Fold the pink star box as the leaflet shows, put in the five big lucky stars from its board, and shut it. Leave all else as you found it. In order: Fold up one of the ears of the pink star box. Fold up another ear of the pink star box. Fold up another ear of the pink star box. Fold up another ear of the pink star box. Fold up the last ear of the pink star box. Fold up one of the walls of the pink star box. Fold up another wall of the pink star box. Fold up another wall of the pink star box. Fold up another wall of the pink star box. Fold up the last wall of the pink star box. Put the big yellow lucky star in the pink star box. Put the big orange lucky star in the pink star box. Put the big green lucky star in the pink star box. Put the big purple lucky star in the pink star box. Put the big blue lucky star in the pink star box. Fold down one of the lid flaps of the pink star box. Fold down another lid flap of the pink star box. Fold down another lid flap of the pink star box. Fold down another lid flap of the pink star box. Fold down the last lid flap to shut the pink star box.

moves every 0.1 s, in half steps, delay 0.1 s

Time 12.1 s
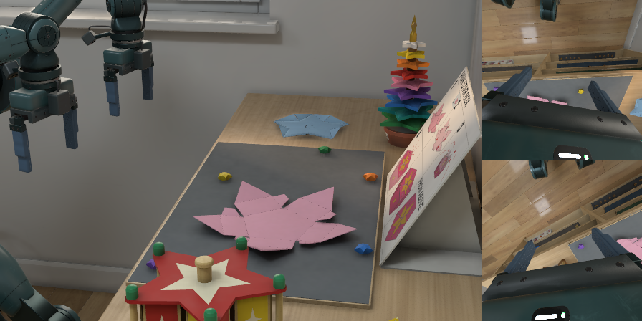C521 R418625575499600500547501589110e363579525 L444628656500600500546500589110e414567725

hold
B504502503
B513506511
B525513521
B537519531
B547525539
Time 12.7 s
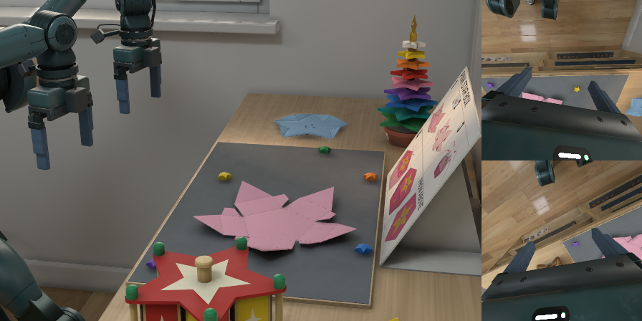C521 R428625578500600500543500590110e371579526 L450628660500600500542500591110e417567727

B553528544
B556530547
B556530547
B551527543
B544523537
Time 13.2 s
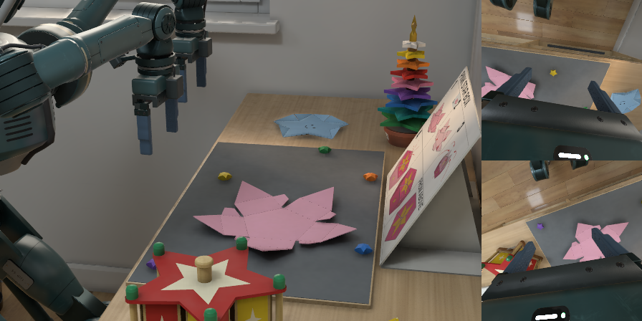C521 R467625596499600500528501596110e418579535 L476628680500600500527500596110e432567740

B535519530
B524513520
hold
hold
hold
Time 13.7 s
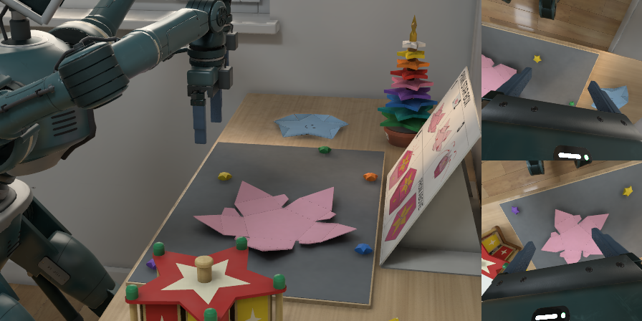C521 R485625607499600499520501598110e446579544 L488628692500600499520501598110e440567750

hold
hold
hold
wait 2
L502500502500498500500
L503498509498496500500
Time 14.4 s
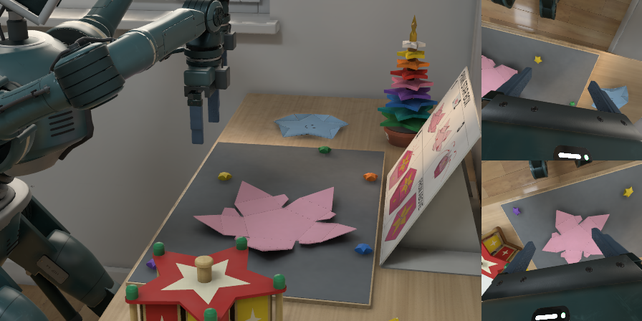C521 R484625606500600500521501598110e445579543 L487628691500600500520500598110e440567749

L504496515494492497500
L505494519492490497500e481512519
L505494523492488499500e479512519
L506494527488486498500e474518524
L507496531486482496500e471528530
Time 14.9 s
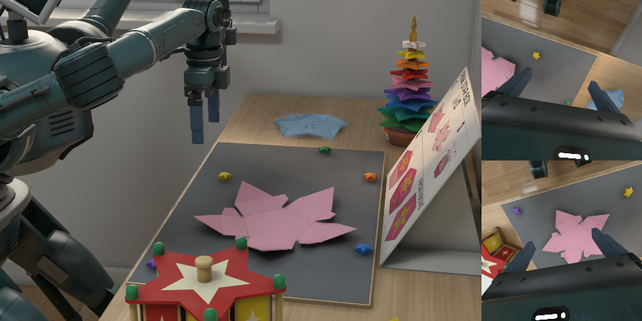C521 R484625606500600500521500598110e445579543 L488627695502600494512506599110e436569753

L507496533484480496500e469534532
L507498531482480497500e471540532
L508502530478480499500e472550534
L508506528476482500500e475554533
L509510522474482500500e479562531
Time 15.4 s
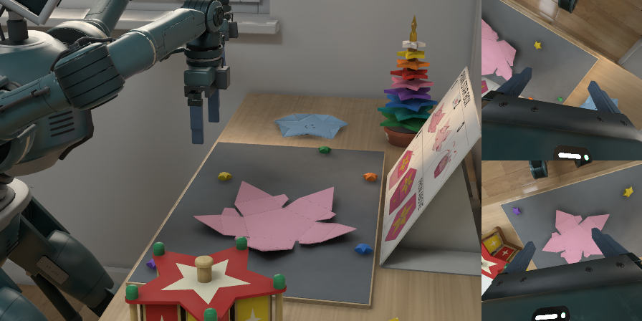C521 R484625606500600500521500598110e445579543 L490627703507597478495523597110e429579761

L508512513474484500500e486566526
L510516504473488502500e494574523
L511520494471490504500e503576517
L513522482471492506500e512580512
L514522472470496508500e525578506
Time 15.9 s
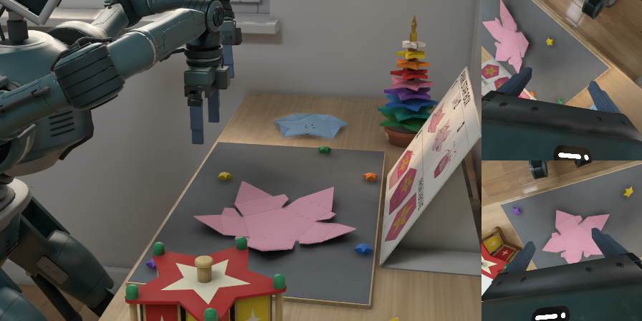C521 R484625606500600500521500598110e445579543 L492631704508589455483546587110e426598768

L516522460474500508500e533578497
L518524450478500511500e546570491
L517526442481502515500e555562482
L516524436487504516500e561550475
L513524429493506517500e568540468
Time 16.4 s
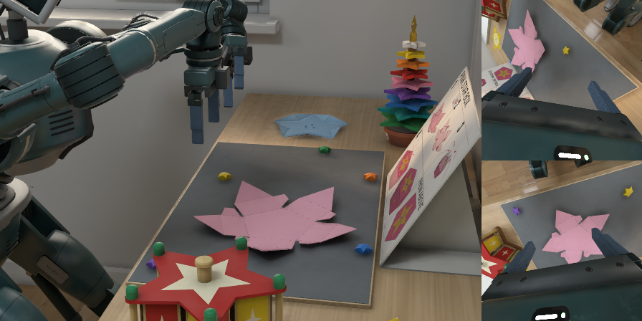C521 R484625606500600499521501598110e445578543 L497637692500578438477561576110e435616767

L509522427499506518500e571526462
L508520424503508517500e571514458
L505518428510508516500e570500456
L503516430514508512500e570492450
L502514434519506509500e564482451
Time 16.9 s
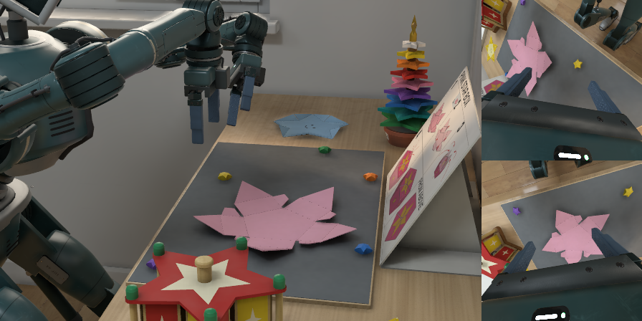C521 R484625606500600499521501598110e445579543 L499642673484579441474554580110e454622756

L501512439521506507500e561474449
L502510450524506504500e554466450
L502508458524506500500e548458451
L504506464527502498500e542458454
Re500500500 L504504472525500496500e533458457
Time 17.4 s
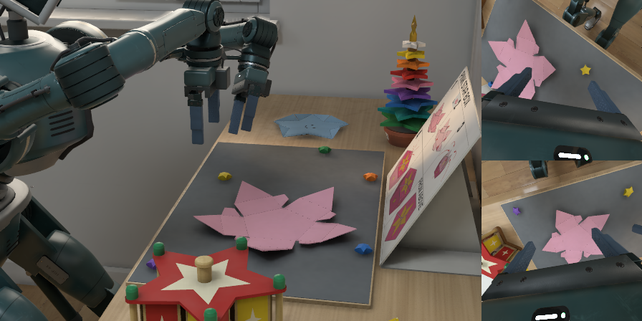C521 R484625606499600499521501598110e445579543 L499645659478589460477535591110e469615743

L503502478525500496500e526456462
L506500485523500495500e522458463
L508500489521500493500e517464468
L507500493517498493500e512468474
L505498495513498494500e507472481
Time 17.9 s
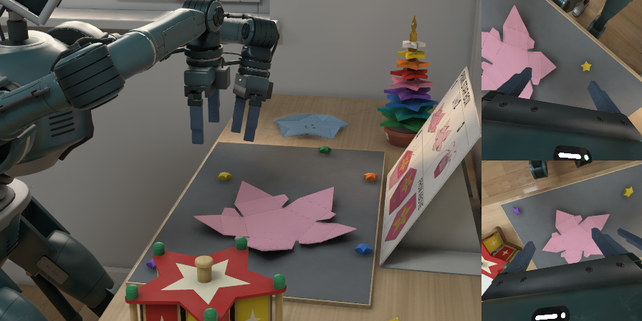C521 R484625606500600500521501598110e445579543 L501645654482596480478516596110e476604733

L505498497511498496500
L504500499507498497500
L502500500504500499500
Le500494498
L500500500500500500500
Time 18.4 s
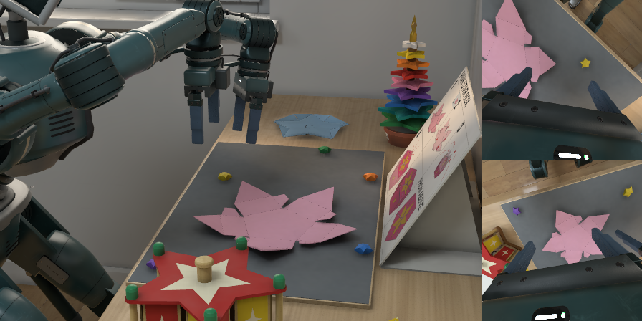C521 R484625606500600500521501598110e445579543 L501645654486598487477510597110e477600730

hold
L500500500
R500504502500500500460 L503502492500500500460
R494516511498496500460 L511512471500496502500
R489532521496488497460 L520524447499490506500
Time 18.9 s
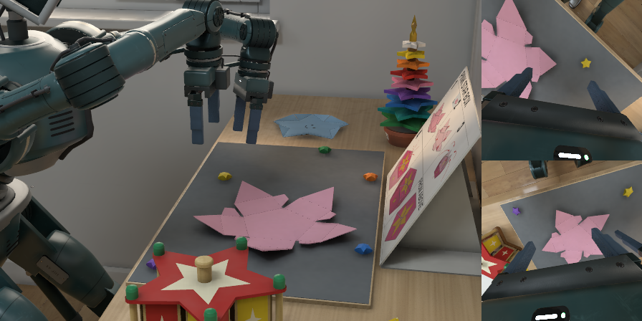C521 R484626607500600499520501598105e445579543 L502645652486598486477510597103e478600729

R485548530491474493460 L533538416496476512500
R482558540485456490460 L543546393495464519500e535524406
R478568547476438486460 L547554380494456523500e534528386
R478574549468426487467 L548554376496454526500
R476574549465422491500 L547552382496458524500
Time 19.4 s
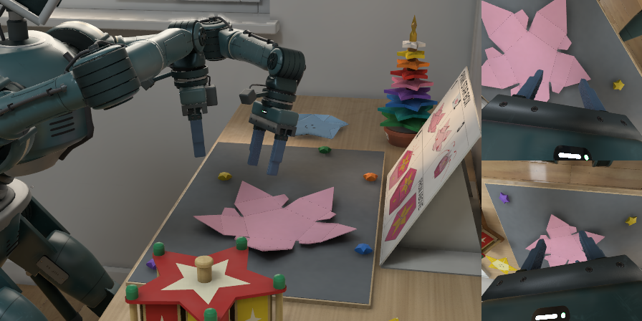C521 R479640616510599487484514598060e450581550 L511656628476595478450507586070e485605708

R476572549465426492500e532506584 L541546391497466522500
R479566545470442495500 L531536418498478512500
R482554538478462497500 L520520448499490504500
R486542528488480500500 L512510478
R491528519496492501500
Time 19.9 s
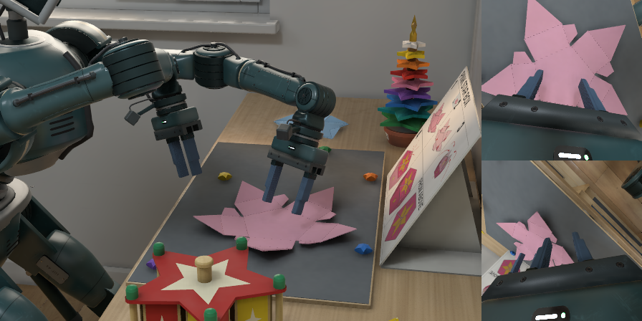C521 R474657627526592471440539570040e457584570 L519666607469591472433500574070e486613680

R496514510
hold
R500500500500500500500
hold
L500504500
L498518498
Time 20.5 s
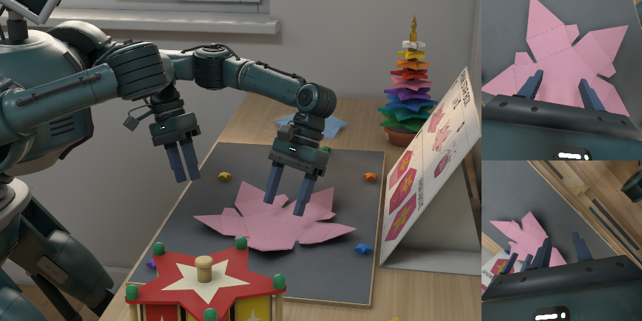C521 R473659629526592471439539569040e458585574 L519666606469591472433500574070e486613679

L496530497
L496534497
L498526500
L500516500
hold
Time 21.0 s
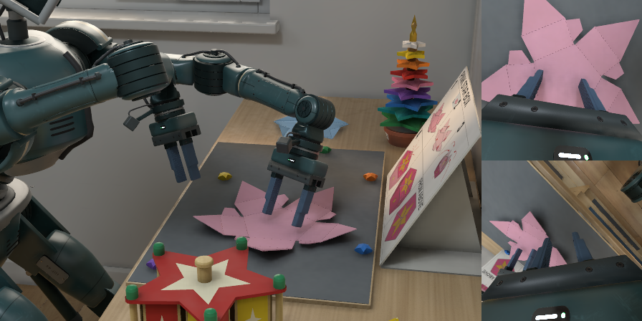C521 R473659629526592471439539569040e458585574 L518671606469591471433500574070e486616678

L500500500
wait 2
L500500500
L500504500
L500512500
L500516500
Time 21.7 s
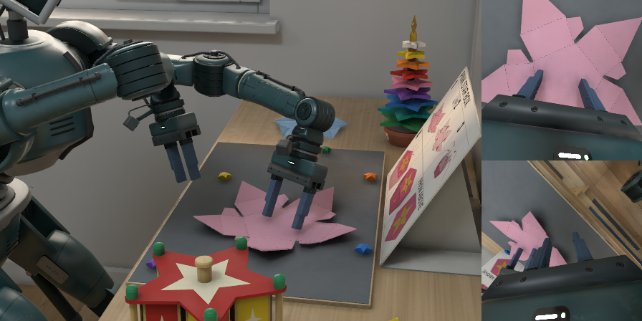C521 R473659629526592471439539569040e458585574 L518673606469591471433500574070e486617678

L500514500
L500512500
R500500500
hold
hold
hold
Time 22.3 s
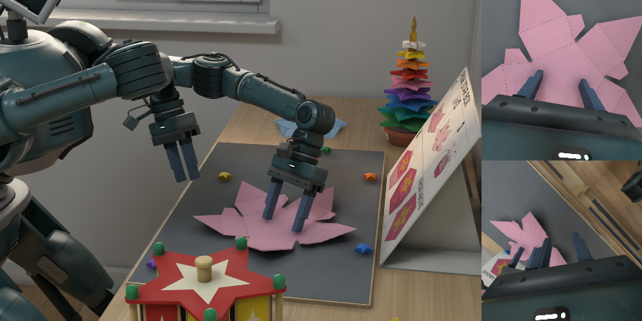C521 R473659629526592471439539569040e458585574 L518674606469591472433500574070e485618678

L493512503
L485514506
L472514510
L464514513
L459514514
L457514514
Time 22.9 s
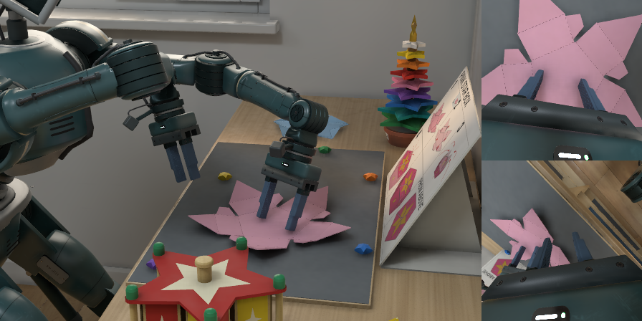C521 R473659629526592471439539569040e458585574 L515674607469591471432500574069e486618684

L457514514
L457514514
L457516514
L457516514
L457516516
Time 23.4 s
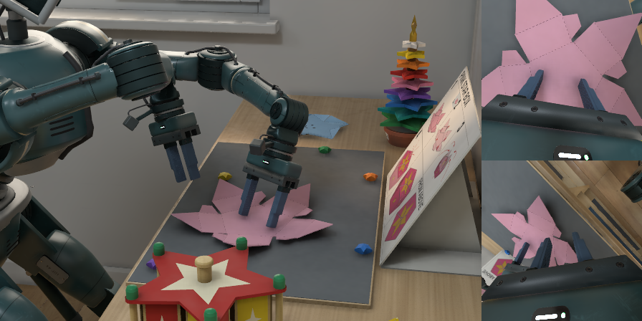C521 R473659629526592471439539569040e458585574 L506674611470591471432501574069e487618694

L457516516
L459516514
L464516511
L474516508
hold
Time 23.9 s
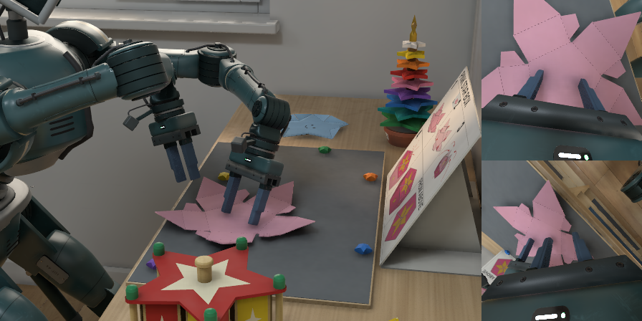C521 R473659629526592471439539569040e458585574 L498674614470591471432501574069e487618701

L491514503
hold
hold
R495526495500496500500
R489548490500492500500
R491554491 L494516501
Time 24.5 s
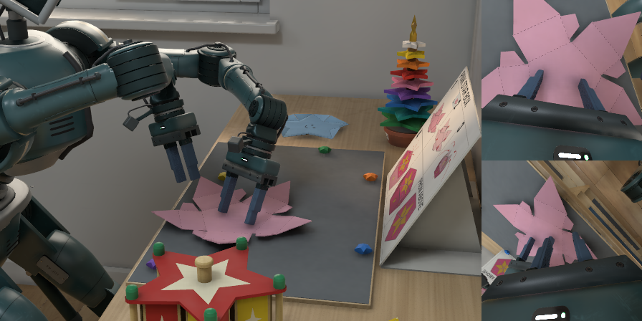C521 R473661629526592471438539568040e459586573 L496674614469591471433501574069e487618701

R501542494
R505532497
R505526497
R505514495
R509506491
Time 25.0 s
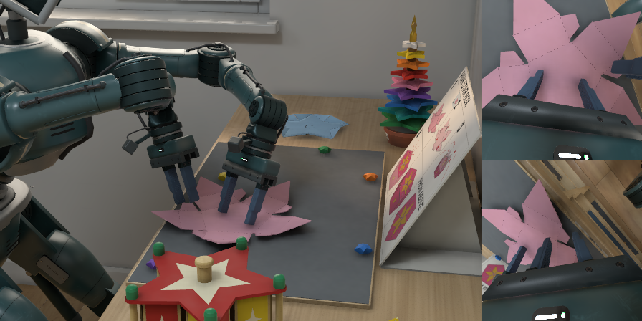C521 R472671627527592472436539567040e460591573 L496674614469591471432501574069e487618701

R509496491
R507490493
R507486495
R509488495
R512488498
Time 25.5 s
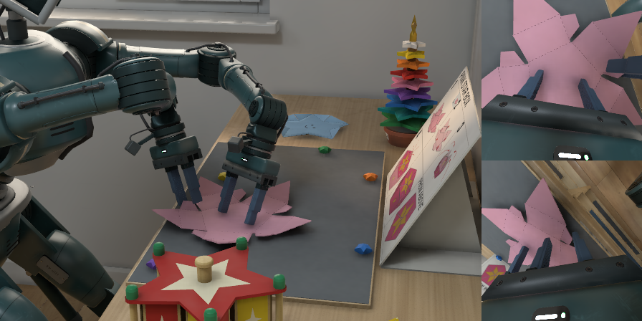C521 R474670625527592472436539567041e460591571 L496674614469591471432501574069e487618701

R517486497
R517488495
R514490490
R510494487
R506498487
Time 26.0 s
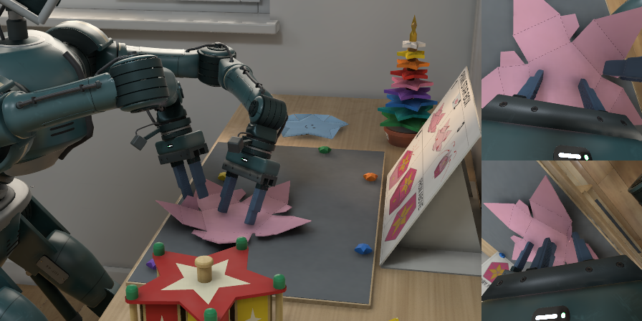C521 R477667624527592472436539567041e459589569 L496674614469591471432501574069e487618701

hold
R501502496
hold
hold
R500498502500500500529 L496512501500500500471
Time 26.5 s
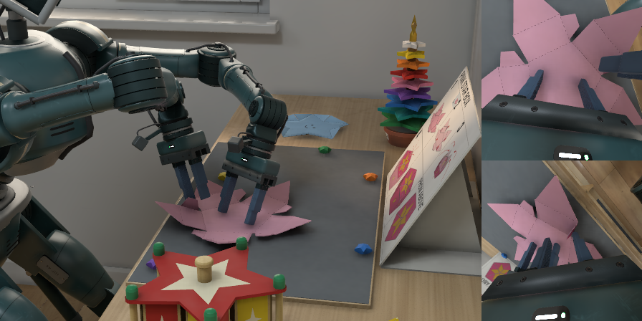C521 R478667622527592472436539567041e459589568 L496674614469591471432501574069e487618701

R493480507 L495492503
R484460512502498500500 L496466510496502499500
R473462506510496500500 L503430531484506496500
R471480491523496497500 L508408556473514492500
R492504474539494498500 L512404579462522484500
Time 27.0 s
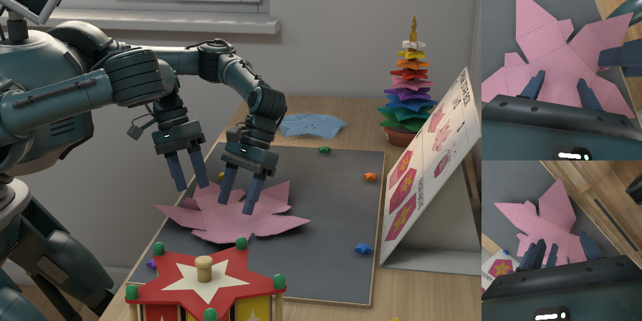C521 R475661624527593475436537567069e457586566 L496667617469590468434504575059e486616706

R523520467551492498500 L513412587459528477500e460492617
R569524472557490499500 L512432589461536468500e453492610
R604520484553490498500e458566402 L508460580468542459500e450502589
R610518495541492496500e478554448 L505502557481544453500
R593524502527496496500 L501540535496546451500
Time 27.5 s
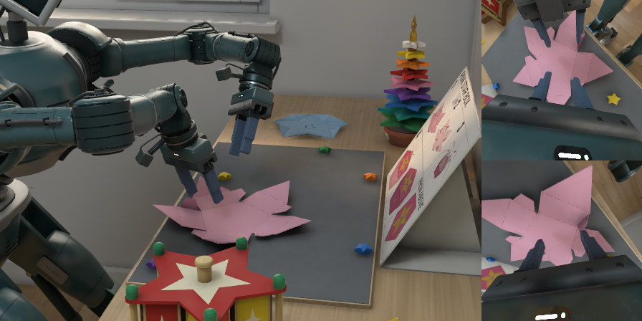C521 R485664618529594517431508572070e448598538 L499648638478582447462543582040e476614734

R552536506514498498500 L497574508511544455500
R521542505 L496590497520538461500
R504530503 L496576499518526473500
L498548510513514484500
L500522510507504493500
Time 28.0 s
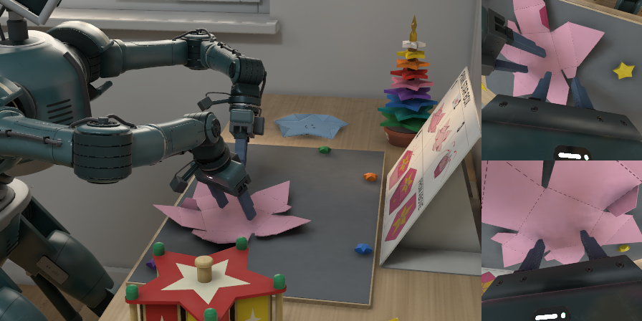C521 R498672618530591530429500571070e449606536 L499664642492591459510542590040e475618736

hold
hold
hold
R498504502
R498514502
R498520502
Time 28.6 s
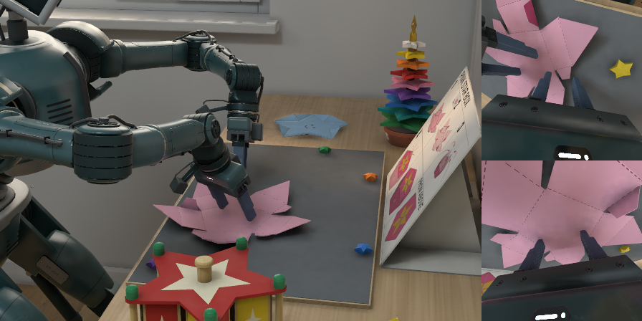C521 R498673619530591530430500571070e449606536 L499667644494592462513539591040e475618736

R500516500
R500514500 L500500500
R500512500
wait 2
R500510500 L505512497
L509522493500502500500
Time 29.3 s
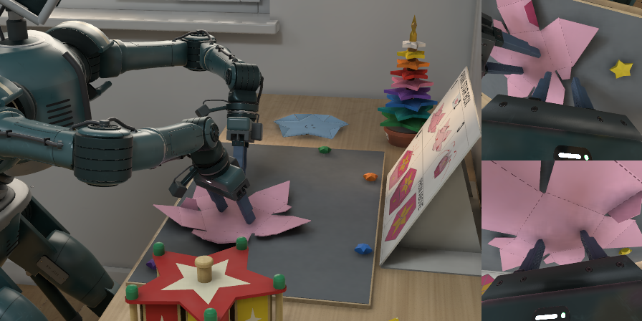C521 R497674619530590530430500571069e449607536 L498667643494592462512539591040e475618736

L507528495
L503524496
R500508500 L499516492
L498504486
L498494488
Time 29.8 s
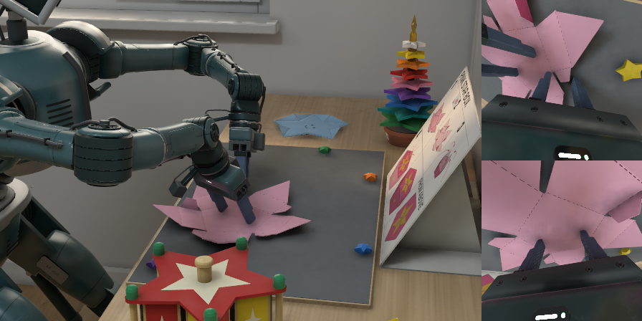C521 R497674619530590530430500571069e449607536 L499672642494592462513539591040e475621734

L499490494
L501488494
L503488492
L504488488
L502488486e508488489
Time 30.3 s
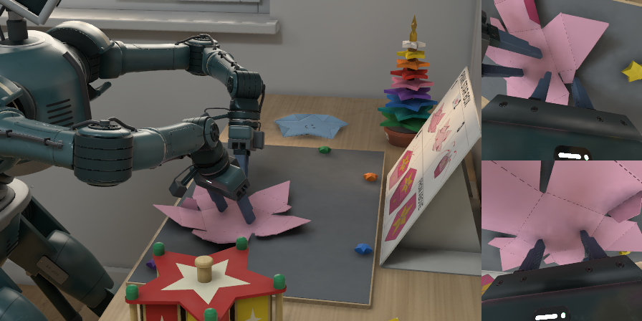C521 R497674619530590530430500571069e449607536 L499670640494592462513539591040e476620732

L497488483
L494490485
L490496488
L489500492
hold
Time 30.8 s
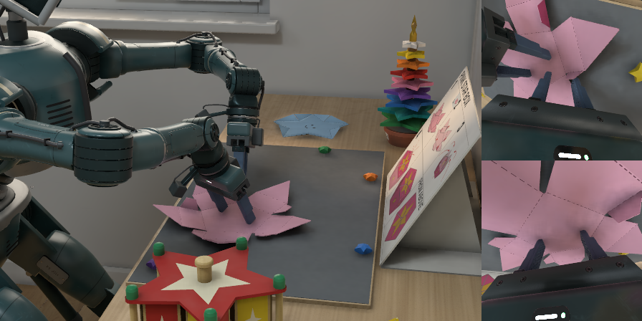C521 R497674619530590530430500571069e449608536 L498667636494592462513539591040e478618730

hold
L500500500
hold
L500498502
L502480510
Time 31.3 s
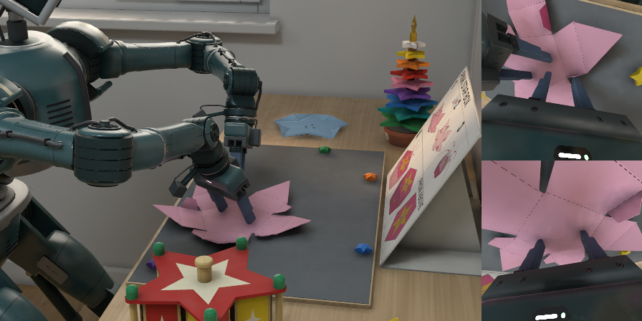C521 R497674619530590530430500571069e449608536 L497667636494592462513539591040e478618730

L505462517500502500500
L515458510503516496500
L527472496507534493500
L542494476511562492500
R500510500 L553514462514582490500
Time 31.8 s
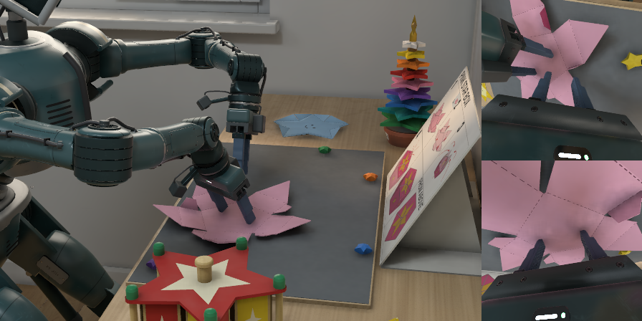C521 R497674619530590530430500571069e449608536 L499660638493593463521537590040e479615728

L558526454512596490500e538494383
L559526457509600493500
R500508500 L559522459505598497500
L554518462502588500500
L550516467502562502500
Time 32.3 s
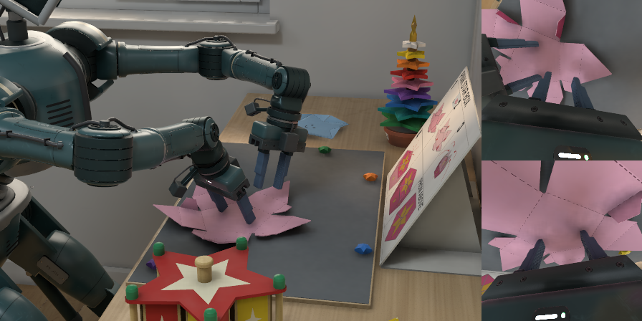C521 R497674619530590530430500571069e449608536 L514664627477596486585527545040e487615699

L543512472502538500500
L527508484
L511502494500504498500
hold
hold
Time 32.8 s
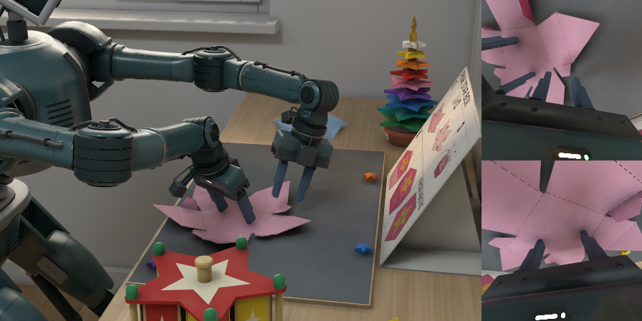C521 R497674619530590530430500571069e449608536 L522667621472596496595528516040e486615679

L500518502
L496532501
L496536501
L496526499
L492516499
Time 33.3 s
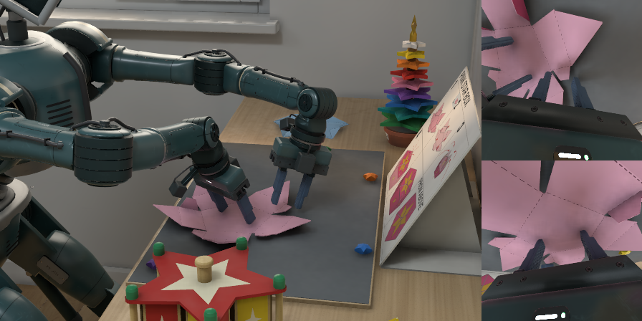C521 R497674619530590530430500571069e449608536 L521671621473596496595528516040e486617680

L488506498
L488496500
L492492501
L496490497e499486506
L495490493500500500500e500488500
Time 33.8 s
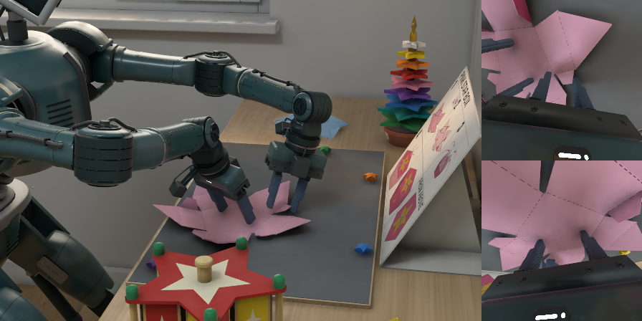C521 R497674619530590530430500571069e449608536 L519672621473596495595528516040e486618682

L491488493
L487486494
L484486498
L482490501
L485494508
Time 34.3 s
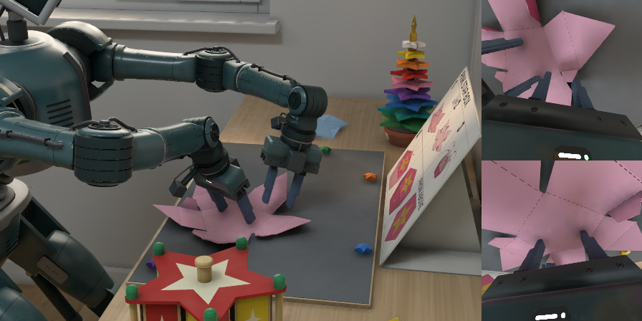C521 R497674619530590530430500571069e449608536 L517669620473596495595527516040e487616684

L491498509
L495500505
hold
hold
hold
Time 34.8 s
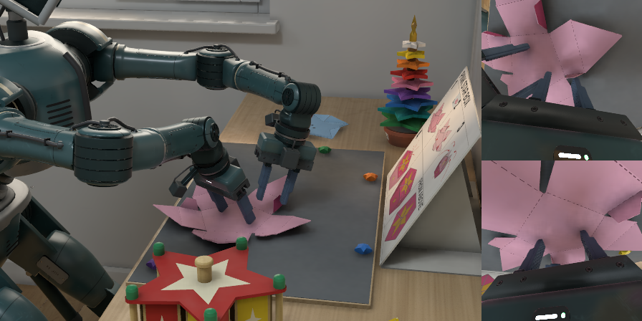C521 R497674619530590530430500571069e449608536 L514668621473596495595527516040e487616687

R500486500500502502470
R503466494501506504500 L502498500
R514462478510524514500 L510484502
R521476457518544529500 L516468502498500500530
R530490440526568542500 L510462500494502497500
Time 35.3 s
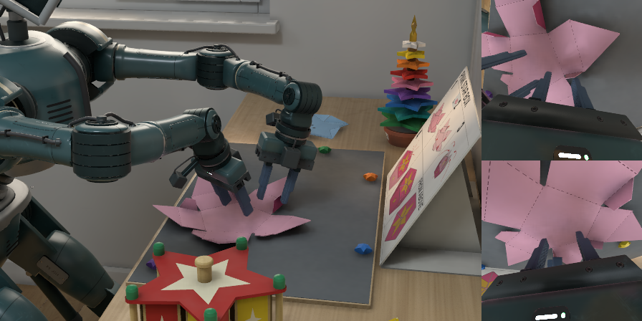C521 R498669617529591530435495576049e448606535 L515667622473596495595528516040e487615687

R535498433527580551500 L494470497489506494500
R535498431526584555500 L467492489478514486500
R532494436521574550500e497504495 L442516481465520478500
R527492445513552536500 L423524476458526473500e493532596
R523492457505528519500 L417522473456528471500
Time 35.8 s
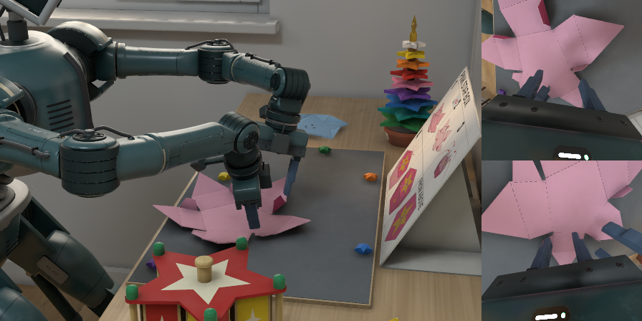C521 R506668601511592537504463593039e444609531 L510663619481597482598520504070e487616697

R512496476501512506500 L431524475464522474500
R504500490500504502500 L454534485474514482500
L479538493487508492500
L492538497
L498524498
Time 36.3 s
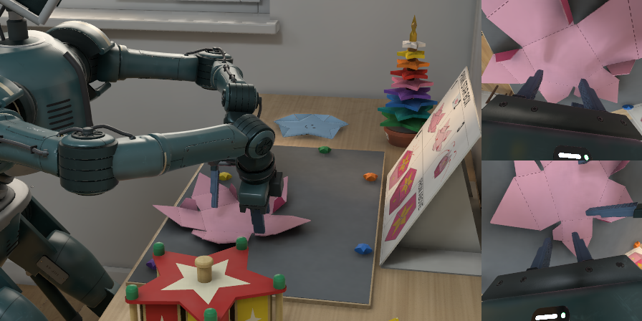C521 R509666595508592538520461590039e444608530 L496670615494591458599500485070e484624712

L500510500500500500500
hold
hold
L498500500
L496506499
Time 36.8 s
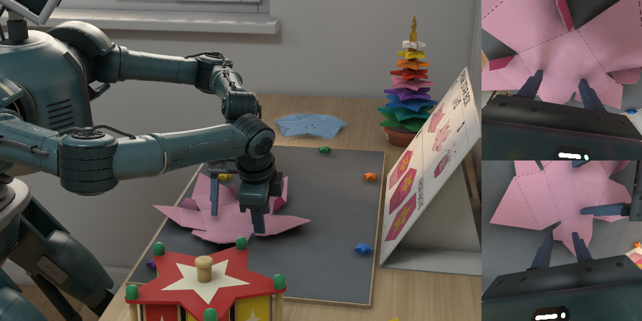C521 R509666595508592538520461590039e444608530 L496673614494591458599500484070e484626712

L496512499500498500500
L496514499
L498514500
hold
L498512500
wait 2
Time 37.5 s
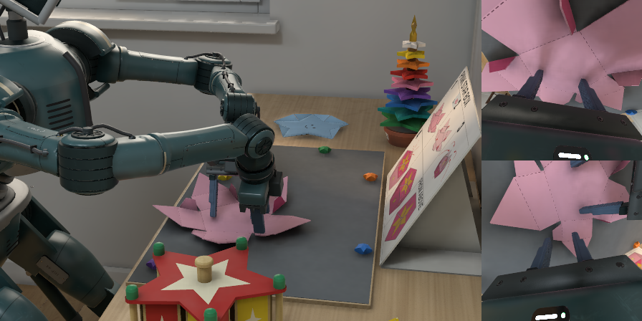C521 R509666595508592538520461590039e444608530 L495674614494590458599499485070e484626712

R502516502500498500500
R501528504
R501532504 L498510500
R501526504
R503516509
R504504513
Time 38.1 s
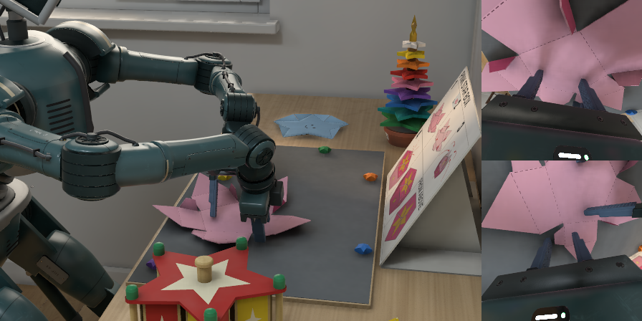C521 R509672596507592538519461590039e445611531 L495674614494590458599499485070e484626712

R504496513
R501492506
R501488508
R498486510
R498486512
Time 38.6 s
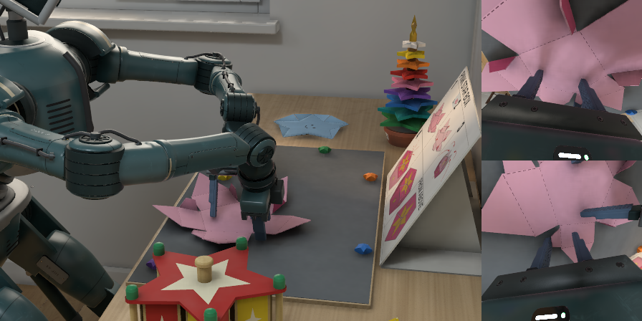C521 R510671598507592538519462590040e446611532 L495674614494590458599499485070e484626712

R496486514
R498488514
R500492514
R504496515
R506498513
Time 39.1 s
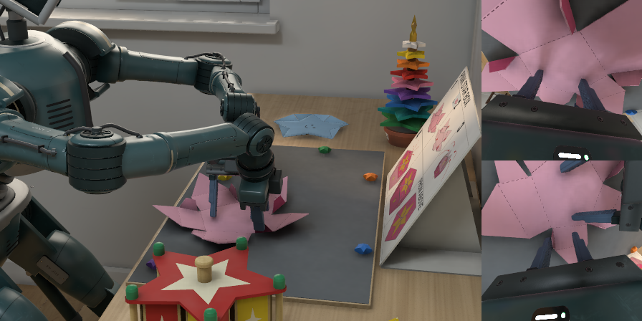C521 R509668601508592538519462590040e447609534 L495674614494590458599499485070e484626712

hold
hold
hold
hold
hold
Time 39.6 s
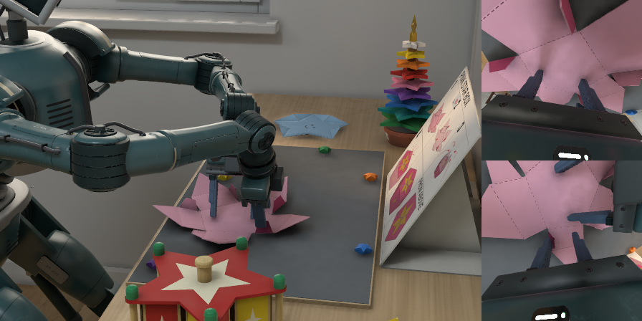C521 R510668603507592538519461590040e448609535 L495674614494590458599499485070e484626712

R500502500
hold
hold
hold
R498478488
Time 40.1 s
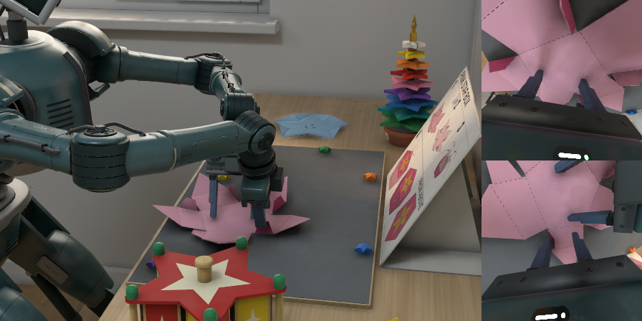C521 R510668603508592538519461590040e448609535 L495674614494590458599499485070e484626712

R493458479500502500500
R477458478497516504500
R458476485493532507500e472458473
R437500490489556508500e468450473
R422520494489574508500e466452474
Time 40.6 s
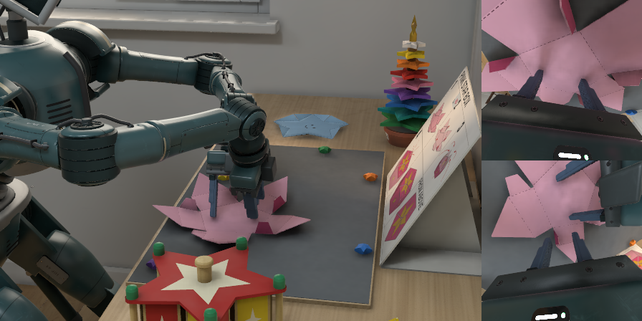C521 R507661600509593536526463589039e444603530 L495674614494590458599499485070e484626712

R414530495491584507500e471462481
R414528495493586505500e478468488
R420522494495574503500e483478491
R434516494498546502500
R454510495498524500500
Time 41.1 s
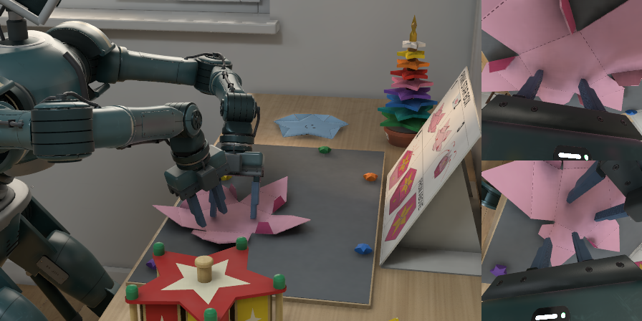C521 R484666598523596515581473552039e436594526 L495674614494590458599499485070e484626712

hold
R494502499
R500500500
hold
R502506500
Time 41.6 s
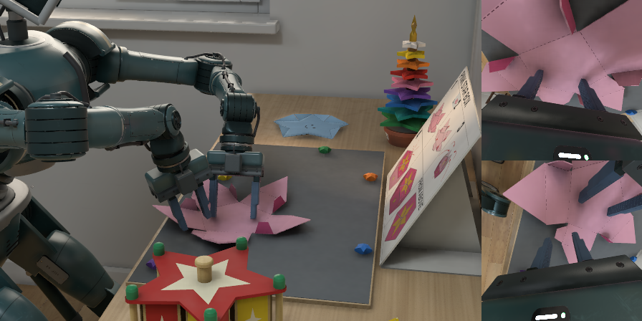C521 R478667597525596512586473543039e435593524 L495674614494590458599499485070e484626712

R504520501
R506530501
R504530501
R506522503
R509510505
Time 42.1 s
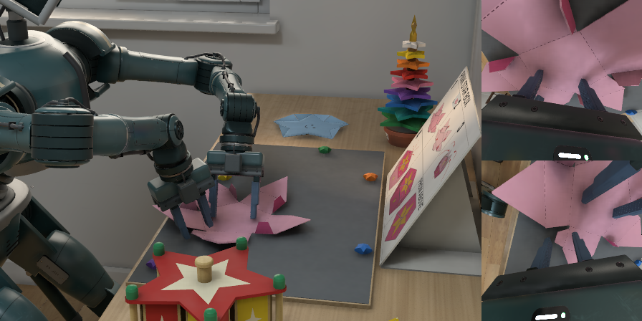C521 R479673597524596512586473543039e437596525 L495674614494590458599499485070e484626712

R511500506
R510494504
R508492503
R507488505
R507486509
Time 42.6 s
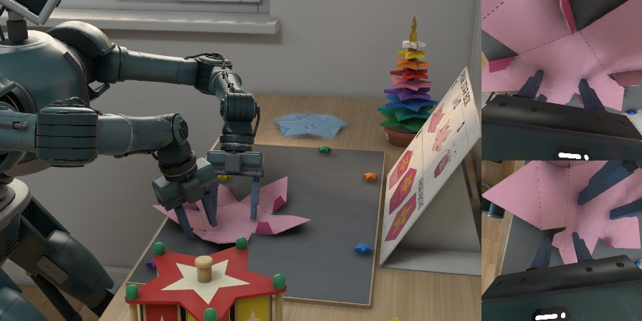C521 R481672598524596512586473543040e438596526 L495674614494590458599499485070e484626712

R508486513
R510486516
R514488512
R515492506
R516496502
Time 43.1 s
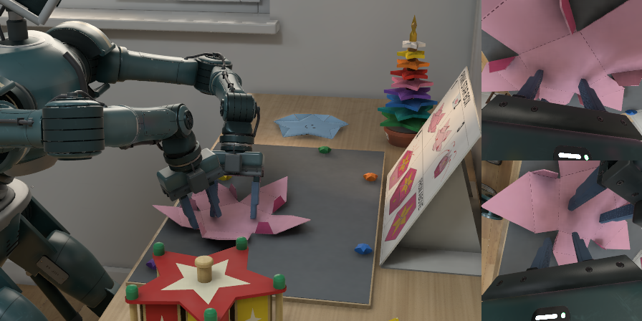C521 R483669601524596512586473543040e440594529 L495674614494590458599499485070e484626712

R512498500
R506500499
hold
hold
hold
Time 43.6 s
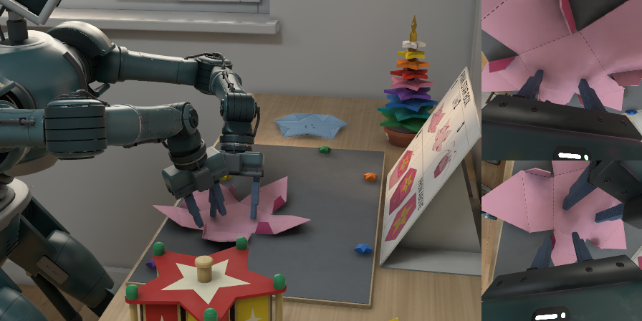C521 R485668601525596512586473543040e441594530 L495674614494590458599499485070e484626712

R493484495
R483466491502500502460
R475462492505502505500e474480482
R466472497512506512500
R449496500528514531500
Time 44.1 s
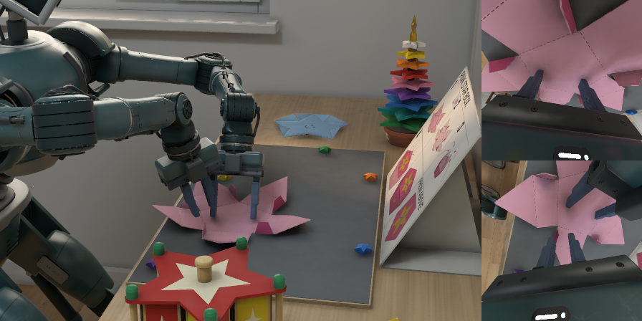C521 R481662600522596514587474542021e437592527 L495674614494590458599499485070e484626712

R431516501541520547500
R431522501543522549500
R437516502536518542500
R451510503522512528500
R467506501510506514500
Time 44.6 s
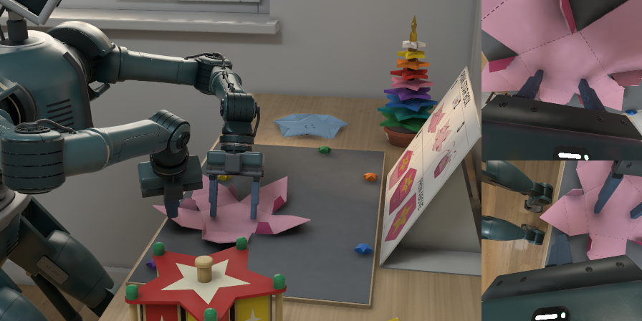C521 R465665601493590543598498521000e427601517 L495674614494590458599499485070e484626712

R484504501 L498508500
R494502499 L498510500
hold
hold
R499522504e507498505
R498540510e517508511
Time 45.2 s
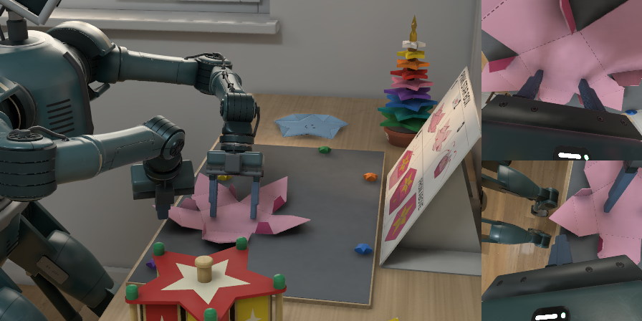C521 R462665601491589545598500520000e425603515 L495674614494590458599499485070e484626712

R498544510
R499536508
R496522514
R497504522
R505482519
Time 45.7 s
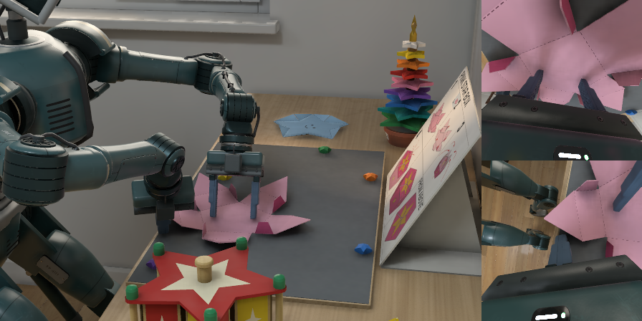C521 R461674603491589545598500520000e428606517 L495674614494590458599499485070e484626712

R519466511500502500500
R527462506500522500500
R531464507500544500500
R535468509500556500500e494470499
R537474512500556500500e503466509
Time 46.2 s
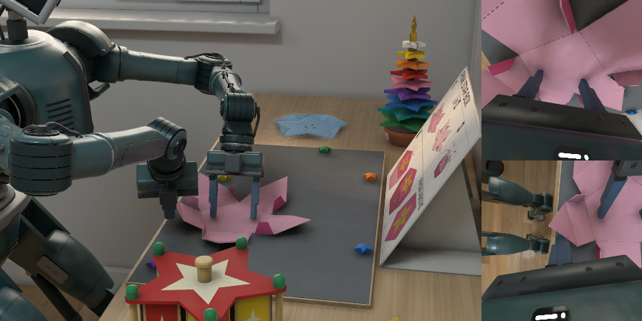C521 R465667607498589546600500505000e430602518 L495674614494590458599499485070e484626712

R536476516500558500500e508464513
R533476519502558500500e513466518
R535474522502558500500e520460527
R537476522500554500500e526464530
R532484515500534500500e520478525
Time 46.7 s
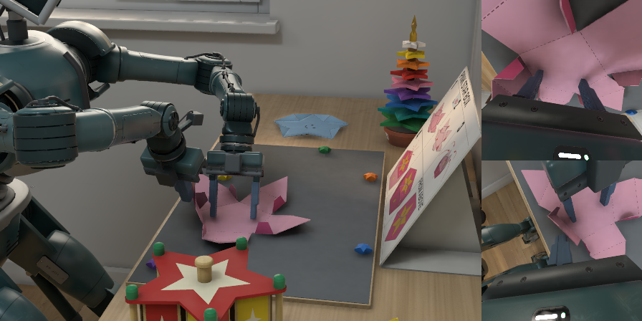C521 R475660611520589541589500455000e432593522 L495674614494590458599499485070e484626712

R525492508500514500500
hold
hold
R500502500
hold
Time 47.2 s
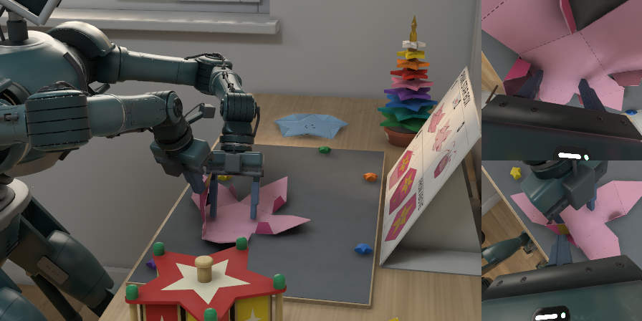C521 R480658613526589537581500442000e435590526 L495674614494590458599499485070e484627712

R496502499
R477500494
R455500487500504500500
R461506468498520502500
R480512448497538506500
R510518425495564505500
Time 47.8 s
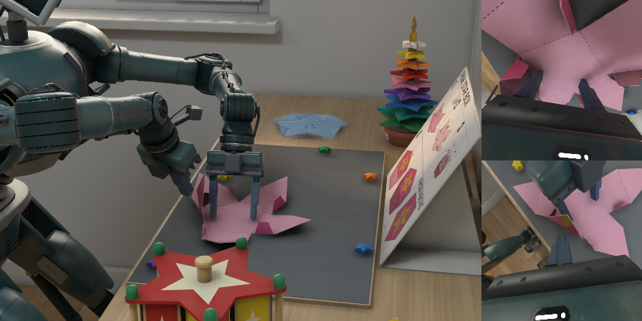C521 R473658610528589535578500438000e431590523 L495674614494590458599499485070e484627712

R531522408495584503500e477504480
R538524401498592498500e480504485
R531522404501586494500
R520518422503560494500
R513514441503532496500
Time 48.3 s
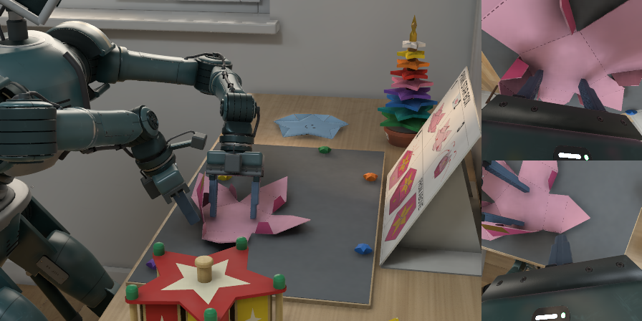C521 R479664587543590508521499402000e425592518 L495674614494590458599499485070e484626712

R507508469500512498500
hold
R500500500
hold
R502504500
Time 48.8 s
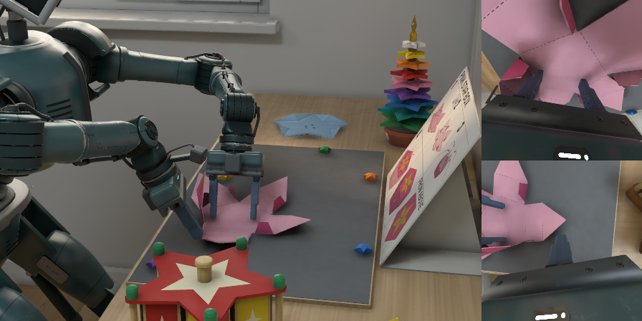C521 R480665580545589503506500400000e421594515 L495674614494590458599499485070e484626712

R506522501
R508540501
R506544501
R508536499e514512504
R516520500e515502508
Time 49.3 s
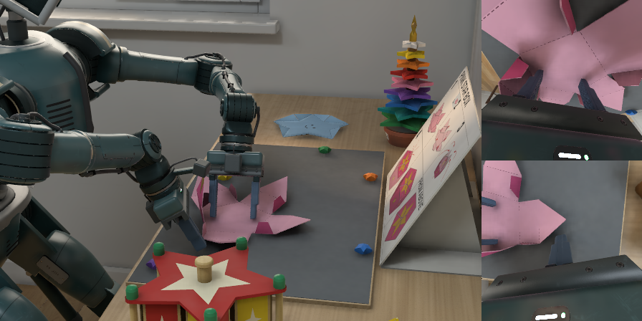C521 R481673580545589503506500400000e424597515 L495674614494590458599499485070e484626712

R524504504
R517488505
R509472509
R504464515
R505464521500498500500
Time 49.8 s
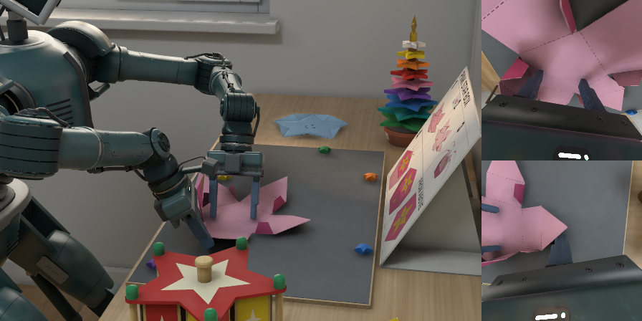C521 R485671581545589503506500400000e426596517 L495674614494590458599499485070e484626712

R506464527500484500500
R507464533500468500500
R508468538500460500500e499478506
R510472540500460500500
R514480541500460500500
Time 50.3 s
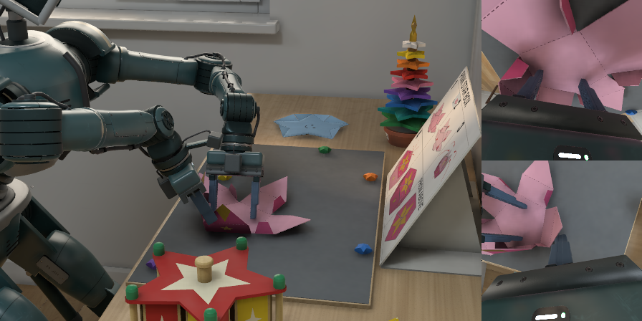C521 R486662588544589511524499403000e427592519 L495674614494590458599499485070e484626712

R518486539502460500500
R518492539502460500500
R518492539500462500500
R513496536500476500500
R508498528
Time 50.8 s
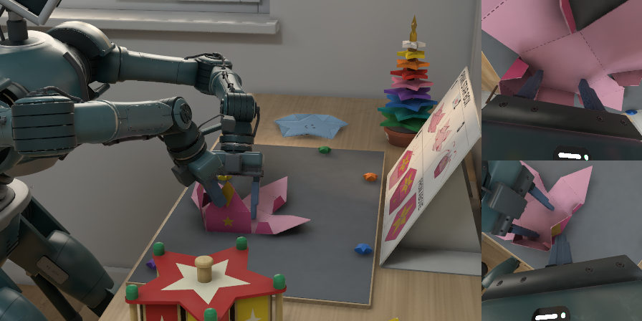C521 R490658598537589525556500417000e431591522 L495674614494590458599499485070e484626712

R504500515
R501500504
hold
hold
R498502475500498500500e482498485
R497502453
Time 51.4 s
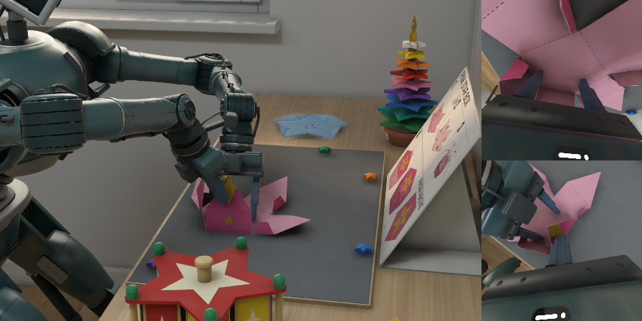C521 R491658602536589527559500419000e434591524 L495674614494590458599499485070e484626712

R514504450500492500500
R538510461500484500500
R574518479498470502500
R601522491498458502500
R614526497500452500500
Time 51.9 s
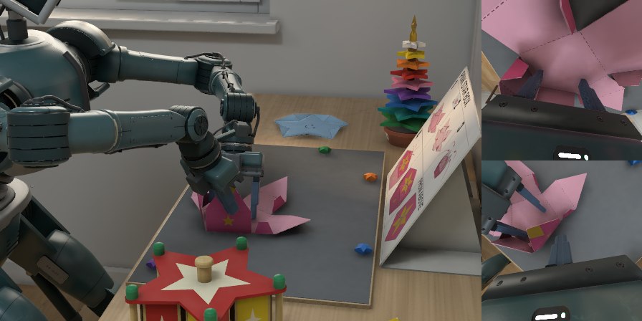C521 R498660592533589531568500427000e431594521 L495674614494590458599499485070e484626712

R608524495502454498500
R584520491502468498500
R556514492500484498500
R527506496500496498500
R510502498 L498508500
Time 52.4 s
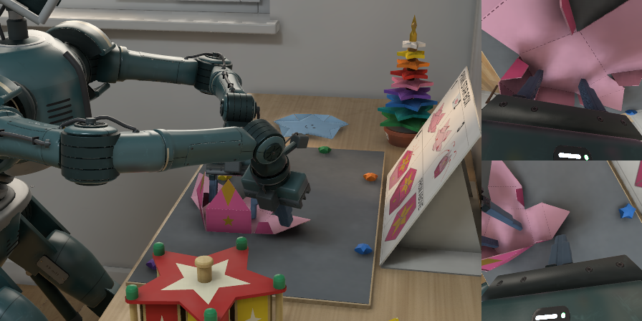C521 R521665591521589540588501452000e445605532 L495674614494590458599499485070e484626712

hold
L498510500
R502504502
R504518503
R507536505500500498500
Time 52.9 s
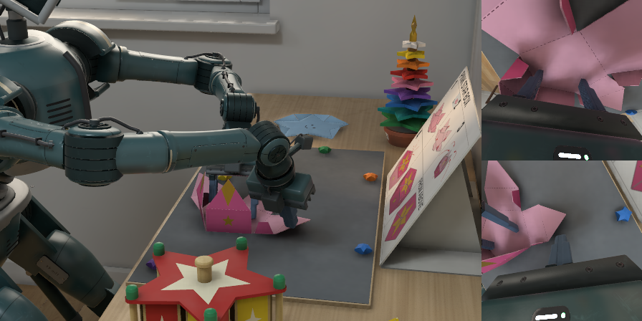C521 R523666591522589540588500452000e446606533 L495674614494590458599499485070e484626712

R505542505
R505536507
R508522513
R511506520
R505488519
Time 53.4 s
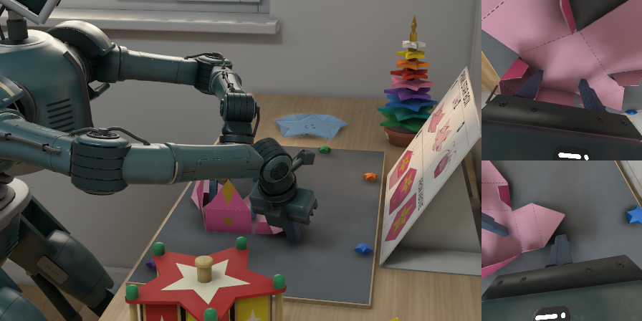C521 R525674593522589540588500452000e448610535 L495674614494590458599499485070e484626712

R496474510
R489466506e493474493
R483466507500496500500e493472493
R478466511500476500500
R474468514500456500500
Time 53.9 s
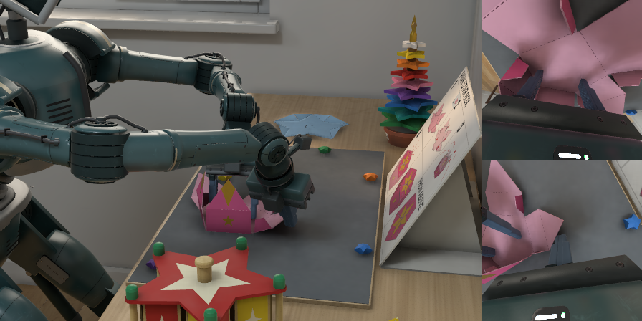C521 R523668596522589541588499453000e448606535 L495674614494590458599499485070e484626712

R473472518500446500500
R472476524500444500500
R473480528500442502500
R473484532500442502500
R472486536500442500500
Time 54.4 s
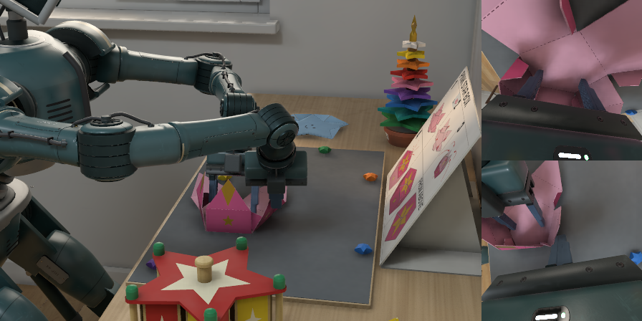C521 R516660602499589546600500502000e450606538 L495674614494590458599499485070e484626712

R472488536500446500500
R474494526500466500500
R477498515
R487500506
R496500501
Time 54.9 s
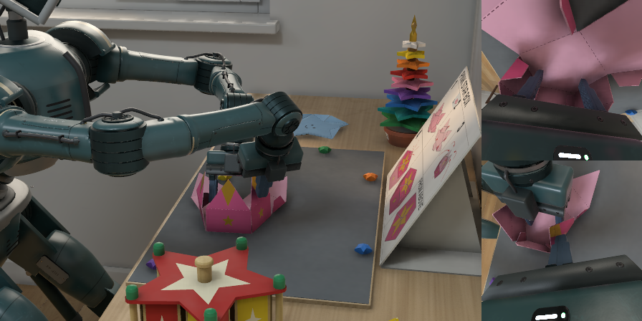C521 R509658608485589544595500532000e454607544 L495674614494590458599499485070e484626712

hold
hold
R522500489 L500488500502500500460
R540498480498504502500 L501466504502498500460
R530488487489520506500 L513450520502486500460
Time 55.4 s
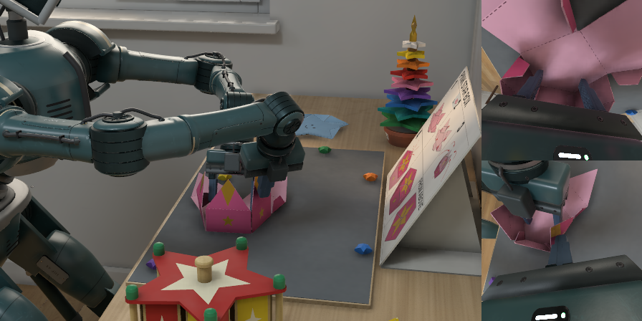C521 R510658608486589544595500532000e454607545 L495673615494591458599500485070e484626712

R504474501478540511500 L525452544502472500460
R478460513465566515500e493430505 L540464571502456500460
R460458520459584518500 L549484587500444498460
R452458525457596514500 L556498594498436498466
R450464525458600508500 L553506591496436499500
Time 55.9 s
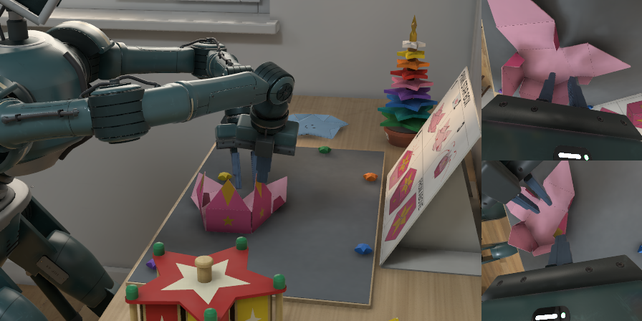C521 R509650609493597525597513479000e454595548 L504663630509591460598499521021e481621723

R452472521461600502500 L546510580494446499500e466494562
R456482522466594497500 L540508569494460497500e467496554
R467508515475576494500 L530504553496476497500
R481534507483552493500 L521502536498490500500
R494572499490528496500 L511502518
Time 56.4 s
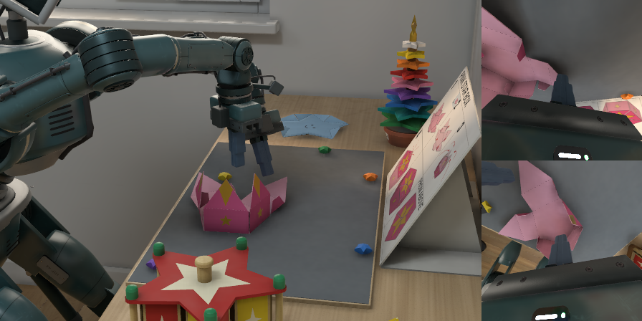C521 R498646614503600496553495415000e451576557 L515665648525589462584500555000e472620739

R501594496e519530511
R503588494
R503560496
R502530500
hold
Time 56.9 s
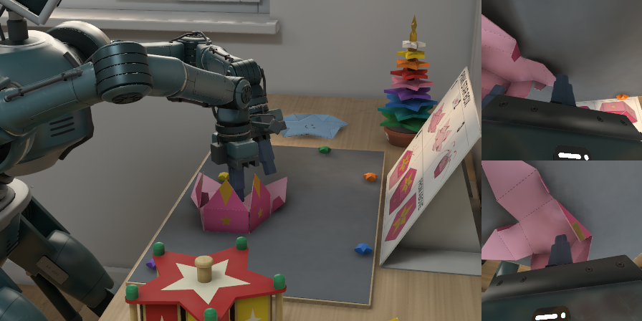C521 R498665613504600493546492412000e454582560 L516665650525589462584500555000e471620740

R500500500
hold
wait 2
R498518498500504500500
R497538495500506500500
R497546495
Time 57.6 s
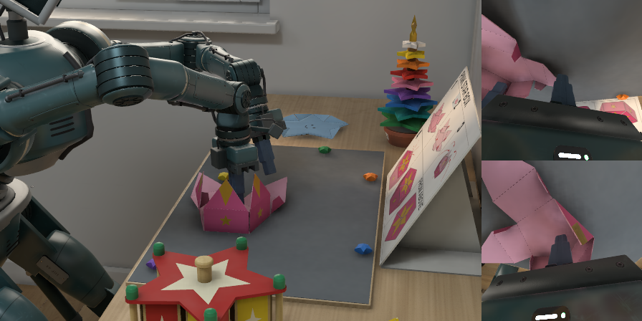C521 R498668613504600493545492411000e455583560 L516665649525589462584500555000e471620740

R501538496
R500524498
hold
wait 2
R500500500
R500502500
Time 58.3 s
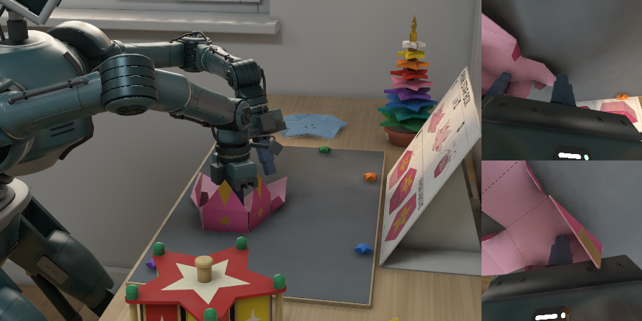C521 R498675612504600493544492411000e456587560 L516665649525589462584500555000e471620740

R500506500
R500512500
R500512500
hold
R500510500
hold
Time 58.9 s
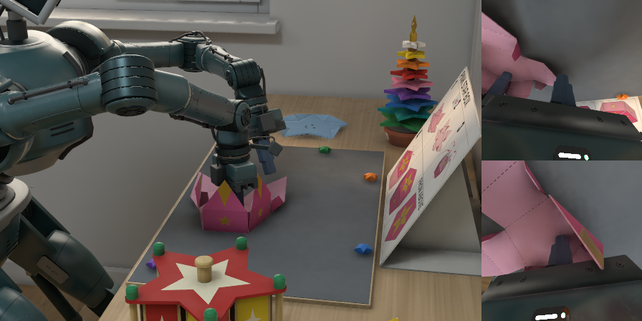C521 R498675612504600493544492411000e456587560 L516665649525589462584500555000e471620740

R500508500
hold
hold
L504520499
L509538497500504500500
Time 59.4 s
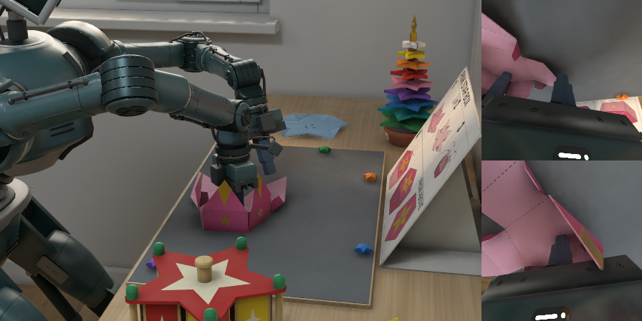C521 R498675612504600493544492411000e456587560 L516665649525589462584500555000e471620740

L509544495
L507536495
L510522487
L513506482
L509494483
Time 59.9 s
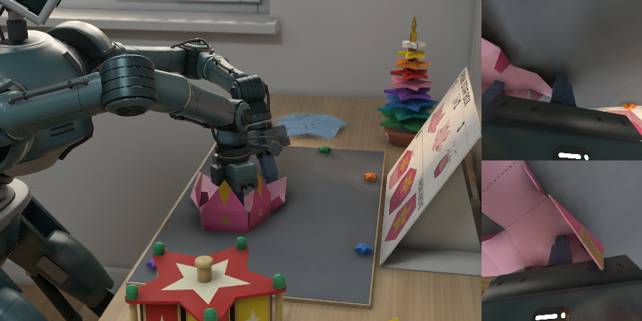C521 R498675612504600493544492411000e456587560 L518674647524589461585500553000e472624738

L500486490
L491478491
L488470486500502500500
L481464479500516500500
L478464474498532500500
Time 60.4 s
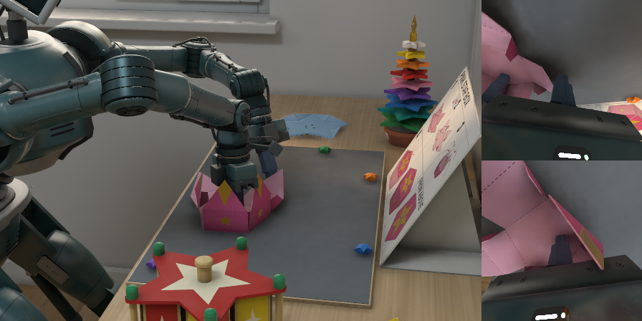C521 R498675612504600493544492411000e456587560 L517668644524589461585500552000e474623736

L476470472498540500500e510482487
L476474470500540500500e513486482
L477476468500540500500e513492480
L479478466500540500500
L479480464500540500500
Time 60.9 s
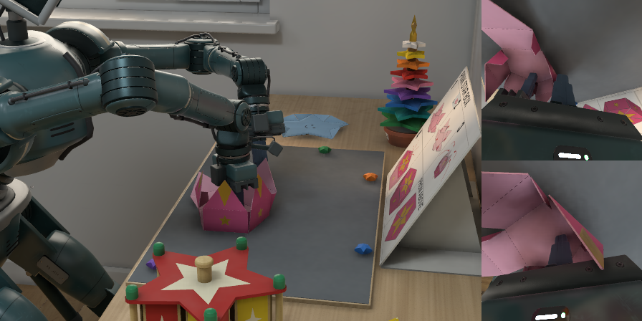C521 R498675612504600493544492411000e456588560 L510661636509589455598500520000e477620732

L477482464500536500500
L480488471500524500500
L483496479
L489500490
hold
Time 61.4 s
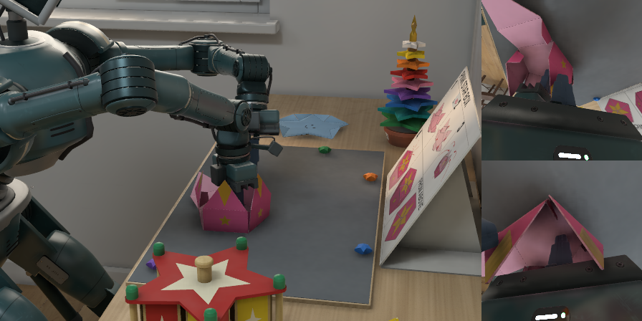C521 R498675612504600493544492411000e456588560 L505658629499589454600500498000e480619725

hold
L502500500
L504500503
L520500517
L531502535500502500500
L517506549502518500500
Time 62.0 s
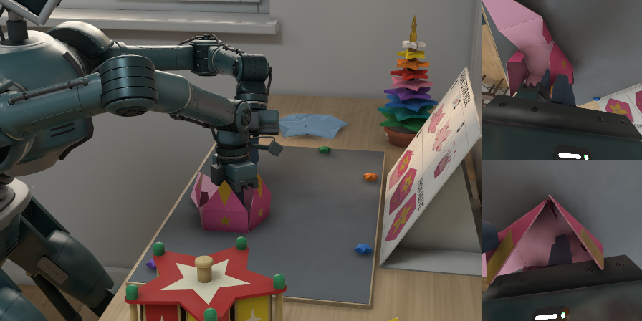C521 R498675612504600493544492411000e456588560 L506657630500589454600500499000e480619726

L488512553504538499500
L451518553506564499500e486502526
L425524555506584499500e486502524
L416524558500594502500
L420522558495588505500
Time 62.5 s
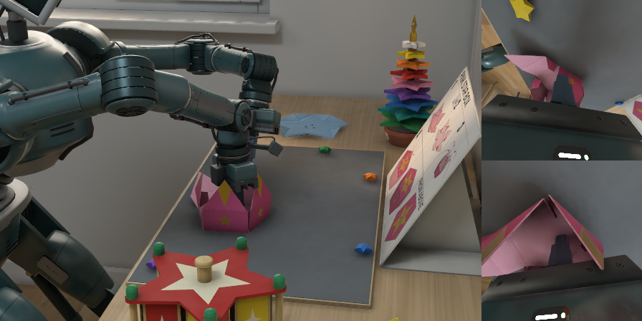C521 R498675612504600493544492411000e456588560 L500661644482591462591500458000e476620733

L437518551495560505500
L456514538498532502500
L479508521498512502500
hold
hold
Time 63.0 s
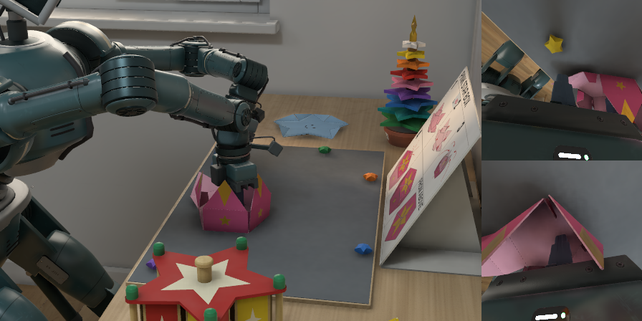C521 R498675612504600493544492411000e456588560 L485665655464589472562500422000e472623739

hold
hold
hold
L496522499
L494540497
L494546497
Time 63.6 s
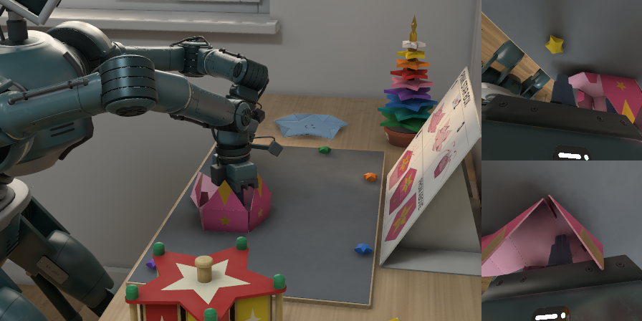C521 R498675612504600493544492411000e456588560 L485666655464589471562500422000e472624739

L497536495
L489520490
L482506485
L488496486
L497488491
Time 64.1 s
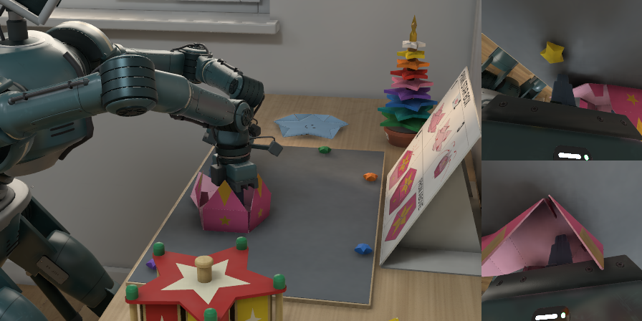C521 R498675612504600493544492411000e456588560 L482673653464589471562500422000e471627738

L506476489e509486491
L509468483500498500500e515480484
L512464476500484500500
L515466470500470500500
L515468466500462500500
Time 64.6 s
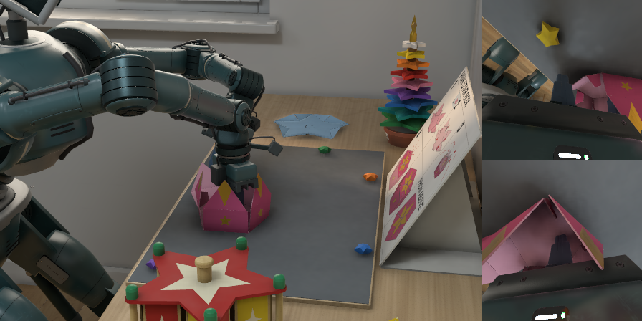C521 R498675612504600493544492411000e456587560 L483668650464589471563500423000e474624736

L516472462500460500500
L514476462500460500500
L510480461500460500500
L510480459500460500500
L510482461500464500500
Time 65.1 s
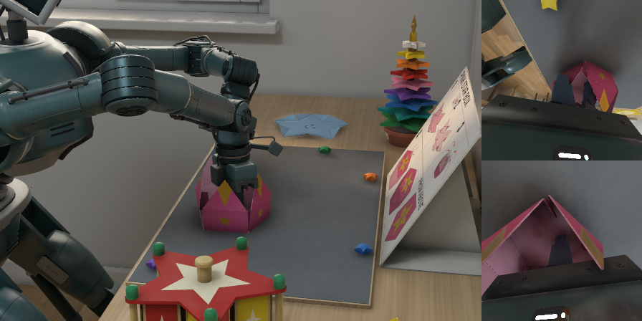C521 R498675612504600493544492411000e456587560 L487660640478589460588500452000e476622733

L511490469500476500500
L509496479
L506500489
hold
hold
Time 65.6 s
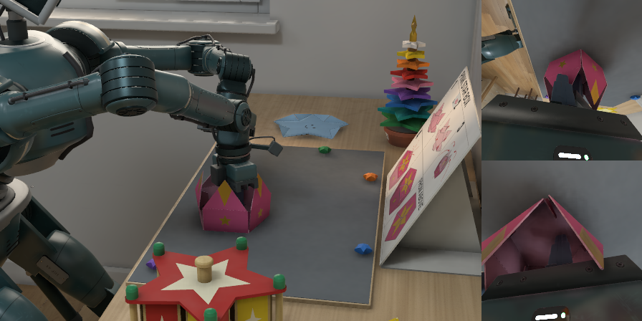C521 R498675612504600493544492411000e456587560 L489657633485589457595500468000e478620729

hold
R498484502 L491500519500500500540
R497456504 L481502542502502498540
R497414506 L484508564509514491540
R495390505500500500540 L492518576519530481536e478486537
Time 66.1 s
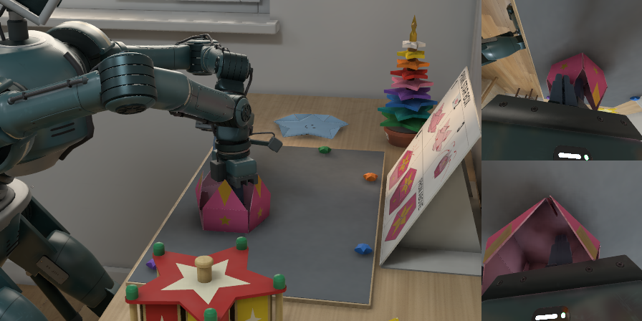C521 R498671612504600493544492411000e456585560 L487658637486589457595500467006e476620733

R495384505500500500540 L506528582531552470500e489478519
R492396501500500502540 L514532581542568466500
R481422479502500502540 L518534578543570472500
R465454454502500502540 L515530571538558480500
R443478422502500500539 L509522558526536488500
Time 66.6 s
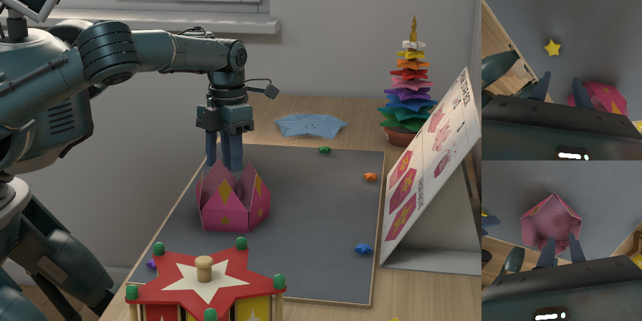C521 R495645612503600494544493411031e449573557 L489664657495599488569494428042e474616737

R428490402504500501500 L505514543513518494500
R420496390504500503500e414502391 L503508523
R420498388503500505500e405510398 Le497496504
R420494388503500505500e396520401
R420492388503500505500e391530404
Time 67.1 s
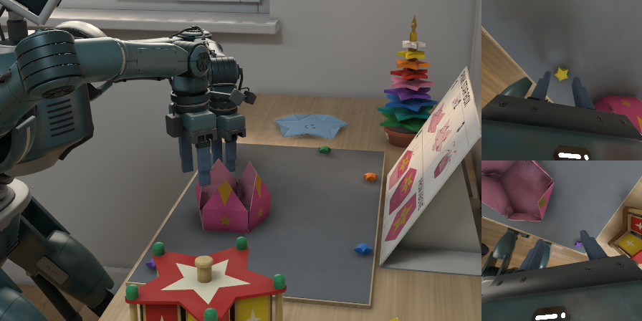C521 R478641588502600497544496410070e430572532 L490668667500600500555500416042e472616740

R423490397504500503500e391538418
R433490409502500502500
R452492434
R470496457 L500500500
R487498480500500502500
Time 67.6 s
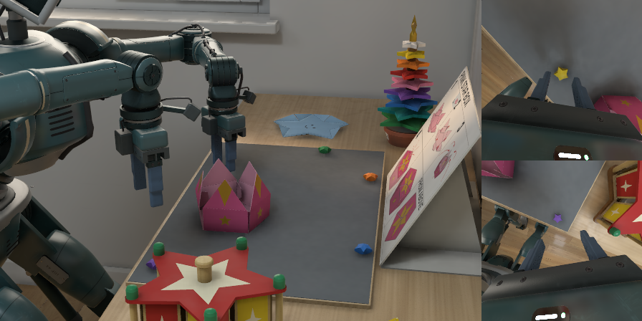C521 R461639565501600500544500410070e404581512 L490668666500600500555500416042e472615740

hold
hold
R500500500
L500502500
L500514500
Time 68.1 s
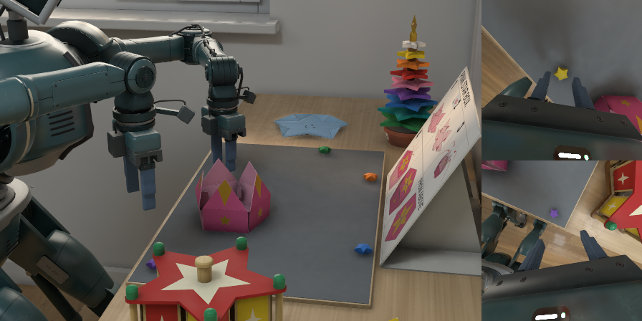C521 R458638561500600500544500410070e401583511 L490668666500600500555500417042e472615740

L500528500500500500497
L500534500
L500530500500500500497
L500520500
L500508500500500500497
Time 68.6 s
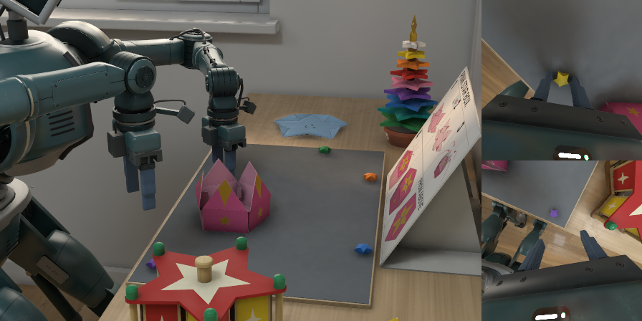C521 R458638561500600500544500410070e402583511 L490674666500600500555500417037e472618740

hold
L500500500500500500497
hold
L500500500500500500497
hold
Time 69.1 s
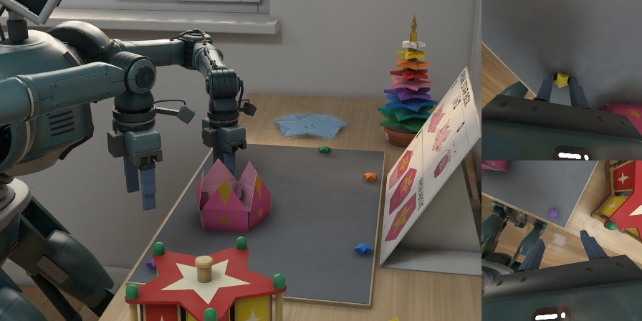C521 R458638561500600500544500410070e402583511 L490675666500600500555500417031e472619740

L500500500500500500497
L500488500
L500466500500500500497
L502438490500502500497
L504414474498502498500
L506400450496504497497
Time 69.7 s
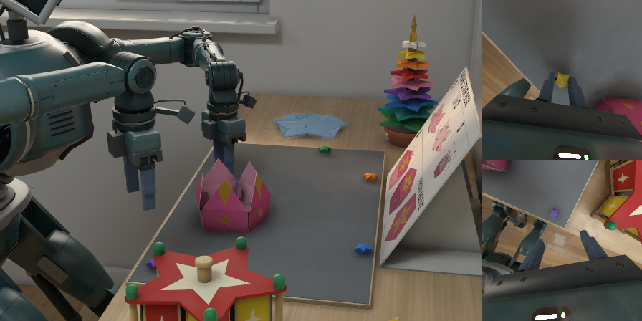C521 R458638561500600500544500410070e402583511 L490668666500600500555500416027e472616739

L509400431497504495500
L512414413497506495500
L514426397495508495500e540456409
L514448387493510493500
L517472379491510491500
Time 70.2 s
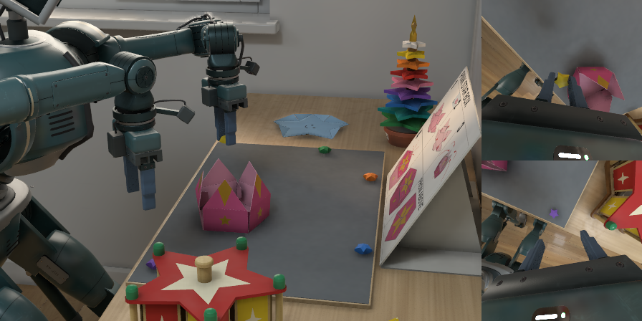C521 R458638561500600500544500410070e402583511 L493645647503600497551495414026e482606722

L516500383491508493500
L515520389493508493500
L514526413495506495500
L510516437
L508504465498500498500e500496472
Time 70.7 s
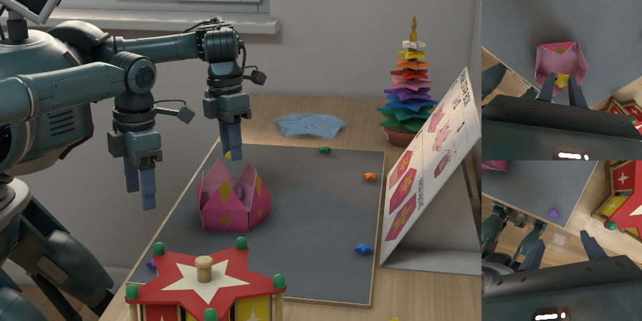C521 R458638561500600500544500410070e402583511 L496644618509599491544488411026e487604698

L502500484e500494490
Le500496502
hold
hold
hold
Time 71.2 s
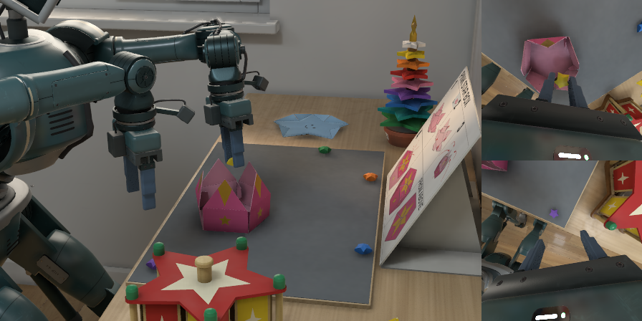C521 R458638561500600500544500410070e402583511 L497645614510599490543487411026e487604694

L502520498
L503544496498502500500
L505570493
L509586493
L510592489
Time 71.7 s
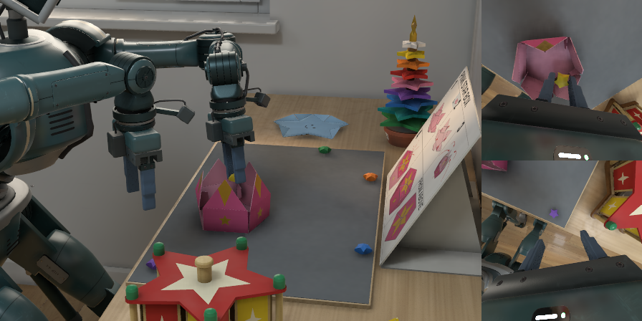C521 R458638561500600500544500410070e402583511 L498655613510599489542486411026e487608694

L510588489
L507568493e499528494
L505548497500500500508
L502522498
L500508498
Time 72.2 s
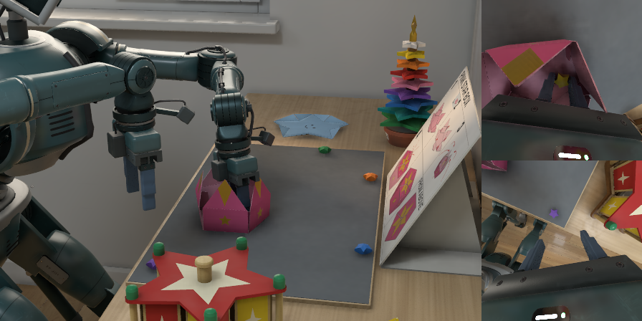C521 R458638561500600500544500410070e401583511 L499673611509599489542486411031e487618693

hold
hold
hold
L497474504
L495444507
L490410511
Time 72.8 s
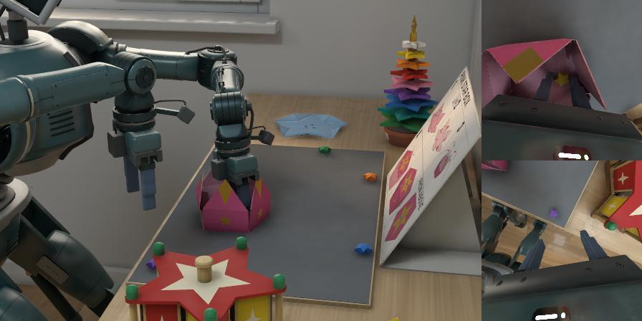C521 R458638561500600500544500410070e402583511 L499670611510599489542486411034e487617693

L490392513500500500508
L501398516
L518420525
L554452543500502500500e497474530
L588476560500504498500e495482544
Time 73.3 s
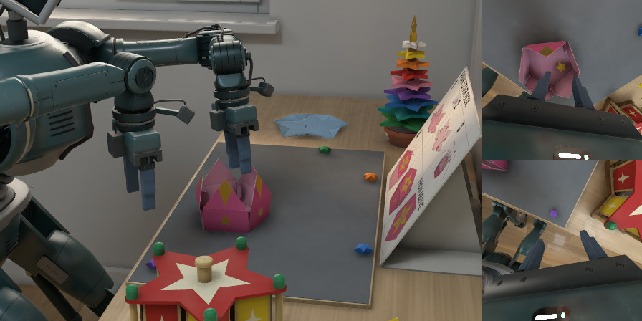C521 R458638561500600500544500410070e402583511 L501647616510599489542486410042e487607696

L609498570501508494500
L618512575503512492500
L616522575504518490500
L616530575504520486500
L614536572504526484500
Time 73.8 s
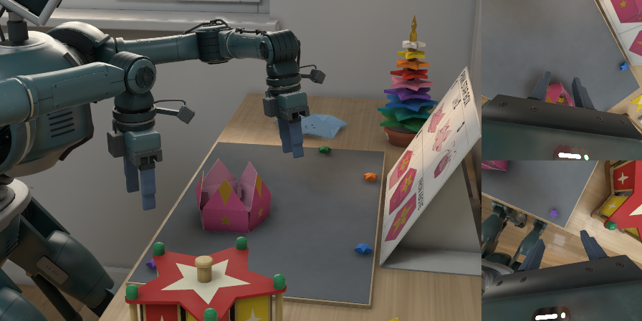C521 R458638561500600500544500410070e401583511 L529648634514598490531486406042e486606705

L614542572507530481500
L613548570512536478500
L612554572514540476500e498518500
L605554567514542474500e503516494
L594550559514540474500
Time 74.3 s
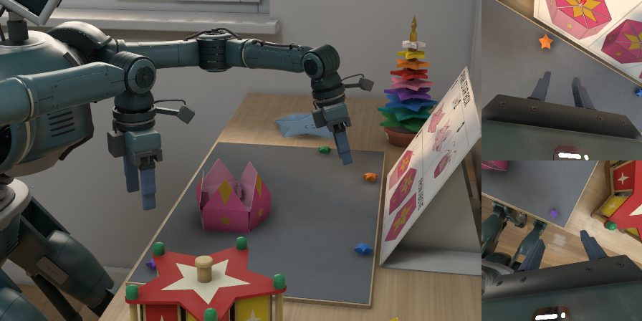C521 R458638561500600500544500410070e401583511 L556659651526596491503490401042e486611707

L572540544513528482500
L550526530508516489500
L526510512503508494500
L510502504
hold
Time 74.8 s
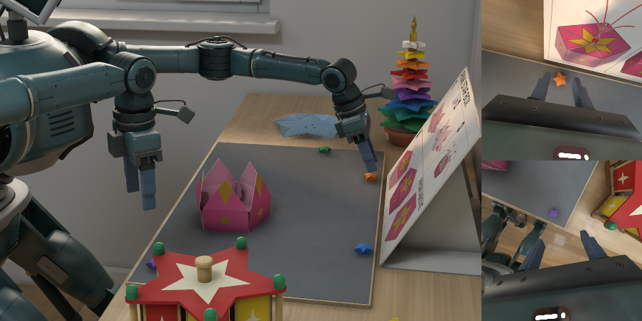C521 R458638561500600500544500410070e402583511 L572667662536593492481499402042e487615704

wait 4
L498500498
hold
hold
hold
L502516502
L502530502
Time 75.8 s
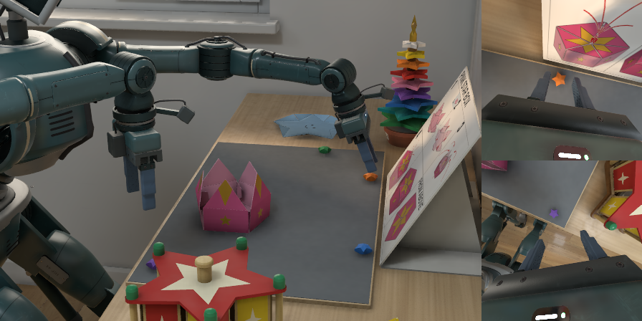C521 R458638561500600500544500410070e402583511 L572667662537593492481500402042e487615704

L502536502
L502530500502500498497
L500518500
L500508500500498500497
hold
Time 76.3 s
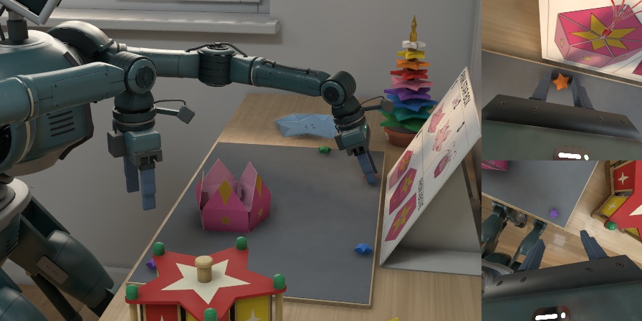C521 R458638561500600500544500410070e402583511 L572674662537593493481501402039e486619703

L500500500500500500497
hold
L500500500500500500497
hold
L500500500500500500497
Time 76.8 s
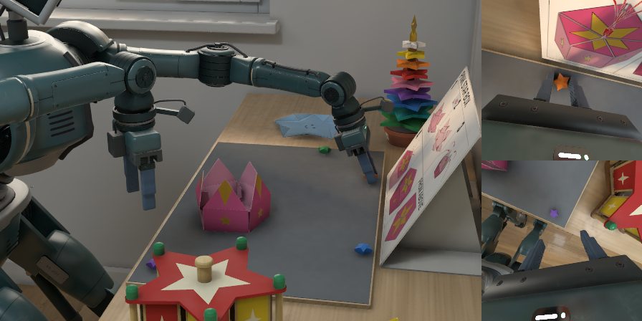C521 R458638561500600500544500410070e402583511 L572674662537593493481500402030e486619703

hold
L500500500500500500497
hold
L500498500500500500497
L500490500
L500480500500500500497
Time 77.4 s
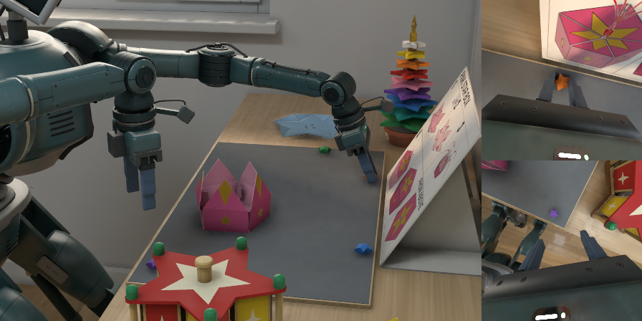C521 R458638561500600500544500410070e402583511 L572674662537593493481500402026e486619703

L500470500
L500466500
L500476500
hold
hold
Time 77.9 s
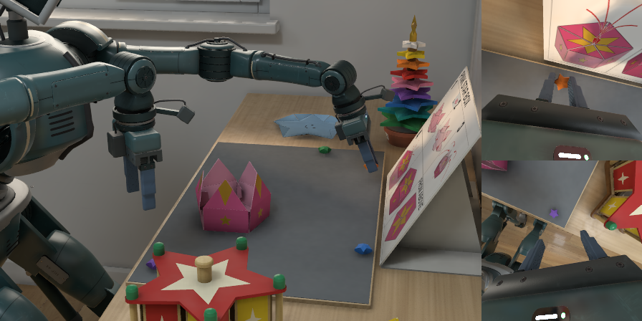C521 R458638561500600500544500410070e402583511 L573668662537593493481500402026e487616703

hold
L494478497500502500500
L485454492500504502500
L461432476501508506500
L435426460502514510500e500458516
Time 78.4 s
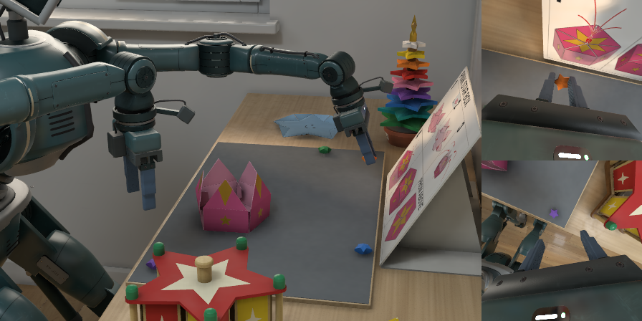C521 R458638561500600500544500410070e402583511 L570662661536593493480500402026e486614705

L415426448504520515500e495456517
L403434445503522517500
L394444437503524519500
L391454434503526519500
L389464432501528518500
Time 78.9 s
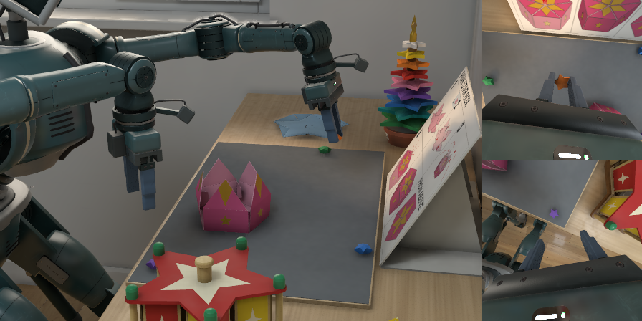C521 R458638561500600500544500410070e401583511 L547645647522597490462500407026e485605709

L387474430499528518500
L385486432499528520500e503492482
L385496432499528520500e503496478
L383508429497528520500e504504476
L385518430497528520500
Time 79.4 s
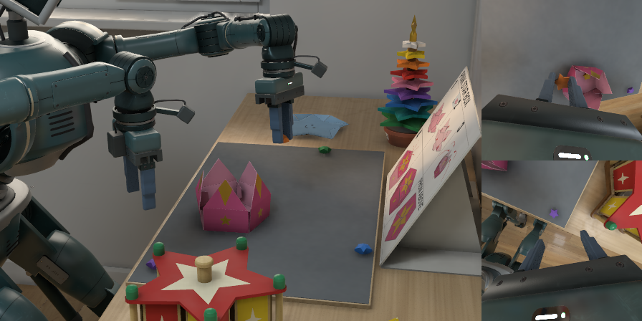C521 R458638561500600500544500410070e402583511 L518640630504599487441492420026e486602705

L395524435495526517500
L408526443496520514500
L428520458496512510500
L452508472497506506500
L476502486
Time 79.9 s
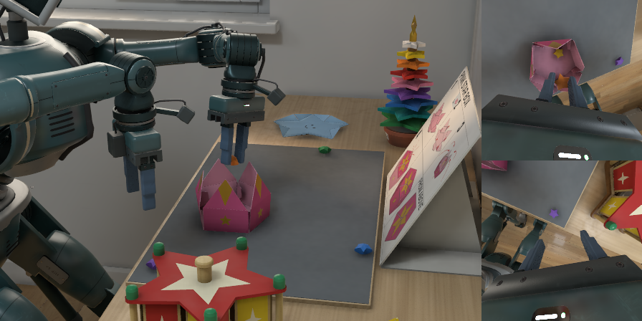C521 R458638561500600500544500410070e401583511 L494645616490598484430482431026e487607698

L493500495500502500500
hold
hold
hold
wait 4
L498520498
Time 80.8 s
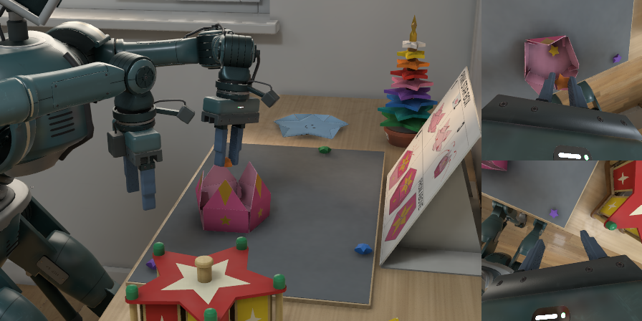C521 R458638561500600500544500410070e401583511 L492645614489598484429481432026e487607697

L495544495
L493570491e502532500
L492586489e500534498
L490592486
L490586486
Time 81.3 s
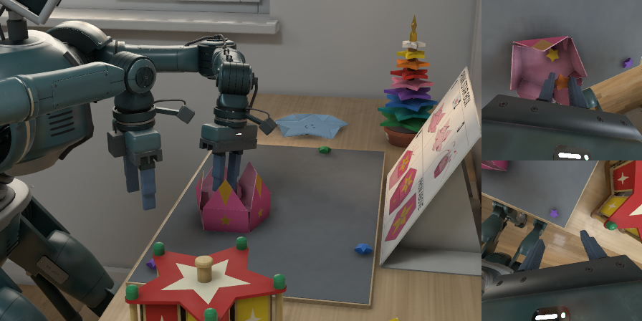C521 R458638561500600500544500410070e402583511 L491658613489598484429481432026e487613696

L492568489
L495548493500498500507
L499524496
hold
hold
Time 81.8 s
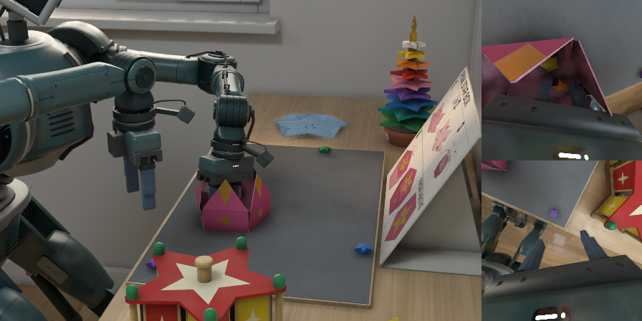C521 R458638561500600500544500410070e401583511 L489673610489598484429481432033e487621695

hold
hold
L501478504
L505450509
L510416514
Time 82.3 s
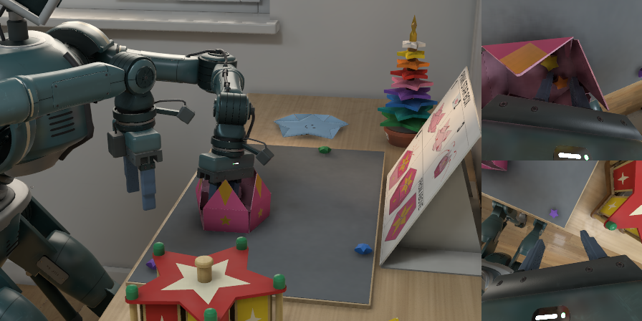C521 R458638561500600500544500410070e401583511 L489672611489598484429481432033e487620695

L511398518500500500509
L516398525e500446514
L521412534502496500500e499452520
L537432558504486501500e494462540
L554448583506478501500e491470559
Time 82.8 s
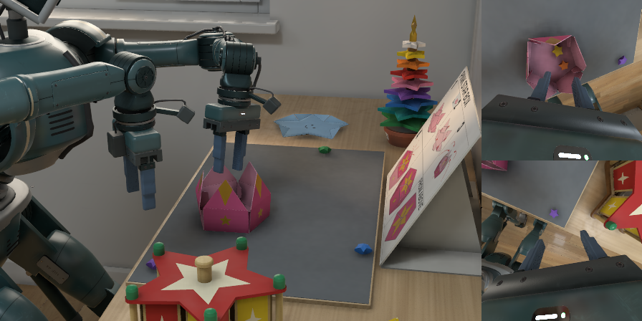C521 R458638561500600500544500410070e402583511 L494647617490598485431482430042e487609699

L565470603508472501500
L566480607508472501500
L570498612508470499500
L572506612508468499500e483498560
L570516610508468499500e481502556
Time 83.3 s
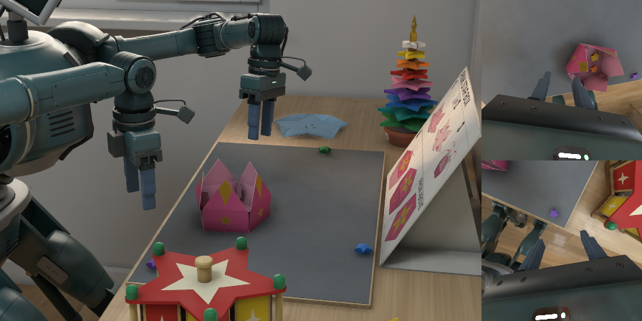C521 R458638561500600500544500410070e401583511 L511641644493599489451487414042e484605715

L570522608508468499500e480502550
L568532608508470499500
L567536605509470497500
L565544603509470497500
L565550601509470497500
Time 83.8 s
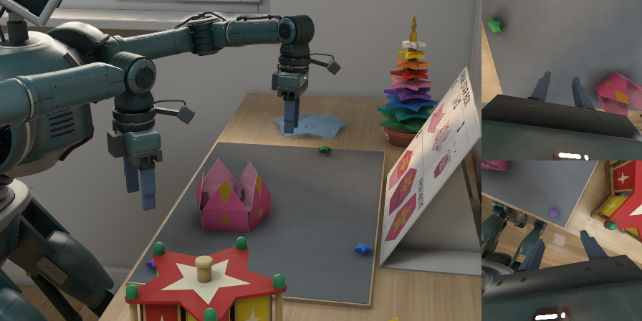C521 R458638561500600500544500410070e401583511 L529649673496600494477494403042e479607728

L564556599507472497500
L562558597507474497500e492516511
L559560592505476497500e499514504
L552554581505480497500
L539542561503486496500
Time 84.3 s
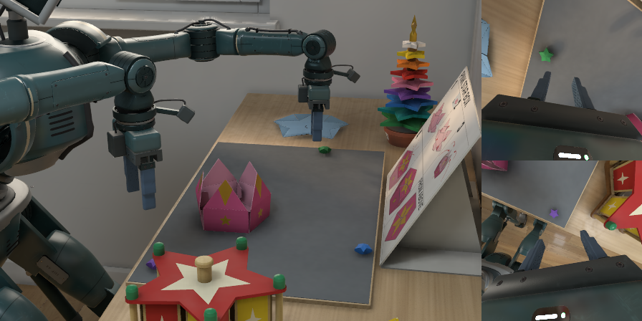C521 R458638561500600500544500410070e402583511 L545663698498600499501499400042e478611731

L528522539
L515508519
L505502505
hold
hold
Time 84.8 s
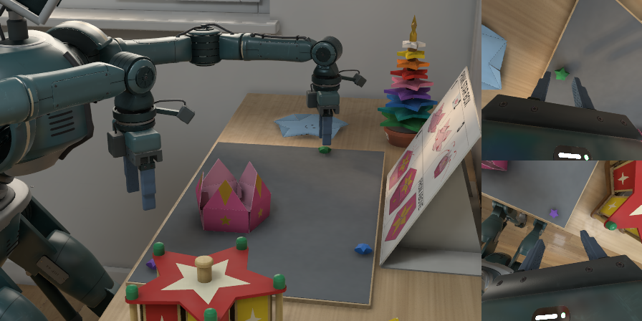C521 R458638561500600500544500410070e402583511 L550668705500600499505499400042e478614730

hold
L500500500
L500508500
L498522500502498500500
L498532502502498500497
L500532500
L500524500500500500497
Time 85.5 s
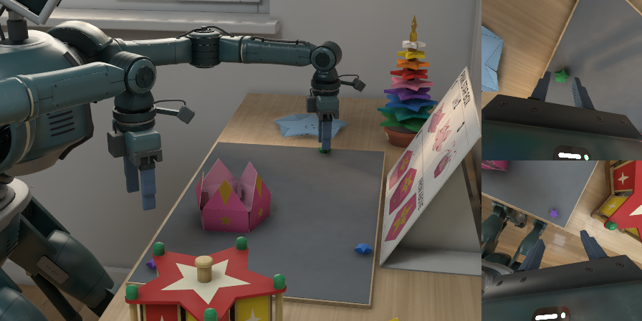C521 R458638561500600500544500410070e402583511 L550671705500600500505500400042e478615730

L500512500
L500504500500500500497
hold
L500500500500500500497
hold
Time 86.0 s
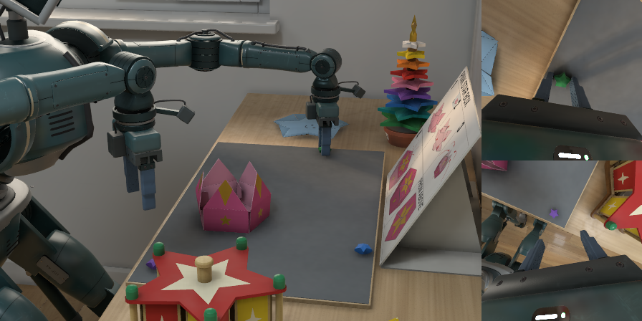C521 R458638561500600500544500410070e402583511 L550675705500600500505500400033e478617729

L500498500500500500497
hold
L500500500500500500497
L500500498
L500500498500500500497
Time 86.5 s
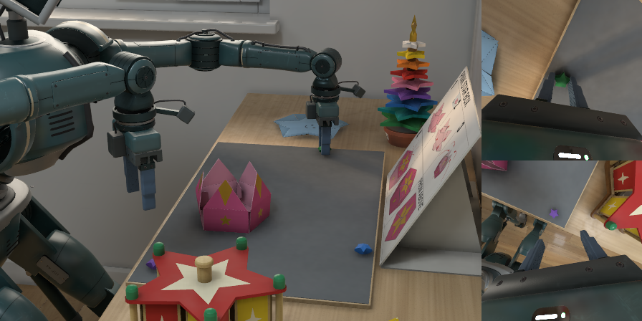C521 R458638561500600500544500410070e402583511 L550675705500600500505500400027e478617729

hold
L500498500500500500497
hold
L500496500
L500476500
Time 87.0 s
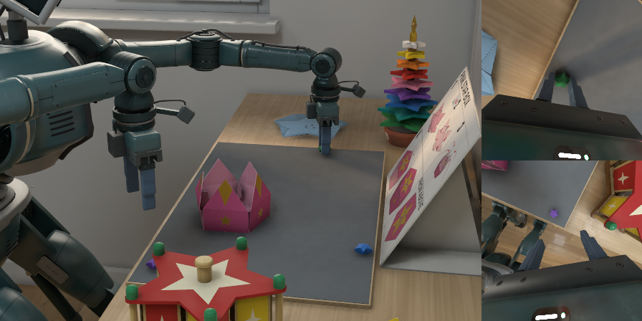C521 R458638561500600500544500410070e402583511 L550674705500600500505500400026e478617729

L496452497
L483428477493502503500
Re500500500 L471418455489504506500e497464506
L454416428486506510500
L443424412484506512500
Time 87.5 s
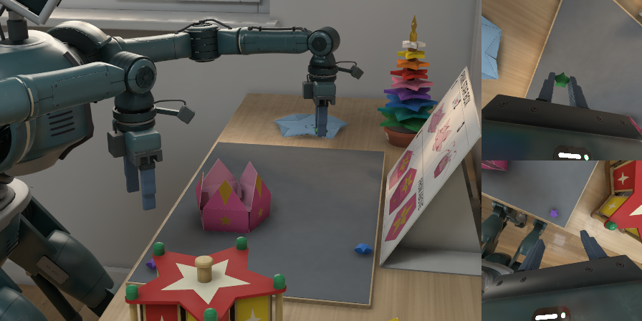C521 R458638561500600500544500410070e402583511 L546659699497600495504496400026e478611731

L436436401486508512500
L433444397488508510500
L430454392493510507500e506484485
L428462390497510504500
L426472387502510502500
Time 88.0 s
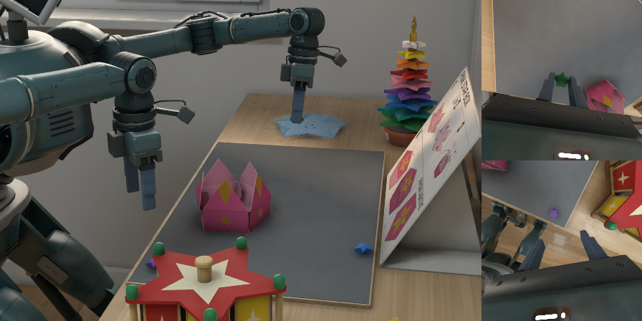C521 R458639561500600500544500410070e402583511 L529644673489599487497486401026e478607729

L428480388506508501500
L428490388510510498500e521482441
L428500388515510494500
L431510394519510493500
L436518401521508493500
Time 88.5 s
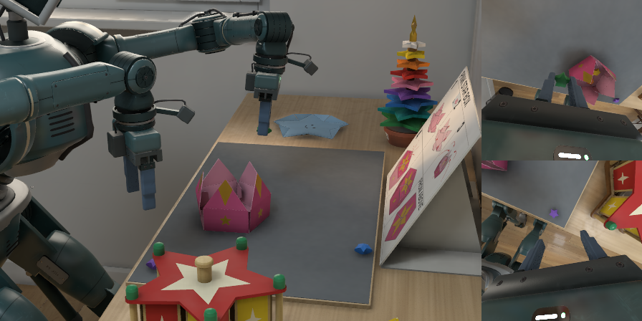C521 R458638561500600500544500410070e402583511 L510641643491600497488496401026e484602715

L441520408522508491500e512474399
L446520417522506491500e501460405
L459512437515504494500
L472506457509502497500
L487502480
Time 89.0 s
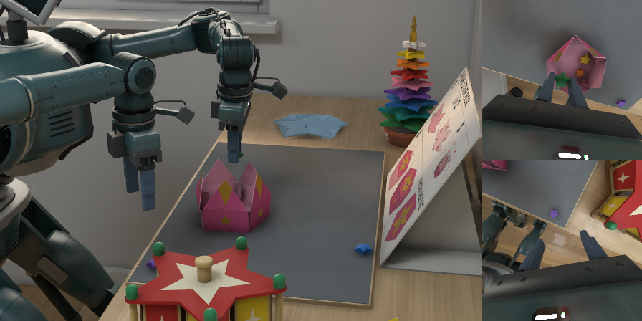C521 R458639561500600500544500410070e402583511 L497645624498599514483513402026e486596691

L495500491
hold
hold
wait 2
L502502502
hold
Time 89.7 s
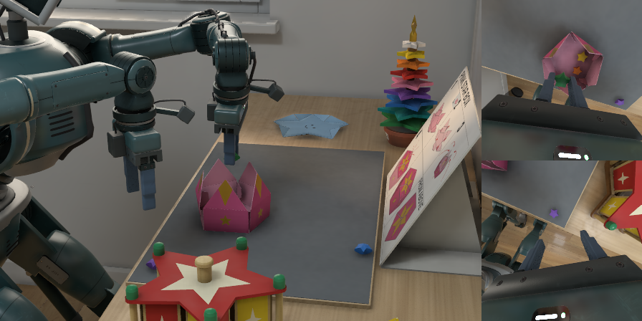C521 R458638561500600500544500410070e402583511 L495645621498599515483514402026e485596688

hold
hold
L499520504
L499542508
L498570512500502500500
L498584514e506536513
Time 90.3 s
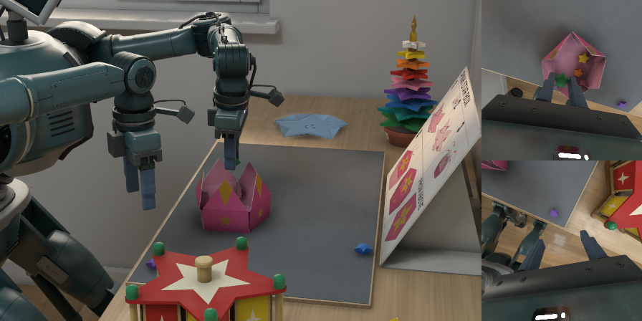C521 R458638561500600500544500410070e401583511 L495649622498599515483514402026e486599689

L498592514
L500586514
L500568510
L499546506500500500507
L500524502
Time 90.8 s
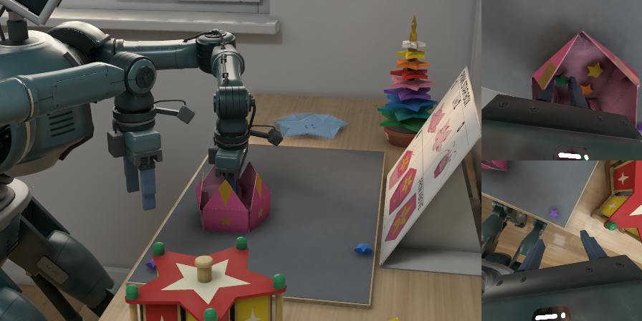C521 R458638561500600500544500410070e401583511 L495670625499599515482514403026e487609693

L500508502
hold
hold
hold
R503520505500500500472 L501474496
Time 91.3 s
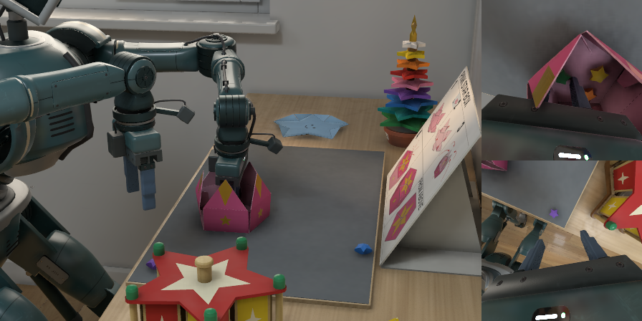C521 R458638561500600500544500410070e401583511 L495673626499599515482514403033e487611693

R504544511500498500500 L501444492
R507574519500492500500e528508504 L502410486e498450490
R510590524500488500500e540510506 L500394486500500500536e494442487
R510598526500486500500e547514509 L499398496e492448497
R508592524500486500500e547528507 L496422516498500500500e493462517
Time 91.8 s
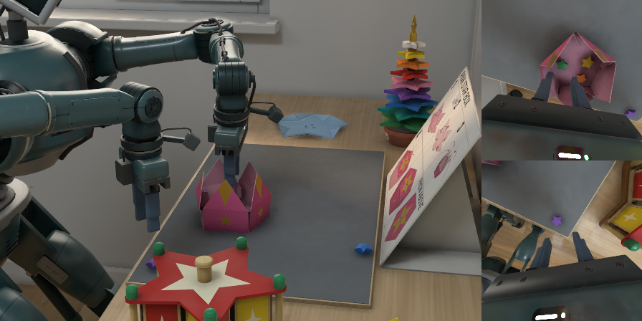C521 R459652565499600500549500413042e407585512 L495657623499599514482514403035e487602691

R507572519e538536502 L489448555496500499500e494478564
R506546515 L481470594494500499500e491492608
R503522507500500498500 L477484624492500501500e479500636
L475488636490500500500
L472488639490500500500
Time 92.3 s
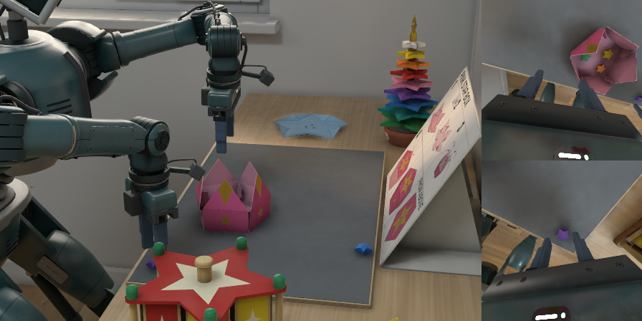C521 R461668569500600500554500416042e416591513 L491644644499600509482509402069e484596710

L473484637490500498500
L473482631492500501500
L477482620492500501500e414512612
L482486592
L486490563
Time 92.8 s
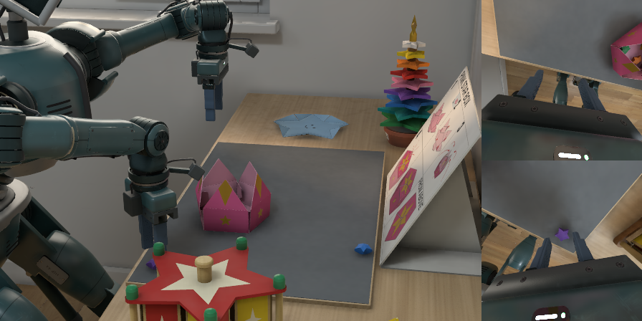C521 R461668569500600500554500416042e415591513 L485639677500600500483500402069e466601746

L495494530
L500498510500500500500
hold
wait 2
L500500500
R500508500
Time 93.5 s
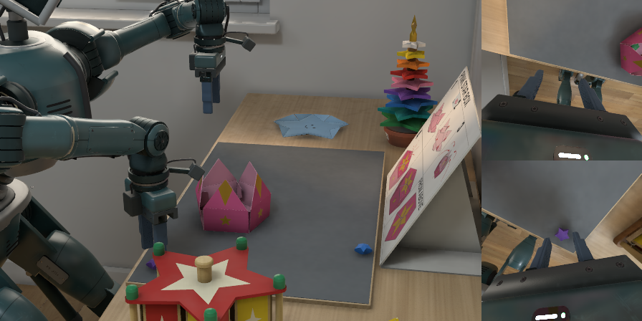C521 R461668569500600500554500416042e416591513 L484638683500600500482500402069e459602752

R500522498
R498532498500500500497
R498534498
R500524500500500500497
R500512500
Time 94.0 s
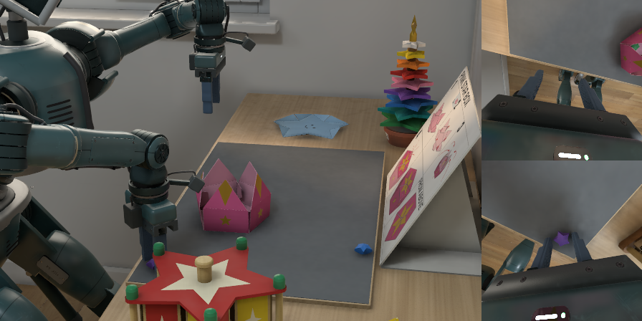C521 R460675569500600500554500416036e417593513 L484638683500600500482500402069e459602752

R500502500500500500497
hold
R500500500500500500497
hold
R500500500500500500497
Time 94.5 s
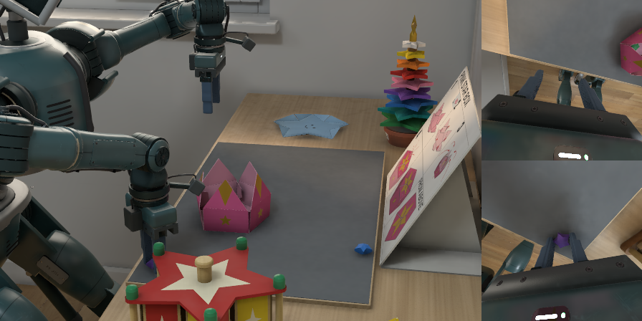C521 R461675569500600500554500416030e417594513 L484638683500600500482500402069e459602752

hold
R500492500500500500497
R500470500
R503444507500498500497
R515416523500492502500
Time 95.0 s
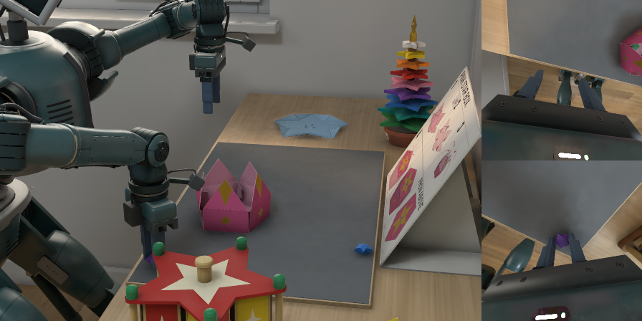C521 R461671569500600500554500416026e417593513 L484638683500600500482500402069e459602752

R526400542501486504497e526446530
R538398567501480506500
R548410584501476508500
R556426598502472510500
R563444605504468511500
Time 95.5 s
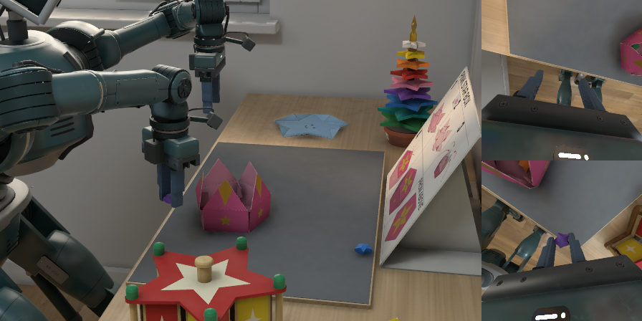C521 R470647584495600500567504426026e425581522 L484638683500600500482500402069e459602752

R566468611504464511500
R566492611505466509500e585502606
R560516607505470507500e575514605
R554528593505474507500
R542522569503484505500
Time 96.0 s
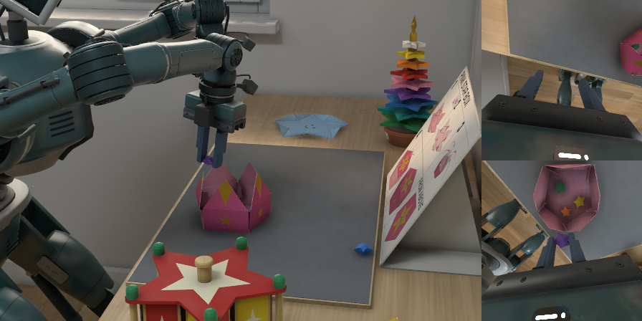C521 R486643612486599501585513448026e448579548 L484638683500600500482500402069e459602752

R528508541502494500500
R513500518500498498500
hold
hold
R498522500
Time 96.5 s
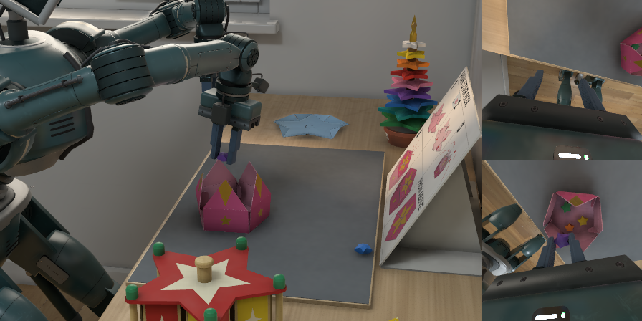C521 R491645620484599501587515453026e454583560 L484638683500600500482500402069e459602752

R496544499
R492570499
R490586500
R488594502
R488588502
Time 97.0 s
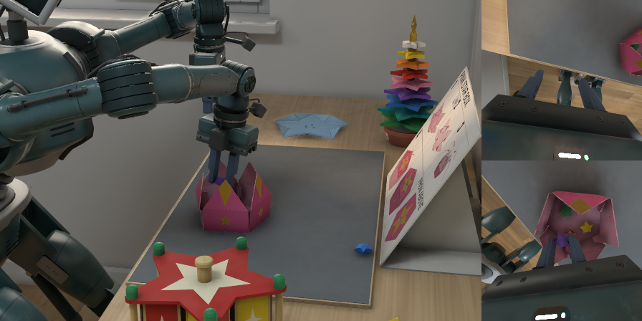C521 R489660620484599501587514453026e456588558 L484638683500600500482500402069e459602752

R488570500
R492546501500500500511
R496524501
hold
hold
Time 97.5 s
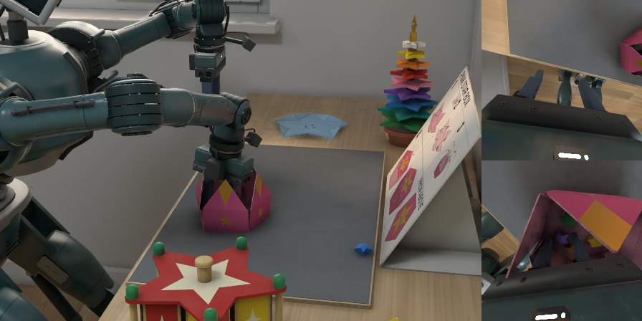C521 R487674620484599501587514453037e458596558 L484638683500600500482500402069e459602752

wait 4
R500498500
hold
hold
hold
R504474499e496480501
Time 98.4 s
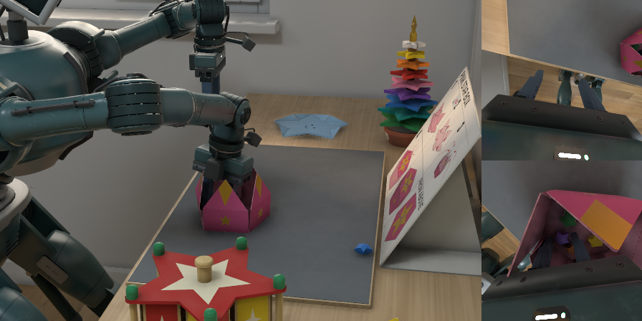C521 R487673620484599501587514453037e458596558 L484638683500600500482500402069e459602752

R508444499
R514408498
R519390497500500498505
R530398488501504496500
R542424478499512494500
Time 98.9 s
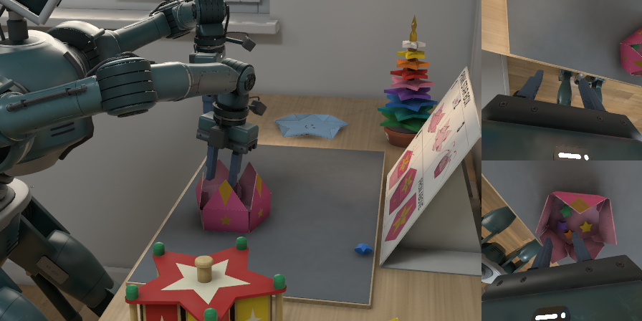C521 R490654620485599501587513453042e456587558 L484638683500600500482500402069e459602752

R570454456498526488500
R597478436495540479500
R615500423496550473500
R619514423501554470500e501508492
R621528426503558468500e501518492
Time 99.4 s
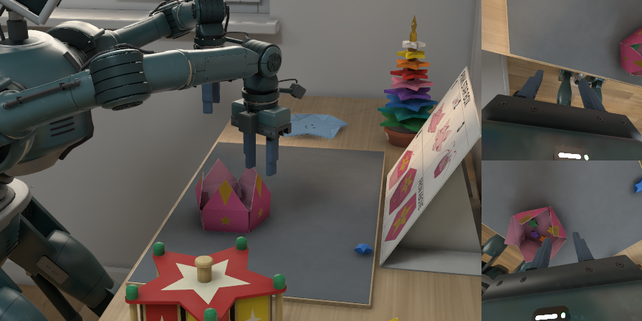C521 R512646605502600501570500428042e454584557 L484638683500600500482500402069e459602752

R621540428508562465500e509528495
R616552431512562463500
R613560435514562464500
R607568440517560466500
R595570448519552469500
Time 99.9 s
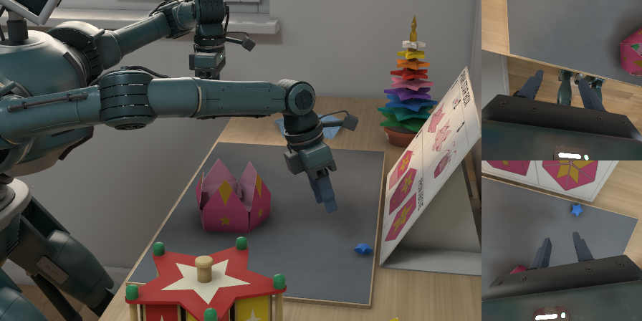C521 R539656589529596500526493404042e456592556 L484638683500600500482500402069e459602752

R571554462514534478500
R549534473506516487500
R526516488503506494500
hold
R502502502
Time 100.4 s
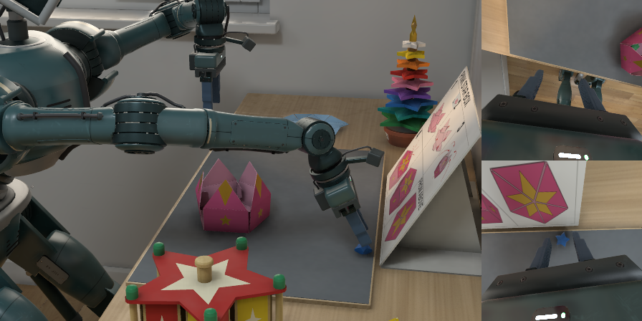C521 R556667579545590500499500400042e460604560 L484638683500600500482500402069e459602752

hold
hold
hold
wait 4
R502516500498500498500
R504530501
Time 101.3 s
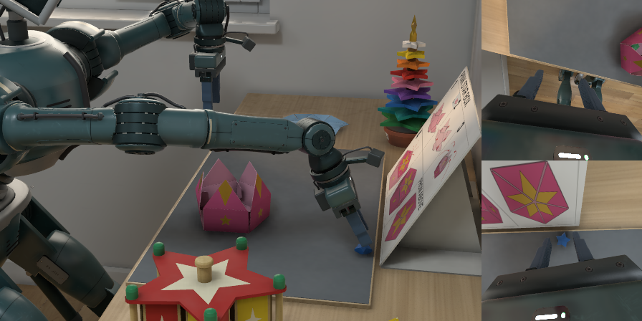C521 R556668580545589500499500400042e460604560 L484638683500600500482500402069e459602752

R504536503
R504528501500500500497
R502518500
R500506498500500498497
hold
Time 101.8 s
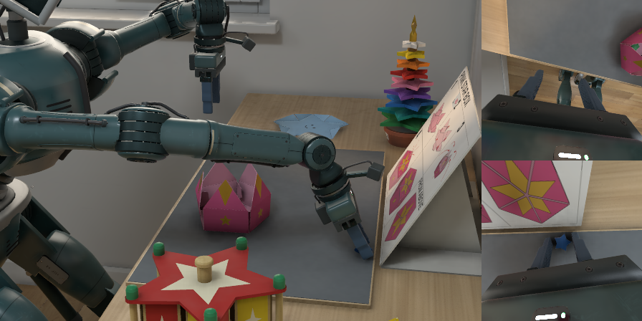C521 R557674580546589499499500400036e461609562 L484638683500600500482500402069e459602752

R500502500500500500497
R500502500
R500502502500500502497
hold
R500502502500500500497
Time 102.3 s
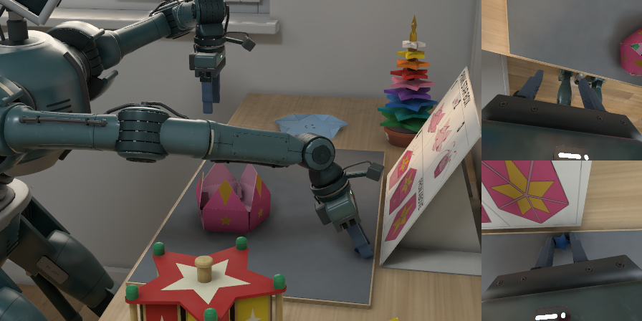C521 R557674580546589499499499400030e461608561 L484638683500600500482500402069e459602752

hold
R500502500502500500497
hold
R500500500500500500497
R500492500500500500497
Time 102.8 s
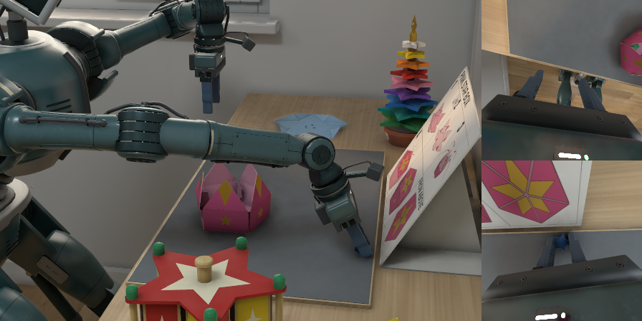C521 R557674580546589499499500400026e461609561 L484638683500600500482500402069e459602752

R500482500
R500470498500500500497
R500464500
R500474500
hold
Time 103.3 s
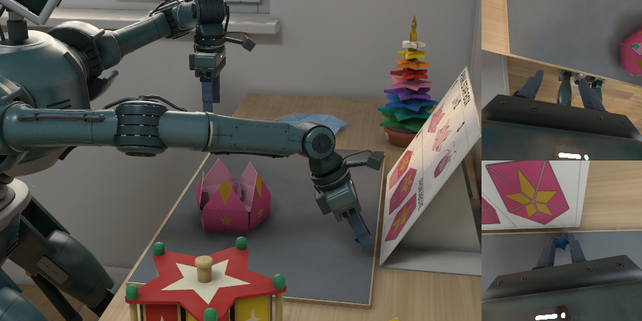C521 R557668580546589499499500400026e460606561 L484638683500600500482500402069e459602752

hold
R495476505502504500500
R486448510506508501500
R464422525513522506500
R439412539522538512500
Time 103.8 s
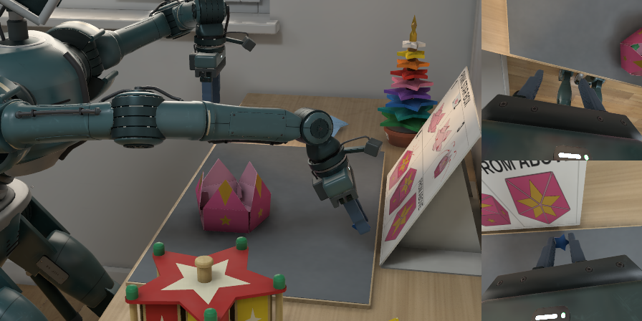C521 R555661581545589500495502400026e460601559 L484638683500600500482500402069e459602752

R414412556528554516500e469412479
R401424564531564519500e466414485
R392442570535572524500e467426491
R385460573534580526500e468438495
R383484575532584527500e471448502
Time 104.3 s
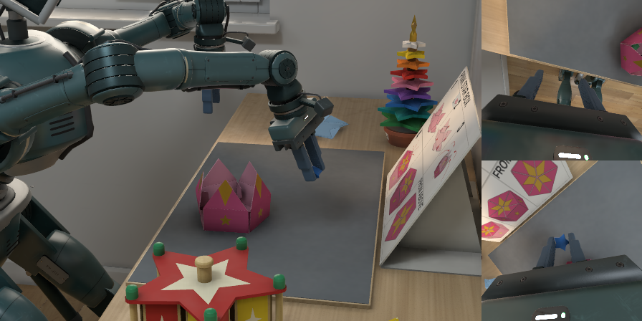C521 R534643595534594503449521417026e452581554 L484638683500600500482500402069e459602752

R383502575530586529500e477456507
R388522572526580528500
R399532565518566525500
R421528551511544518500
R448512534507524509500
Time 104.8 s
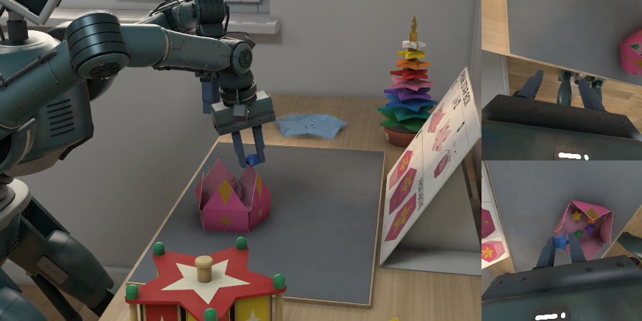C521 R504645614515598509403516480026e446570556 L484638683500600500482500402069e459602752

R475504518
R491502507
hold
hold
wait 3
R502498500
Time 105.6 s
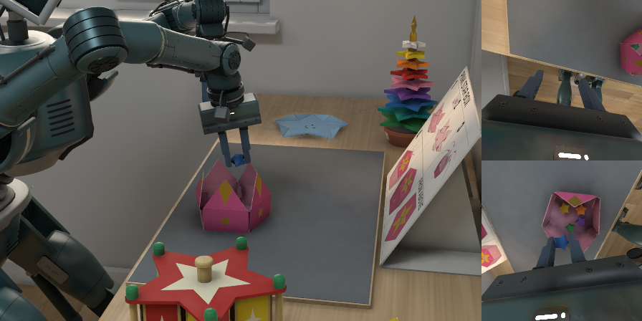C521 R499646618513599510402515487026e445568557 L484638683500600500482500402069e459602752

hold
hold
hold
R504520503
R507544505500500502500
R509570505
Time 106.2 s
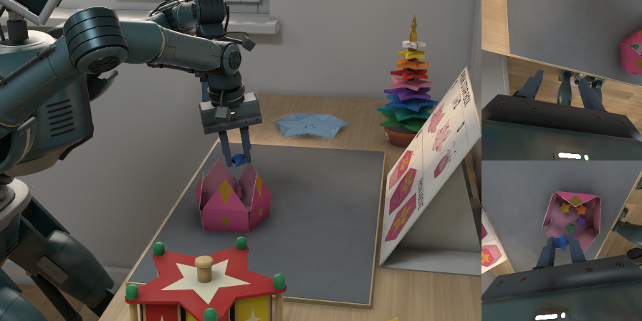C521 R499646618513599510402515487026e446569558 L484638683500600500482500402069e459602752

R513584508
R513590510
R511588510
R509568507
R505546505500500500507
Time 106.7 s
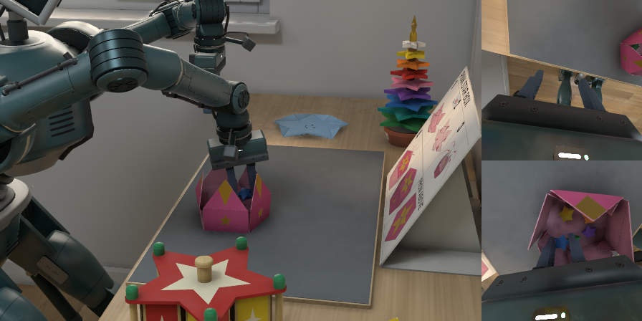C521 R502667620512599510402513487026e453579562 L484638683500600500482500402069e459602752

R504522503
hold
hold
hold
hold
R496476497
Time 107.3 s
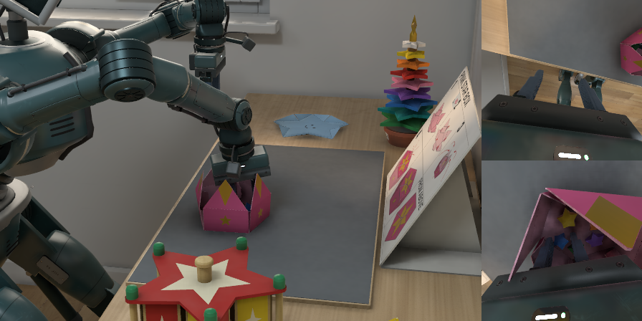C521 R503674621512599510402513487033e455582564 L484638683500600500482500402069e459602752

R493446493
R489412490
R485394490500498500467
R490400496498486500500
R499420506494468501500
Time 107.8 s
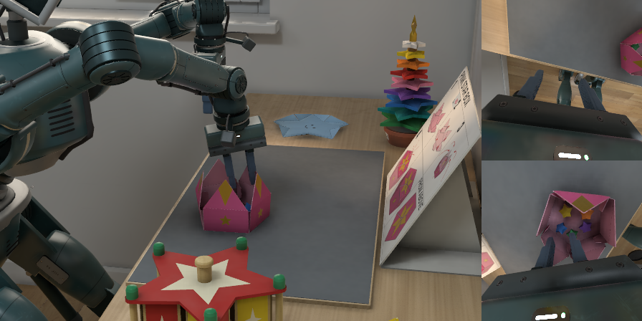C521 R501655619513599510402514485024e450574560 L484638683500600500482500402069e459602752

R511446520487438504500
R519468533483414507500
R520492538482404509500
R521504534487410508500
R516506525491438507500
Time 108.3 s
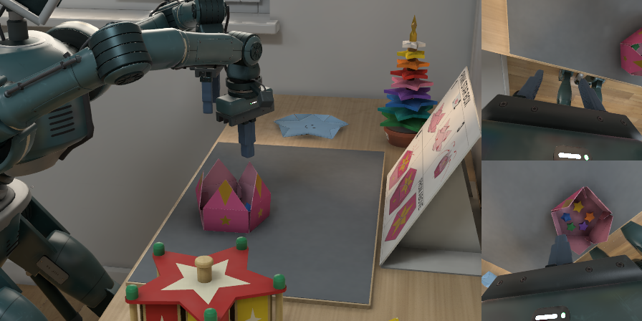C521 R504645625504600504425505434000e453576566 L484638683500600500482500402069e459602752

R513504520495466503500
R506500513498486502500
R503500505500496500500
R500500500
hold
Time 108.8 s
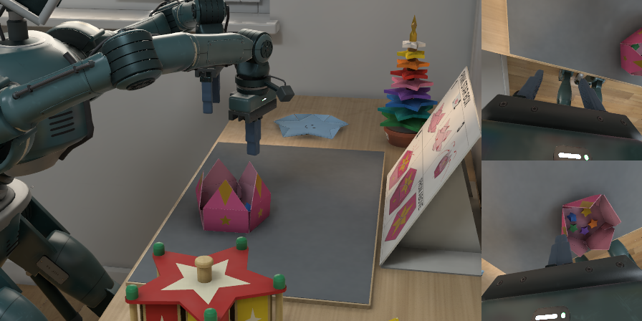C521 R506645629500600500449500414000e456581574 L484638683500600500482500402069e459602752

R500502500
R500508498
R497516495
R491518491
R484516483
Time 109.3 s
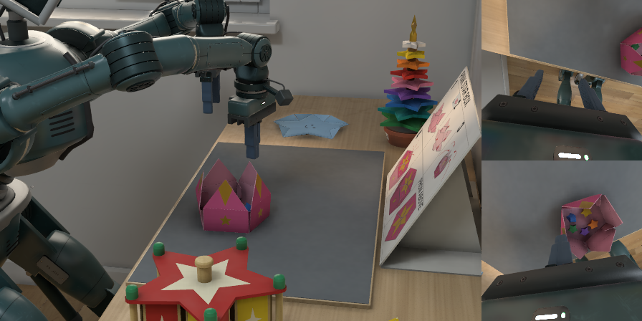C521 R506647629500600500449500414000e457581573 L484638683500600500482500402069e459602752

R475514476
R468516469e485484463
R470522471e487488466
R475526476
R479530481
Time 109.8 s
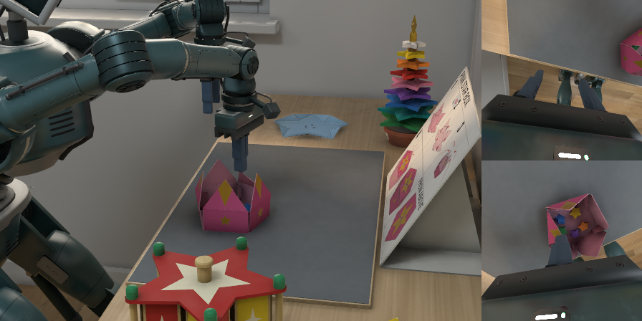C521 R499652622500600500449500414000e454579565 L484638683500600500482500402069e459602752

R482534483
R488538488
R491542493
R497540495
R500532498
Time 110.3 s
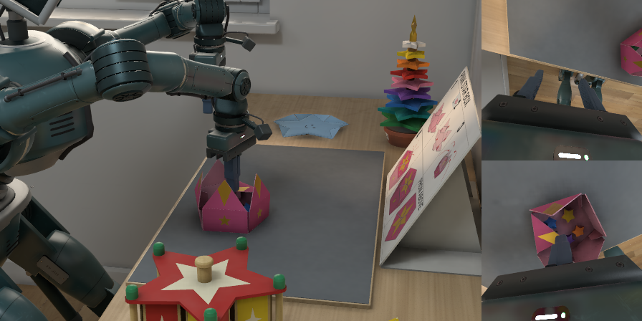C521 R496661619500600500449500414000e454581561 L484638683500600500482500402069e459602752

R502518500
hold
hold
hold
R500474500
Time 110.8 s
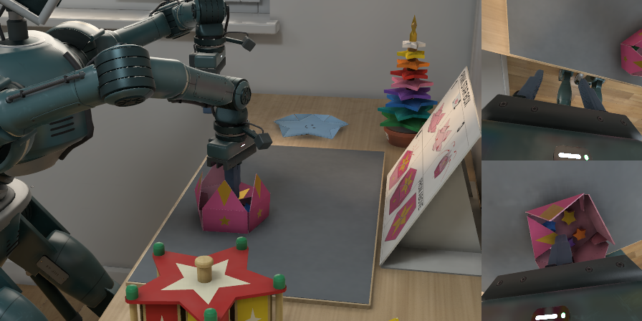C521 R496665619500600500449500414000e455583561 L484638683500600500482500402069e459602752

R497444504
R489412517
R481400533
R473426546
R467462554
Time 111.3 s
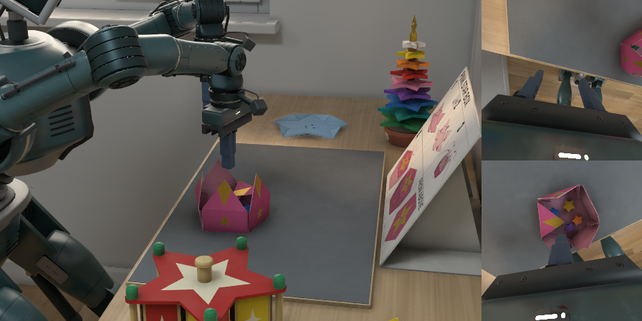C521 R493647623500600500448500414000e452576562 L484638683500600500482500402069e459602752

R468492550
R473504542
R484506524
hold
hold
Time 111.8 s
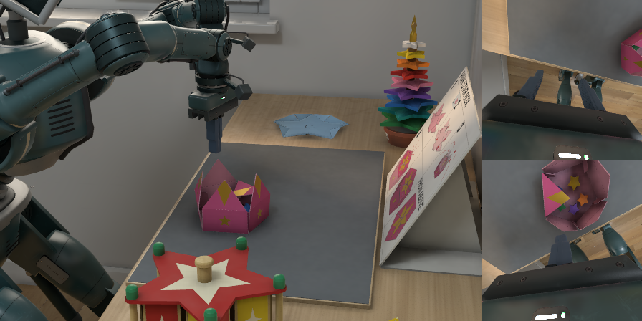C521 R487645633500600500449500414000e452573569 L484638683500600500482500402069e459602752

hold
R502510500
R503518496
R506520489
R512516478
R520514463
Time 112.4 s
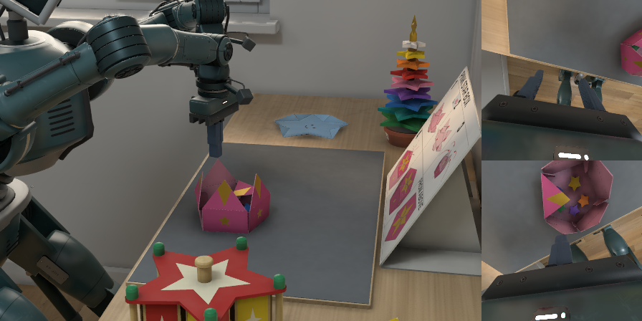C521 R487648632500600500449500414000e452574568 L484638683500600500482500402069e459602752

R524518451
R523524455
R517528466
R514530474
R511532479
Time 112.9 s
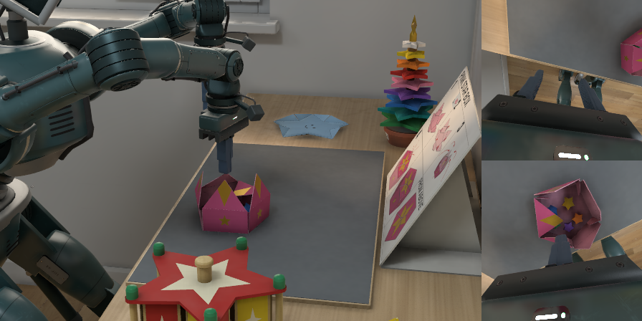C521 R492653622499600500449500414000e453578561 L484638683500600500482500402069e459602752

R509538483
R506540489
R503538494e506510503
R500530500
R500514502
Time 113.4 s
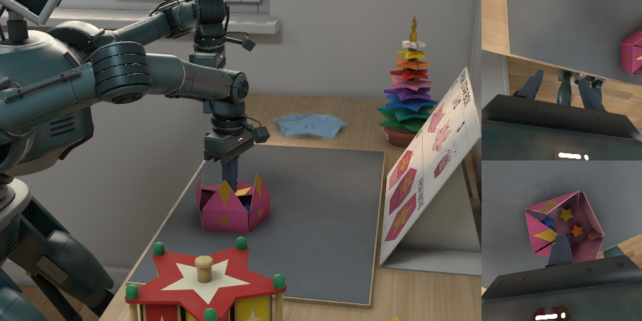C521 R494662618499600500449500414000e454582560 L484638683500600500482500402069e459602752

hold
hold
hold
R500474500
R496446499
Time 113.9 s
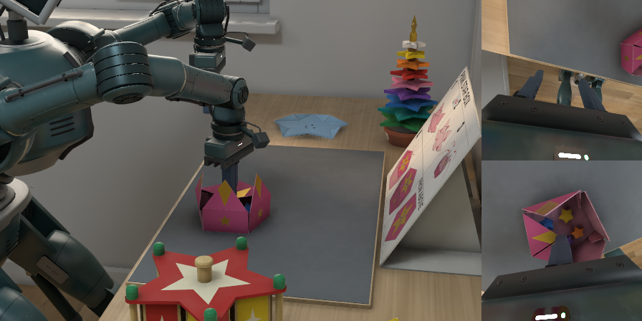C521 R494664618499600500449500414000e454582560 L484638683500600500482500402069e459602752

R483414495
R463404492
R449426490
R441464489
R445496489
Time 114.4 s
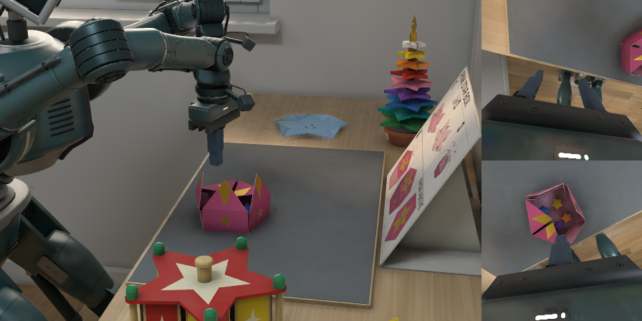C521 R486645617500600500449500414000e448572556 L484638683500600500482500402069e459602752

R457506491
R475508494
hold
hold
hold
R500508502
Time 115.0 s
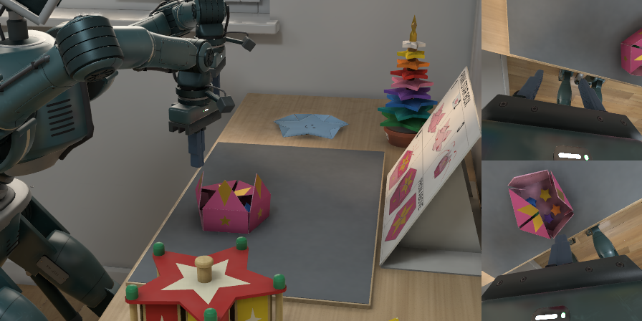C521 R479646615500600500448500414000e444570551 L484638683500600500482500402069e459602752

R504516501
R512518502
R522516503
R534514505
R544516505
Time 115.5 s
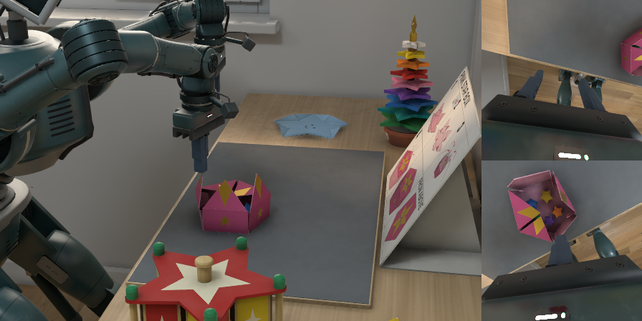C521 R481649616499600500449500414000e446572553 L484638683500600500482500402069e459602752

R544520505
R538524506
R530530505
R524534504
R518538503
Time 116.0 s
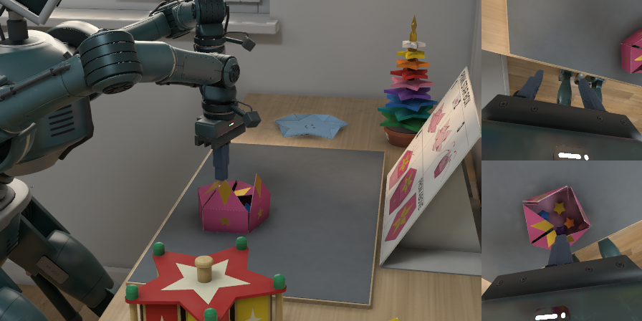C521 R491655617499600500449500414000e451577557 L484638683500600500482500402069e459602752

R512540502
R506534501
R502526500
R502512500
hold
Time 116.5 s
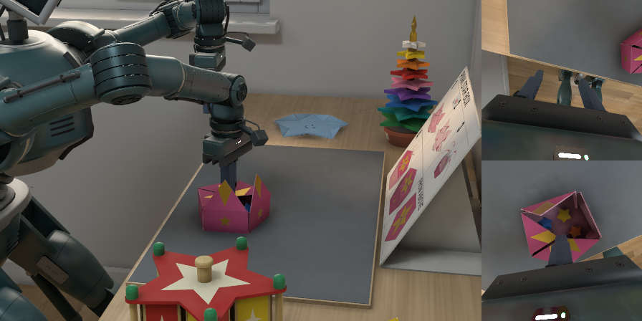C521 R494663617499600500449500414000e454582559 L484638683500600500482500402069e459602752

R500500500
hold
R500496500
R500474500
R499446496
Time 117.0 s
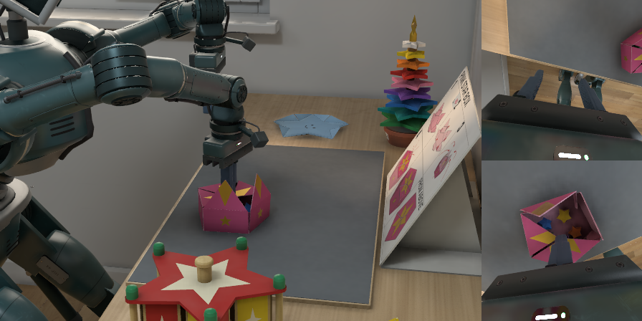C521 R494663617499600500449500414000e454583559 L484638683500600500482500402069e459602752

R499416482e472456484
R496404463
R494428446
R493468438
R495498443
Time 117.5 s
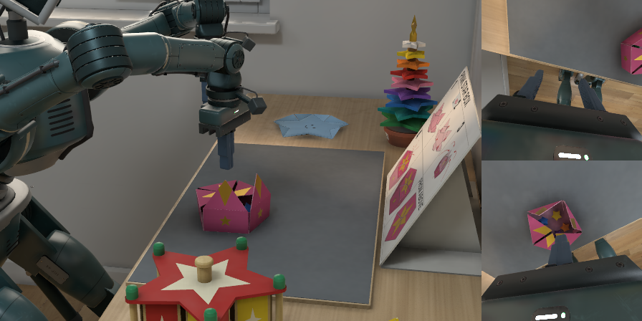C521 R493645609500600500449500414000e447574553 L484638683500600500482500402069e459602752

R495506455
R496506475
hold
hold
hold
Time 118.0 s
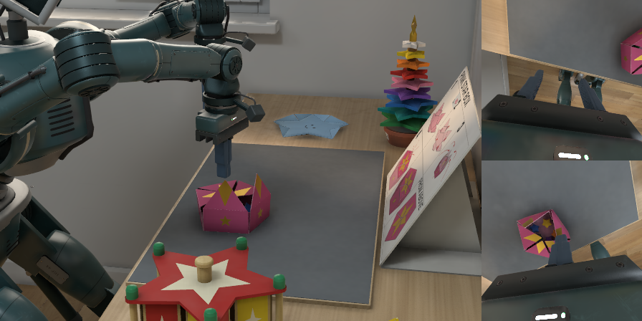C521 R492645601499600500449500414000e444574546 L484638683500600500482500402069e459602752

R502510500
R501518504
R502520512
R503516523
R506516539
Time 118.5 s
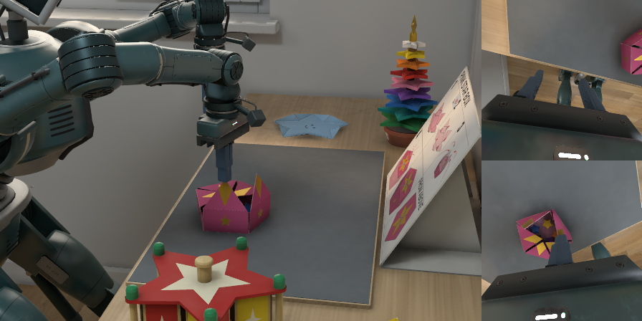C521 R492648603499600500449500414000e445575546 L484638683500600500482500402069e459602752

R508518550
R507522546
R506526537
R506530529
R505534523
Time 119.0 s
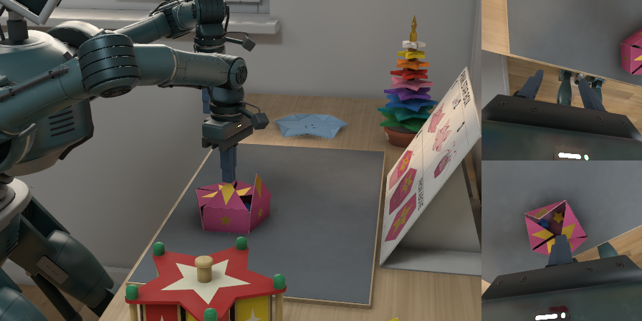C521 R494654613499600500449500414000e450578555 L484638683500600500482500402069e459602752

R503538517
R502540510
R501536506
R500528502
R500516500
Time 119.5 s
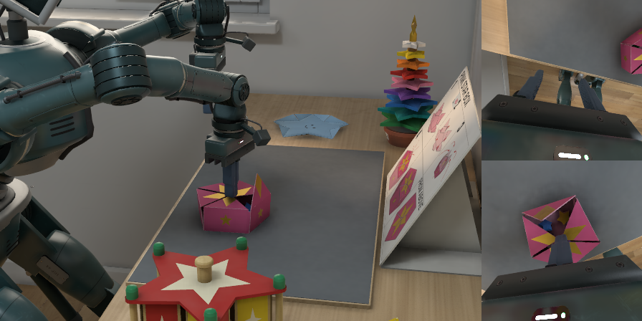C521 R495663617500600500449500414000e454582559 L484638683500600500482500402069e459602752

hold
hold
hold
R500474500
R502444498
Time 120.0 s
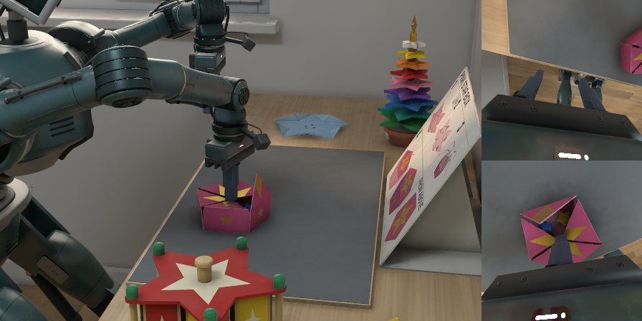C521 R495664617499600500449500414000e454583559 L484638683500600500482500402069e459602752

R517412493
R535402483
R550428477
R557464474
R552494476
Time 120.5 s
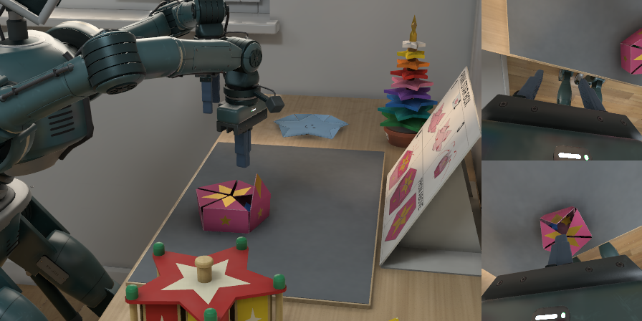C521 R503645613500600500449500414000e452578558 L484638683500600500482500402069e459602752

R544506480
R526508488
hold
hold
hold
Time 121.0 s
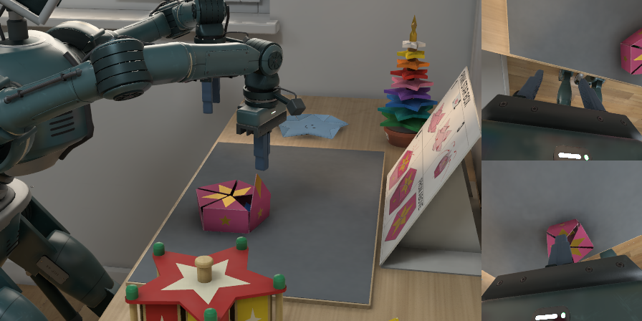C521 R510646610499600500449500414000e454581561 L484638683500600500482500402069e459602752

R500508500
R498514502e500498502
R489518504
R478514511
R463516518
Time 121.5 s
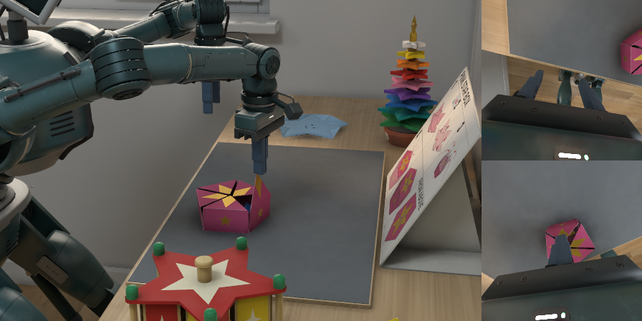C521 R509648610500600500449500414000e454581561 L484638683500600500482500402069e459602752

R454518525
R456524524
R467526517
R476530512
R480534511
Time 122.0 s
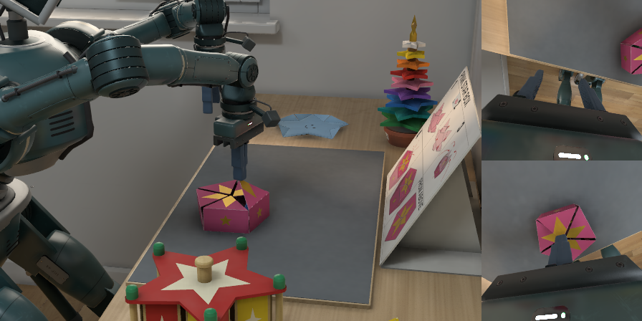C521 R499654616500600500449500414000e453579559 L484638683500600500482500402069e459602752

R485538508
R489540506
R493536503
R498528502
R500518500
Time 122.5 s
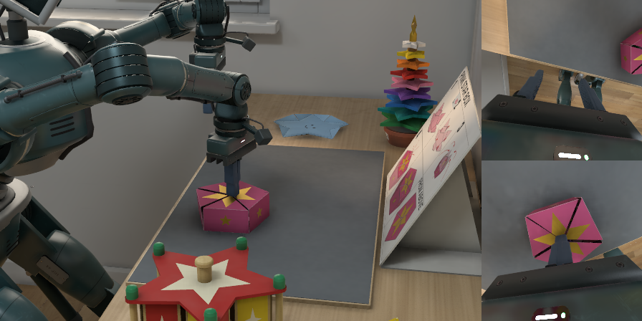C521 R496663617500600500449500414000e454582559 L484638683500600500482500402069e459602752

hold
hold
hold
R500474498500500500540
R499448496500500500540
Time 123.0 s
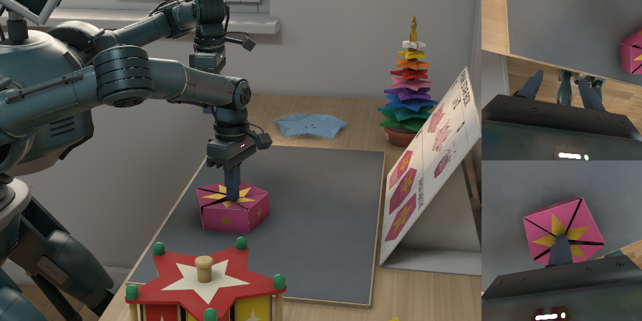C521 R495664617499600500449500414000e455583559 L484638683500600500482500402069e459602752

R487438480500500500540
R470444457500500500540
R449456421500500500540
R431464396500500500540e424468401
R423472383500500500533e409476393
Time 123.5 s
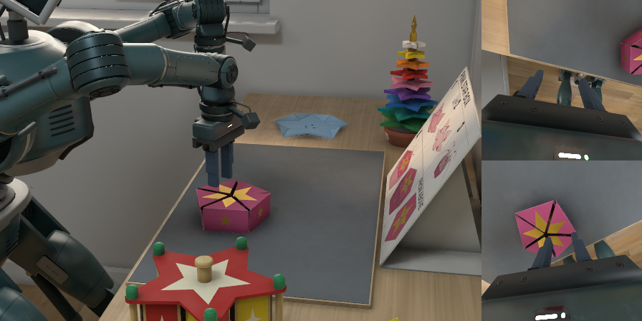C521 R488651605500600500449500414041e447576550 L484638683500600500482500402069e459602752

R421474381
R421472381
R421470382
R424468387
R431468396498500502500e389530434
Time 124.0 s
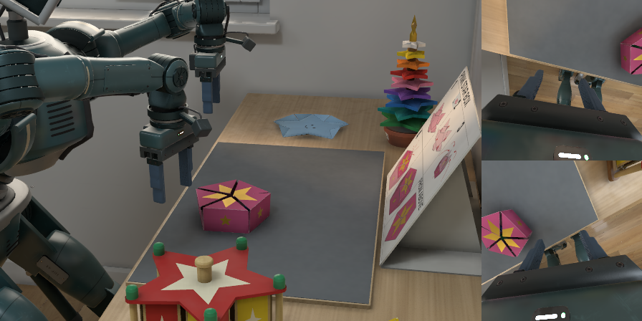C521 R470644578500600501448501414070e420575522 L484638683500600500482500402069e459602752

R451476424
R469484453
R485494477
hold
hold
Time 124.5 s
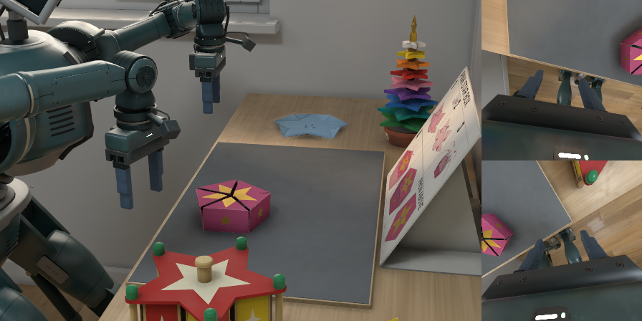C521 R458638561500600500449500414070e401581512 L484638683500600500482500402069e459602752

hold
hold
hold
hold
hold
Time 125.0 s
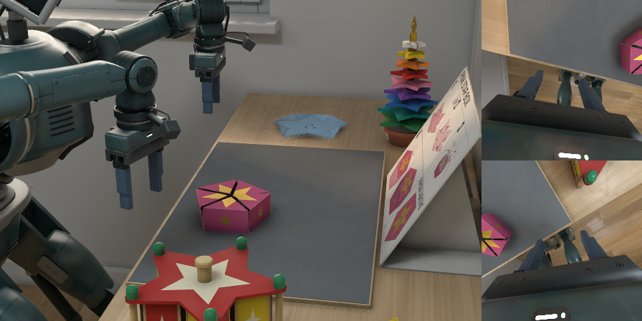C521 R458638561500600500449500414070e402581512 L484638683500600500482500402069e459602752

hold
hold
hold
hold
hold
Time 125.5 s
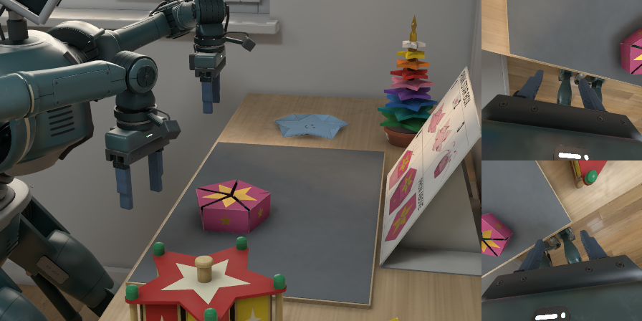C521 R458638561499600500448500414070e402581512 L484638683500600500482500402069e459602752

done
